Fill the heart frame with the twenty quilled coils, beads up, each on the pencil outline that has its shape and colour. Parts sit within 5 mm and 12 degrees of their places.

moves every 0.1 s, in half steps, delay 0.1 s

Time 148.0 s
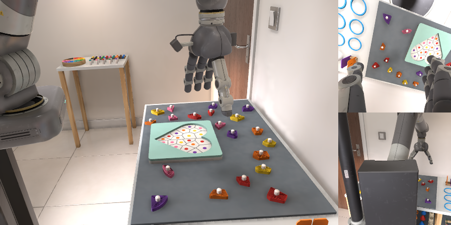C525 R523563412500600500471500596153t500408676i530590678m500590678r470590678e431457415

hold
Ri500503499r500503499
Ri500513494r500513494
Ri500520490r500520490
Ri500528482r500528482
Ri500522485r500522485
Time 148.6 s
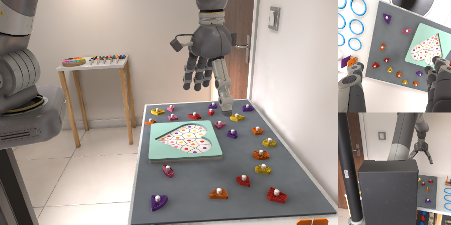C525 R523563412500600500471500596153t500408676i530605672m500590678r470605672e431457415

Ri500515489r500515489
Ri500508494r500508494
hold
hold
R487500499
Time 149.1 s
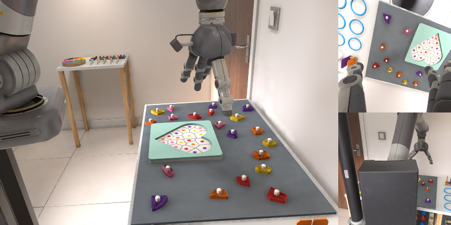C525 R523563412500600500471500596153t500407676i530624657m500590678r470624657e431457415

R467500502
R441500504
R419498504
R403498506
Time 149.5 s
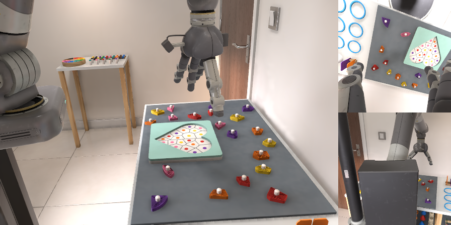C525 R516563412500600500471500596153t500407676i530624658m500590678r470624658e425454416

R396498507
R395500505
R395500505
R402500505
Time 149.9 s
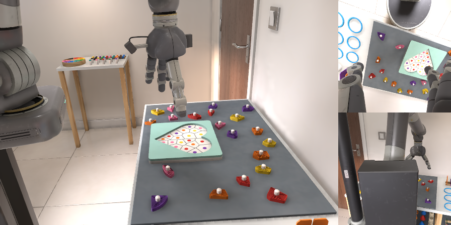C525 R494563413501600500471500596153t500407676i530624658m500590678r470624658e406448421

R414500504
R432500502
R454500501
R474500502
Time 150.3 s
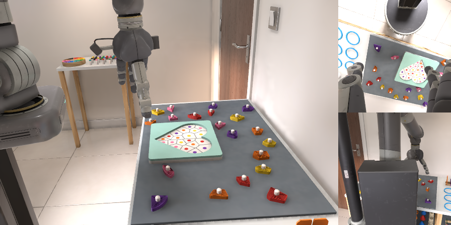C525 R474563414501600500471500596153t500407676i530624658m500590678r470624658e388446426

hold
hold
hold
hold
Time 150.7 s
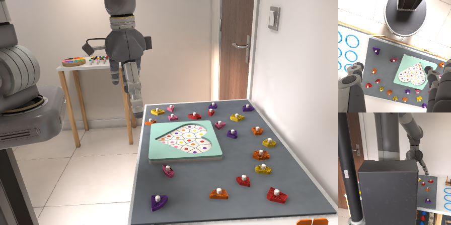C525 R471563415500600500471500596153t500407676i530624658m500590678r470624658e385447427

B500500501
B500500505
B500500514
B500500524
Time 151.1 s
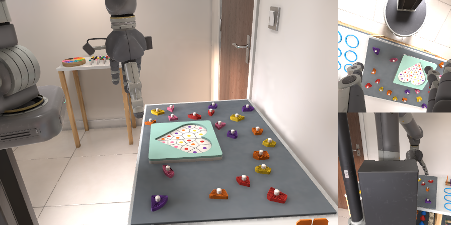C525 R471563415500600500471500596153t500407676i530624658m500590678r470624658e385447427

B500500533
B500500541
R500500503 B500500549
B500500556
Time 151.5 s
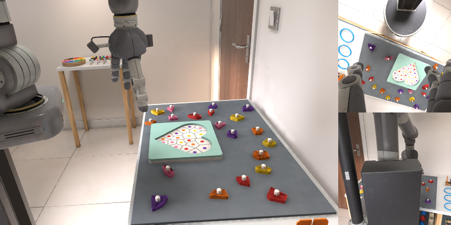C525 R471563424500600500462500592153t500407676i530624658m500590678r470624658e385447428

B500500563
B500500568
B500500572
B500500575
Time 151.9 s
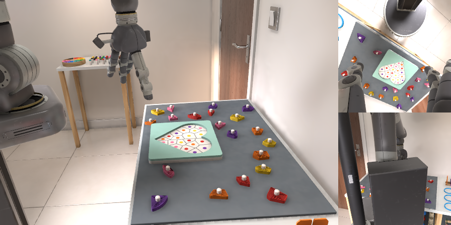C525 R468563443500600500445500584153t500407676i530624658m500590678r470624658e383447430

B500500578
B500500580
B500500580
B500500579
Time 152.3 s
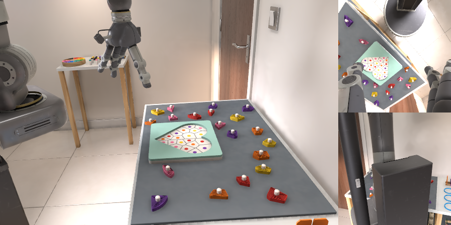C525 R460563465500600500427500568153t500407676i530624658m500590678r470624658e380447432

B500500577
B500500574
B500500569
B500500563
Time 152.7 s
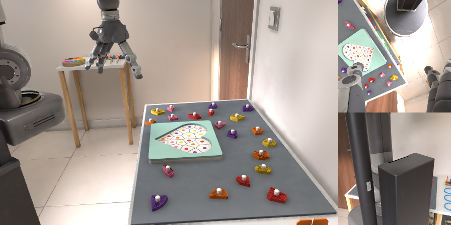C525 R447563484500600500413500549153t500407676i530624658m500590678r470624658e377447433

B500500558
B500500551
B500500544
B500500535
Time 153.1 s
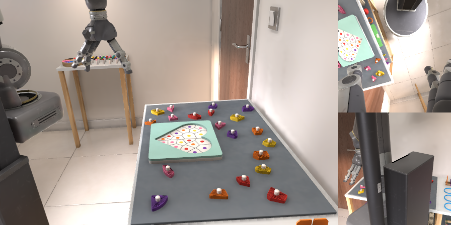C525 R434563496500600500405500532153t500407676i530624658m500590678r470624658e375447433

R502500499 B500500527
B500500518
R502500499 B500500509
B505500508
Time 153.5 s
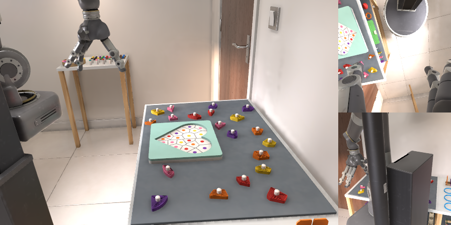C525 R427563501500600500403500524153t500407676i530624658m500590678r470624658e374447433

B516500519
B530501536
B541502551
R499500506 B549503560
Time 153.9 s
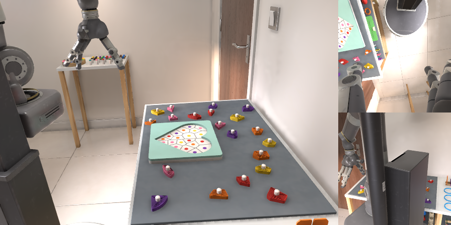C525 R424563511500600501402500518153t500407676i530624658m500590678r470624658e374447440

B552503564
R498500501 B551503562
B545502555
B536502543
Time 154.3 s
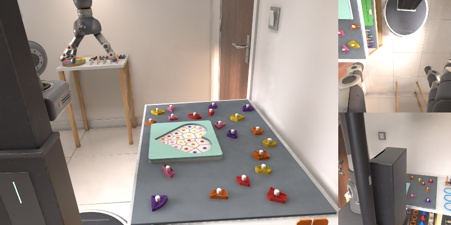C525 R408563541500600500400500498153t500407676i530624658m500590678r470624658e374447462

B523501529
B510500511
R502498496 B501500497
B500500489
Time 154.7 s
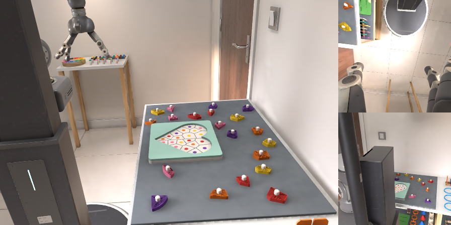C525 R399563555500600500401500489153t500407676i530624658m500590678r470624658e372447472

R502500499 B501500482
B503500475
B503500468
B504500462
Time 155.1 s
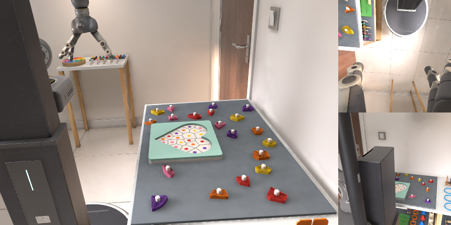C525 R404563554500600500400500494153t500407676i530624658m500590678r470624658e372447473

B504500455
R501500502 B505500449
R503500500 B505500443
B506500438
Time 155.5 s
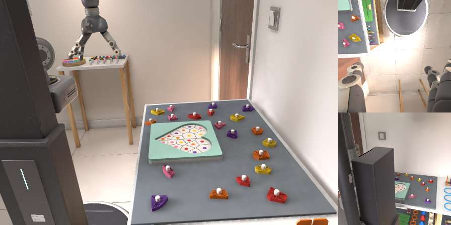C525 R416563551500600500400500508153t500407676i530624658m500590678r470624658e374447475

B507500433
B507500430
B507500426
B508500423
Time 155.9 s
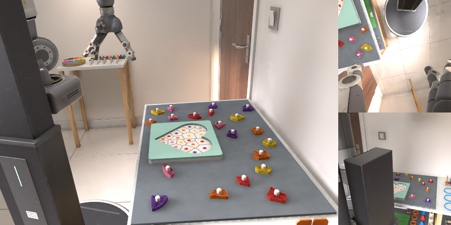C525 R434563544500600500404500528153t500407676i530624658m500590678r470624658e378447478

B508500420
B508500418
R500500497 B508500417
B508500417
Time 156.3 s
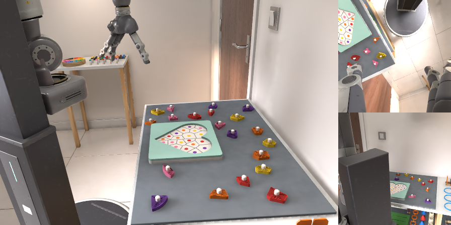C525 R453563531500600500414500550153t500407676i530624658m500590678r470624658e382447481

R500500500 B508500417
B508500417
B508500419
B508500422
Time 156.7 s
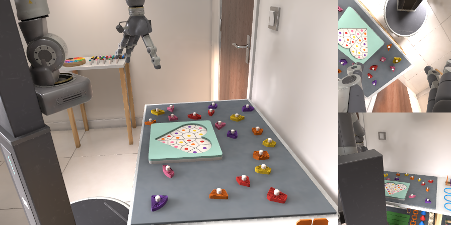C525 R468563513500600500429500570153t500407676i530624658m500590678r470624658e387447482

B508500424
B507500427
B507500432
B507500437
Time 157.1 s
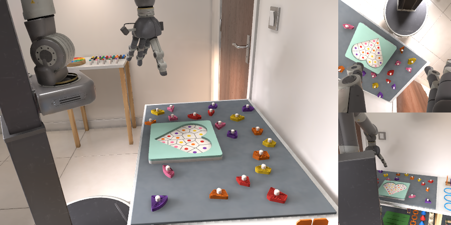C525 R478563493500600500447500585153t500407676i530624658m500590678r470624658e392447482

B506500442
B505500448
B505500455
B504500461
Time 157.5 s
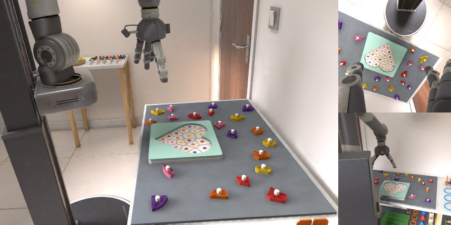C525 R483563477500600500463500593153t500407676i530624658m500590678r470624658e396447482

R501500502 B503500467
B503500475
R498500501 B502500482
R500500503 B501500489
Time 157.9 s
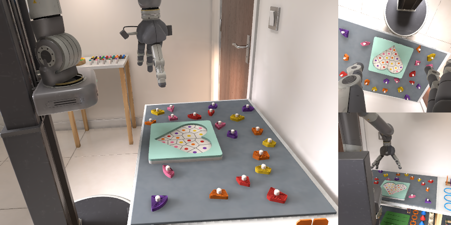C525 R484563467500600500473500596153t500407676i530624658m500590678r470624658e398447481

hold
hold
hold
hold
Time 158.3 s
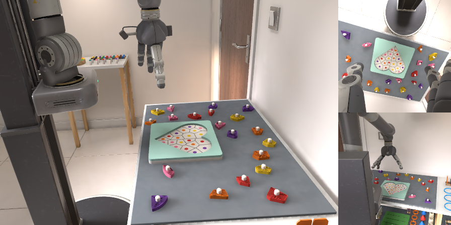C525 R484563466500600500475500597153t500407676i530624658m500590678r470624658e398447481

R503502500
R512518503500494503500
R525540507498488507500
R541564509495480511500
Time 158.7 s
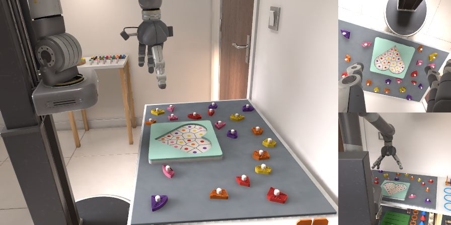C525 R485565466499600500473500596153t500407676i530624658m500590678r470624658e401446480

R555580512495474514500
R559588514493472515500
R561592515492472513500
R562594514492470513500
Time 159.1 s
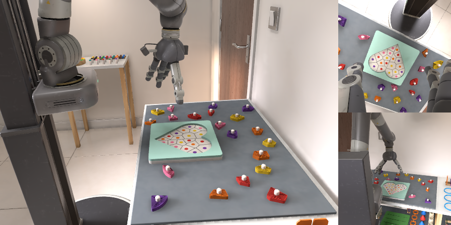C525 R495581468489599495456500590153t500407676i530624658m500590678r470624658e427450474

R562594514491470511500
R558588515490472510500
R549576513491476509500
R537556510494482505500
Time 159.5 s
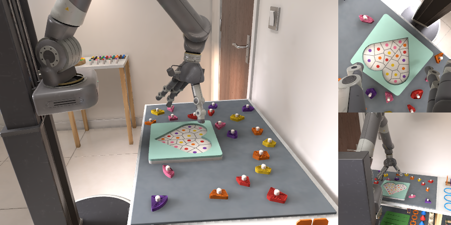C525 R509602471481597485438499578153t500407676i530624658m500590678r470624658e455463472

R525536504494488502500
R511516502497492500500
R504504502
R500500500
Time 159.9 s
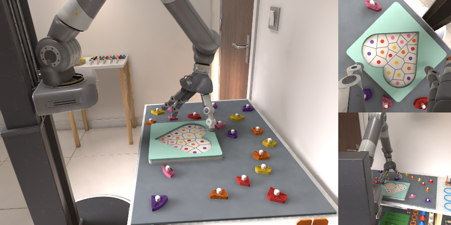C525 R515611473479596479430500571153t500407676i530624658m500590678r470624658e465470474

hold
R498500501t500503500m500497500
R495500506500504500500t500512500m500489500
R489500515502506499500m500488500
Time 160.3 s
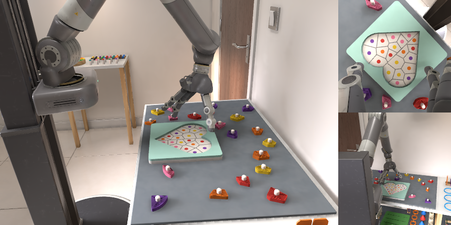C525 R514611473480596480430500571153t500409676i530624658m500588678r470624658e465470474

R483500525503508498500t500511499m500489499
R479502533503510498500t500508499m500490499
R478502538502512496500t500507500m500489500
R475502540504514495500t500506500m500488500
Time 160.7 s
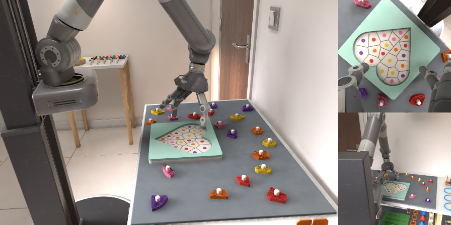C525 R510611479480596483435500576127t500422676i530624658m500573678r470624658e463469476

R475502540504512495500t500507500m500488500
R474502539504512495500t500507500m500488500
R475502540504512495500t500508500m500488500
R475502540504512495500t500508499m500488500
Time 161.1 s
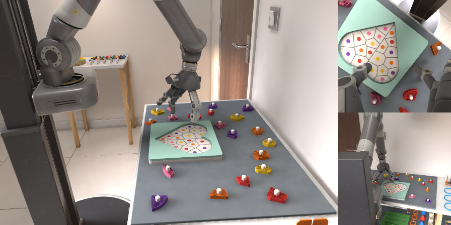C525 R505612488483598487443501582106t500430676i530624658m500559678r470624658e460466478

R475502540504512495500t500509500m500488500
R473500542504514495500t500509500m500488500
R475500540502514496500t500509500m500488500
R475502540502512496500t500510500m500488500
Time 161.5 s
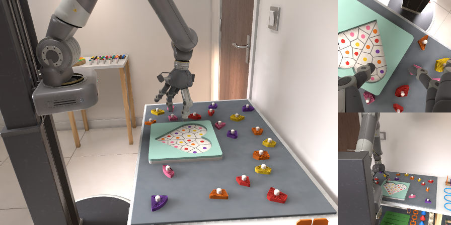C525 R499612498485598490452501588083t500439676i530624658m500545678r470624658e457464481

R475502540504512495500t500510500m500488500
R475502540504512495500t500510500m500488500
R475502540504512495500t500511500m500488500
R475502540504512495500t500512500m500488500
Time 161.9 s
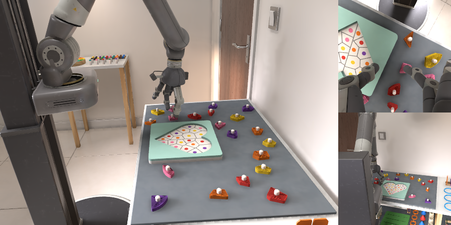C525 R494613507488599493460502592059t500449676i530624658m500531678r470624658e454462485

R473502542502512496500t500512500m500489500
R475502540501512494500t500512500m500495500
R475502540501512494500t500512500m500496500
R475502540502514496500t500513500
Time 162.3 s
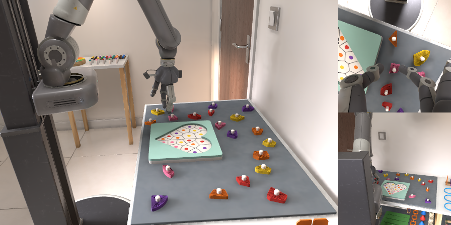C525 R488613516492600495469502595035t500462676i530624658m500520678r470624658e451461489

R475502540504514495500t500513500
R473502542502512493500t500506500
R473500542501512494500t500503499i500499500m500494498r500499500
R475502540501512494500t500503500i500501499m500499500r500501499
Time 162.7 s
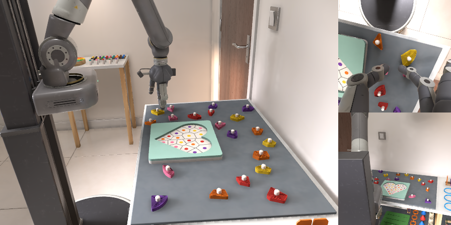C525 R483614525496600497480502598022t500474676i530624658m500519678r470624658e447460495

R477502536501510494500t500504499m500497499
R481502531502508496500t500508498i500501499m500492497r500501499
R485502523500508497500t500501500i500503497m500502500r500503497
R491502514t500503499i500502498m500497499r500502498
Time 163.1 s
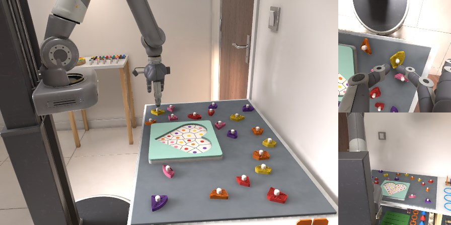C525 R478614533500600498488502599011t500478675i530621660m500513676r470621660e444459500

R496502508500502500500t500500501i500505496m500506502r500505496
R498500501
hold
R500500500i500501499r500501499
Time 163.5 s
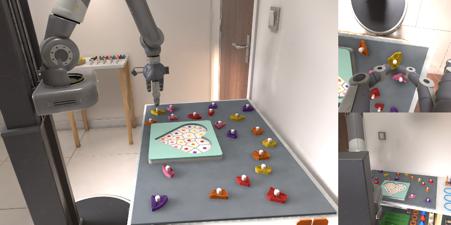C525 R477614534500600497489502599015t500479676i530624658m500517677r470624658e443459502

R500502500
R500522500
R500542500
R503544500500498500500
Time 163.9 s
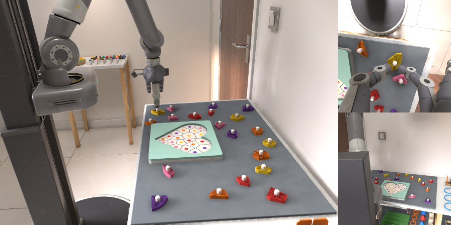C525 R477618534500600498489502599016t500479676i530625657m500518678r470625657e445460503

R502532499502496499500
R499516498502496499500
hold
hold
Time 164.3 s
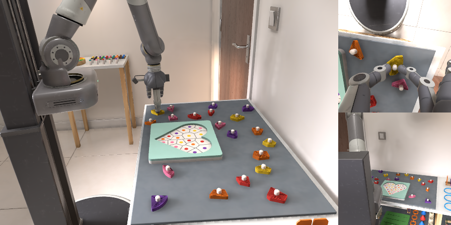C525 R478623534500600498487502599016t500479676i530625657m500518678r470625657e449464506

R500502500500502500500t500503500m500498500
R500502500500504500500t500505500m500496500
hold
Rt500505500m500496500
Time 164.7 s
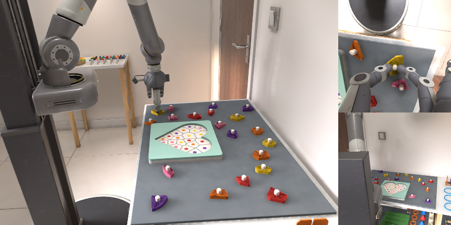C525 R478623534500600498489502599012t500481676i530625657m500516678r470625657e449464507

Rt500502500m500501500
Rt500502499i500498502m500497499r500498502
Ri500495504m500496499r500495504
Rt500502499i500494505m500495499r500494505
Ri500495504r500495504
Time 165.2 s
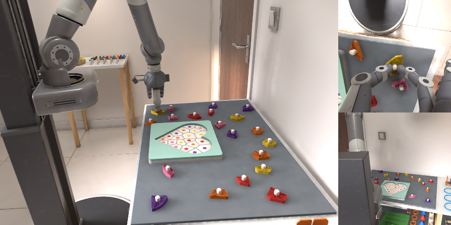C525 R478623534500600498489502599009t500483676i530622660m500515678r470622660e449464507

R500498500i500493505r500493505
R500492500
R500482500t500503499i500494505r500494505
R499476498
R499472498i500496502r500496502
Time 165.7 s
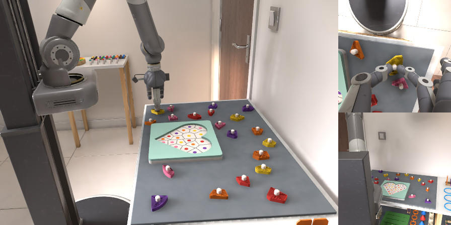C525 R478621534500600498489502599009t500483676i530614665m500515678r470614665e448463505

R502468496500504500500i500500499r500500499
R516464481500518500500
R531464460500536500500i500501500r500501500
R549472435500558500500
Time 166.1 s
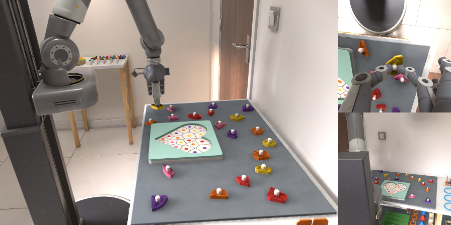C525 R479614533500600498495502600009t500483676i530612666m500515678r470612666e443459501

R563482417498574501500
R571492407498584501500
R575498403500588500500i500501499r500501499
R576500400500588500500
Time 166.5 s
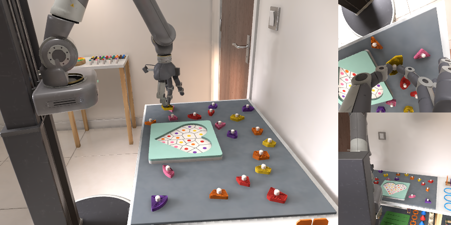C525 R492610515499600498547502588009t500483676i530612668m500515678r470612668e444458494

R576500397500590500500
R575500399499590498500i500499500r500499500
R573502403499586498500
R567504412499578498500
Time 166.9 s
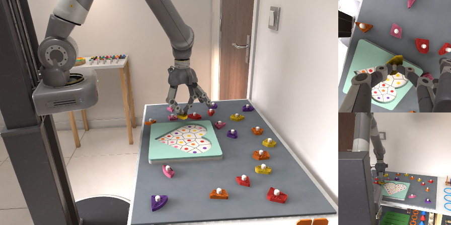C525 R508610493498600500593502538009t500483676i530613667m500515678r470613667e452461489

R558508423500568500500
R542514445500550500500
R526518464499532498500
R513512483499514498500
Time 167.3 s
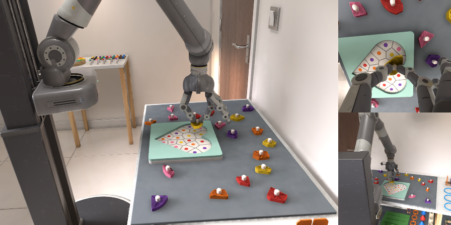C525 R521612476497600501599503486009t500483676i530611667m500515678r470611667e460467486

hold
R500500500499500498500
hold
hold
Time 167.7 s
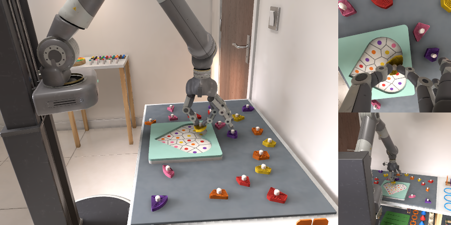C525 R523613474498600501598502479009t500483676i530611667m500515678r470611667e462468485

R500514503
R498526504
R500526503
R500520500
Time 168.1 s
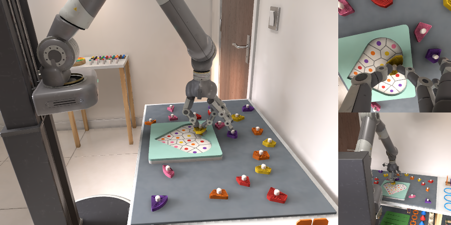C525 R523616474498600501598502480009t500483676i530611667m500515678r470611667e464470486

R502514499
R503510500
hold
hold
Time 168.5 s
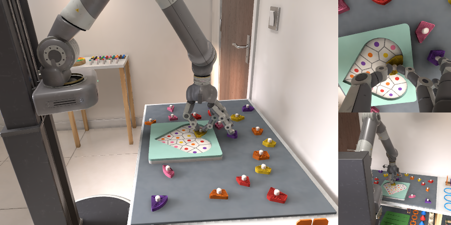C525 R523620474498600501598502480009t500483676i530611667m500515678r470611667e466472486

R499500498
hold
Rt500502500i500499501r500499501
R500500500t500501500i500499500m500499500r500499500
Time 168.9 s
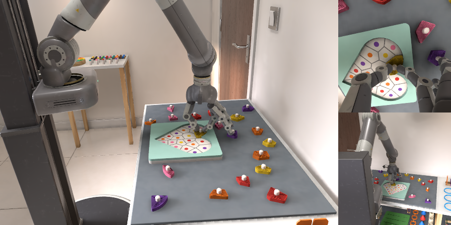C525 R523620474498600501598502480009t500483676i530611667m500515678r470611667e466472486

R500502500t500499500i500500499m500501500r500500499
R500500500t500498500i500501500m500502500r500501500
R500496500t500497500m500503500
R500484500
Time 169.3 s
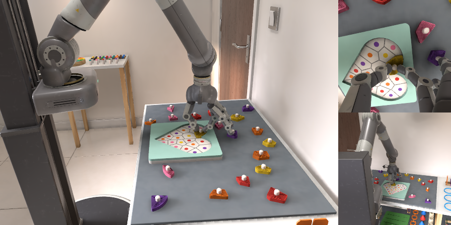C525 R523620474498600501598502480012t500481676i530612667m500516678r470612667e466472486

R504470499500502500500i500503498r500503498
R523464501500516500500i500507494m500501500r500507494
R546470501500536500500i500510492r500510492e506508522
R574480500500556500500i500509493r500509493
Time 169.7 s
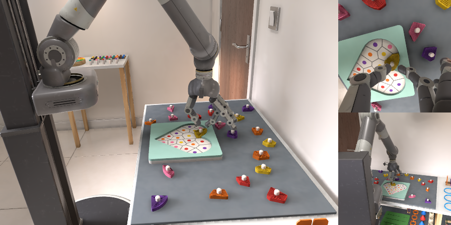C525 R526614474498600501596502471015t500480676i530616664m500518678r470616664e464470486

R594488501500570500500i500506495r500506495
R596496499500572500500i500503497r500503497
R587506501500566500500i500501499r500501499
R566514502500550500500
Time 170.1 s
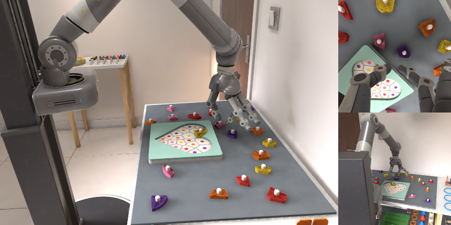C525 R546612474498600502568503427016t500480676i530621660m500518678r470621661e472479493

R542518499500532500500i500503497r500503497
R519512499500514497500i500504496r500504496
R504504499
hold
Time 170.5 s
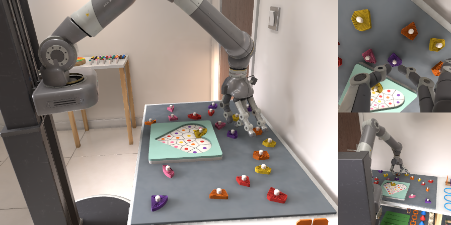C525 R554615474498600502552503415016t500480676i530621661m500518678r470621661e479487495

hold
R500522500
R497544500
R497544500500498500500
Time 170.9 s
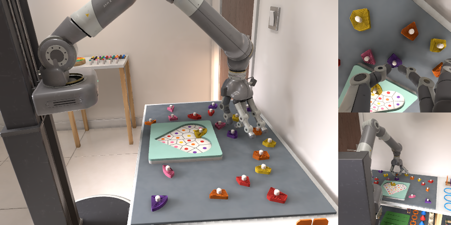C525 R554618474499600502552502415016t500480676i530621660m500518678r470621660e479488495

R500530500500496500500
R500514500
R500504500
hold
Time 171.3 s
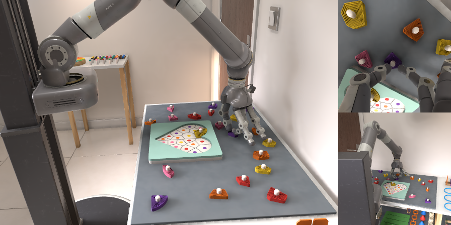C525 R554623474498600502554503416015t500480676i530621660m500518678r470621660e482492495

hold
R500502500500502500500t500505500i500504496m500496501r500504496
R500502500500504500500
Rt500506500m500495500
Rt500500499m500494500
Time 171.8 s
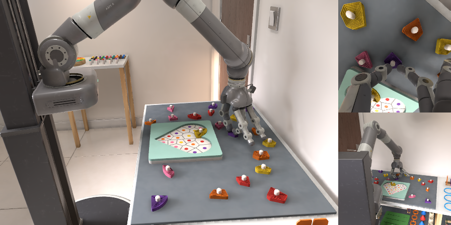C525 R554623474499600502552502415010t500482677i530620661m500515678r470620661e482491495

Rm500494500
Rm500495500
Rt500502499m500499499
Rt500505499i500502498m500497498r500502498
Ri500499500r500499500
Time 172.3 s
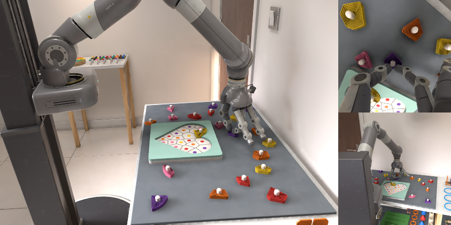C525 R554623474499600502552502415005t500481676i530620661m500509678r470620661e482491495

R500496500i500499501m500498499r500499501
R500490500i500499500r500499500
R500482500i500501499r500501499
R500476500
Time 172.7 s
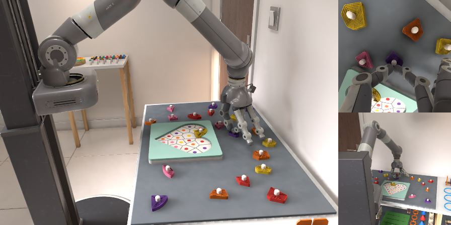C525 R554623474499600502552503415000t500485675i530617664m500507676r470617664e481491495

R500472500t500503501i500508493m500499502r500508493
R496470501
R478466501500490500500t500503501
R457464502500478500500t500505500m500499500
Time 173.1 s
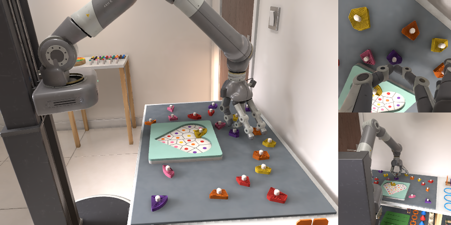C525 R553617474499600502552502415000t500486676i530622659m500508678r470622659e479487495

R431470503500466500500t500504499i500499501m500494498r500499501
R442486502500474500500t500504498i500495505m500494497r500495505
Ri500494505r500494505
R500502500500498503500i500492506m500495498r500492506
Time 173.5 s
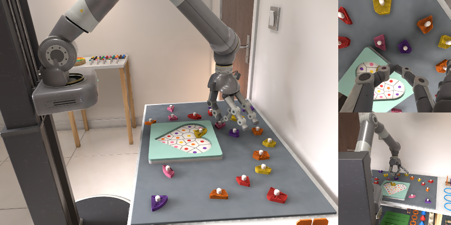C525 R542611475500600502568502426000t500488676i530623658m500507679r470623658e470477493

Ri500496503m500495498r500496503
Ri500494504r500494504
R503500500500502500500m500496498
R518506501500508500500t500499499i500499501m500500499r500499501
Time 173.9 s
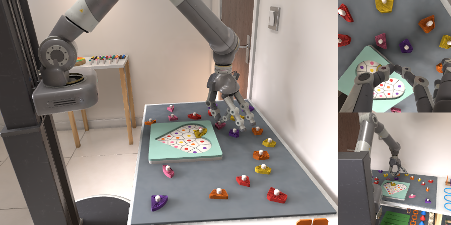C525 R542611475498600502568502427000t500488676i530616664m500507678r470616664e470477494

R535510504500514500500t500494500i500507495m500507500r500507495
R551512505500520500500t500491500i500511492m500512500r500511492
R558514505500524500500i500509493r500509492
R546512506500520500500m500507500
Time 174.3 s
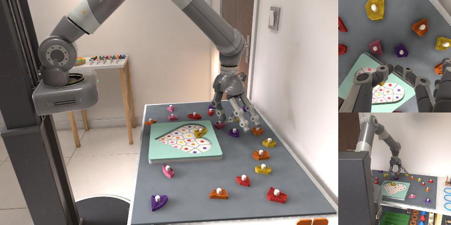C525 R549613476498600502561502420005t500484676i530619662m500512678r470619662e475482495

R528508504502512499500t500498500i500502498m500502500
R513502501
Rr500501500
R500500500499500498500i500502498
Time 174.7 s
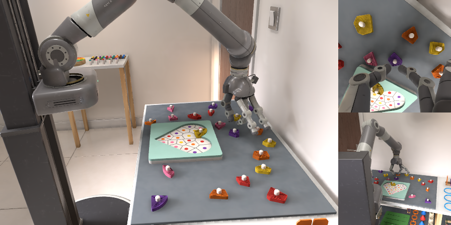C525 R556614476498600502552503415017t500479676i530623658m500519678r470624657e479488496

hold
hold
R500522500
R501544502
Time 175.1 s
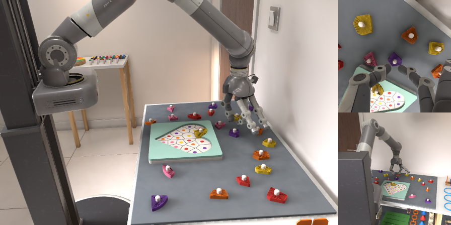C525 R556614476499600502552502415017t500479676i530622659m500519678r470625657e479488496

R501546502500498500500
R500530500500496500500
R499514498
hold
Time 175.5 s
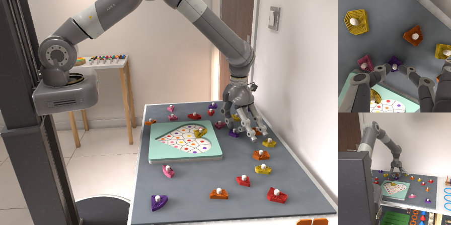C525 R556623477499600502553502415017t500479676i530622659m500519678r470625657e482493496

R500502500
hold
Rt500504500m500497500
R500502500500502500500t500505500m500496500
R500502500500504500500t500505500
Rt500505500m500496500
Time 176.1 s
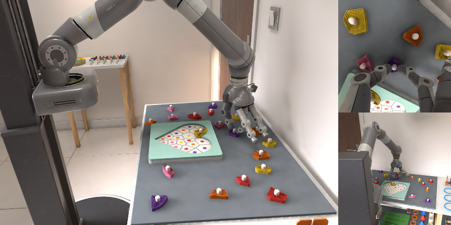C525 R556623476499600502553502415012t500481676i530622659m500516678r470625657e482493496

Rt500501499m500499499
Rt500502498i500500499m500496498r500497502
Ri500498502r500495504
Rt500503499i500497503m500495499r500494505
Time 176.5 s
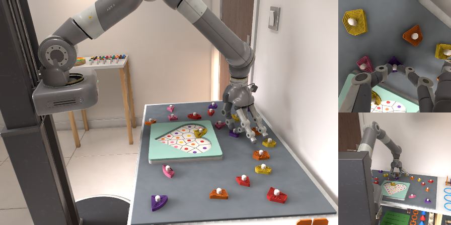C525 R556623476499600502552502415009t500483675i530620661m500515677r470622659e482493496

Ri500498501
R500500500
R498496501i500498501r500502499
R498490501i500494504
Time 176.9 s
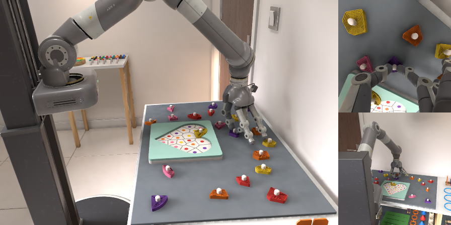C525 R556623476499600502552502415009t500483676i530617663m500515678r470615665e482493496

R500482500
R500476500
R500472500r500499501
R497470500500498500500
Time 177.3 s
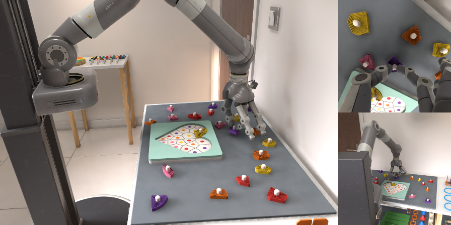C525 R556619477499600502552502415009t500483676i530611667m500515678r470617664e481491496

R477466499500490500500
R454464501501480502500i500499501r500500499
R425470503501466502500
R405480502498456501500
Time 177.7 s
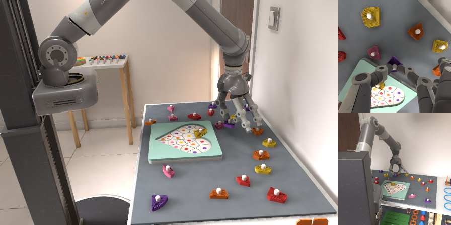C525 R549612477499600502561503421009t500483676i530611667m500515678r470615666e476483495

R391490503498452501500
R385498505500448500500
R385500502501448502500
R387500501500450503500
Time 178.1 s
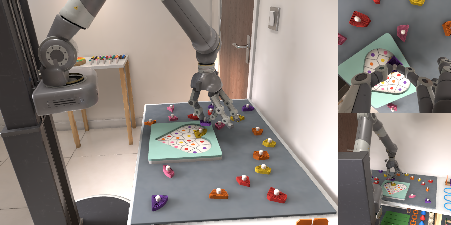C525 R525610477499600501586501450009t500483676i530610668m500515678r470611668e462469492

R396504504500454503500
R411508503500460503500
R437516502500470503500
R460520499500482503500
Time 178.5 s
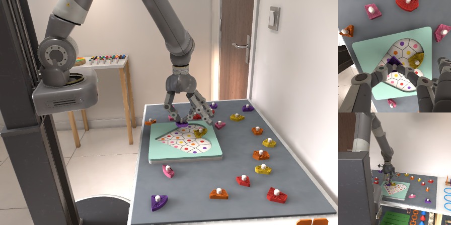C525 R503611478498600500598502481009t500483676i530610668m500515678r470611668e451460487

R480512500501492502500
hold
hold
hold
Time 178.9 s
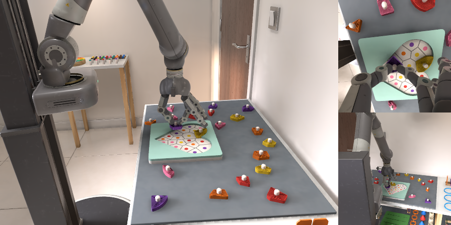C525 R499613478498600501599502487009t500483676i530610668m500515678r470611668e450460486

hold
hold
R502514499
R502526499
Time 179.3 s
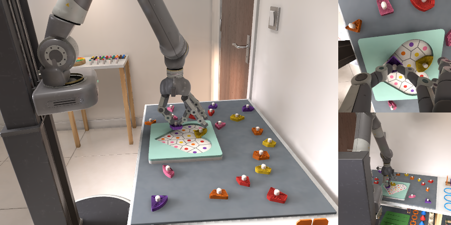C525 R499614478498600501599502487009t500483676i530610668m500515678r470611668e450460486

R502528499
R500520500
R498514501499500498500
R497510502
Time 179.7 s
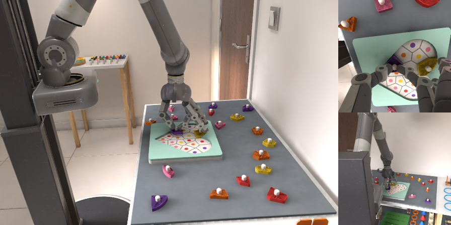C525 R500619478498600501599502487009t500483676i530610668m500515678r470611668e455463486

R498506501
hold
hold
Rr500505497
Rt500501500m500499500r500502499
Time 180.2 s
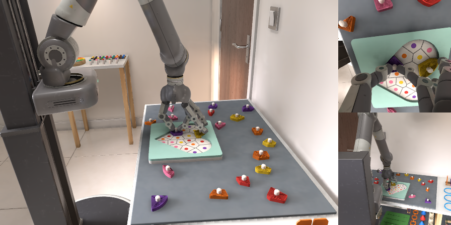C525 R499620478498600500599502487009t500483676i530610668m500514678r470611668e456464486

Rt500499500m500501500r500499500
R500496500t500498500m500502500r500498501
R500484500t500497500m500503500r500497502
R502470499r500501500
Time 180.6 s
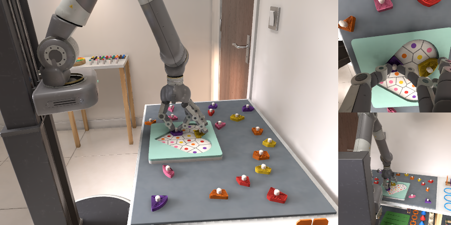C525 R499620478498600500599502487011t500482676i530610668m500516678r470611668e455463486

R519466489500506500500i500505497m500502500r500505497
R540468476500514500500i500509493r500509493
R565478463501524502500i500510492r500509493
R582486453500530500500i500509493r500505495
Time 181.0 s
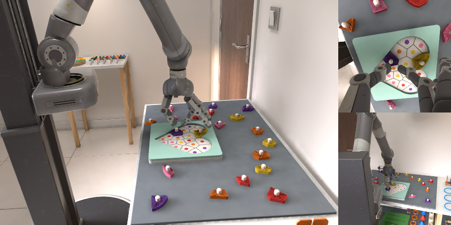C525 R504613475498600500598502482015t500480676i530615665m500518678r470615665e452461486

R594494446500534500500r500505496
R598498444500536500500i500504497r500506495
R599500443500536500500
R599500443499536498500i500501499
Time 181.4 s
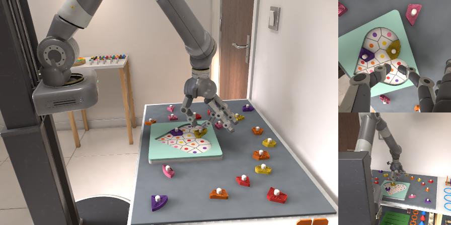C525 R524611464498600501590503457016t500479676i530624658m500518678r470622660e462468484

R599500443499536498500
R598500444499534498500
R598500441499534498500i500502498
R598500444500536497500
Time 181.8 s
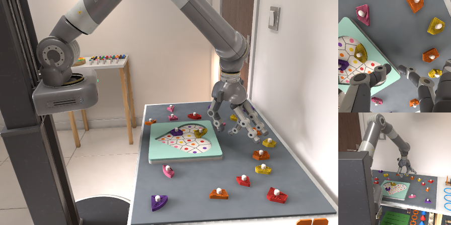C525 R546611451497600501575503434016t500479676i530623659m500518678r470624658e476481481

R588504448500532497500
R575508457500526497500
R556514469498520497500
R536518479498512497500
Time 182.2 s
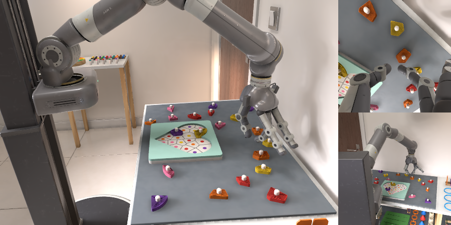C525 R565612440498600502557503418016t500479676i530623659m500518678r470624658e487497475

R517512493500506497500
R503502498
hold
hold
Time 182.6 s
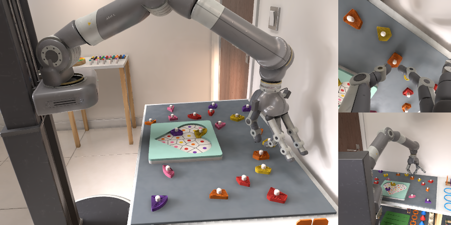C525 R570614437499600502552503414016t500479676i530623659m500518678r470624658e489503473

R500524500
R502544499
R502546499500498500500
R500530500500496500500
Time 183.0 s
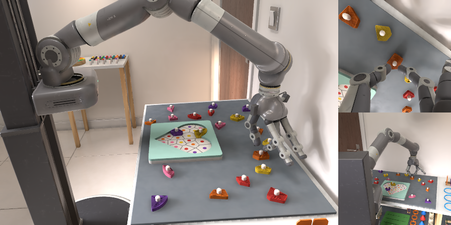C525 R570619437499600502552502415016t500479676i530623659m500518678r470624658e490506472

R498514501
hold
hold
R500502500500502500500t500504500i500502498m500497500
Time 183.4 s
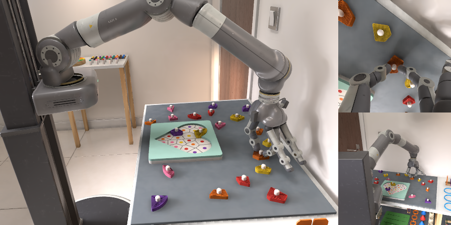C525 R570623437499600502553502416015t500479676i530623659m500518678r470623658e491508472

Rt500505500m500496500
R500502500500502500500t500505500
R500502500t500500499m500496500
Rt500501499m500498499
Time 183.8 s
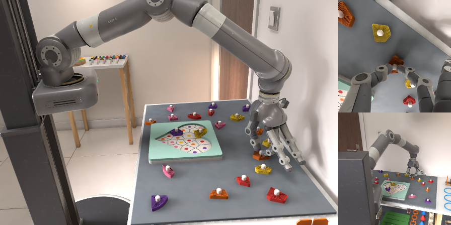C525 R570623437499600502552502415010t500483676i530622660m500515678r470623658e491508472

Rt500503499i500500499m500496499r500498501
Ri500498502r500496503
Ri500497502m500497499r500496504
Ri500499501r500499501
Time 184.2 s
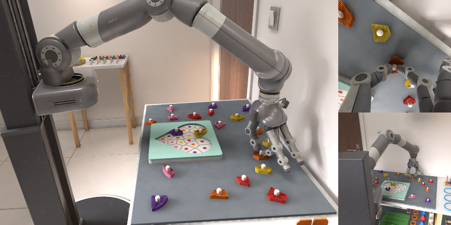C525 R570623437499600502552502415009t500482676i530618663m500514678r470617663e491508472

R500496500
R500490500i500501499r500499500
R500482500
R498476501
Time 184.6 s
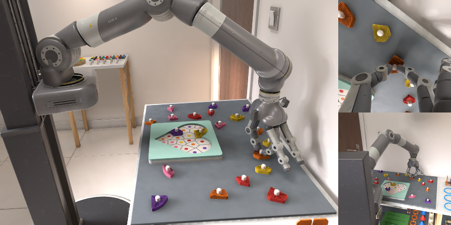C525 R570622437499600502552502415009t500483676i530617664m500515678r470617664e491507472

R500472500i500498501r500495503
R497470502500498500500i500497502
R482466513500482500500i500496503r500495504
R464464526500462500500i500496503
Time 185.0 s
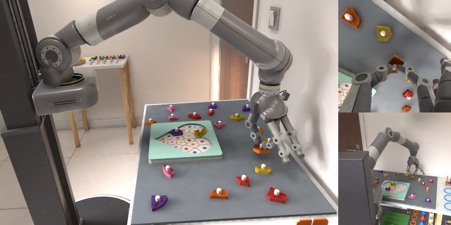C525 R569616437499600502554502416009t500483676i530614665m500515678r470612666e490504473

R443468541500440500500
R427480556498422501500
R417490563498412501500
R412496566500406503500
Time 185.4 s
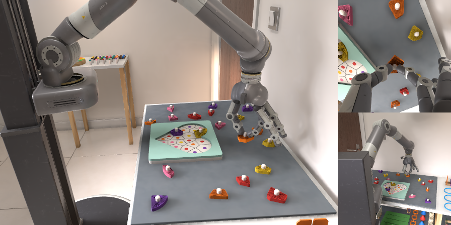C525 R556610448499600501588501453009t500483676i530611668m500515678r470611668e481488476

R411500565500406503500
R411500565500406503500
R412500566500406503500
R412500566501406502500
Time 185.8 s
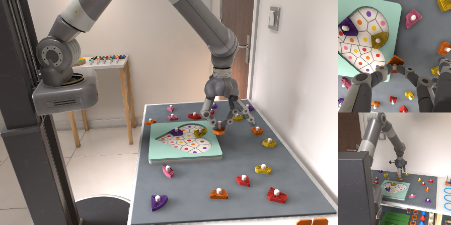C525 R536610462499600499597502524009t500483676i530611668m500515678r470610668e469474477

R411500565501406502500
R413500564500408503500
R422504559500416503500
R433510551500428503500
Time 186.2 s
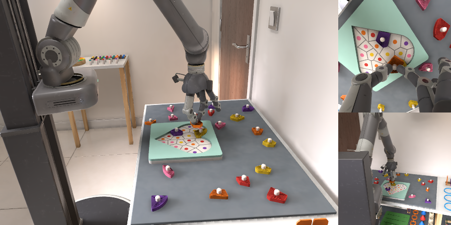C525 R517610477500600498557502582009t500483676i530611668m500515678r470610668e457464477

R452516535501448502500
R469518522501468502500
R485512511501484502500
R495504504
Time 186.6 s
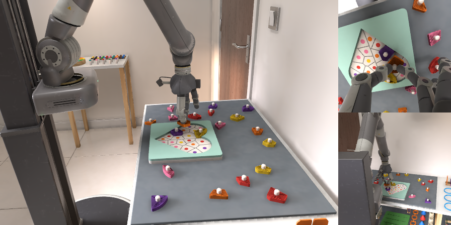C525 R507613484500600498524502597009t500483676i530611668m500515678r470610668e453462478

hold
hold
R503512500
R503526500
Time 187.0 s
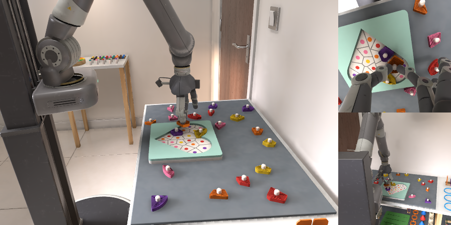C525 R507614484500600498524502597009t500483676i530611668m500515678r470610668e454462478

R500526500
R500520500
R497514500
R497510500
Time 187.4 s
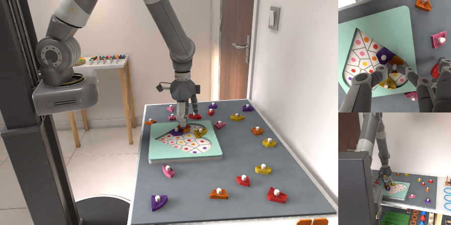C525 R507619484499600498524502597009t500483676i530611668m500515678r470610668e458464478

hold
hold
hold
R500502500t500501499m500498499
Rt500501500m500499500
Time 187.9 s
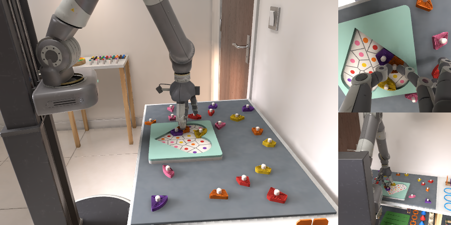C525 R507620484500600498524502597009t500483676i530611668m500515678r470610668e458465478

Rt500498500m500502500
R500496500t500497500m500503500
R499482498t500497500
R503470500i500501499r500501499
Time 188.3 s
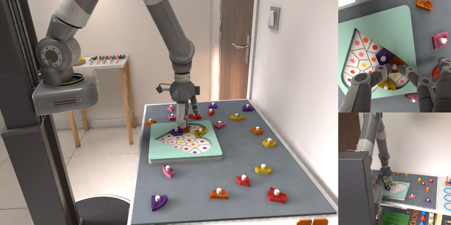C525 R507619484499600498524502597013t500481676i530611668m500517678r470610668e458465478

R523466511500494500500i500507495m500501500r500507495
R549470523498488501500i500510492r500511492e502502513
R578478535498480501500i500511492r500511492e525518517
R600486546500474500500i500508494r500508494e545532514
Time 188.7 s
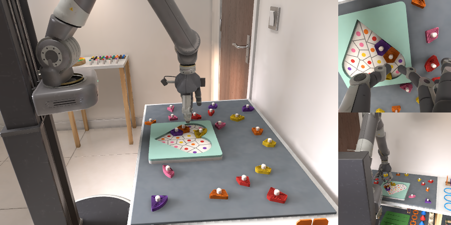C525 R514613487499600497517503598015t500479676i530618663m500518678r470618662e456463479

R614494551500472500500i500505496
R618500553500470500500i500502498r500502498
R620500556502468499500r500502498
R619500554500470497500i500501499
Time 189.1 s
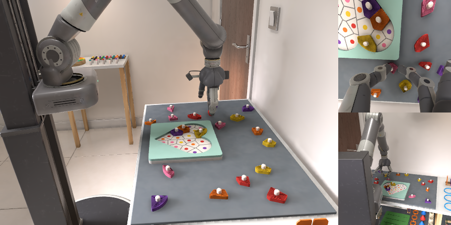C525 R539611499499600497495502600016t500479676i530623658m500518678r470623658e468473482

R607504548500474497500i500503497
R591510540500476497500
R568514529500482497500
R544516520500490497500
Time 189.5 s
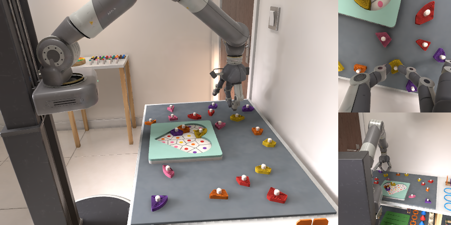C525 R561613509500600497475502597016t500479676i530622659m500518678r470624657e481488486

R521512509500494497500
hold
hold
hold
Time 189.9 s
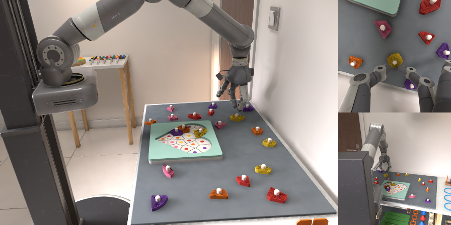C525 R566615510501600498471503596016t500479676i530622659m500518678r470624657e485494487

R500522500
R500544500
R500544500500498500500
R500530500500496500500
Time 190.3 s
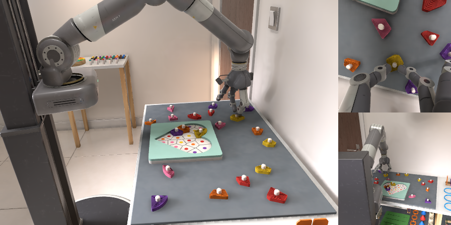C525 R566621510501600498471502596016t500479676i530622659m500518678r470624657e486497487

R500514500
hold
Ri500504496
hold
Rt500504500i500503497m500497501
R500502500500502500500t500505500m500496501
R500502500500504500500t500505500
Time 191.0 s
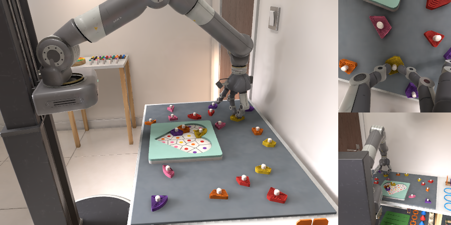C525 R566623511501600498470503595015t500480676i530622659m500518678r470624657e487499487

Rt500500499i500503497m500495500
Rt500502499m500499499
Rt500504498i500502498m500495498r500497502
Ri500499500r500493506
Ri500498502r500493506
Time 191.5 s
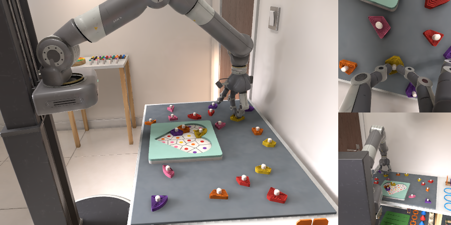C525 R566623511501600498472502596010t500482676i530621660m500514678r470624658e487499488

Ri500498501r500494505
Rr500492506
R499498498
R499492498t500504499i500502498
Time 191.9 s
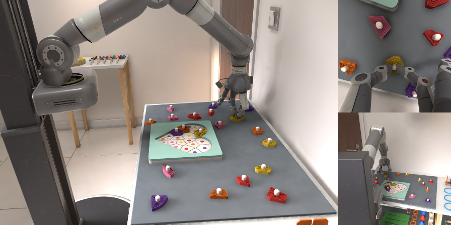C525 R566623511501600498472502596009t500482676i530614666m500514678r470616664e487499488

R500482500
R500474500
R500470500
R499468498500502500500
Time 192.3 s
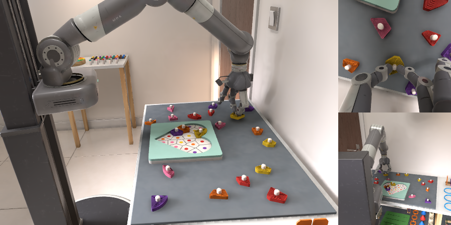C525 R566620510501600498471502596009t500483676i530611668m500514678r470612667e486497487

R482466489500506500500
R464466474500512500500
R442470458500518500500
R426480445501522502500
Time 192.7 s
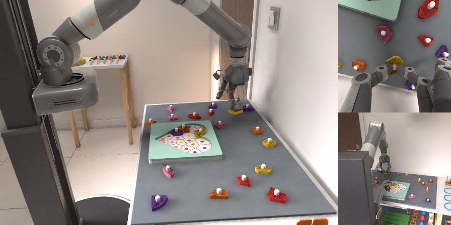C525 R562613508501600498476503597009t500483676i530611668m500514678r470612667e482489486

R414490439501524502500
R411496436498526501500
R411500436498526501500
R410500437501526502500
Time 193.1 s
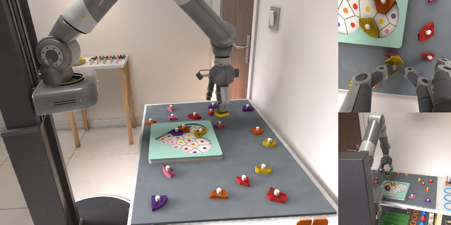C525 R544610495501600498494502600009t500483676i530611668m500514678r470612667e471476480

R408500436501528502500
R411500436500526503500
R419504443500524503500
R432508451498520501500
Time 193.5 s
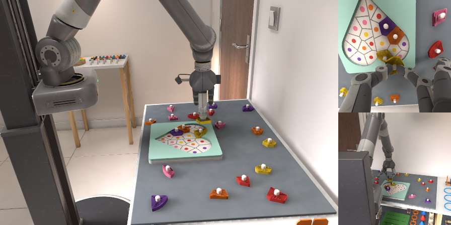C525 R524610481500600498515502599009t500483676i530611668m500514678r470612667e460466475

R451514464498514501500
R469518478500510503500
R485514489
hold
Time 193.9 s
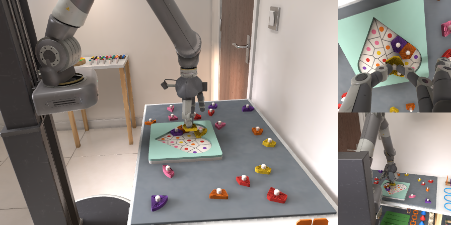C525 R512613472500600498527502596009t500483676i530611668m500514678r470612667e455463472

R500500500500500500500
hold
R500502500
R500512500
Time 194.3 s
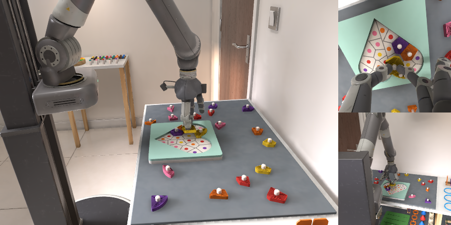C525 R511614472499600498527502596009t500483676i530611668m500514678r470612667e456463472

R500522500
R500524500
R500522500
R500514503
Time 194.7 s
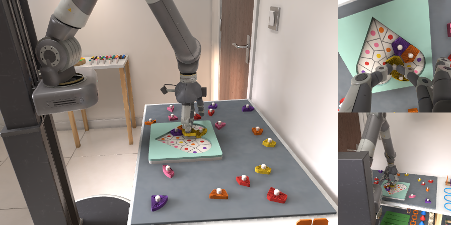C525 R511618472499600498527502596009t500483676i530611668m500514678r470612667e459465472

R501510504
hold
hold
hold
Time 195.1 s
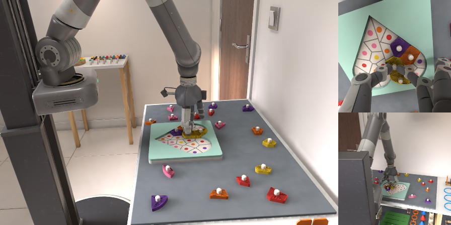C525 R511620473499600498527502596009t500483676i530611668m500514678r470612667e460467472

R500500500t500502500i500505497m500496499r500499501
R500502500t500501500i500502499m500499500r500499500
Rt500499500i500499500m500501500r500500499
R500496500t500498500i500498501m500502500r500501499
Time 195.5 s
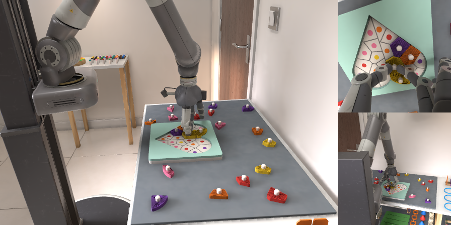C525 R512620473499600498527502596009t500482676i530613667m500515678r470611668e461467472

R500482500t500497500i500497502m500503500
R501468504500498500500i500501500r500501500
R504466522500486500500i500505496m500502500r500504497
R508470549500472500500i500509493r500508494
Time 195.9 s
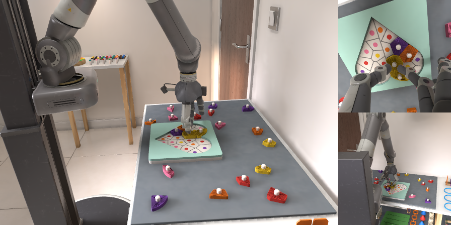C525 R512615473499600498525502597014t500480676i530611668m500517678r470612666e458465473

R515478578500456500500i500511492r500510493
R519486600500444500500i500509493r500508494
R522494615500436500500i500506495r500505496
R523500617500434500500r500503498
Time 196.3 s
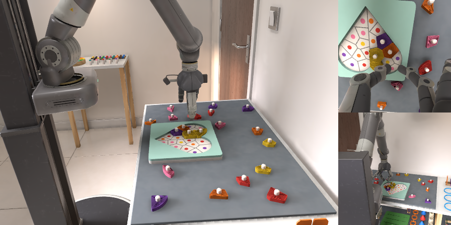C525 R515611492500600498489502599016t500479676i530622659m500518678r470622659e456463477

R521504606500440500500i500502498e523520538
R517508591500448500500
R512514568502460499500
R509516543502476499500i500502498
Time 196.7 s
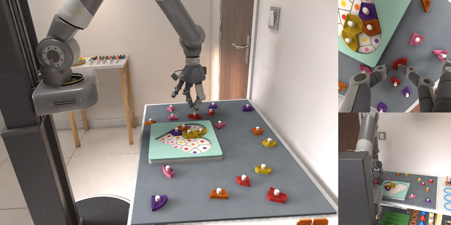C525 R519612514501600497447503585016t500479676i530623659m500518678r470623658e461468485

R504512519502490499500i500503497r500502498
hold
R498500501500500500500
hold
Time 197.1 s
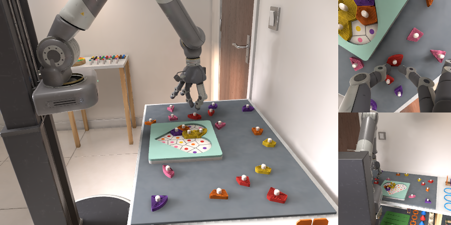C525 R520615518502600498441503581016t500479676i530622659m500518678r470623659e464470487

hold
R500524500
R500544500
R502544499500496500500
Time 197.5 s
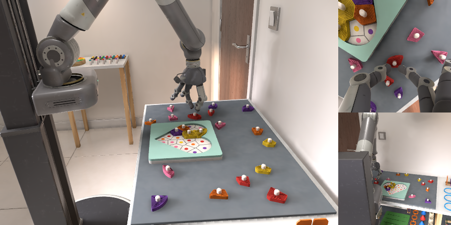C525 R520618518501600498441503581016t500479676i530622659m500518678r470623659e465471488

R502530499
R499514498502498499500
hold
Rm500501500
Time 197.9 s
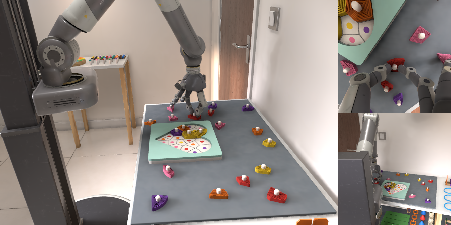C525 R520623518502600498439502579015t500479676i530622659m500518678r470623659e469475489

hold
Rt500505499i500502498m500496500r500502498
R500502500500502500500t500506499
R500502500500504500500t500506500
Rt500500501i500503497m500496500
Rt500501499m500498499r500502498
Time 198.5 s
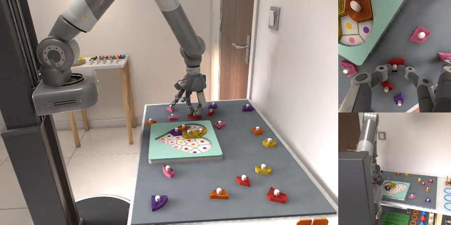C525 R521623518502600498441502580010t500483676i530621660m500516678r470622659e469475489

Rt500502498i500500499m500496498r500499500
Rt500504498i500499501m500495498r500498502
Ri500498502r500498502
Rr500499500
hold
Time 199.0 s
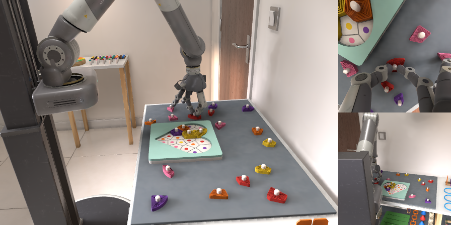C525 R520623518502600498441503580009t500483675i530618663m500515677r470618663e469475489

R500496500i500499501r500499501
R500490500r500494504
R500482500
R499478498r500497502
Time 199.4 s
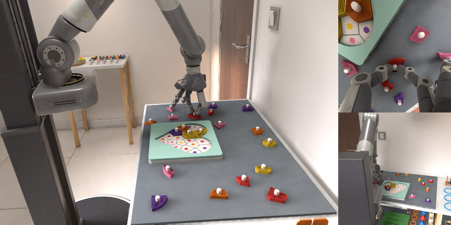C525 R521622518502600498441502580009t500483676i530618663m500515678r470617664e468474488

R499474498r500498501
R499468498498504501500
R500464490498518501500
R502464479500538500500
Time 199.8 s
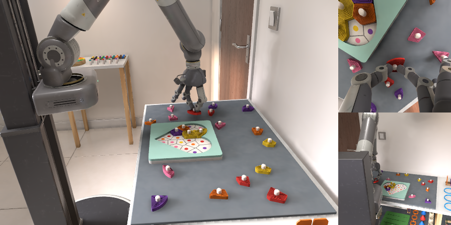C525 R520617518502600498442503581009t500483676i530617664m500515678r470611667e465471487

R503472463500560500500
R503480453501576502500
R502492449501586502500
R503498446500592500500
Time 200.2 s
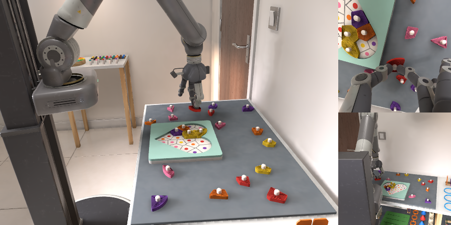C525 R521610511500600498481502598009t500483676i530617664m500515678r470610668e460467486

R502500444500594500500
R502500444498594501500
R502500444498592501500
R504500445500592500500
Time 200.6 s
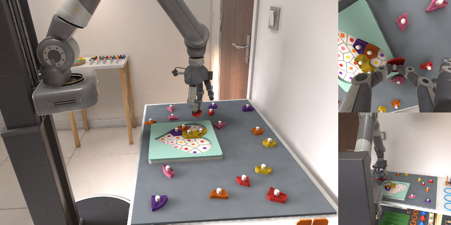C525 R521610498499600498550502586009t500483676i530617664m500515678r470610668e459466487

R503500443499594498500
R502500444499592498500
R502500444500592500500
R502500444500594500500
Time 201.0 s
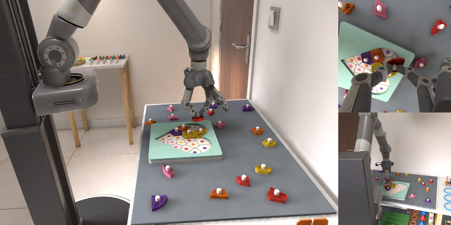C525 R522610486498600499595502531009t500483676i530617664m500515678r470610668e459466487

R503500443500594500500
R502500444500592500500
R502500444500592500500e508508511
R503500446500592500500
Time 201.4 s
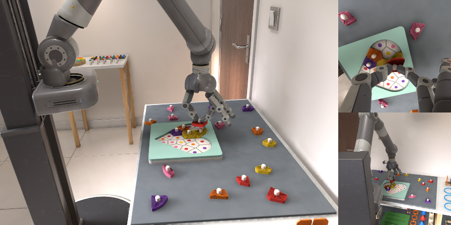C525 R522610474498600501592502460009t500483676i530617664m500515678r470610668e460467487

R502502452499582498500
R501508457498570501500
R499516468500552500500
R501520482499534498500
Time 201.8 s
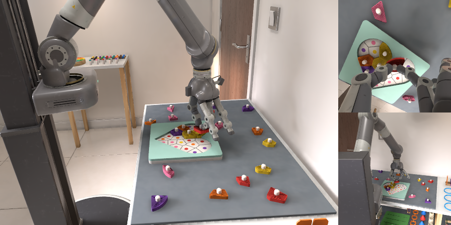C525 R522611463499600502550502413009t500483676i530617664m500515678r470610668e463469489

R500512490
R500502497500502500500
R500500500500500500500
hold
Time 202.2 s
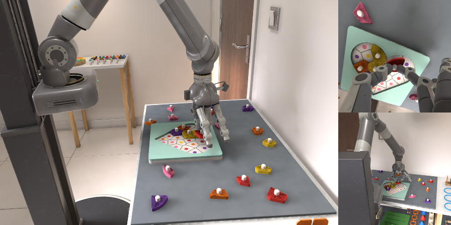C525 R523613460499600502535502407009t500483676i530617664m500515678r470610668e465471489

hold
R498512501
R498524501
R498526501
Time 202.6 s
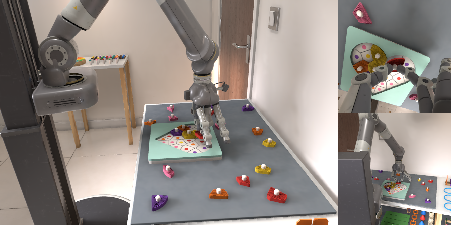C525 R523615460500600502535502407009t500483676i530617664m500515678r470610668e465471489

R500520500
R501514502
R502510503
R501506502
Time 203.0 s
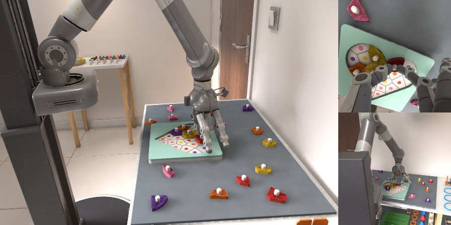C525 R523619460499600502535502407009t500483676i530617664m500515678r470610668e468474489

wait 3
Rt500502500m500497500
R500502500t500501500m500499500
R500500500t500498500m500502500
R500496500t500497500m500503500
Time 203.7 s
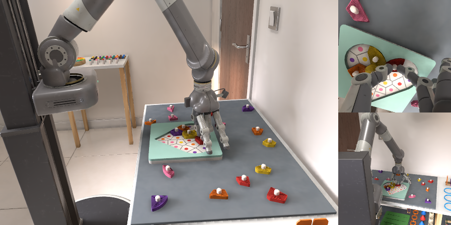C525 R523620461499600502535502407009t500483676i530617664m500515678r470610668e468474489

R500482500
R502468503500498500500r500501499
R512466516500482500500i500504497r500507495
R525470531500462500500i500506495r500511492
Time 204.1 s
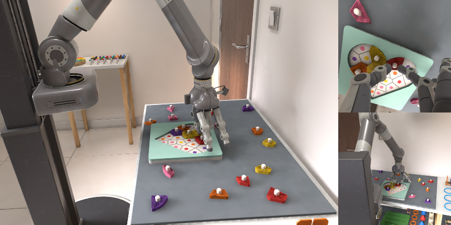C525 R523616461500600502536502407014t500480676i530617664m500518678r470610668e466472490

R542478551501440502500
R554486564501422502500i500505495r500508494
R560494572500412500500i500503497m500501500r500505496
R564498577500408500500i500503497
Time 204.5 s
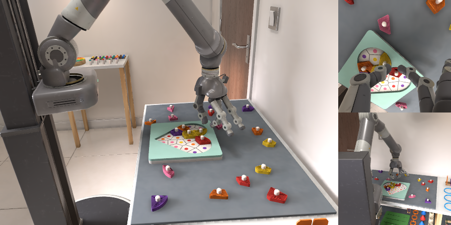C525 R531611471498600502572503431015t500480676i530622659m500518678r470621660e466472490

R565500579500408500500i500503497
R565500579500406500500
R564500577500406500500i500505496
R564500577502408499500
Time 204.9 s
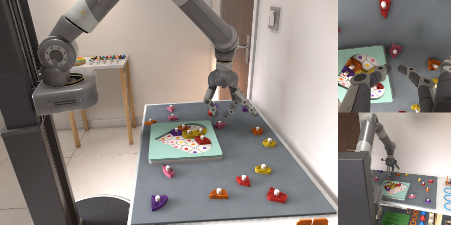C525 R546611488497600500600503496016t500480676i530620661m500519678r470624657e472479492

R565500579502406499500
R565500579502406499500i500501499
R564500577502408499500
R564500577500408497500
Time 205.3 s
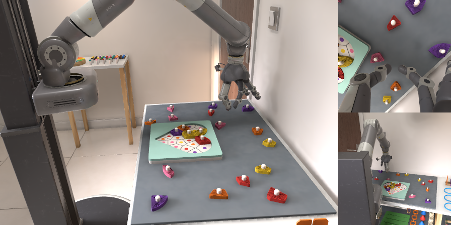C525 R560611506497600498577503564016t500480676i530625657m500519678r470624657e480489494

R564500577500406497500
R562502578502408499500
R558504569500416500500
R551508560500428497500
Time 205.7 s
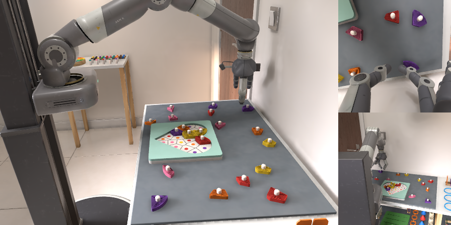C525 R574611523499600498516502599016t500480676i530625657m500519678r470624657e488504498

R536514546500448497500
R523518528502466499500
R514512512502482499500
hold
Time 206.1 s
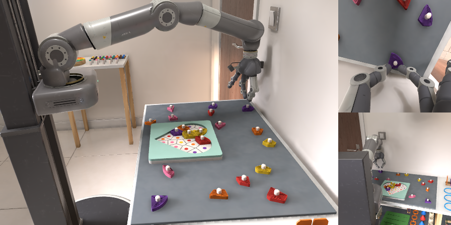C525 R583614533500600498474502597016t500480676i530625657m500519678r470624657e492521503

hold
hold
R500524500
R500546500
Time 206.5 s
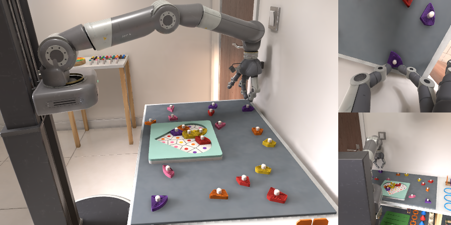C525 R583614534501600498472502596016t500480676i530625657m500519678r470624657e492521503

R500546500500498500500
R501528502500496500500
R500514500
hold
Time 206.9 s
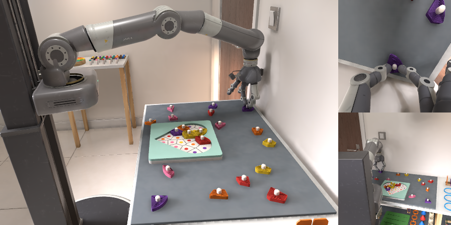C525 R583623534500600498470502595016t500480676i530625657m500519678r470624657e494527503

hold
Rt500499500
Rt500505500m500495500
R500502500500502500500
R500502500500504500500
Rt500500499m500495500
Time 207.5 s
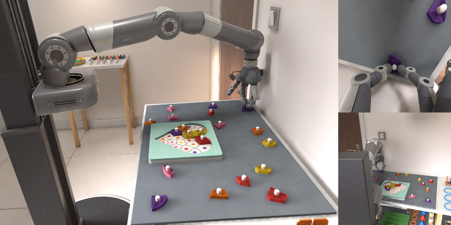C525 R583623534501600498470502596011t500482676i530625657m500516678r470624657e494527503

Rt500503499i500498501m500496499r500499501
Ri500495504m500496498r500495504
Rt500505498i500493506m500496498r500494505
Ri500494505r500494505
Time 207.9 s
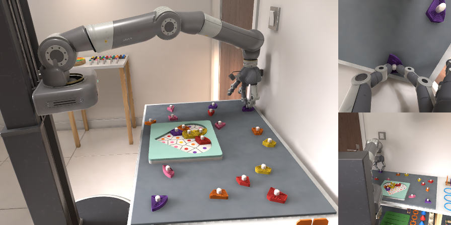C525 R583623534501600498472502596009t500482676i530622659m500514678r470623658e494527503

Rt500504499i500493506r500493505
R499500498
R499496498i500495503r500495504
R500488500i500498501r500496503
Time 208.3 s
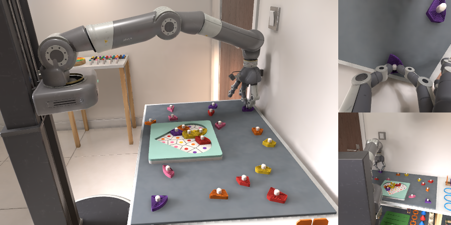C525 R583623534501600498472502596008t500483676i530615665m500515678r470615665e494527503

R500480500
R500474500i500498501r500498501
R500470500
R495466494500508500500
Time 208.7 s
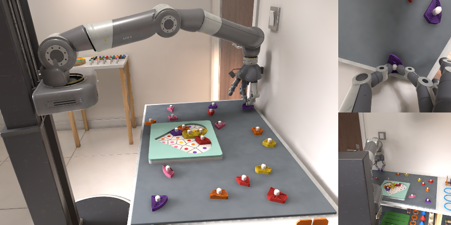C525 R583620534501600498472502596009t500483676i530612667m500515678r470611668e493524503

R484464477500524500500
R471464457500544500500
R457474437500562500500
R446484423498576501500
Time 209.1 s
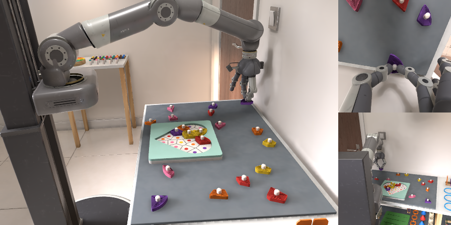C525 R580612529501600498490502599009t500483676i530610668m500515678r470611667e491512500

R439492413500586503500
R437496410501592502500
R436500408500594500500
R436500408498594501500e463442487
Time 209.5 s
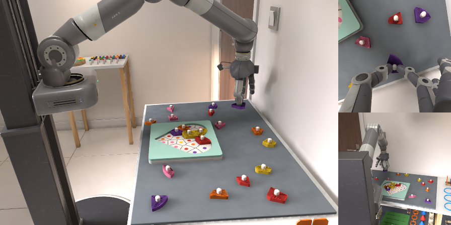C525 R567610511499600498552502586009t500483676i530610668m500515678r470611667e483493493

R434500409500594503500e466450490
R435498411501594502500
R436498408500594500500
R436500408498592501500
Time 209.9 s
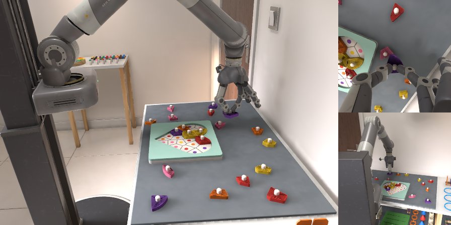C525 R553610490498600500596502529009t500483676i530610668m500515678r470611667e475481489

R436500408500592503500
R436500408501592502500
R436500408500592500500
R439500413498590501500
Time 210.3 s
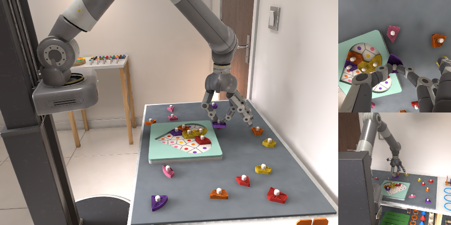C525 R538610470498600501591502459009t500483676i530610668m500515678r470611667e469474486

R446504423500580503500
R453510435500566500500
R466516453500548500500
R479518471498530501500
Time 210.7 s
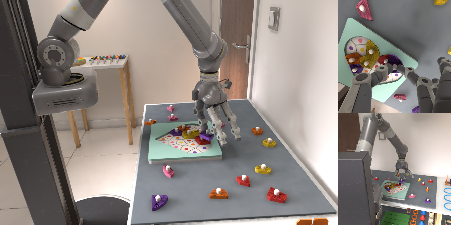C525 R526611453499600502550502413009t500483676i530610668m500515678r470611667e465471483

R492512486498512501500
hold
hold
hold
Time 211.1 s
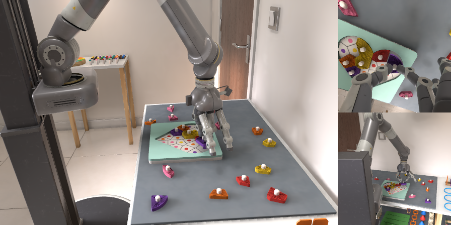C525 R523613449499600502537502407009t500483676i530610668m500515678r470611667e467472482

R501512502
R500524503
R500526503500498500500
R500520500
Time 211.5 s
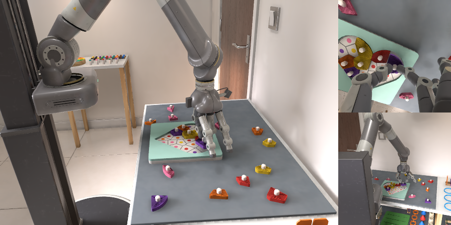C525 R523616449499600502538502407009t500483676i530610668m500515678r470611667e468473482

R502514499
R506510501
R504506502
hold
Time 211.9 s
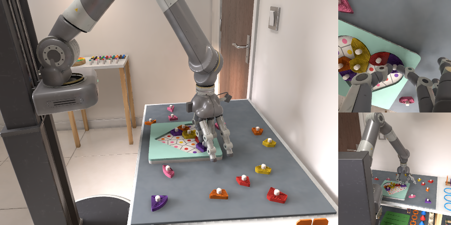C525 R524620449499600502539502408009t500483676i530610668m500515678r470611667e470475482

hold
hold
Rt500503499m500497499r500499500
R500500500t500501500m500499500r500499500
Rt500499500m500501500r500501500
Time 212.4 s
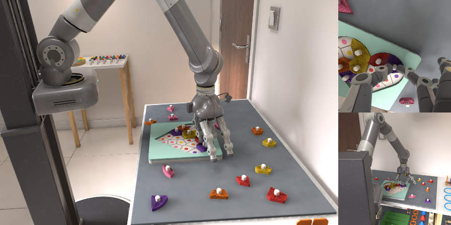C525 R524620449499600502539502408009t500483676i530610668m500515678r470611667e470475482

R500496500t500498500m500502500r500501500
R500482500t500496500m500503500
R502468496
R511466477500494500500i500505497r500504497
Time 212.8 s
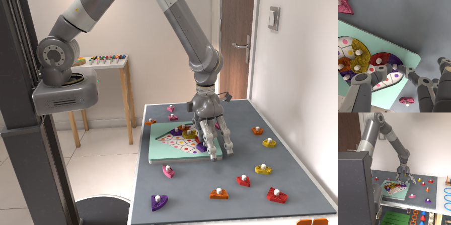C525 R524619449499600502539502408012t500481676i530610668m500517678r470612667e469474482

R526470454500488500500i500509493r500509494
R542480425501480502500i500511492r500510492
R553486402501474502500i500509493r500509493
R559494390501470502500i500506495r500506495
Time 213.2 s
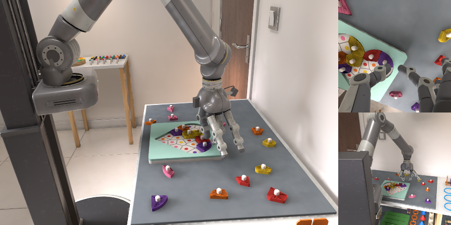C525 R529612439499600502547502412016t500479676i530617663m500518678r470618662e470475477

R561498386503470500500i500504497
R557504394502472499500r500501499
R548510410499476498500
R536514437499484498500
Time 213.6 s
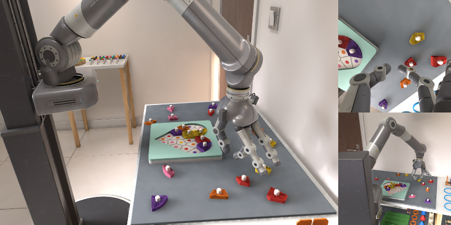C525 R542611415497600503565504424017t500479676i530625657m500518678r470624658e478486461

R523518461500490500500r500502498
R510512480499494498500
hold
Rr500503497
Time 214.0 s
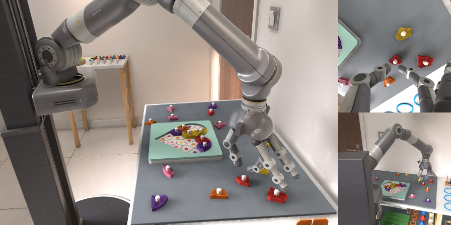C525 R548615405496600503572505431017t500479676i530625657m500518678r470622659e482495453

hold
R500504500
R500522500
R500542500
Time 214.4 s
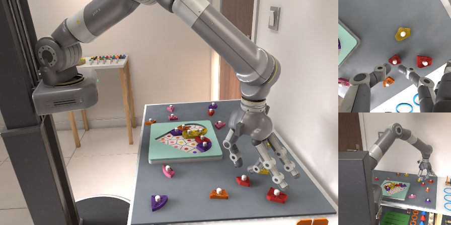C525 R548615405497600502572504431017t500479676i530625657m500518678r470622659e481494454

R500544500500498500500
R500532500500496500500
R500514500
R500504500
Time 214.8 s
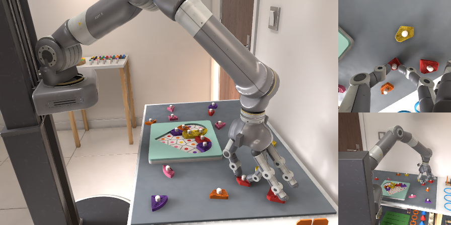C525 R548623405497600503573504432016t500479676i530625657m500518678r470622659e484499452

hold
hold
R498502501500502500500t500506499m500496500r500503498
R500502500500504500500
hold
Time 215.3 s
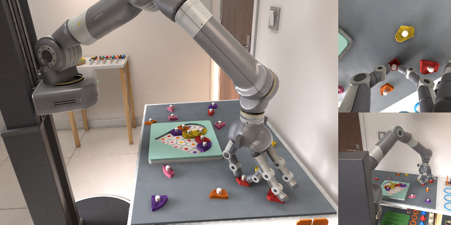C525 R548623405497600502573503432015t500479676i530625657m500517678r470623659e484499452

Rt500501500m500496500
Rt500502499m500499499
Rt500503499i500497502m500497499r500495504
Ri500495504r500493506
Rt500504499i500495505m500496499r500493506
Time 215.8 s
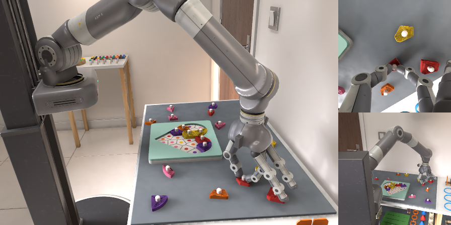C525 R548623405497600502572504431009t500482676i530623659m500515677r470622659e484499452

R500500500i500492506r500494505
R500496500r500493505
R500490500i500497502r500494504
R500482500
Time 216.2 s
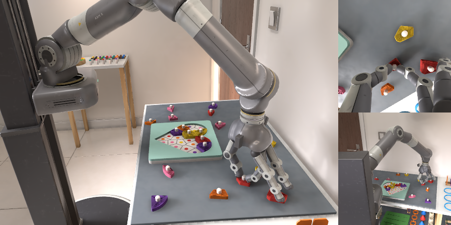C525 R548623405497600502572504431009t500483676i530611668m500515678r470614665e484499452

R500476500
R500472500
R498470504501498502500
R484466519501482502500r500499501
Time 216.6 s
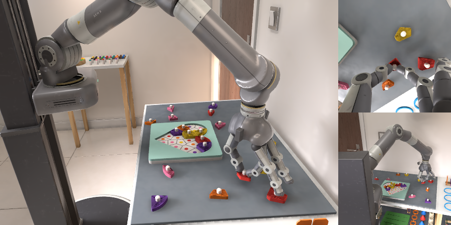C525 R548617405497600502572504431009t500483676i530611668m500515678r470612667e482496453

R467464539500460500500
R449470562500438500500
R434480580500420500500
R429490589500408500500
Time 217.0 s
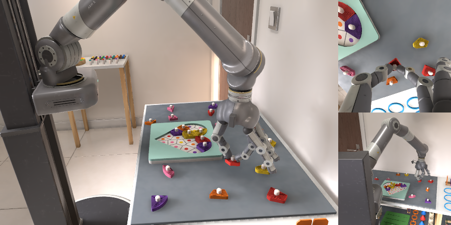C525 R539611416497600501592503462009t500483676i530611668m500515678r470611667e476485457

R422496594500402503500
R421500595500402503500
R422500597500402503500
R421500595500402503500
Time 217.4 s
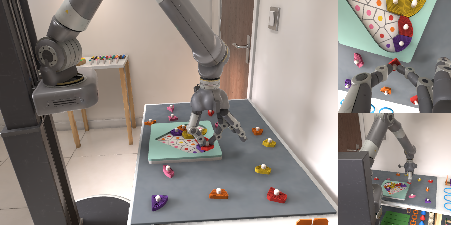C525 R522610436497600498593503536009t500483676i530611668m500515678r470611668e463470462

R421500595501402502500
R422500594501404502500
R424500593501406502500
R431504585501414502500
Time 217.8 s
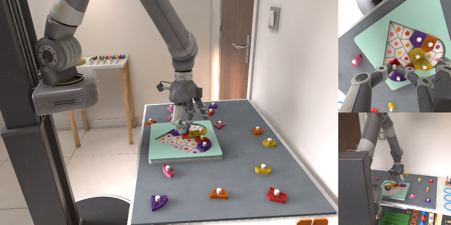C525 R505610457499600496543504590009t500483676i530611668m500515678r470611668e451461467

R439510572501426502500
R456516552501446502500
R473518534501466502500
R487512517501484502500
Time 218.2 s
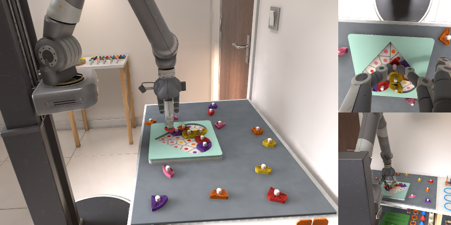C525 R493612472501600496494504600009t500483676i530611668m500515678r470611668e445457470

hold
R500500500500500500500
hold
R500500500
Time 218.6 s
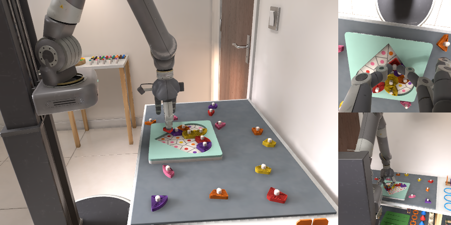C525 R492613473501600496489504599009t500483676i530611668m500515678r470611668e445457471

R499502498
R500514500
R501524502
R502524499
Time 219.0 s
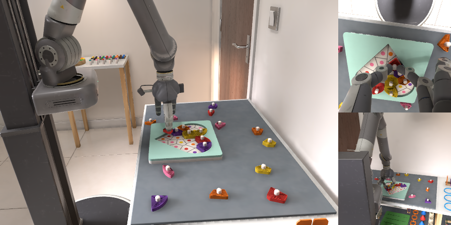C525 R492616473501600496489504599009t500483676i530611668m500515678r470611668e447458471

R500520500
R500514503
R501510504
hold
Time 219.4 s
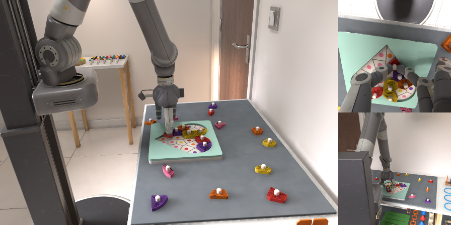C525 R492620473500600496489504599009t500483676i530611668m500515678r470611668e451460471

R500502500
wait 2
Rt500502499i500504497m500496499
Rt500501500i500502499m500499500
Rt500499500i500501500m500501500
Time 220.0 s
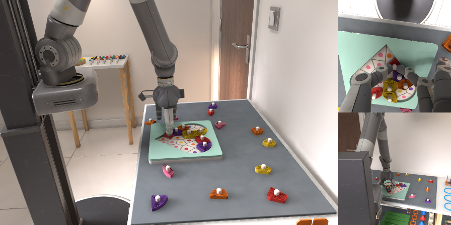C525 R492620473501600496489504599009t500483676i530611668m500515678r470611668e452461471

R500496500t500498500m500502500
R500484500t500497500m500503500
R498470501500498500500
R489466515503488500500i500504497r500504497
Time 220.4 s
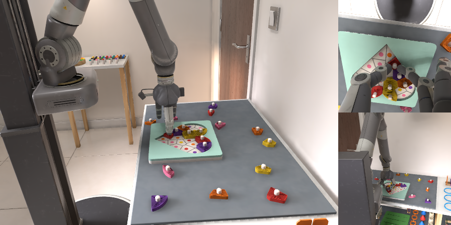C525 R492618474501600496489504599013t500481676i530611668m500517678r470611668e450460471

R477470536504476502500i500508494r500509494
R465478558504462502500i500506495r500511492
R457484573507452502500i500506495r500509493
R448492582508444504500i500505496r500505496
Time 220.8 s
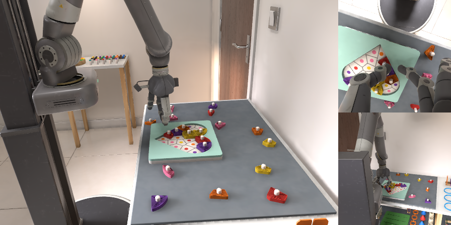C525 R486612483500600499467501594015t500480676i530616665m500518678r470620661e442456472

R448500585508442504500i500506495r500503497
R453506579508448504500
R459508569506454505500i500505496
R469514550505466504500i500505496r500501499
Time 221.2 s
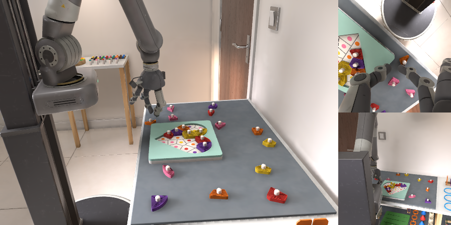C525 R475612501497600503432496573015t500480676i530619662m500518678r470624658e439454475

R481518531504478502500
R489514515502490503500i500503497
R498504504
R500500500i500503497
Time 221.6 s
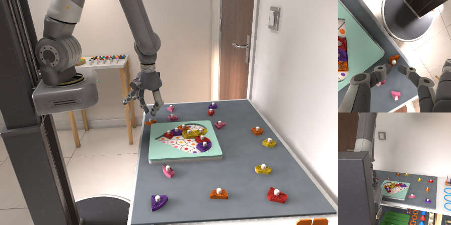C525 R471615507494600504422493562015t500480676i530622659m500518678r470624657e443456476

Ri500504496
R500504500
R500524500
R500542500i500505496
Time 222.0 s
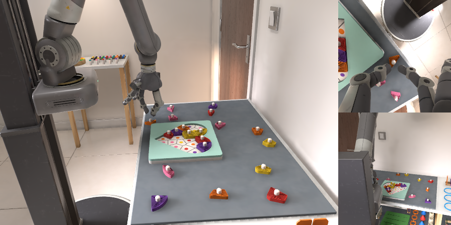C525 R472615507494600504422493563015t500480676i530622660m500518678r470624657e444456476

R500542500500498500500
R500528500499496498500i500503497
R499514498499496498500
hold
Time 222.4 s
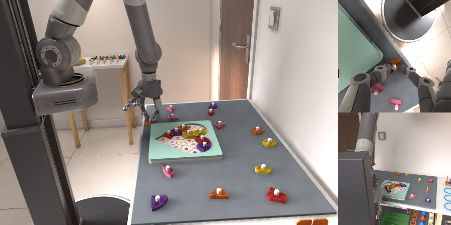C525 R471623507494600504421493561015t500480676i530625657m500518678r470624657e453461480

hold
hold
R500498500500502500500t500505500m500496500
R503498500500504500500t500506500m500495500
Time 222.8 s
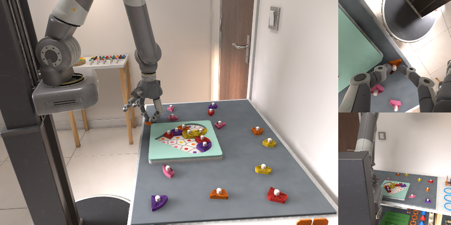C525 R471624507495600504421493561015t500480676i530625656m500518678r470624657e453461480

R500500500500504500500m500495500
Rt500501499m500499499
R500500500t500503498i500496503m500495498r500497503
Ri500493506r500493506
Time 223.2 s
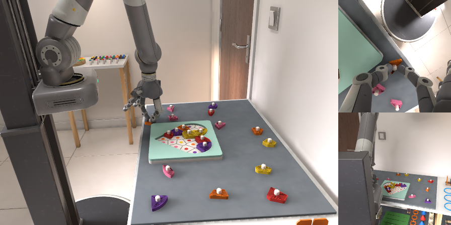C525 R471623507495600504422493562010t500483676i530625657m500516678r470624657e453461480

Rt500504499i500493506m500494498
Ri500494505
Ri500493506r500495503
R500496500i500493505r500495503
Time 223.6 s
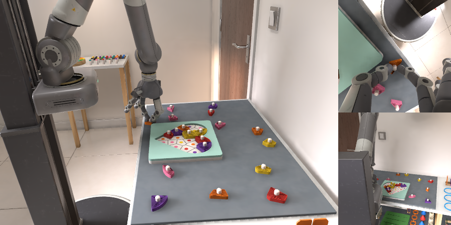C525 R472623507495600504422493562009t500483676i530617663m500515678r470618663e453461480

R500490500i500495503r500495504
R500482500i500499500r500496503
R499478498i500499500
R500474500
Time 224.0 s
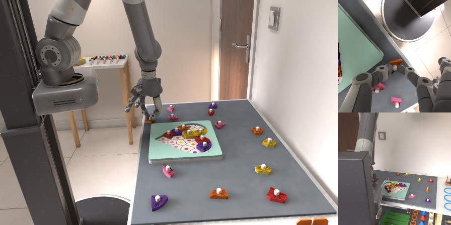C525 R472621507495600504422493562009t500483676i530612667m500515678r470612667e451460479

R499470498500504500500
R502466493500518500500
R505466484501536502500
R510472476501560502500
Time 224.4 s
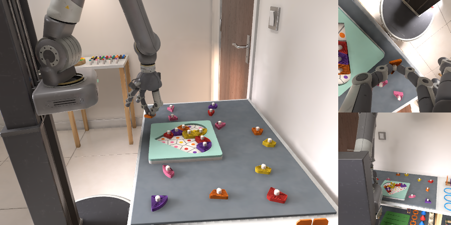C525 R472614506495600504429494570009t500483676i530611667m500515678r470610668e443456477

R512482469500578500500
R511492465500590500500
R513498463500592500500
R515500462500594500500
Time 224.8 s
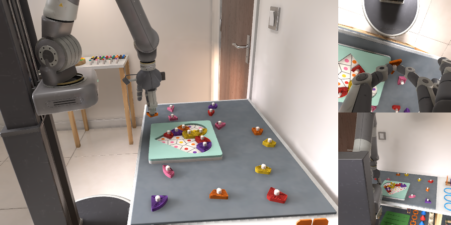C525 R474610499499600507483493598009t500483676i530611667m500515678r470610668e436453475

R515500462500594500500
R515500462498594501500
R516498464498594501500
R516498464499594498500
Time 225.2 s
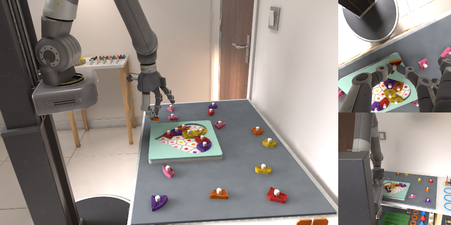C525 R478610490503600506553493585009t500483676i530611667m500515678r470610668e434452476

R513500463499594498500
R510500463500594500500
R513500463500594500500
R513500463497594500500
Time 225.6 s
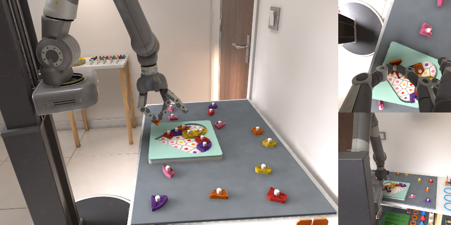C525 R481610482506600503596493528009t500483676i530611667m500515678r470610668e434452479

R513500463497594500500
R514500465500594500500
R514500465500592500500
R514504468498584501500
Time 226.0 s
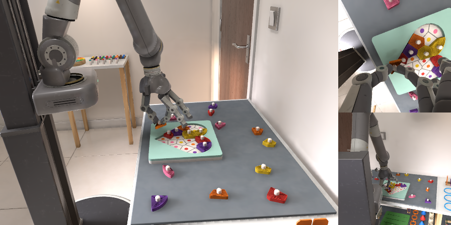C525 R484610474506600498590493456009t500483676i530611667m500515678r470610668e435453483

R512510472497572500500
R507516480499552498500
R505518486500534500500e525514517
R502512493500516500500
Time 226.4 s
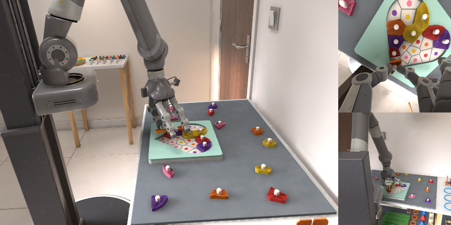C525 R486613468504600495558493419009t500483676i530611667m500515678r470610668e440455487

hold
hold
hold
R501514502
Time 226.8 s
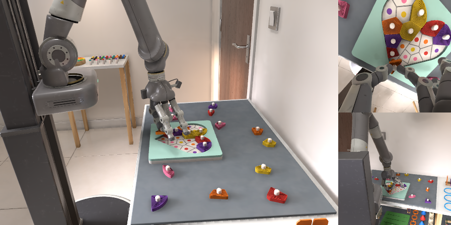C525 R486614468504600495555493417009t500483676i530611667m500515678r470610668e442456488

R501526502
R500526500
R500518500
R500514503
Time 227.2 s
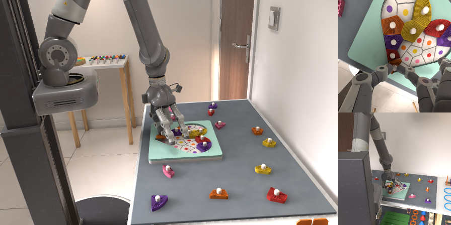C525 R486618468504600494555493417009t500483676i530611667m500515678r470610668e447459488

R500510503
hold
R500500500
hold
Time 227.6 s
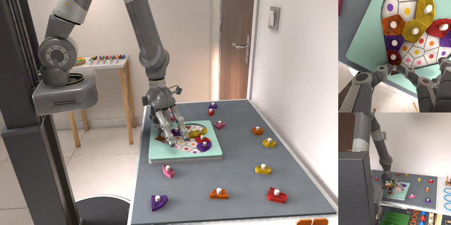C525 R486620468504600494555493417009t500483676i530611667m500515678r470610668e449460488

hold
R500502500t500503499m500496499
Rt500501500m500499500
Rt500499500m500501500
R500496500t500498500m500502500
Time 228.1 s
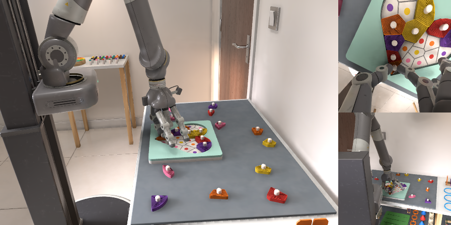C525 R486620469504600494555493417010t500483676i530611667m500516678r470610668e450460488

R500482500t500496500m500503500
R500468503500496500500
R500466517500480500500i500503498r500503498
R503470535500462500500i500508494r500509494
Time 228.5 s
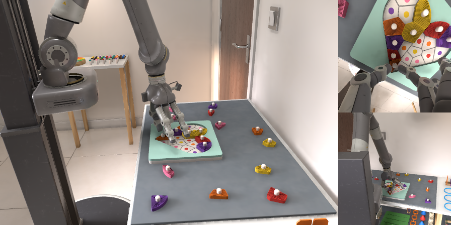C525 R486616469504600495558493419016t500480676i530611667m500518678r470610668e445458488

R507478557501440502500i500510493r500511492
R507484574501422504500i500509494r500510492
R508492583501410504500t500500499i500507495
R510498589502406503500i500504497r500505496
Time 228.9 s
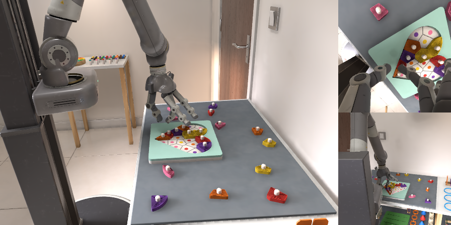C525 R488611483505600497590495457017t500479676i530622660m500519678r470620661e439455489

R510500589502406503500i500502498
R509500590501404504500
R509500590501404504500
R509500590500406503500i500503497
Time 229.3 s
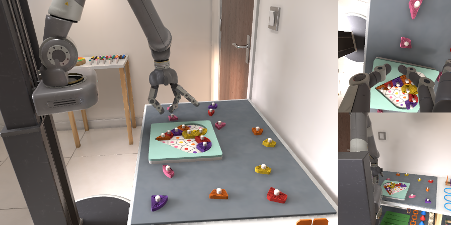C525 R490611503502600500595498530016t500479676i530622659m500519678r470624657e440456491

R510500589500404503500
R509502590500404503500
R509500590500406503500
R508500589498408501500
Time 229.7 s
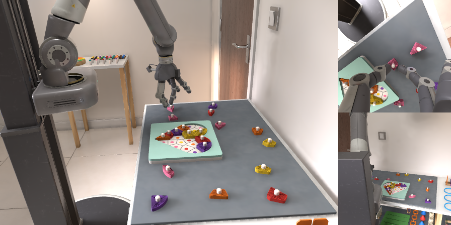C525 R492611523500600500550500587017t500479676i530622659m500519678r470625657e445459495

R509504580498416501500
R508510569498428501500
R507514550500446500500
R504516532502466499500
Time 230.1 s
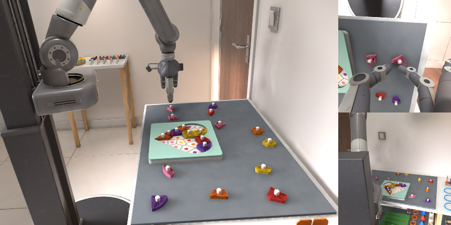C525 R494613540500600498491502600017t500479676i530622659m500519678r470625657e451463500

R502512516502484499500
hold
hold
R499498498
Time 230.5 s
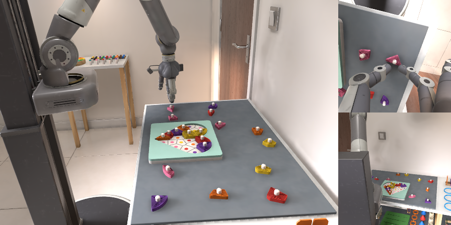C525 R494615543500600498480502598017t500479676i530622659m500519678r470625657e454466502

hold
hold
R499524498500504500500
R499546498500508500500
R500544500
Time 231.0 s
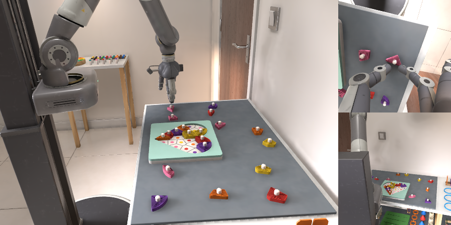C525 R494616542500600498482502598017t500479676i530622659m500519678r470625657e455466503

R501530502500498500500
R500514500
hold
hold
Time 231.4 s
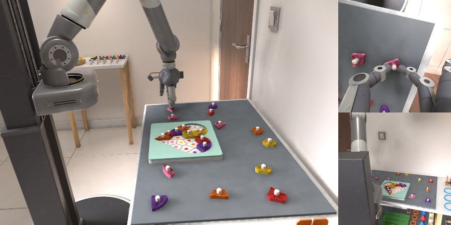C525 R494623543500600498483502598016t500479676i530622659m500518678r470625657e459470506

R499502498499502498500t500504500i500502498m500496500
R499502498499504498500
Rt500504500m500496500
Rt500499500m500496500
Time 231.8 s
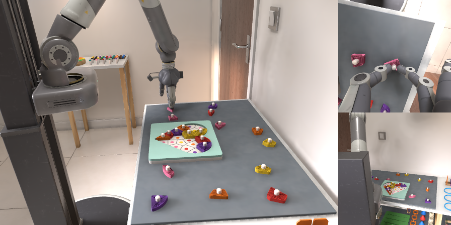C525 R494623543501600498484502599011t500481676i530622660m500515678r470625657e458470506

Rt500499500m500501500
Rt500503499i500502498m500496499r500497503
Ri500499501m500497499r500494505
Ri500498502r500494506
Ri500498502r500495504
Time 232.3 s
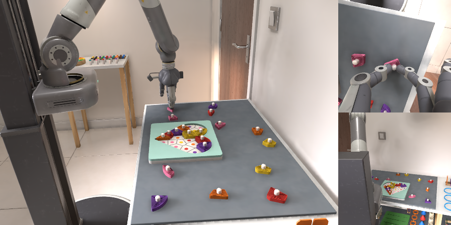C525 R494623543501600498484502599009t500482676i530620661m500514678r470621660e458470506

R500498500i500498502r500495504
R500492500r500497502
R500482500
R499476498
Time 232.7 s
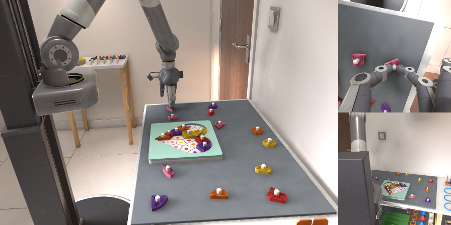C525 R494622543501600498484502599009t500482676i530617663m500514678r470613667e458470506

R500472500
R500468497501504502500
R499464478501518502500
R496464454498534501500i500499501m500496499
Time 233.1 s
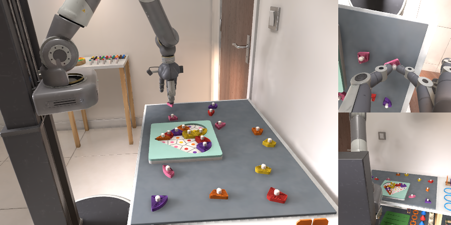C525 R494616542500600498487502599009t500482676i530617663m500514678r470612668e454466503

R494472428498554501500
R493482406500572500500
R493490391500582500500
R492496387500584500500
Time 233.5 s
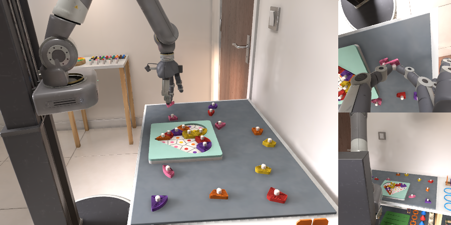C525 R492610524500600498533502594009t500482676i530617664m500514678r470612668e447460496

R492500387500586500500
R492502387498586501500
R491500385498586501500
R491500385498586501500
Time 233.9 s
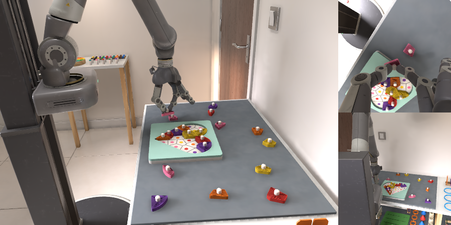C525 R490610499498600499584502554009t500482676i530616664m500514678r470612668e443456488

R492500387498584501500
R493500389500584500500
R491504400500576500500
R492508414498564501500
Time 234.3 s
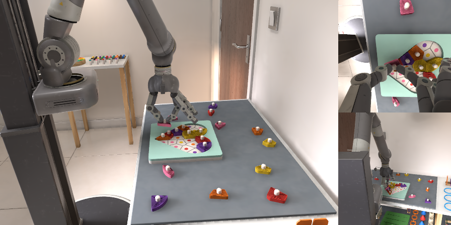C525 R489610474498600501600502491009t500482676i530616664m500514678r470612668e441455481

R496516436497548500500
R498520460497530500500
R497512480498514501500
hold
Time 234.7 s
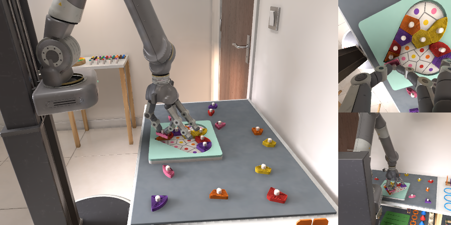C525 R487614462498600501591503459009t500482676i530616664m500514678r470612668e445457477

hold
R500500503499498498500
hold
R500500500
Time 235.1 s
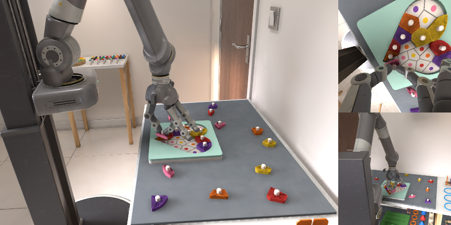C525 R487614462498600501591502459009t500482676i530616664m500514678r470612668e445457477

R500502500
R500512500
R500524500
R500526500
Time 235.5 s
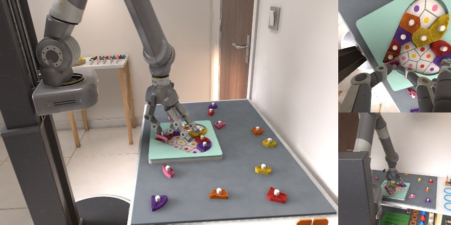C525 R487615462498600501591502459009t500482676i530616664m500514678r470612668e446458477

R500520500
R498514501
R494510502
hold
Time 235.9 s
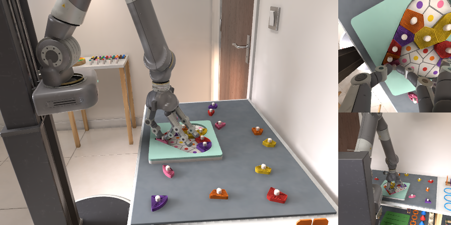C525 R487620462498600501591502459009t500482676i530616664m500514678r470612668e451460476

hold
hold
R500502500t500501500m500498499r500503498
Rt500499500m500499500r500501500
Rt500498500m500502500
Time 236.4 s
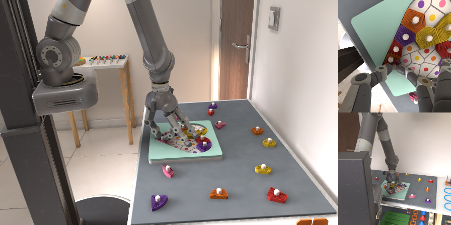C525 R487620462498600501591502459009t500482676i530616664m500514678r470612668e451460476

R500496500t500497500m500503500
R500482500r500498501
R501468494500498500500t500499500i500501499m500503500r500501500
R500466476500488500500i500505496r500508494
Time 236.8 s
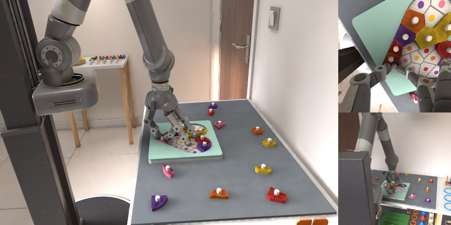C525 R487619462498600501591502459014t500480676i530616664m500516678r470612668e449459476

R499470451500474500500i500506495r500511492
R499478421501456502500i500505496r500510492
R499486397501444502500i500505495r500507494
R498494382498438501500i500504497
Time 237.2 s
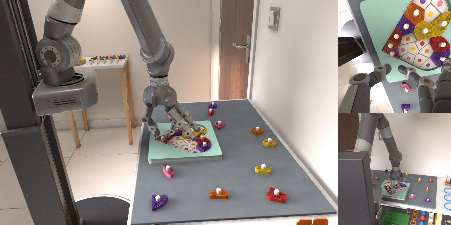C525 R487612451498600501598502479016t500479676i530621661m500518678r470621661e444457471

R498498378498434501500
R498500378500434500500i500504496
R498500375500434500500i500502498r500501499
R497500374499432498500
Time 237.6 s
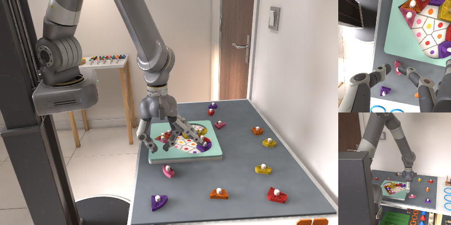C525 R486611425498600500596502528016t500479676i530624658m500518678r470624658e443459456

R498500378499434498500
R498504388497440500500
R498508405497450500500
R499514434500464500500
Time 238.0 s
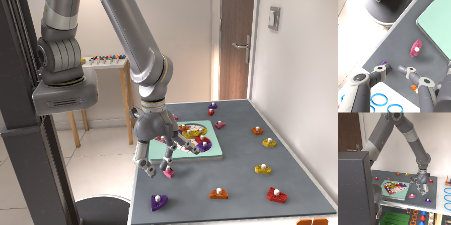C525 R485611398498600499571502570016t500479676i530625657m500518678r470623658e442464440

R498518457500476500500
R499512478497488500500
hold
hold
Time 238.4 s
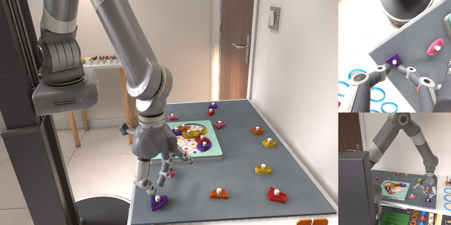C525 R485615387499600499556502583016t500479676i530625657m500518678r470623658e441469432

R501500502500500500500
hold
hold
R498522501
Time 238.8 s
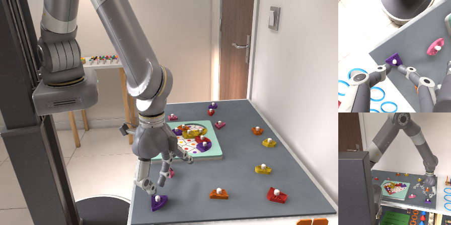C525 R485615387499600498555502583016t500479676i530625657m500518678r470623658e442468432

R497544500
R499544498500498500500
R500530500500496500500
R500514500
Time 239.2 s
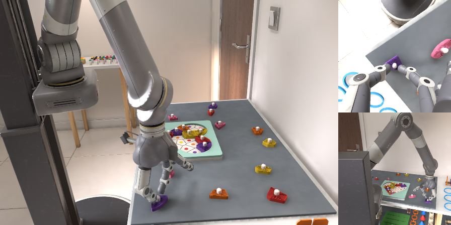C525 R485622387498600498555502584016t500479676i530625657m500518678r470623658e444472429

R500506500
hold
hold
R500502500500502500500t500504500m500497500
R500502500500504500500t500505500m500496500
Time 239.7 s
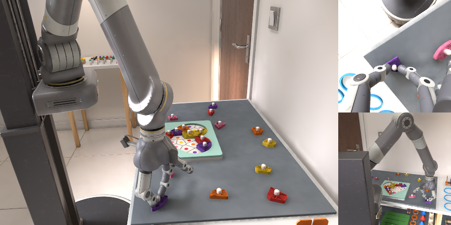C525 R485623387499600498554502584016t500479676i530625657m500518678r470623658e445473428

hold
Rt500505500m500496500
Rt500501499m500498499r500501499
Rt500502499i500495505m500496499r500498501
Ri500493506r500496503
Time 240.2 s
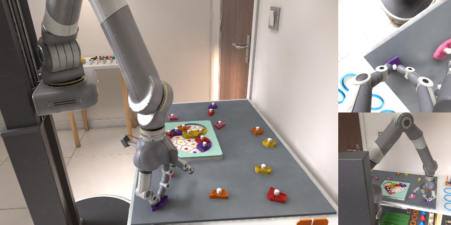C525 R485623387499600498555502583009t500483676i530625657m500515678r470623658e445473428

Rt500503499i500493506m500495499r500496503
Ri500495504r500499501
R500496500i500495504
R500492500
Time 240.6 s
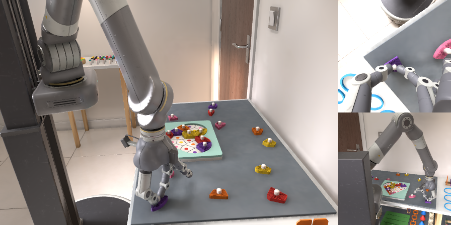C525 R485623387499600498555502583009t500483676i530618663m500515678r470614666e445473428

R498484501
R498476501
R500470500
R502468503500502500500
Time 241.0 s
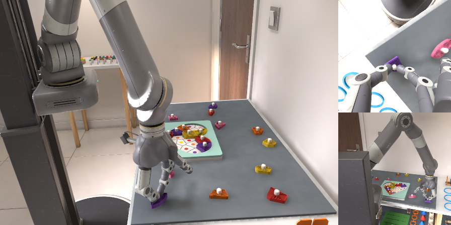C525 R485620387499600498555502583009t500483676i530614666m500515678r470617664e444471429

R511466522500512500500
R524464547500522500500
R538472576500534500500
R551480597500546500500
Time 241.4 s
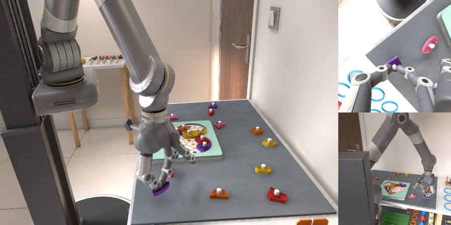C525 R488613392499600498562502578009t500483676i530614666m500515678r470617663e442467436

R557490609501552502500
R558498614501554502500
R558502616501554502500
R558500614500554500500e536500573
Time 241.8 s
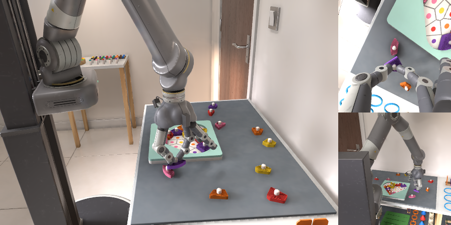C525 R500610415498600499587502549009t500483676i530614666m500515678r470617663e449464450

R553504603500550500500
R545508589502542499500
R534516564502530499500
R521518539502520499500
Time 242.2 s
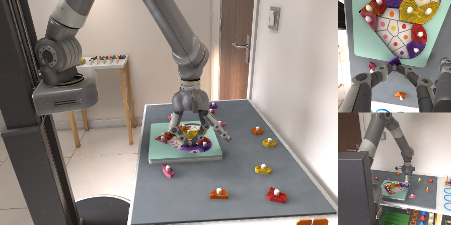C525 R511611438497600500599503513009t500483676i530614666m500515678r470617663e457465464

R510512520
R502504506500502500500
hold
hold
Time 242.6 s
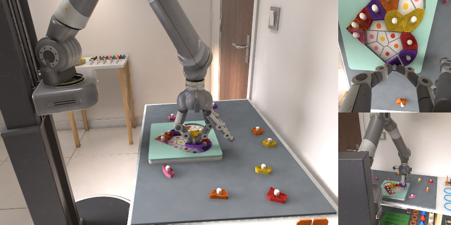C525 R514614444497600500600503504009t500483676i530614666m500515678r470617663e460467467

R500512500
R500524500
R502526499
R502520499
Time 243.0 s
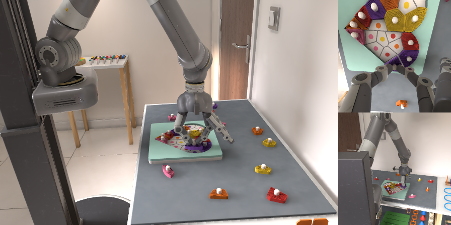C525 R514616444497600500600503504009t500483676i530614666m500515678r470617663e461468467

R502514499
R503510498
R503506498
hold
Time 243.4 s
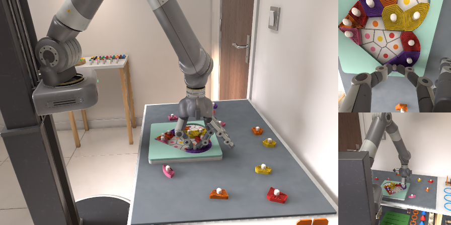C525 R515620443497600500600503504009t500483676i530614666m500515678r470617663e464470466

hold
Rm500497499r500499500
R499502498t500501500m500499500r500499500
Rt500499500m500501500r500501500
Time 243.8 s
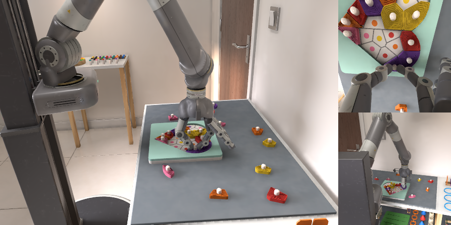C525 R515620443498600500600502504009t500483676i530614666m500515678r470616664e464470466

R500496500t500498500m500502500
R500482500t500497500m500503500
R502468499500498500500
R515466484500486500500i500503497m500502500r500502498
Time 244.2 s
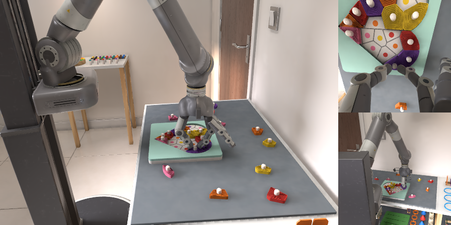C525 R515618443498600500600502504013t500481676i530614666m500517678r470618663e463470466

R534470465500472500500i500507494r500505496
R555478443500454500500i500509493r500506495
R571486424500438500500i500508494r500505496
R579492415498430501500
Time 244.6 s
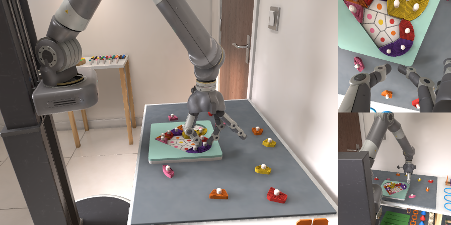C525 R524611434498600499595502532016t500479676i530621660m500518678r470622659e462470462

R584498412498428501500i500502498r500502498
R586500410500426500500
R583502410500426500500
R583500410499426498500i500503497
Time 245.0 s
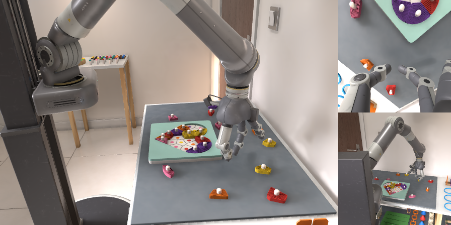C525 R543611414497600498563503577016t500479676i530622659m500518678r470624657e470482448

R584500414499426498500
R576504420499434498500
R565508430498444497500
R550512449498458497500
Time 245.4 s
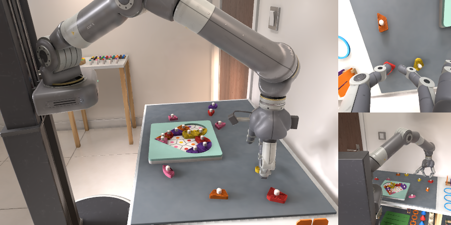C525 R559612395498600497516503599016t500479676i530622659m500518678r470625657e477501435

R532516469498472497500
R515512484498486497500
hold
hold
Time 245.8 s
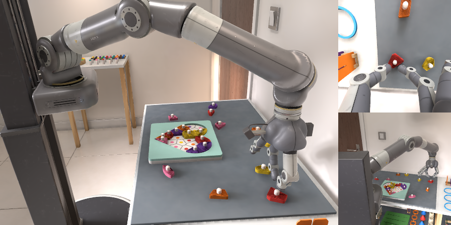C525 R565615389500600496497504600016t500479676i530622659m500518678r470625657e481513431

hold
hold
hold
R501522502
R501544502
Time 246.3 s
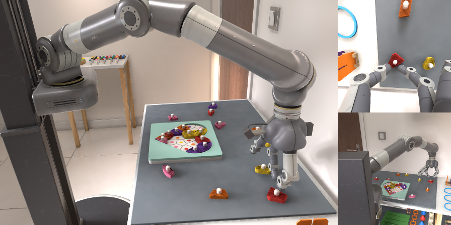C525 R565614389500600496498504600016t500479676i530622659m500518678r470625657e480512431

R500546500500498500500
R500530500500496500500
R498514501
R500504500500498500500
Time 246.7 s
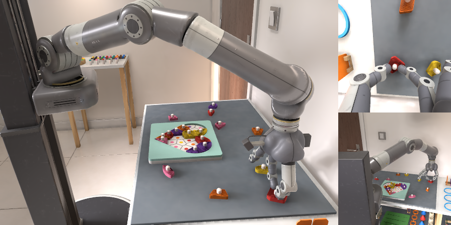C525 R565623389500600496496504600016t500479676i530622659m500518678r470625657e482518431

hold
hold
R500502500500502500500t500505500i500502498m500496501
R500502500500504500500m500496500
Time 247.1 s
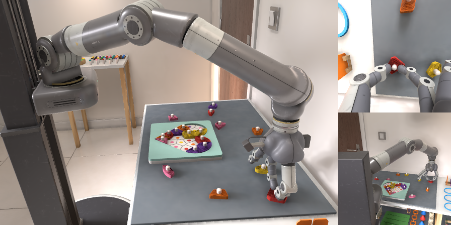C525 R565623389500600496495504600015t500479676i530622659m500518678r470625657e482518430

R500502500500504500500t500505500m500495500
Rt500501500i500503497m500495500
Rt500503499i500503497m500497499r500499501
Ri500500499m500496498r500494505
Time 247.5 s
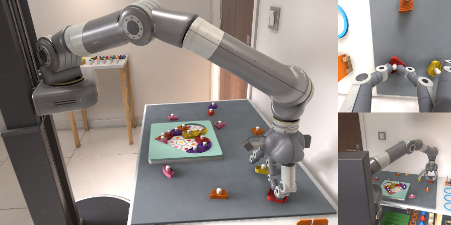C525 R565623389500600496498504600009t500482677i530621660m500515679r470625657e482518431

Rt500505498i500499501m500495498r500493506
Ri500498501r500493506
Ri500499500r500492506
R500498500
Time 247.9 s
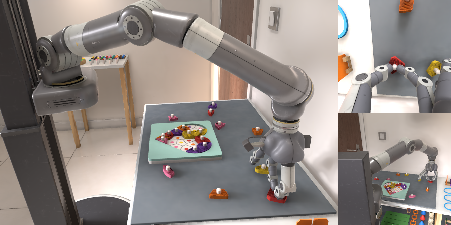C525 R565623389500600496498504600008t500483676i530618663m500514678r470618663e482518431

R500492500i500495504
R500482500i500494504r500496502
R498474501
R500470500
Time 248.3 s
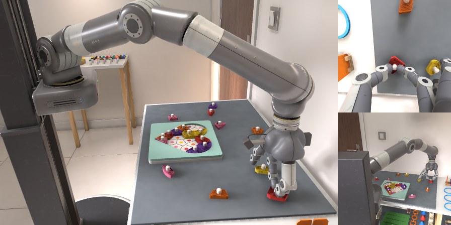C525 R565621389500600496498504600008t500483676i530613666m500515678r470611667e482517431

R497468502500502500500
R485466516500512500500
R468462534500526500500
R449470552500540500500
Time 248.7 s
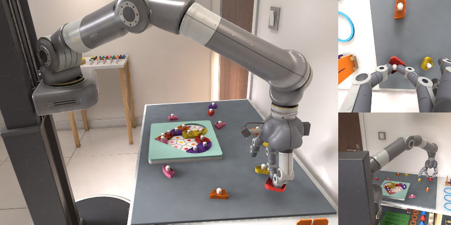C525 R563614392500600496505504600008t500483676i530611667m500515678r470610667e480510432

R437480566501550502500
R428490577501558502500
R422496584501562502500
R416500586501564502500
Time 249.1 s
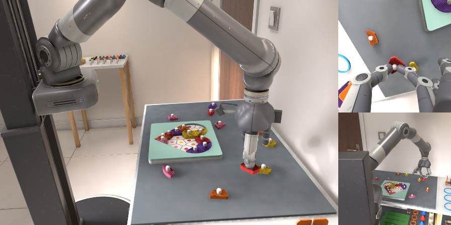C525 R549610407499600496543504590008t500483676i530611667m500515678r470610667e473490440

R418500584501564502500
R419500586501564502500
R419500586501564502500
R418500584501564502500
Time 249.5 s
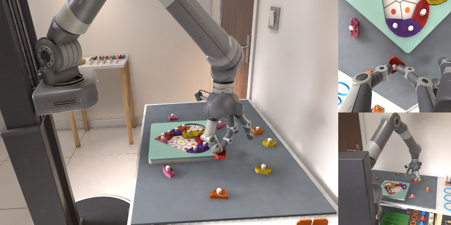C525 R531610426498600497581503559008t500483676i530611667m500515678r470610667e465475453

R418500582502564503500
R427504576502558503500
R438508565501550502500
R454514549500536503500
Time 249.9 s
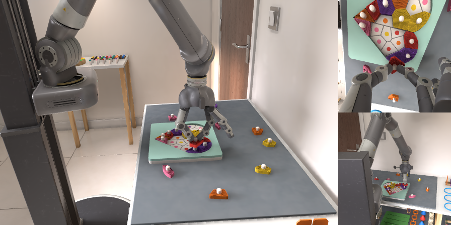C525 R514611444497600499599503516008t500483676i530611667m500515678r470610667e458466465

R469518532500524503500
R485514516501512502500
hold
hold
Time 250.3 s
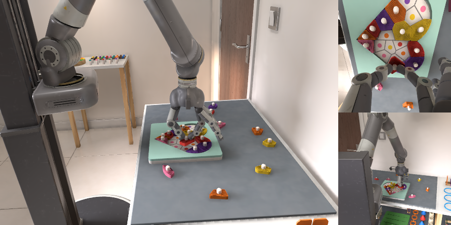C525 R508613450496600500600504500008t500483676i530611667m500515678r470610667e456464469

hold
R500514500
R500526500
R502526499
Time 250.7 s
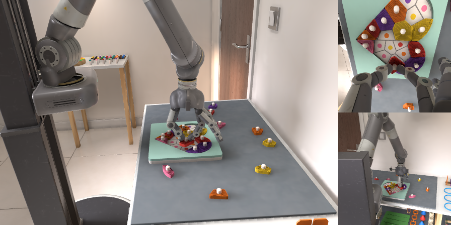C525 R508615450496600500600504501008t500483676i530611667m500515678r470610667e457465469

R502520499
R499514498
R500510497
hold
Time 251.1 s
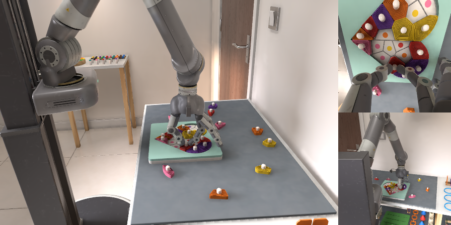C525 R508620449496600500600504501008t500483676i530611667m500515678r470610667e461467468

hold
hold
Rt500502499m500497499
R500502500t500499500m500499500
Rt500498500m500502500
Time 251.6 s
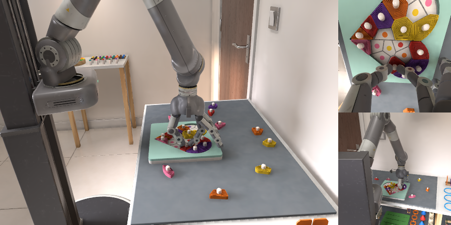C525 R508620449496600500600504501009t500483676i530611667m500515678r470610667e461468468

R500496500t500497500m500503500
R500482500t500497500m500504500
R500468497i500502499r500502499
R506466478500494500500i500508495r500508495
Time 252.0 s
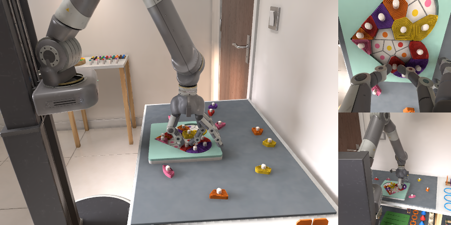C525 R508619449496600500600504501014t500480676i530611667m500517678r470610667e460467468

R516470454500488500500i500510493r500509494
R529478424500480500500i500509493r500510493
R534486404500474500500i500506495r500507494
R537494391502470499500i500504496r500505496
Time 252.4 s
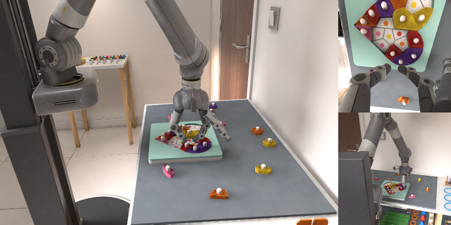C525 R512612439496600500599504510017t500479676i530620661m500519678r470619662e457466464

R538498386500468497500r500502498
R538500383499468498500i500502498r500504496
R538500386499470498500r500503497
R536504397500472497500r500503497
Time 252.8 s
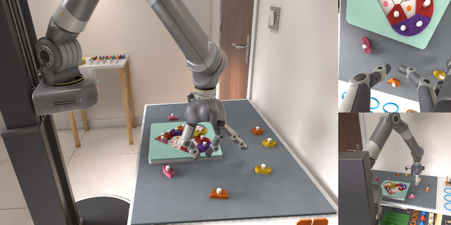C525 R520611414497600499594503533017t500479676i530624658m500519678r470622659e461473450

R530508412500476497500r500504496
R523514436499482498500
R516518461499490498500
R507512482499496498500
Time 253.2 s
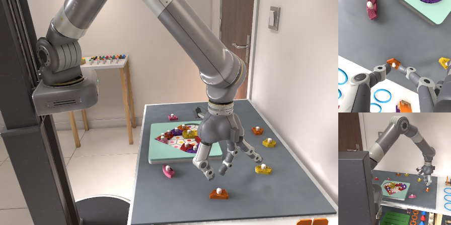C525 R527613395498600500587502550017t500479676i530625657m500519678r470622659e464482438

hold
hold
R498500501
R500506500
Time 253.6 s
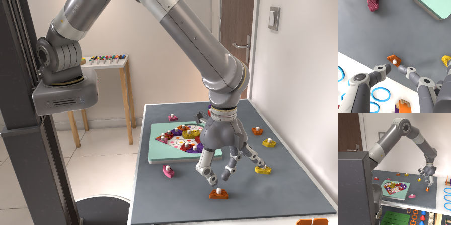C525 R527614392498600499586502552017t500479676i530625657m500519678r470622659e465483436

R500524500
R500542500
R500542500500496500500
R498530501
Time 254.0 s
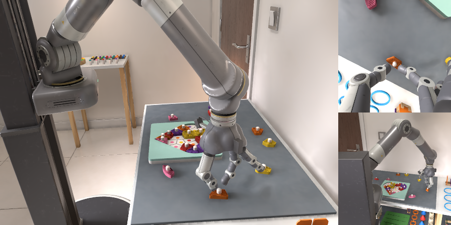C525 R527619392498600499586502552017t500479676i530625657m500519678r470622659e467486435

R500514500499498498500
hold
hold
hold
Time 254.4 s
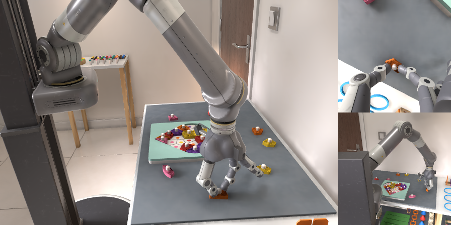C525 R527623392498600499584502553016t500479676i530625657m500518678r470622659e468488434

R498502501500502500500t500506500m500495500r500503497
R498502501500504500500
hold
Rt500506500m500499500r500503497
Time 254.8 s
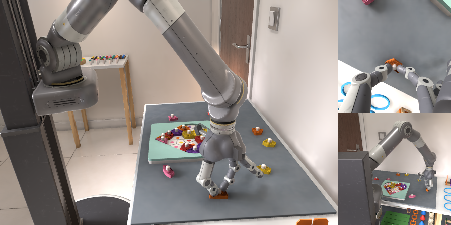C525 R527623392499600499585502552010t500482676i530625657m500516678r470621660e468488434

Rt500503498i500498502m500496498r500502498
Ri500495505m500495498r500499500
Rt500502498i500493506r500498501
Ri500493506r500499501
Rr500501499
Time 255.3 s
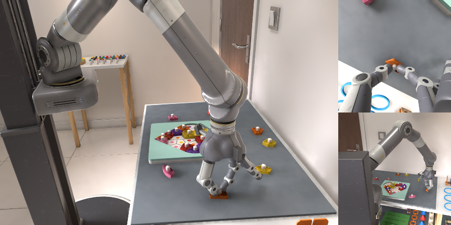C525 R527623392498600499585502552009t500483676i530620661m500515678r470616665e468488434

R500496500i500495504r500502498
R500490500
R500482500r500497502
R500476500r500495503
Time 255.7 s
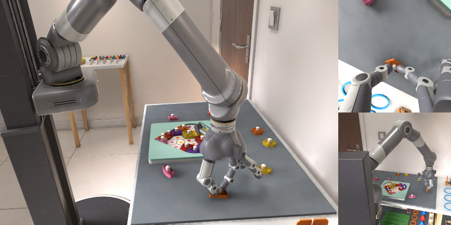C525 R527622392498600499585502552009t500483676i530614666m500515678r470617664e467487434

R500472500
R498470504r500496503
R493466520
R486464542501498502500
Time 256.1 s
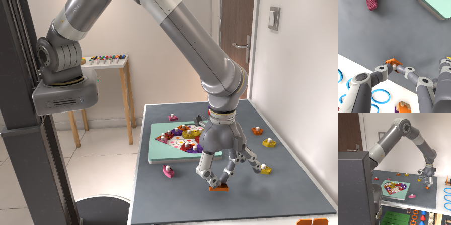C525 R527616393499600499585502552009t500483676i530614666m500515678r470612667e465484436

R476470569501496502500
R469480590500494500500
R464490603498494501500
R463496606500494503500
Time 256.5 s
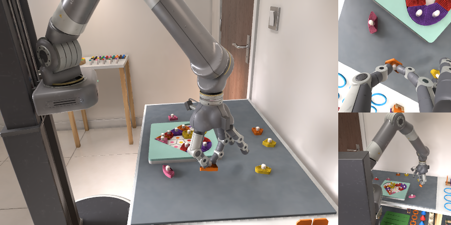C525 R521610410499600499584502555009t500483676i530614666m500515678r470611668e460474444

R463500606501494502500
R462500607
R462500607500496500500
R464500608500494500500
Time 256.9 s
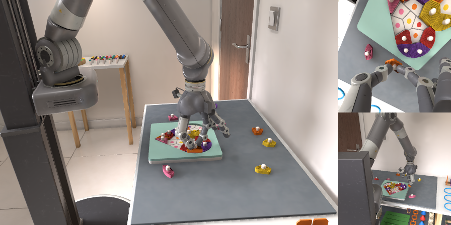C525 R513610433498600498582502558009t500483676i530614666m500515678r470611668e455466456

R463500609501494502500
R462500604501494502500
R467504594501494502500
R470510581501494502500
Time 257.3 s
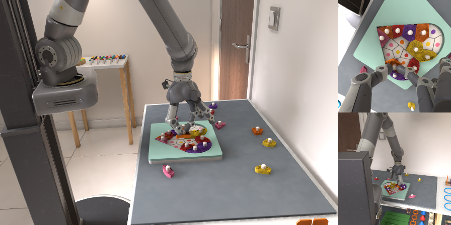C525 R505610457498600498579503561009t500483676i530614666m500515678r470611668e450460467

R479516560
R487518539
R494512519
hold
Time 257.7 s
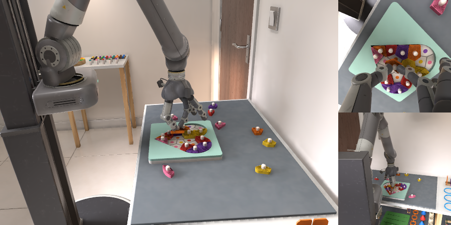C525 R501613469498600498578503563009t500483676i530614666m500515678r470611668e450460473

R500500500502500499500
hold
hold
R499512498500498500500
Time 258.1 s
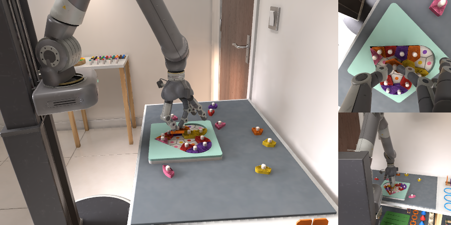C525 R501614469498600499578502563009t500483676i530614666m500515678r470611668e450460473

R499524498
R500526500
R500520500
R500514503
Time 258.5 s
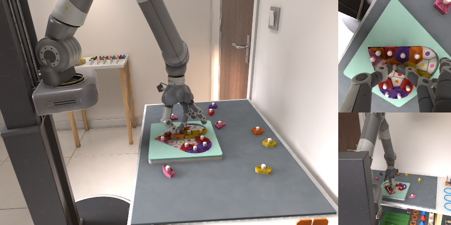C525 R501618469498600499577502564009t500483676i530614666m500515678r470611668e454462472

R500510503
R500506503
hold
hold
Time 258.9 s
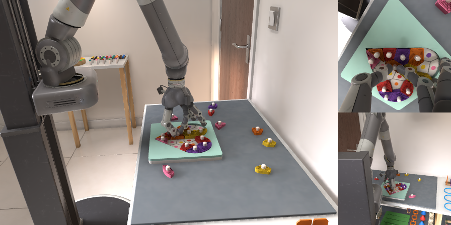C525 R500620469498600498577502564009t500483676i530614666m500515678r470611668e456463472

hold
Rt500501499m500498499
R500502500t500499500m500499500
R500500500t500498500m500502500
R502496499t500497500m500503500
R500482500t500498500
R502468503i500501499r500502499
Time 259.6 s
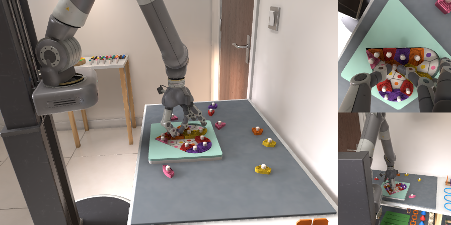C525 R501619469498600499577502564013t500481676i530614666m500517678r470611668e456463472

R511466519500504500500t500499500i500506495r500508494
R525470541500508500500i500508493r500510492
R541480569500512500500i500509493r500510492
R552486588500516500500i500506495r500507494
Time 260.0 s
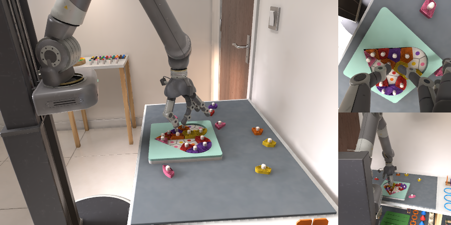C525 R505612476499600499580502560015t500480676i530619662m500518678r470618662e451460475

R559492598500520500500i500504497r500505496
R563498603501520502500
R564500604500520500500i500502498
R562500606502520499500
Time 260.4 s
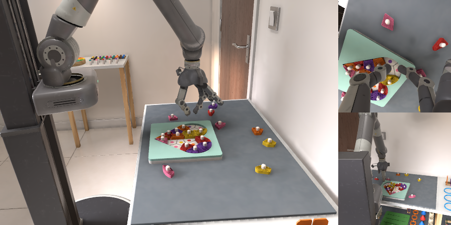C525 R518611498497600499588503548015t500480676i530623658m500518678r470625657e457464486

R562500606502518499500
R561500604502518499500i500502498
R562500606502520499500i500503497
R563500603502520499500
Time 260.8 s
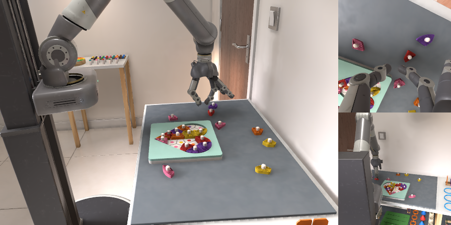C525 R531611521497600499594503534015t500480676i530622659m500518678r470625657e464473498

R557504592500516497500
R548510579500514497500
R534514557502512499500
R523516535
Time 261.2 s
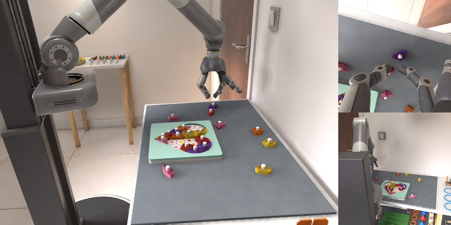C525 R543612541497600499598503522015t500480676i530622659m500518678r470625657e471484510

R512512516502502499500
hold
hold
hold
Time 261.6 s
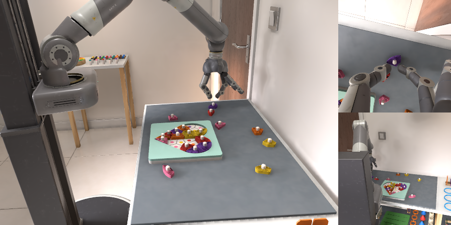C525 R545615544497600500598503520015t500480676i530622659m500518678r470625657e473488513

hold
hold
R500522500
R500544500
R500546500500498500500
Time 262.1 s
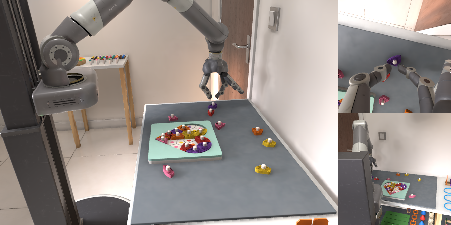C525 R545616544498600500598502520015t500480676i530622659m500518678r470625657e474489513

R500530500499496498500
R499514498
hold
R500502500
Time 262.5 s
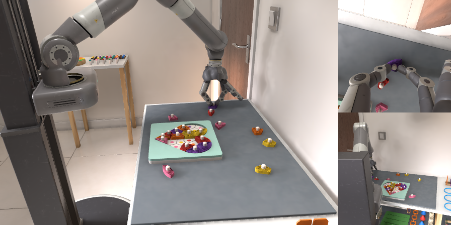C525 R545623544498600499598502522015t500480676i530622659m500518678r470625657e476493514

Rm500501500
Rt500504500i500502498m500497500
R500502500500502500500t500505500m500496500
R500502500500504500500
Rt500505500i500503497m500496500
Rt500501499m500498499
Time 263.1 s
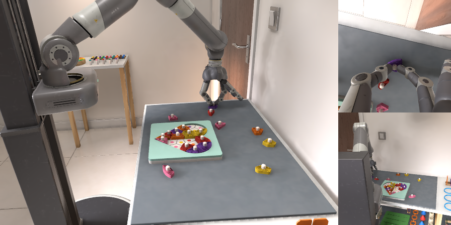C525 R545623544498600499598502520010t500482676i530621660m500515678r470625657e476493514

Rt500502499i500500499m500496499r500497503
Ri500499501m500496498r500495504
Rt500504499i500498502m500495499r500494505
Rm500496499r500495504
Ri500499501r500494505
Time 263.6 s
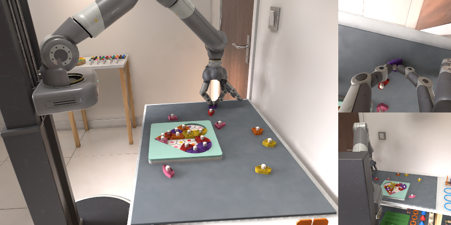C525 R545623544498600499598502520009t500483676i530618663m500515678r470620661e476493514

R500498500
R500492500
R500482500t500503499r500499500
R499474498
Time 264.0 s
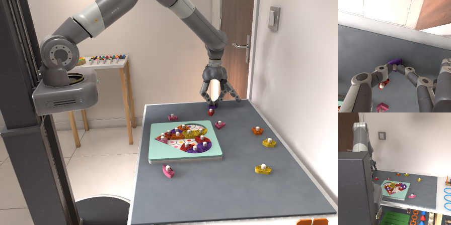C525 R545623544498600499598502520009t500483676i530617663m500515678r470615666e475492514

R499470498
R499470496501502502500m500495498r500497502
R489466478501506502500
R475464456500512500500
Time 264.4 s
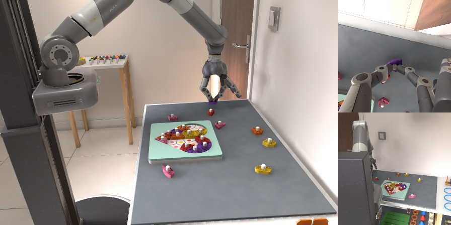C525 R545617544498600500598502519009t500483676i530617664m500515678r470614665e473489513

R458470429500520500500
R447480410500524500500
R440492398498528501500e460446465
R436498391498530501500e462454465
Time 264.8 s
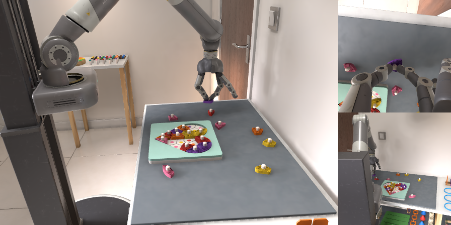C525 R537610529498600500600502506009t500483676i530617664m500515678r470611668e466477506

R436500391500530503500
R437500393501528502500
R443504401498526501500
R450508418498522501500
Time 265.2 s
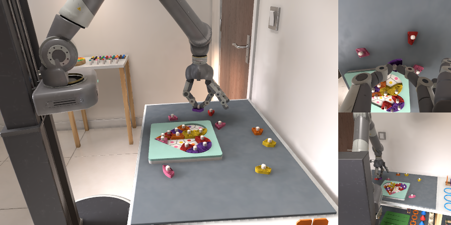C525 R523610505498600501599502483008t500483676i530617664m500515678r470611668e458467496

R465514442498516501500
R478518459498510501500
R489514481498506501500
hold
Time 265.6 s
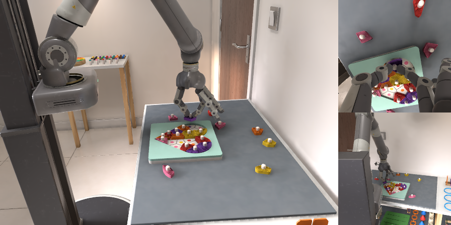C525 R514613491498600501595502470008t500483676i530617664m500515678r470611668e456465491

hold
hold
R502512499
R500526500500502500500
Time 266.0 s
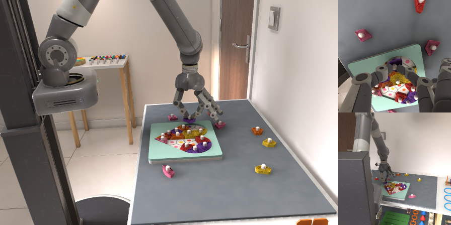C525 R514614490498600500595502469008t500483676i530617664m500515678r470611668e456465491

R500526500
R498520501
R498514501
R496510501
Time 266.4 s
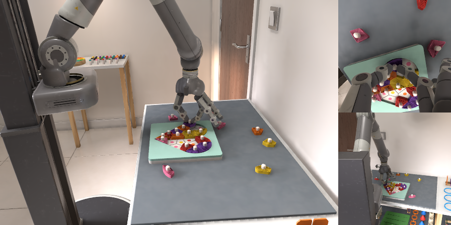C525 R513619490498600500595502468008t500483676i530617664m500515678r470611668e460467492

hold
R498502501
hold
R500500500
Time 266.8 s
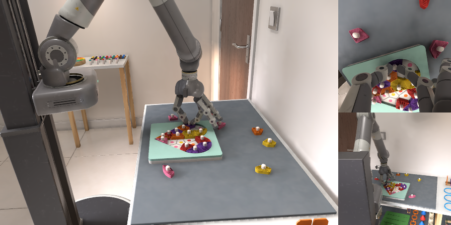C525 R513620491498600500595502468008t500483676i530617664m500515678r470611668e461468492

Rt500502499m500497499
Rt500501500m500499500
R500502500t500499500m500501500
R500500500t500498500m500502500
R500496500t500497500m500503500
R500484500
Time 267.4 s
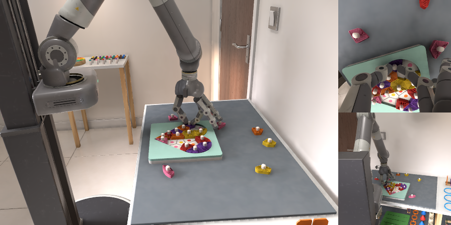C525 R513620491498600500595502468011t500482676i530617664m500516678r470611668e461468492

R503470500500504500500t500498500i500502498r500504497
R518464497500518500500i500505496r500509494
R537468493500536500500i500506495r500511492
R561478488501558502500i500505496r500509493
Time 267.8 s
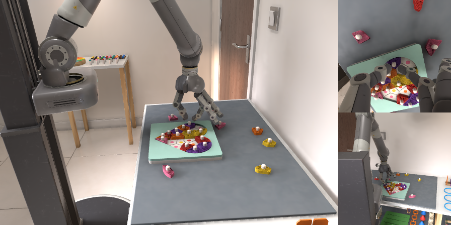C525 R514615490498600500593502463015t500480676i530617664m500518678r470614665e458466492

R577488486501576502500i500505495r500505496
R587494484500586500500r500503497
R590498484499588498500i500503497r500502498
R591500483499590498500i500503497
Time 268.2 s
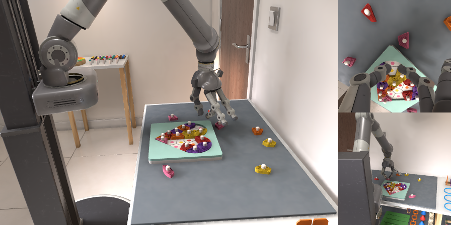C525 R530611487498600502560503420016t500479676i530621661m500518678r470623659e464471496

R593500482500592497500i500503497
R593500482500592497500i500503497
R591500483499590498500i500503497
R591500483499590498500i500506495
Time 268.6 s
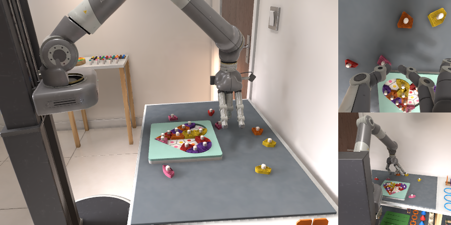C525 R551611483500600502493502400016t500479676i530619662m500518678r470624657e474484502

R589502482500588497500
R580504484500580497500
R569508487499570498500
R552516490499552498500
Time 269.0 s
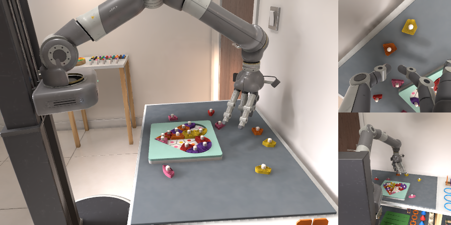C525 R570611480501600502432502426016t500479676i530623658m500518678r470624657e484501505

R532518494500532497500
R515512497500516497500
hold
R500500500
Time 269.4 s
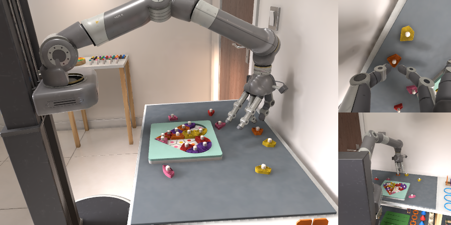C525 R578615478501600501414502448016t500479676i530624657m500518678r470624657e489510504

hold
R500504500
R500522500
R499542498
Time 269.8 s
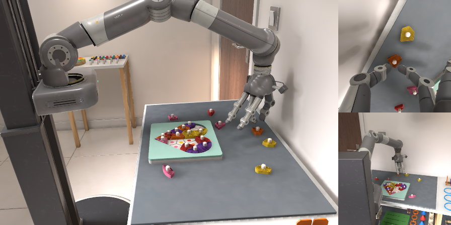C525 R579615478502600501414502448016t500479676i530624657m500518678r470624657e489510504

R499544498500498500500
R500530500500496500500
R500514500500496500500
R500504500
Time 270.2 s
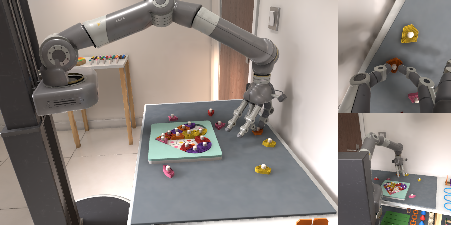C525 R578623478502600501415502447016t500479676i530624657m500518678r470624657e490515504

hold
Rm500501500
Rt500505500m500496500
R500502500500502500500
R500502500500504500500t500505500
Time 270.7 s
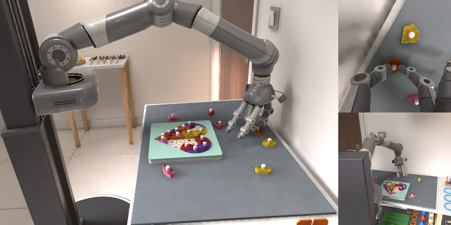C525 R579623478502600501416502446013t500481676i530624657m500517678r470624657e490515504

Rt500500499m500495500
Rt500502499m500497499r500499501
Rt500503498i500497503m500496498r500495504
Rt500505499i500495504r500493506
Ri500494505r500493506
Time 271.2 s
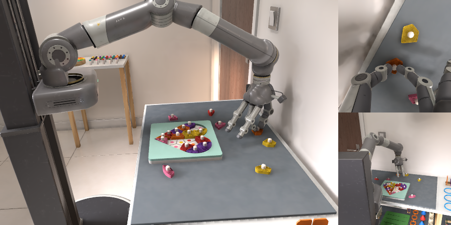C525 R579623478502600501415502448009t500482676i530624658m500514678r470623658e490515504

Rm500496499r500493506
Ri500494504r500495504
R498496501t500503499i500495504r500498501
R498492501i500495504r500501499
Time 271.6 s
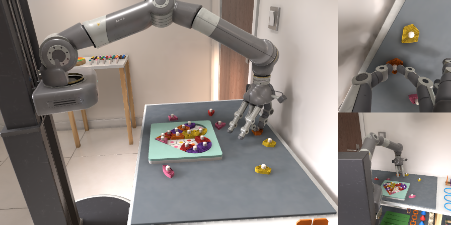C525 R579623478502600501415502448009t500483676i530618663m500515678r470616665e490515504

R500482500i500495503
R500476500i500498501
R500472500
R496470498i500499500
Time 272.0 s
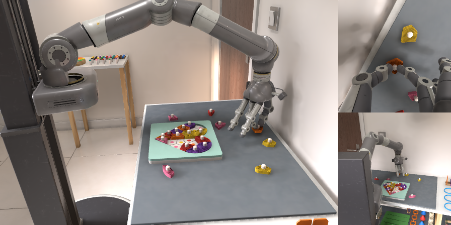C525 R579620478502600501415502448009t500483676i530611667m500515678r470613667e490513504

R480464493500492500500
R457462485500482500500
R431470476501472502500
R412482470501464502500
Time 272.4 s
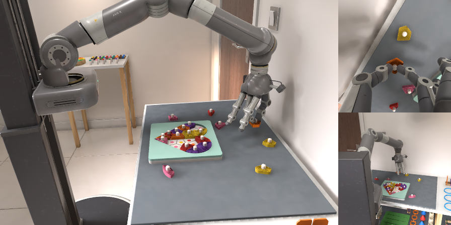C525 R574613476502600501418502442009t500483676i530610668m500515678r470613667e486504505

R399490467500460500500
R392496464498458501500
R391500466500456503500
R392500464500456503500
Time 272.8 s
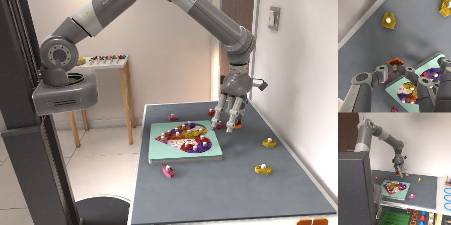C525 R552610469502600502439503421009t500483676i530610668m500515678r470613667e476486502

R393500462498458501500
R394500463500458503500
R404504466500462503500
R418508473501466502500
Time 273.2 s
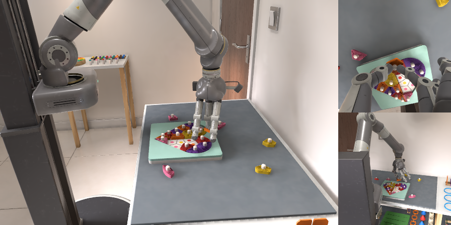C525 R528610462501600502469502405009t500483676i530610668m500515678r470613667e465472494

R441514481501476502500
R462518488500486503500
R482512493498492501500
R494504499
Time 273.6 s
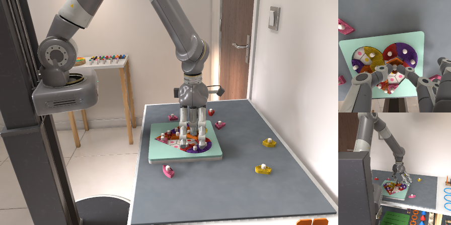C525 R515613457501600503488503401009t500483676i530610668m500515678r470613667e461468488

hold
hold
R500514500
R500526500500502500500
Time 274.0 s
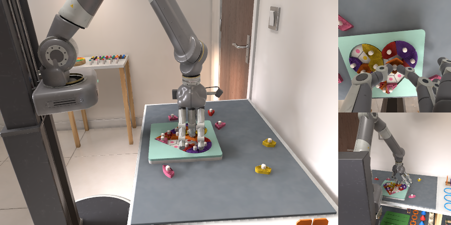C525 R514613457501600502490502401009t500483676i530610668m500515678r470613667e461467488

R500526500
R500520497
R500514497
R503510498
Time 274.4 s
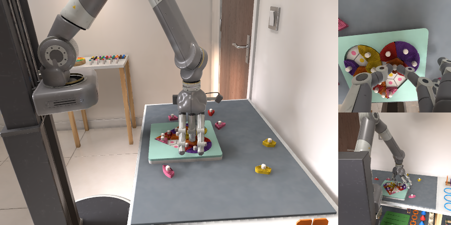C525 R514619457500600502489502401009t500483676i530610668m500515678r470613667e464470488

hold
hold
hold
Rt500501499m500497499r500502499
R500502500t500499500m500499500r500501500
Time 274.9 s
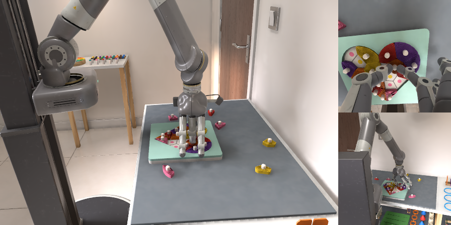C525 R514620456501600502489502401009t500483676i530610668m500515678r470613667e465471487

Rt500498500m500502500
R500496500t500497500m500503500
R500482500m500504500
R502468499500498500500t500498500i500502499m500502500r500502499
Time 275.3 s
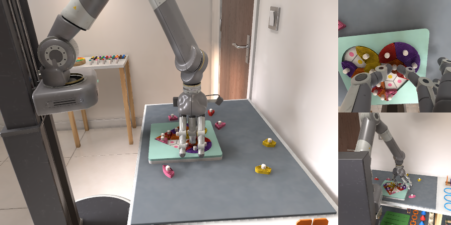C525 R514620456501600502489502401012t500481676i530610668m500516678r470613667e465471487

R513466501500482500500i500508495r500507495
R527470500500464500500i500510493r500507494
R542478499501444502500i500510493r500508494
R554486500501426502500i500508494
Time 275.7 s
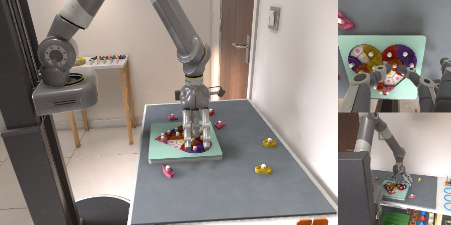C525 R517613456501600502503502400016t500480676i530616664m500518678r470617664e462468487

R563494498500416500500i500505496r500508493
R567498501500412500500i500502498
R566500502500410500500r500503497
R564500500500410500500i500501499
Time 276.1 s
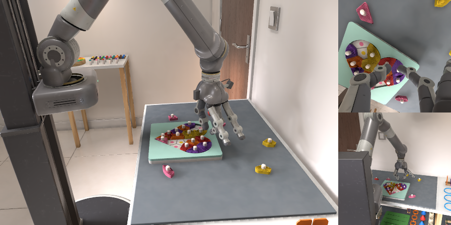C525 R530611456498600502560503420016t500480676i530624658m500518678r470624658e467472481

R566500499500410500500i500503497
R566500499500410500500
R564500500502412499500
R564500500502412499500
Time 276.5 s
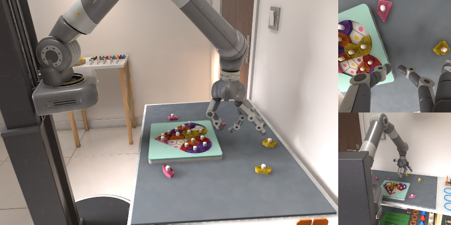C525 R545611456496600500598503478016t500480676i530622659m500518678r470624657e474479475

R566500499500410500500
R567500501500410500500
R566500502500410500500
R564500500499410498500
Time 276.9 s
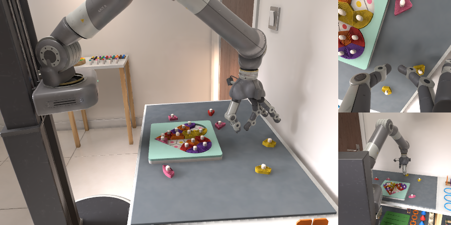C525 R560611456496600499589504546016t500480676i530622659m500518678r470624657e480488469

R566500502500412497500
R564500500500412500500
R559504499500420500500
R550510501499432498500
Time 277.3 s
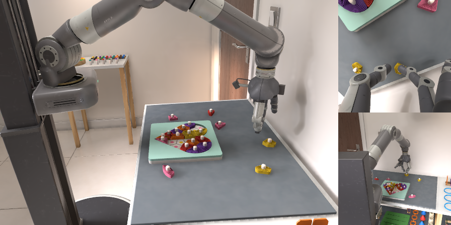C525 R574611456498600497539504592016t500480676i530622659m500518678r470624657e487500464

R536514501500450497500
R523518501500468497500
R512512499499484498500
hold
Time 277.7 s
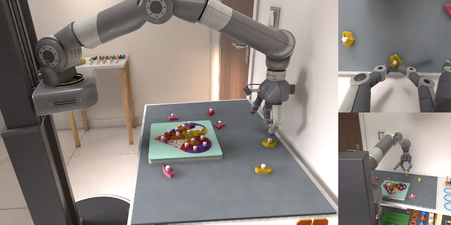C525 R583614456500600496500504600016t500480676i530622659m500518678r470624657e491509463

hold
hold
R500524500
R500546500
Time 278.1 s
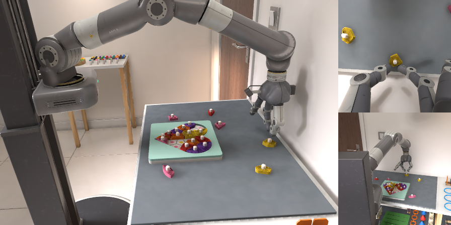C525 R583614456500600496498504600016t500480676i530622659m500518678r470624657e491510463

R500546500500498500500
R500528500500494500500
R498514501
R500504500
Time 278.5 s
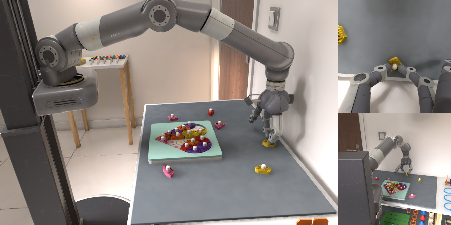C525 R583623456500600496496504600016t500480676i530622659m500518678r470624657e493514463

hold
Rm500501501
Rt500505500i500503498m500497501
R499502498500502500500t500506500m500496501
R499502498500504500500
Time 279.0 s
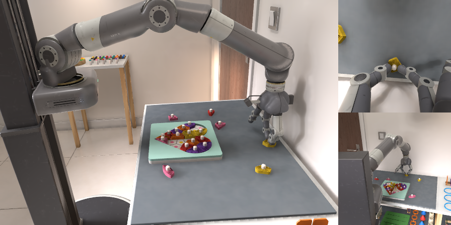C525 R583623456500600496495504600013t500481676i530623658m500517678r470624657e493515463

R500504500500504500500t500500499m500495500
R500504500t500503499m500498499
Rt500505498i500496504m500495498r500496504
Ri500493506m500496498r500494505
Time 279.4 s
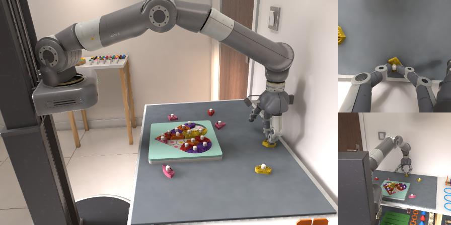C525 R583623456500600496498504600009t500482676i530624657m500514678r470624657e493514463

Rr500493506
Ri500495504r500494505
R500502500i500495504r500493505
R500498500i500494504
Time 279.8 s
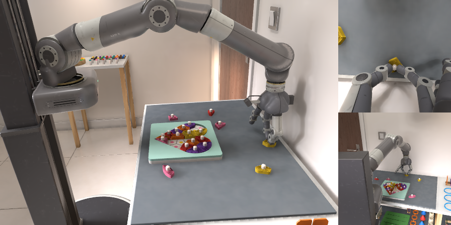C525 R583623456500600496498504600008t500483676i530618663m500515678r470617663e493514463

R500492500
R500482500r500497502
R500474500t500504499i500498501
R500470500
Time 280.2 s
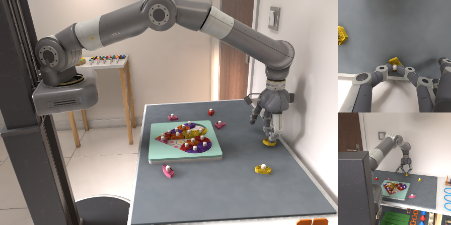C525 R583621456500600496498504600008t500483676i530612667m500515678r470612667e492513463

R496470501500502500500
R479466508500514500500
R456464517500530500500
R430470529500546500500
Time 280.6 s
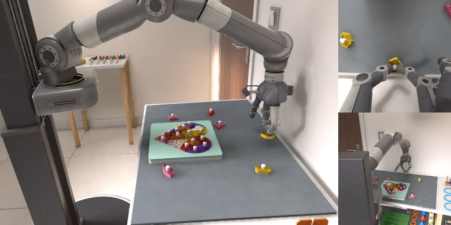C525 R580614457500600496505504600008t500484676i530610668m500515678r470611668e490507463

R411480538501560502500
R399490541501568502500
R393496543498572501500
R391498544500572503500
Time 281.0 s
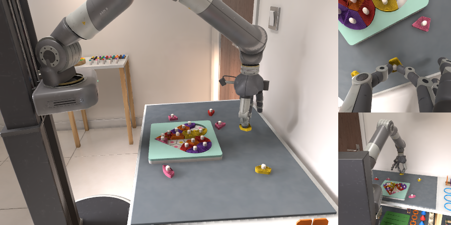C525 R560610466499600497550503587008t500484676i530610668m500515678r470611668e480488468

R391500544501572502500
R392502542501572502500
R393500541501570502500
R402504539500564503500
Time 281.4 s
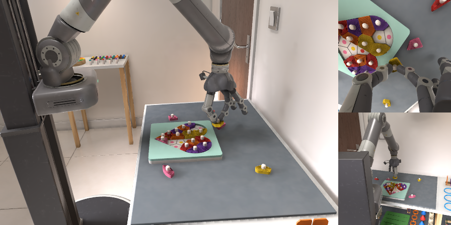C525 R536610475498600498588503547008t500484676i530610668m500515678r470611668e468473477

R416508534500556503500
R440514524501542502500
R462518515501526502500
R481514509501512502500
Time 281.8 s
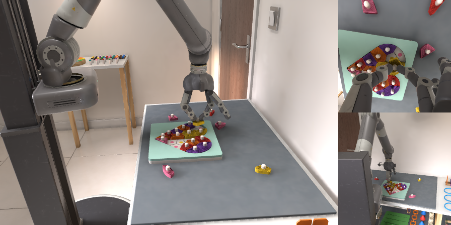C525 R520612482497600499599503511008t500484676i530610668m500515678r470611668e460466483

hold
hold
hold
R499512498
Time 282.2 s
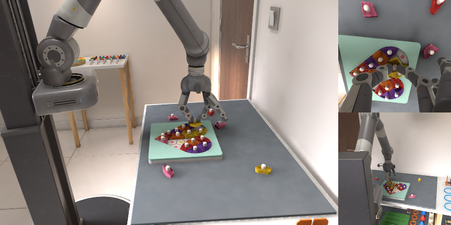C525 R518613483497600500600503508008t500484676i530610668m500515678r470611668e460466484

R497526500
R498526501
R500520500500498500500
R497514500
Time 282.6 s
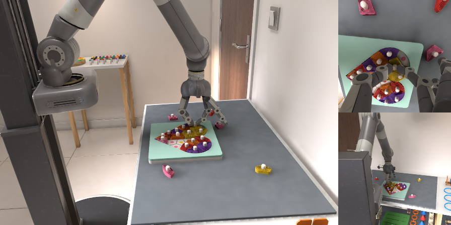C525 R518618483496600500600504508008t500484676i530610668m500515678r470611668e462468484

R496510498500500500500
hold
hold
R500500500
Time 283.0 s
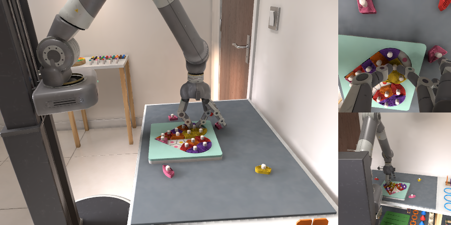C525 R517620482496600500600504508008t500484676i530610668m500515678r470611668e464470484

hold
Rt500503499m500496499
R500500500t500501500m500499500
R500502500t500499500m500501500
R500500500t500498500m500502500
R500496500t500496500m500504500
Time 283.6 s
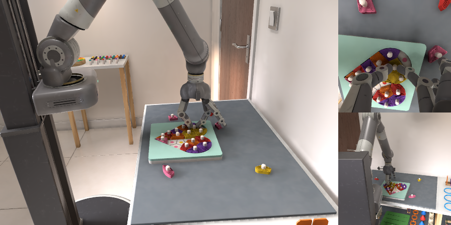C525 R517620482496600500600504508010t500483677i530610668m500516678r470611668e464470484

R500484500
R501470502500502500500t500497500i500503498m500501500r500503498
R508464514500516500500i500509494r500508494
R514470529499534498500t500499499i500511492r500511492
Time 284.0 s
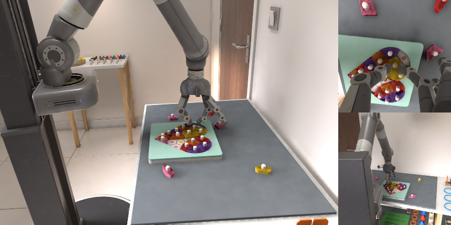C525 R517616483496600500600504506016t500479677i530612667m500519678r470612667e462468484

R524478547499552496500t500500499i500510492r500510492
R531486559499566496500i500506495r500507494
R534494567499576496500i500504497
R536498573498580497500
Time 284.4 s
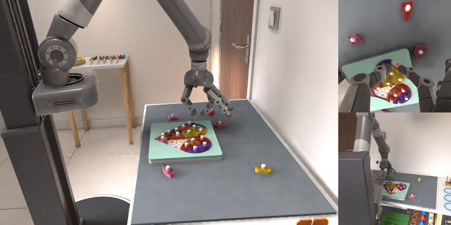C525 R523611494499600500593501463016t500479676i530623658m500518678r470623659e459467492

R537500575496582495500i500501499
R536500573496582495500r500501499
R536500573496582495500
R537500572495580496500i500503497
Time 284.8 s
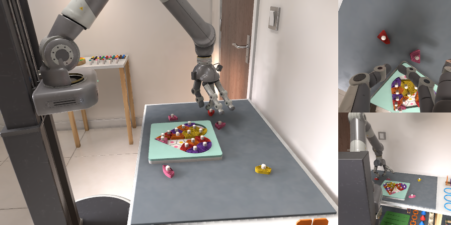C525 R532611510501600498553497415016t500479676i530622659m500518678r470624657e460472508

R533504565496572498500
R528510556496562498500
R521514539497546500500
R514518527497530500500
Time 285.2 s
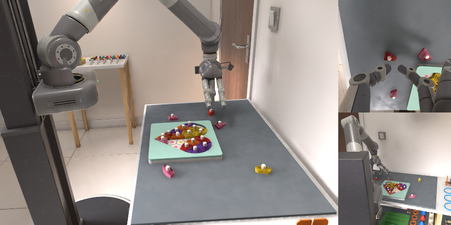C525 R538612524500600494503494400016t500479676i530622659m500518678r470625657e460481524

R507512512499514498500
hold
R499498498502500499500
hold
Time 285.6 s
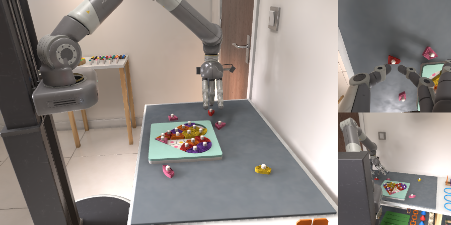C525 R540614526500600493493493400016t500479676i530622659m500518678r470625657e461486528

R500504500
R500524500
R500542500
R500542500500498500500
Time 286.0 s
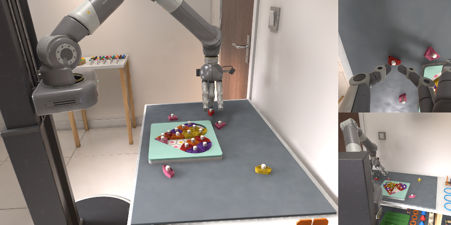C525 R539618526499600493493493400016t500479676i530622659m500518678r470625657e462487528

R500530500500496500500
R499514498
hold
hold
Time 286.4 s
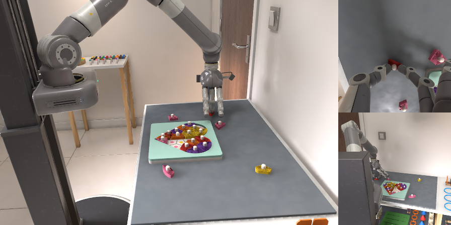C525 R540624526499600493495493400016t500479676i530622659m500518678r470625657e465490529

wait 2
R500500500500502500500t500505500i500502498m500495500
R500500500500504500500
Rm500495500
Rt500501500i500503497m500499499
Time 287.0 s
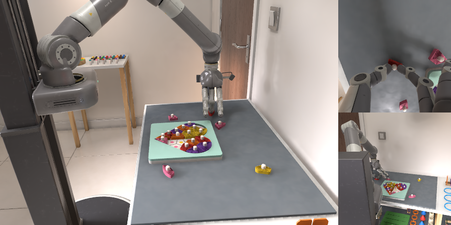C525 R540623526499600493494493400011t500482676i530622660m500516678r470625657e465490529

Rt500502499i500502498m500495498r500497503
Ri500499500r500495504
Rt500503499i500498502m500494498r500494505
Ri500498501r500492506
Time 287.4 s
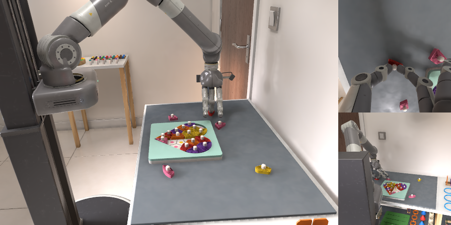C525 R540623526499600493493493400009t500482676i530620661m500515678r470623659e465490529

R500498500
R500494500i500501499r500494504
R500490500i500502498r500495504
R500484500
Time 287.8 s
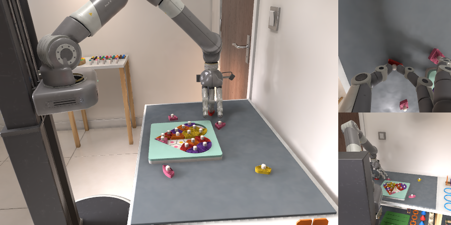C525 R540623526499600493493493400009t500482676i530613667m500514678r470615664e465490529

R500478500
R500472500
R499470496500496500500
R490466480500482500500
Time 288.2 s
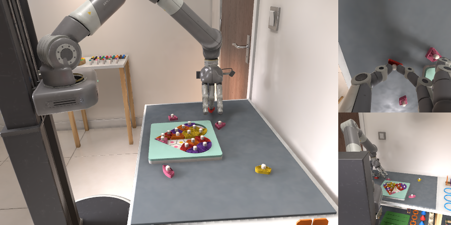C525 R540618526500600493494493400009t500482676i530611668m500514678r470612667e463487528

R481466457500462500500
R468470432500438500500
R459480413500420500500
R455490404500412503500
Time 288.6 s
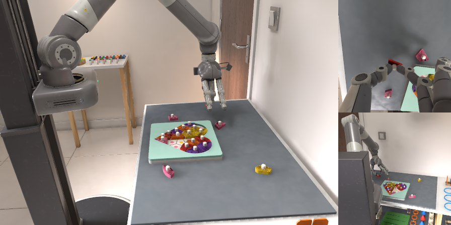C525 R535611517502600493523493403009t500482676i530611668m500514678r470611667e459478520

R453498401500408503500
R454500403500410500500
R456498406500412500500
R460498411498416501500
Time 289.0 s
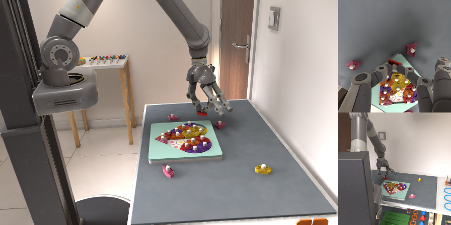C525 R525610496506600496579493440009t500482676i530611668m500514678r470611667e456467500

R460500415498420501500
R462502417501422502500
R462504417501426502500
R465510424498432501500
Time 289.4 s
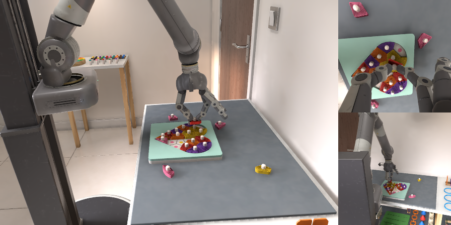C525 R516610477507600500600493499009t500482676i530611668m500514678r470611667e453462481

R474516444498448501500
R484518465501466502500
R491512481501484502500
hold
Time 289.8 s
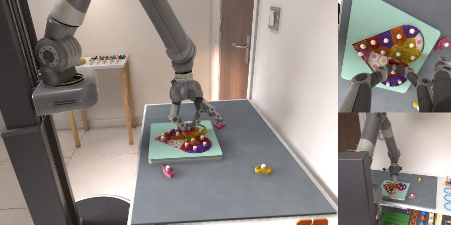C525 R510613464506600503592493538009t500482676i530611668m500514678r470611667e452462468

hold
hold
R502512499
R500526500499498498500
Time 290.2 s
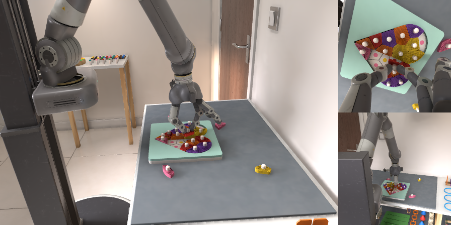C525 R510614463506600503591493540009t500482676i530611668m500514678r470611667e452462468

R501526502
R500520500500500500500
R503514500
R504510502
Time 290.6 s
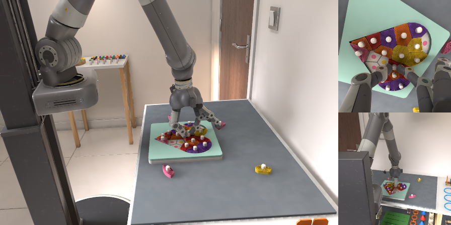C525 R510619463506600503591493541009t500482676i530611668m500514678r470611667e456464467

R504506502
hold
hold
Ri500505497m500497499r500499500
R500500500t500501500i500502499m500499500
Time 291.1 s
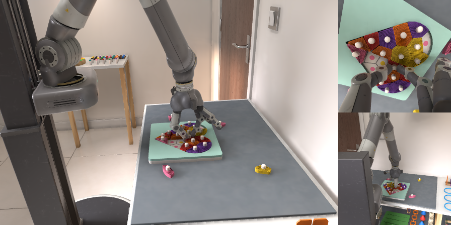C525 R511620463506600503591493540009t500482676i530611668m500514678r470611667e458465467

Rt500499500i500499500m500501500r500501500
R500496500t500498500i500498502m500502500r500501500
R500482500t500497500i500497502m500503500
R502468499500502500500i500501500
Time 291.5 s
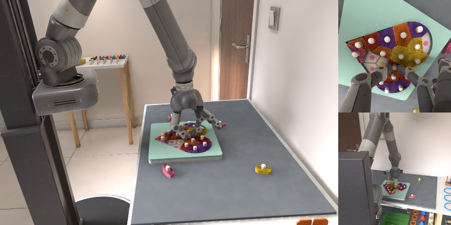C525 R511620463506600503591493540011t500481676i530611668m500516678r470612667e458465467

R517466485500514500500i500503498r500503498
R536470469500528500500i500509493r500508494
R559478452501546502500i500510492r500510492
R576486437500560500500i500510492r500509492
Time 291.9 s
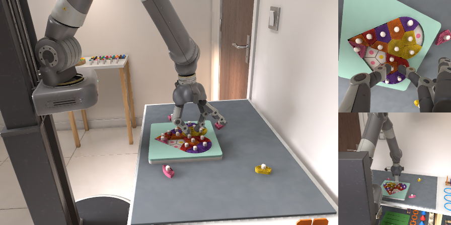C525 R515613460507600502595493530016t500479676i530614666m500518679r470614666e454463468

R585494430500568500500i500507494r500507494
R589498425500572500500
R592500423500574500500
R591500424499574498500i500502498
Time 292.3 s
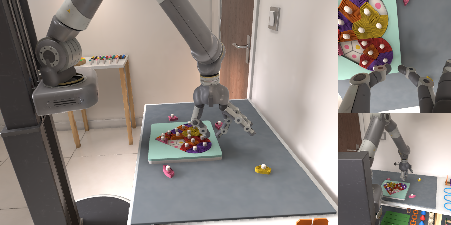C525 R533611445506600499598494480016t500479676i530623659m500518679r470624658e464471468

R590500427499572498500
R590500427499570498500i500503497
R584504432499564498500
R570510444499554498500
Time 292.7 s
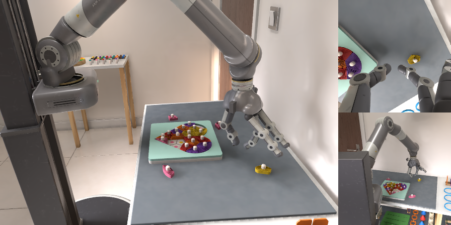C525 R553611428504600496572494430016t500479676i530622659m500518679r470624657e478485468

R551514458499540498500
R532518472498526497500i500504496
R515512487498512497500
R505504496499502498500
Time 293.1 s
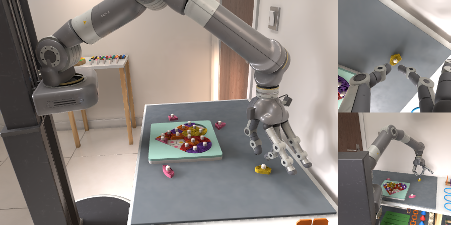C525 R565614418503600494545494411016t500479676i530622659m500518679r470624657e487499465

R500498500
hold
R500504500
R500522500
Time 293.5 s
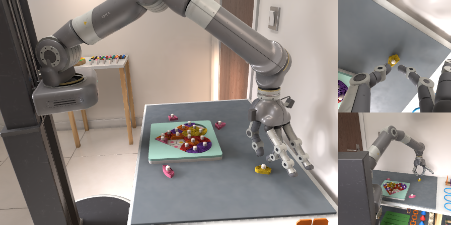C525 R566615418503600494544493411016t500479676i530622659m500518679r470624657e487500465

R499542498
R497542500500498500500
R500530500500496500500
R498514501
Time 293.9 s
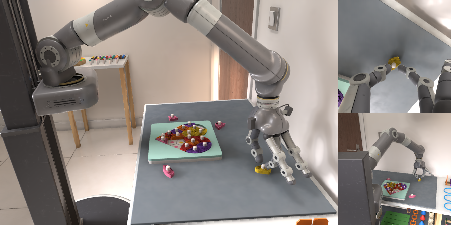C525 R566622417503600494545493411016t500479676i530622659m500518679r470624657e489504464

hold
hold
R500500500500502500500t500505500i500503498m500495500
R500500500500504500500t500506500m500494500
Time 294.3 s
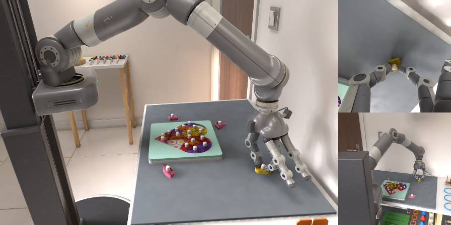C525 R565623418503600494546493411016t500479676i530622659m500518678r470624657e489505464

hold
R500500500t500501499m500498499
Rt500503498i500498502m500494497r500497502
Ri500493506r500493506
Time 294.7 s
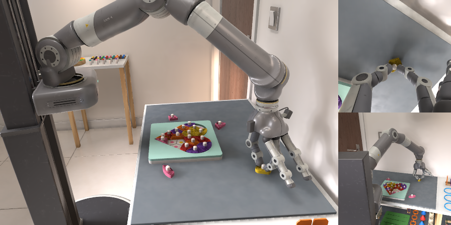C525 R565623418503600494544493411010t500482677i530624657m500515679r470624657e489505464

Rt500504499m500494498r500493506
Ri500493506r500494505
Ri500494505r500493505
R500494500
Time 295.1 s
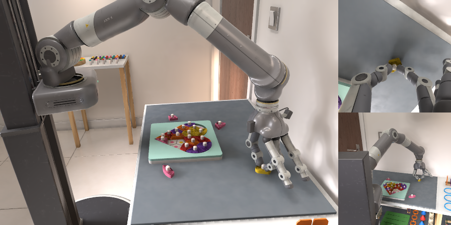C525 R565623418503600494544493411009t500482676i530618663m500514678r470618663e489505464

R500490500i500499501r500495503
R500484500
R500478500
R500472500i500501499r500499501
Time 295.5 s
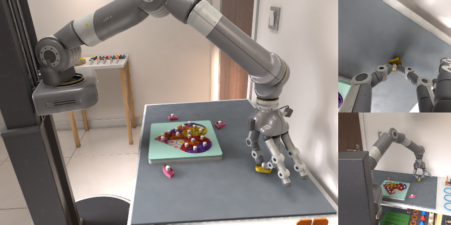C525 R565621418503600494544493411009t500483676i530615665m500514678r470611667e489504464

R497470502500498500500
R482466513500482500500
R463466524500464500500
R443470537500444500500
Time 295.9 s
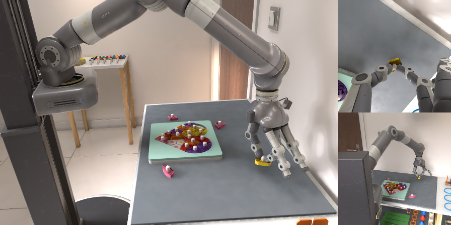C525 R564615419503600494550493413009t500483676i530613666m500514678r470611668e486498465

R427480549500428500500
R417490556500418500500
R414496558500412503500
R412500559500410503500
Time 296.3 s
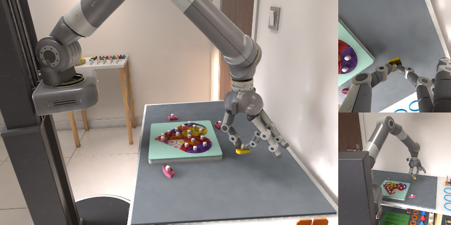C525 R549610429507600496586492450009t500483676i530613667m500514678r470610668e474480465

R413500561501410502500
R412500559501412502500
R412500556501412502500
R412500559500410503500
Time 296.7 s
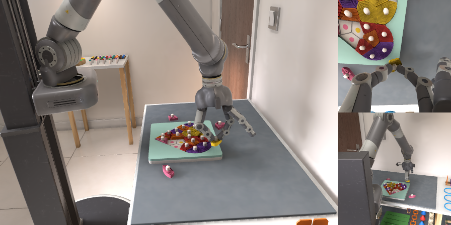C525 R529610442508600501598492517009t500483676i530613667m500514678r470610668e460468462

R415500557500414503500
R423504554501422502500
R434510545501432502500
R452516533501450502500
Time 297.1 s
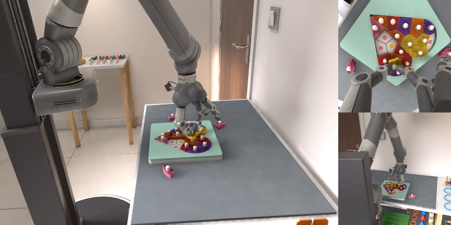C525 R511610455506600505567493574009t500483676i530613667m500514678r470610668e449461460

R468518521502468503500
R486512508501486502500
R497504502
hold
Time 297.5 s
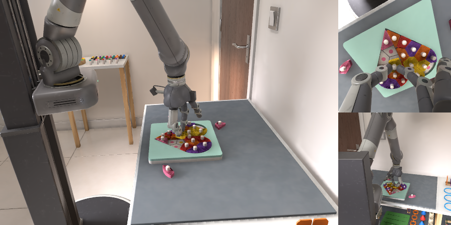C525 R503614460504600506545493589009t500483676i530613667m500514678r470610668e448461459

R500500500501500502500
hold
hold
R500514500
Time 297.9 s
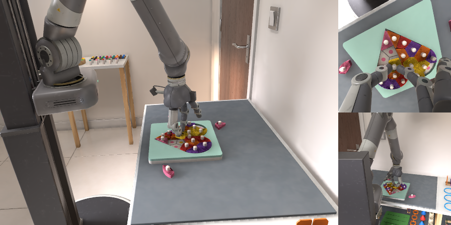C525 R503614460503600507544493589009t500483676i530613667m500514678r470610668e448461458

R502526499
R502526499
R500520500
R500514503
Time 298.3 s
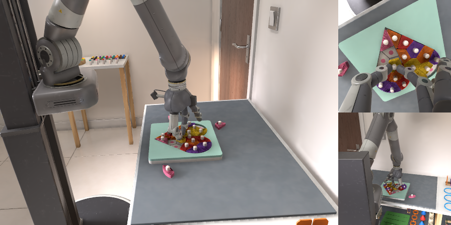C525 R503618460503600507545493589009t500483676i530613667m500514678r470610668e452463457

R504510502
hold
hold
R498500501
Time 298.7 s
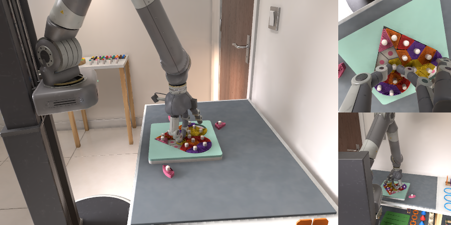C525 R504620460503600507545493589009t500483676i530613667m500514678r470610668e454465457

hold
Rt500503499i500503498m500496499
R500500500t500501500i500501499m500499500
Rt500499500i500501500m500501500
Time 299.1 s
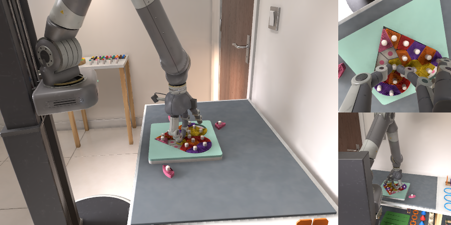C525 R504620461503600507545493589009t500483676i530614666m500515679r470610668e454465457

Rt500498500i500499501m500502500
R500496500t500496500m500503500
R500482500m500503500
R500470503500502500500i500502498r500503498
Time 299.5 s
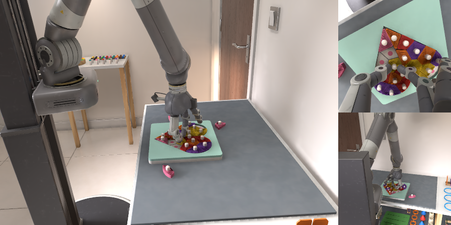C525 R504620461503600507545493589014t500480676i530613667m500517679r470610668e454465457

R496466522500512500500t500499500i500507494r500509494
R493470548498522501500i500509492r500511492
R490476574498532501500i500509493m500500499r500510492
R487484594500542500500t500501499i500506495
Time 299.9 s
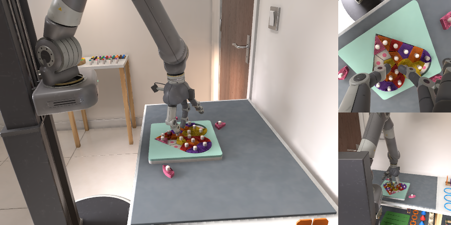C525 R503613468504600506555493583017t500479676i530619661m500519679r470620661e448460462

R486492599500546500500r500505496
R484498601500546500500i500501499
R486500599500546500500i500501499
R485500598500546500500
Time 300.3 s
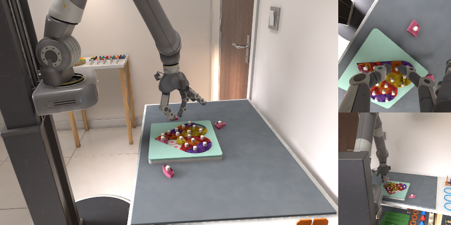C525 R499611490506600504580493559016t500480676i530624658m500518678r470624658e446457478

R484502593500544500500
R486504589502542499500
R489510580502536499500
R492516557500526500500
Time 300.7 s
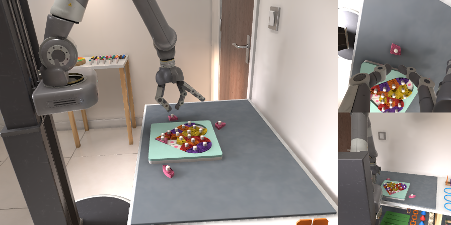C525 R496612510507600502595493529016t500480675i530624657m500518678r470625657e444457492

R496516535500516500500
hold
R498502501
hold
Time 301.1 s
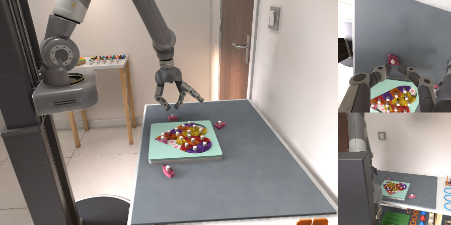C525 R496614517507600501598493519016t500480675i530624657m500518678r470625657e445459500

hold
R500522500
R498544501
R500544500500498500500
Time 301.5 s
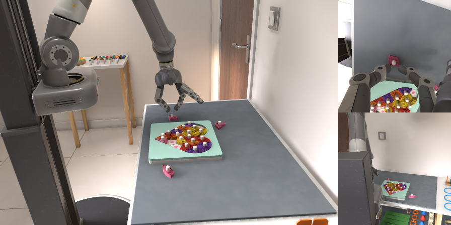C525 R495618516507600501598493520016t500480675i530624657m500518678r470625657e446460500

R500528500502496499500
R499514498
hold
hold
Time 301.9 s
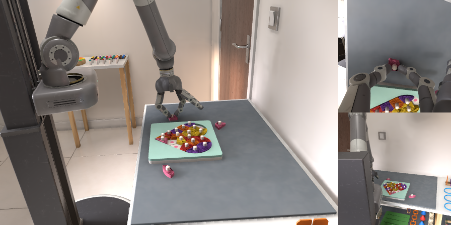C525 R495623516507600502597493521016t500480675i530624657m500518678r470625657e452464502

hold
R500500500500502500500t500503500m500496500
R500500500500504500500t500504500
Rm500496500
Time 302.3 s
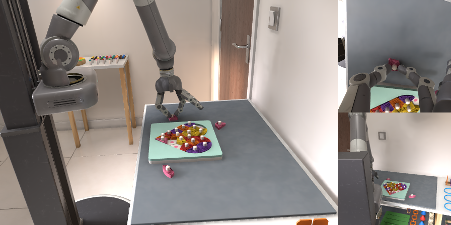C525 R495624516507600502598493520013t500481675i530624657m500517678r470625657e452464502

Rt500504500m500495500
Rt500501500i500499501m500497499r500499501
Rt500501499i500494505m500496498r500496504
R500500500t500503499i500493506m500494498r500494505
Ri500492506r500494505
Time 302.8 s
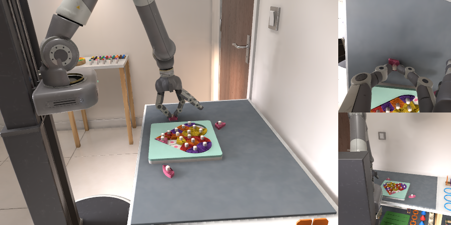C525 R495623517507600502598492520010t500482676i530622659m500515678r470623658e452464502

Rt500504499i500493505r500496503
R500494500i500494504
R500490500i500495503r500502499
R500484500
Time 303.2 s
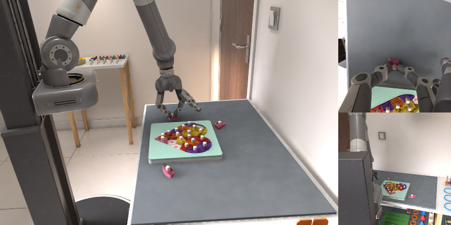C525 R495623517507600502598493520009t500483676i530613665m500514678r470614666e452464502

R500478500
R500472500
R500470497498502501500i500500501r500499501
R501466482498516501500
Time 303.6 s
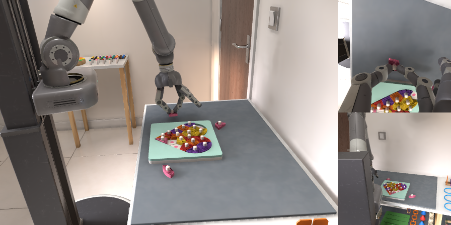C525 R495617517507600501598492519009t500483676i530611667m500514678r470617664e448461500

R500466463500532500500
R499472441501552502500r500500499
R499480424501568502500
R500490416500576500500
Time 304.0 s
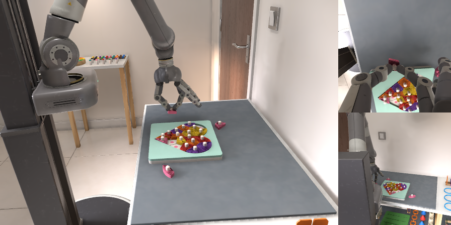C525 R495611506507600500599493489009t500483676i530611668m500515678r470614666e441457497

R500498411498580501500
R498502410498582501500
R500502408497582500500
R500500408497580500500
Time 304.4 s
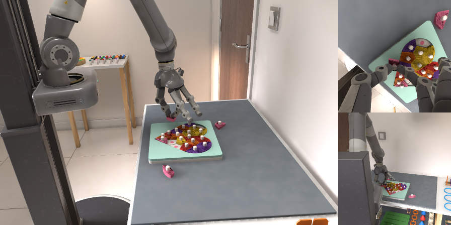C525 R495610487505600496574494433009t500483676i530611668m500514678r470611668e441456495

R498500410500578500500
R500504418500572500500
R501510430497562500500
R501516450497546500500
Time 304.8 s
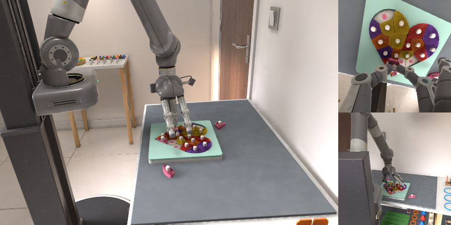C525 R495611468502600494524494403009t500483676i530611668m500515678r470611668e444458492

R501518467498528501500
R500512483500514500500
R499504496499504498500
R498500501
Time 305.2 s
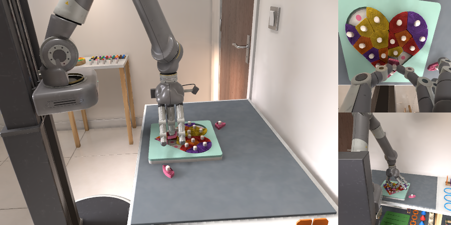C525 R495614461500600494505494400009t500483676i530611668m500515678r470611668e450461492

hold
R500502500
R500512500500498500500
R498524501
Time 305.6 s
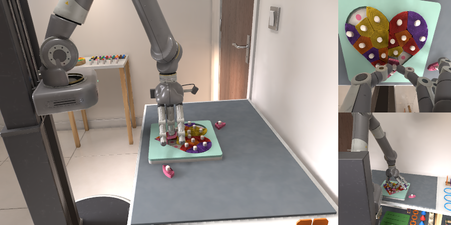C525 R495614461501600493505493400009t500483676i530611668m500515678r470611668e450461492

R500526500500498500500
R500520500
R498514501
R500510503
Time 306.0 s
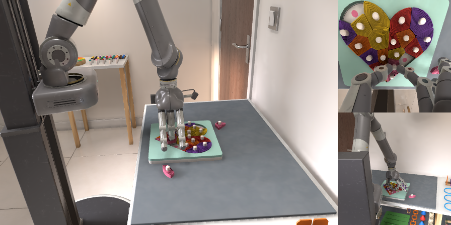C525 R495619462500600493507493400009t500483676i530611668m500515678r470611668e454463492

hold
hold
hold
Rt500502499m500496498r500505496
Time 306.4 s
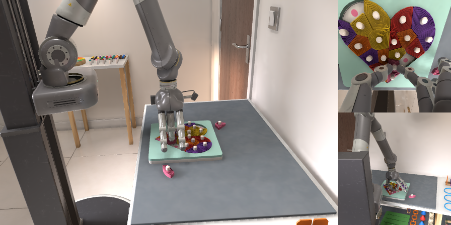C525 R495620462501600493507493400008t500483676i530611668m500515678r470611668e455464491

R500504500t500501500m500498500r500502499
Rt500499500m500501500r500501500
R500498500t500497500m500502500
R500484500t500496500m500503499
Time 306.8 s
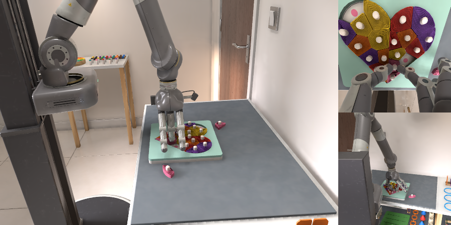C525 R495620462501600493507493400010t500483675i530611668m500516679r470612668e455464491

R499470496
R497464480i500503498m500502500r500504497
R495470456503498500500i500508494r500508494
R496478426506498501500i500510492r500507495
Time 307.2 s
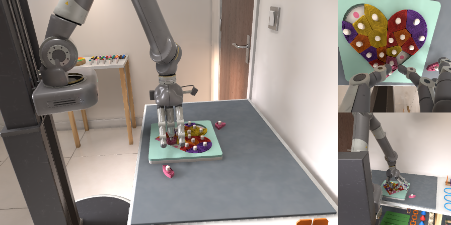C525 R494614459501600493507493400016t500480675i530612667m500519678r470611668e450461491

R495486405506498501500i500510492
R493492396507498502500t500499501i500507494r500506495
R492498394507496502500r500507494
R493504401506496501500i500502498r500507494
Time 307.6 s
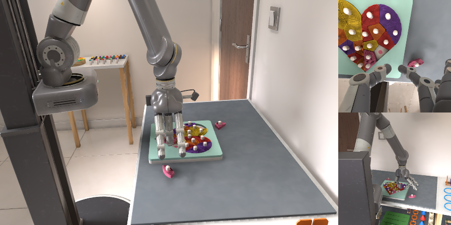C525 R493611438500600498509499400017t500479676i530623659m500519678r470619662e451460478

R494508413504498499500
R497514438504500499500
R496518461r500501499
R499512481
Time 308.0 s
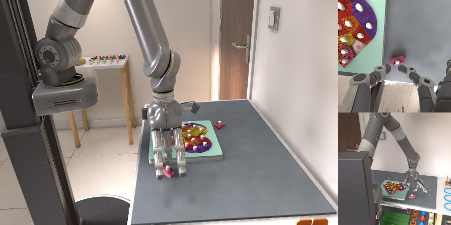C525 R492614421500600503510503401017t500479676i530624657m500519678r470624658e455464465

hold
hold
Rr500502498
R500500500500498500500
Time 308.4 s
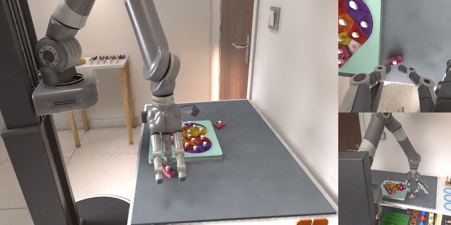C525 R491615420500600502510502401017t500479676i530624657m500519678r470623659e456465463

R500512500
R500534500500500500500
R500544500500500500500
R500538500500498500500
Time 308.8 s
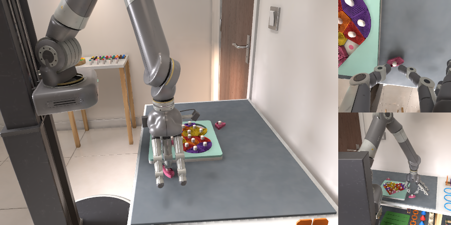C525 R491619420500600503511503401017t500479676i530624657m500519678r470623659e458467462

R497522500500496500500
R500508500
hold
hold
R500502500500502500500t500506500m500495500r500502498
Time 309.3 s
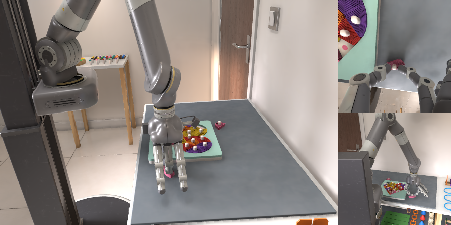C525 R491623420500600502513502401017t500479676i530624657m500518678r470623659e461470460

R500502500500504500500
hold
Rt500500499m500495500
Rt500503499i500499501m500496499r500502498
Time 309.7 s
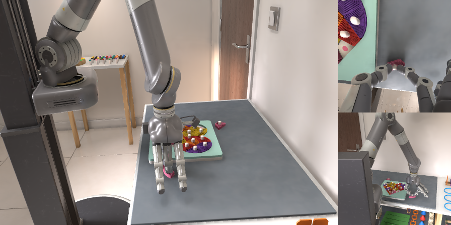C525 R492623420500600502511502401009t500483676i530624657m500515678r470622659e461470460

Ri500494505m500496498r500499501
Rt500505498i500493506m500496498r500497502
Ri500492506r500497502
Rt500504499i500492506r500497502
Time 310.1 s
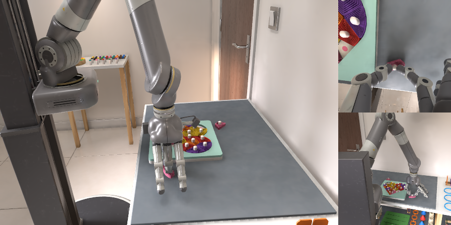C525 R492623420500600502511502401009t500483676i530619662m500514678r470619662e461470460

R498498501r500494504
R498492501i500495503r500493505
R500482500
R500476500
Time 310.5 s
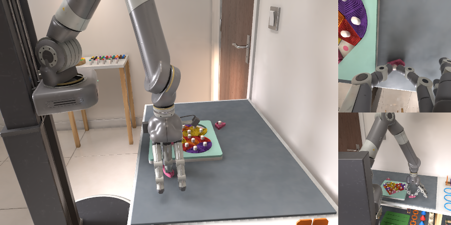C525 R491622420500600502511502401009t500483676i530612667m500514678r470613666e461469460

R500472500
R501468502500498500500
R507464512500482500500
R512464526500464500500
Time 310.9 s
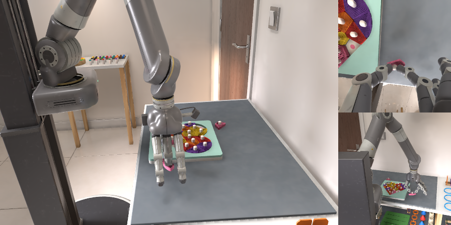C525 R492615420500600502514502401009t500483676i530611667m500514678r470611667e457466463

R519472543500442500500
R524482554500422500500
R529492560501412502500
R532498564501410502500
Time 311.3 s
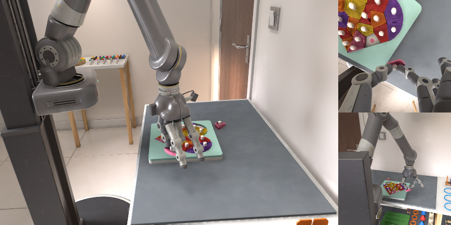C525 R496610430499600502560502420009t500483676i530611667m500515678r470611667e452462466

R532500564500408500500
R530500565500408500500
R529500563500408500500
R532500564500408500500
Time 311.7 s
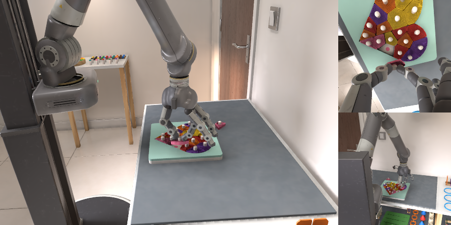C525 R503610445498600500598502478009t500483676i530611667m500515678r470611667e452461468

R532500564500408500500
R530500565502408499500
R530500565502408499500
R530500565500408500500
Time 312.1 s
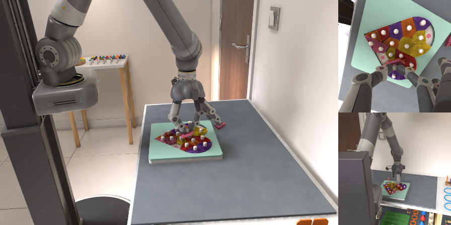C525 R510610459498600499587502549009t500483676i530611667m500515678r470611667e453462470

R530500565500408500500
R530500565500408500500
R530500562500410500500
R530500562502410499500
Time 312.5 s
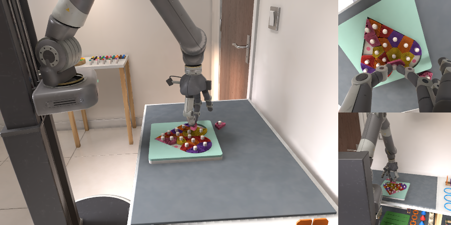C525 R517610473499600497534503594009t500483676i530611667m500515678r470611667e455463470

R527504557503418500500
R523508548500430500500
R518514534502448499500
R509518523502468499500
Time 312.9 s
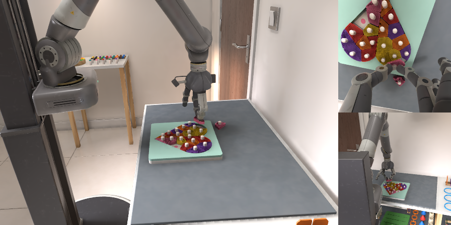C525 R523611485501600498475502597009t500483676i530611667m500515678r470611667e460466470

R505512511500486500500
R501504504500496500500
hold
hold
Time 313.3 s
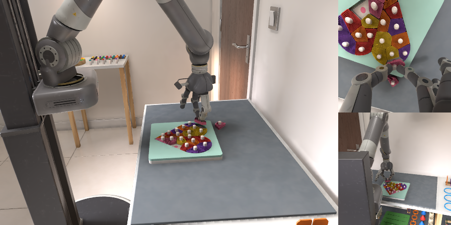C525 R523614487501600498465502594009t500483676i530611667m500515678r470611667e462469470

R502512499
R503526500
R501526502
R500520500
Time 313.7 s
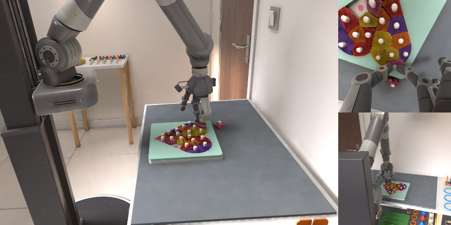C525 R524617487501600498466502594009t500483676i530611667m500515678r470611667e464470470

R499514498
R499510498
hold
R500502500
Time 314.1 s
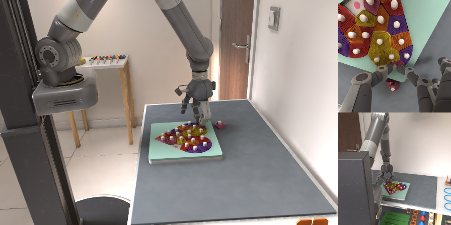C525 R524620487501600498466502594009t500483676i530611667m500515678r470611667e466472470

hold
hold
Rt500503499i500500501m500497499
R500500500t500501500i500500501m500499500
Rt500499500i500499500m500501500
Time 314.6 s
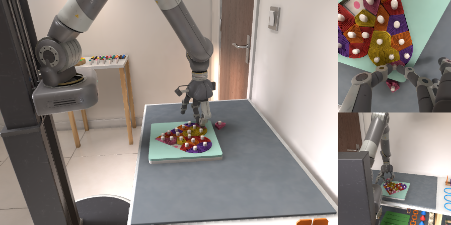C525 R524620487501600498466502594009t500483676i530611667m500515678r470611667e466472470

R500496500t500498500i500499500m500502500
R500482500t500496500m500503500
R504470502
R523466508i500505497r500504497
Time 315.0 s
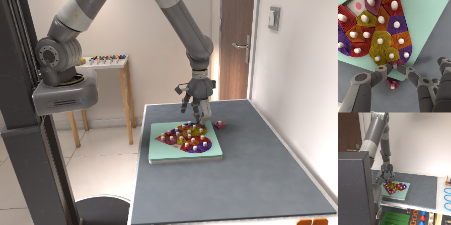C525 R524618487501600498466502594014t500480676i530610668m500517678r470611667e465471470

R549470516497504500500i500509494r500508494
R572482527497508500500i500510493r500510492
R582494532497508500500i500509493r500509493
R569508524497506500500i500506495r500506495
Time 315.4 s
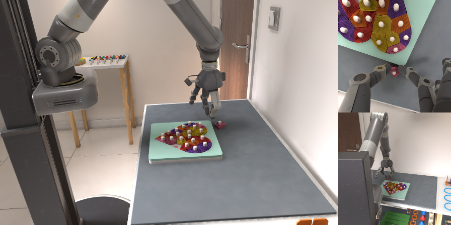C525 R536612492501600497469503595016t500479676i530619662m500518678r470619661e467472472

R546516516500504500500i500504496r500504497
R520512507i500503498
hold
R500500500500500497500
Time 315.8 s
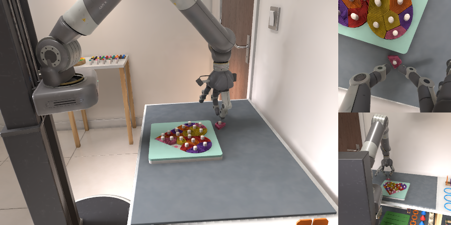C525 R544615494500600496472504596016t500479676i530624657m500518678r470624657e474479475

hold
hold
R500522500500504500500
R500544500500508500500
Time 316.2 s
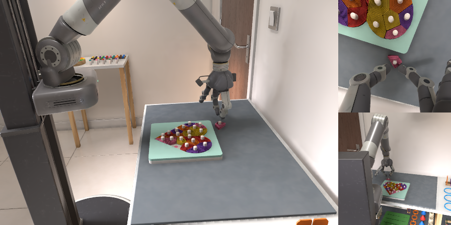C525 R545615494501600496472504596016t500479676i530625657m500518678r470624657e474479475

R500544500
R500530500500500500500
R500514500
hold
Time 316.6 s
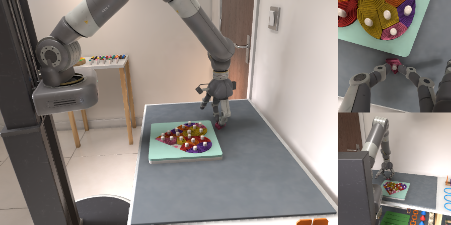C525 R544623495501600496475504597016t500479676i530625657m500518678r470624657e478484476

Rt500500499
hold
Rt500506499m500497500
Rt500505500m500496500
R500502500499504498500m500496500
Rt500499500m500496500
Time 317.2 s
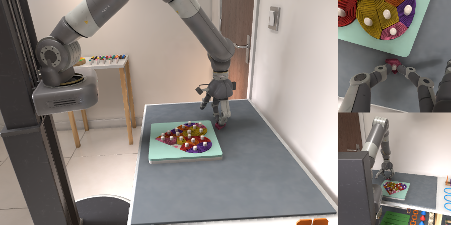C525 R544623495501600497475504597011t500482676i530625657m500516678r470624657e478484476

R500502500t500501500m500499500
Rt500503499i500497502m500497499r500496503
Ri500495504r500494505
Rt500504499i500493506m500497499r500493506
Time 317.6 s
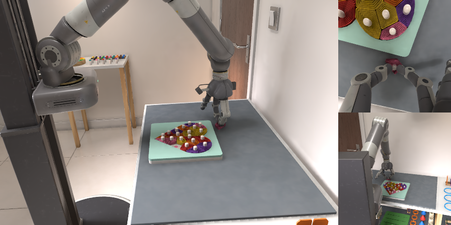C525 R545623495501600496476504597009t500482676i530623659m500515678r470622659e478484476

Ri500492506r500492506
Ri500492506r500493505
R500496500
R500492500i500496503m500496499r500496502
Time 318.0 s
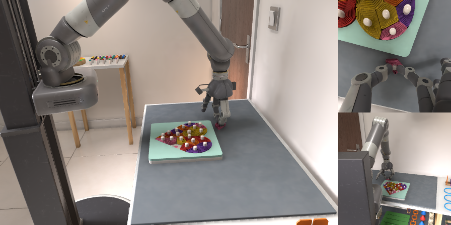C525 R545623494501600496476504597009t500483676i530614665m500515678r470614666e478484476

R500484500
R498476501
R498470501
R496468498501502502500
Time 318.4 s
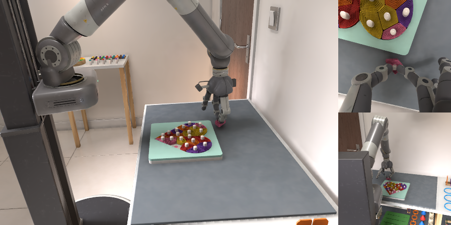C525 R544619495502600496476504597009t500483676i530611667m500515678r470610667e476482476

R483466483501516502500
R464466464500536500500
R442470444500558500500
R422480431498574501500
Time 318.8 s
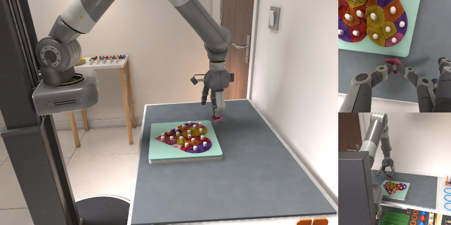C525 R539612489501600496496504600009t500483676i530611668m500515678r470610667e470476475

R412490420498584501500
R410496417501588502500
R408500414501590502500
R409502416500588503500
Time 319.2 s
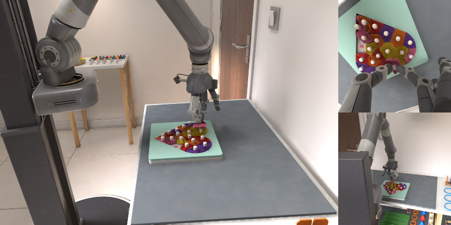C525 R519610472498600497557503582009t500483676i530611668m500515678r470610667e459466472

R417504427498578501500
R430508437498566501500
R449516453501550502500
R468518469501532502500
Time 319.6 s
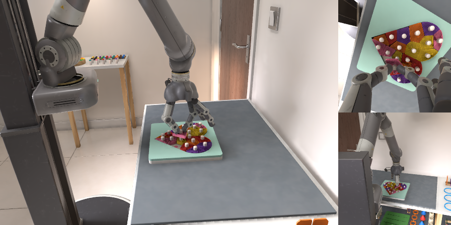C525 R502611456497600499593504538009t500483676i530611668m500515678r470610667e451460470

R484512485498514501500
hold
hold
hold
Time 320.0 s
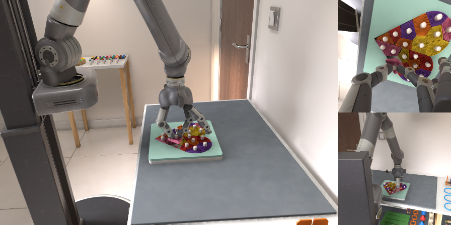C525 R499613453496600499596504528009t500483676i530611668m500515678r470610667e451461468

R500514500500500500500
R500526500500502500500
R500526500
R500520500
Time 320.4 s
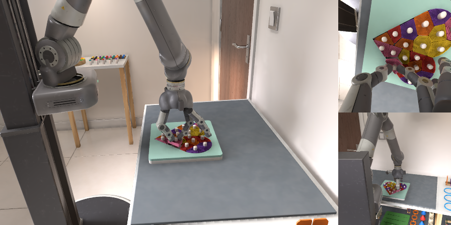C525 R499617453496600499596504527009t500483676i530611668m500515678r470610667e453462468

R498514501
R498510501
hold
hold
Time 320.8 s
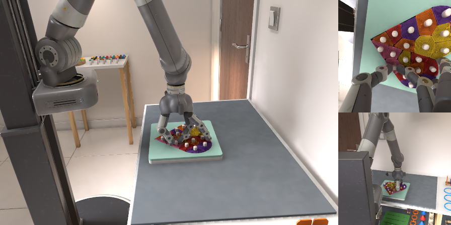C525 R499620453496600499596504527009t500483676i530611668m500515678r470610667e456464467

R500500500
hold
Rt500502499m500497499
Rt500501500m500499500
R500502500t500499500m500501500
R500500500t500498500m500502500
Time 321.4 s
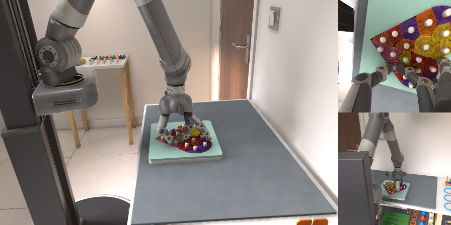C525 R499620453496600499596504527009t500483676i530611668m500515678r470610667e456464467

R500496500t500497500m500503500
R500484500
R500466500t500498500i500504497r500504498
R500450500i500508494m500501500r500508494
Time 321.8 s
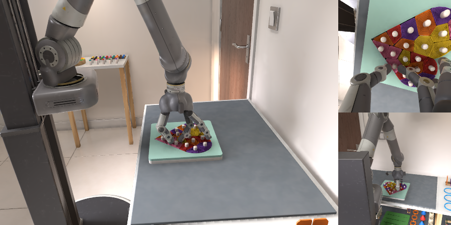C525 R499618453496600499596504528014t500480676i530611668m500518678r470610667e455463467

R498446501i500510492r500511493
R500466500i500509493r500509493
Ri500507495r500507495
R502500499
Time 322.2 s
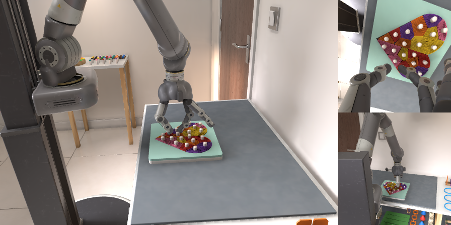C525 R499609453497600499596504528016t500480676i530621660m500518678r470622660e447458469

Ri500502498r500502498
R498496501t500496500m500504500
R503482508t500488500i500502498m500512500
R509462516t500480500i500504496m500520500r500504496
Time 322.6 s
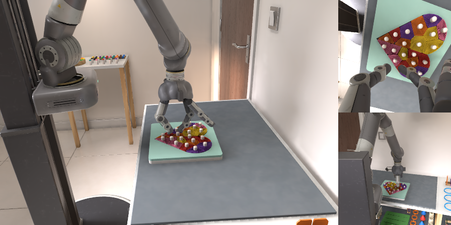C525 R499608454496600499596504527019t500478676i530622660m500520678r470621660e447458469

R515440524500500497500t500474500m500526500r500505496
R518422529t500471500m500528500
R522412534500500497500t500470500m500528500
R523410535t500471499i500503497m500528499r500501499
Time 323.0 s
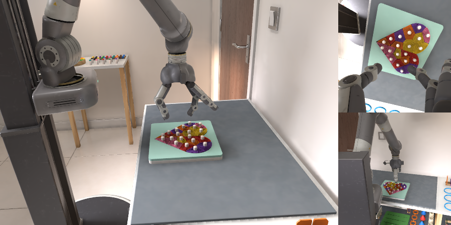C525 R502593459498600499596502527074t500451677i530622660m500548679r470624657e438454473

R520416535502500499500t500471499m500528499
R517428527502500499500t500469499m500528500
R513448521502500499500m500518501
R509468513m500512500
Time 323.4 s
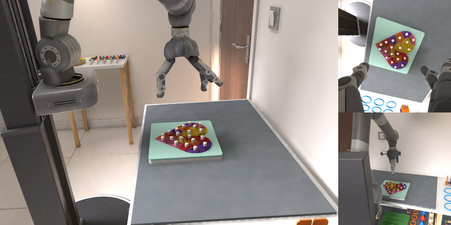C525 R506576466500600499596500527144t500417677i530621660m500584679r470625657e427450476

R506484505t500495500
R501496502i500503497
Rt500499500
hold
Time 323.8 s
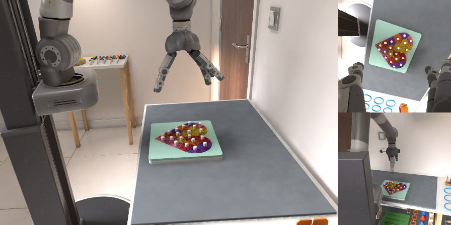C525 R507573467500600500596500527153t500408676i530621661m500591678r470625657e425450476

Ri500503497
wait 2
Ri500503497
hold
Ri500503497
Ri500503497
Ri500503497
hold
Ri500505496
Ri500506495
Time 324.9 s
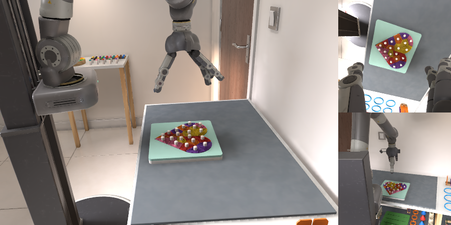C525 R507573467500600500596500527153t500408676i530615665m500591678r470625657e425450476

hold
Ri500505496
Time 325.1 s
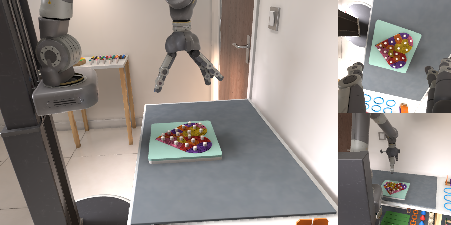C525 R507573467500600500596500527153t500408676i530618663m500591678r470625657e425450476

Ri500505496
Ri500505496
Ri500504497
done
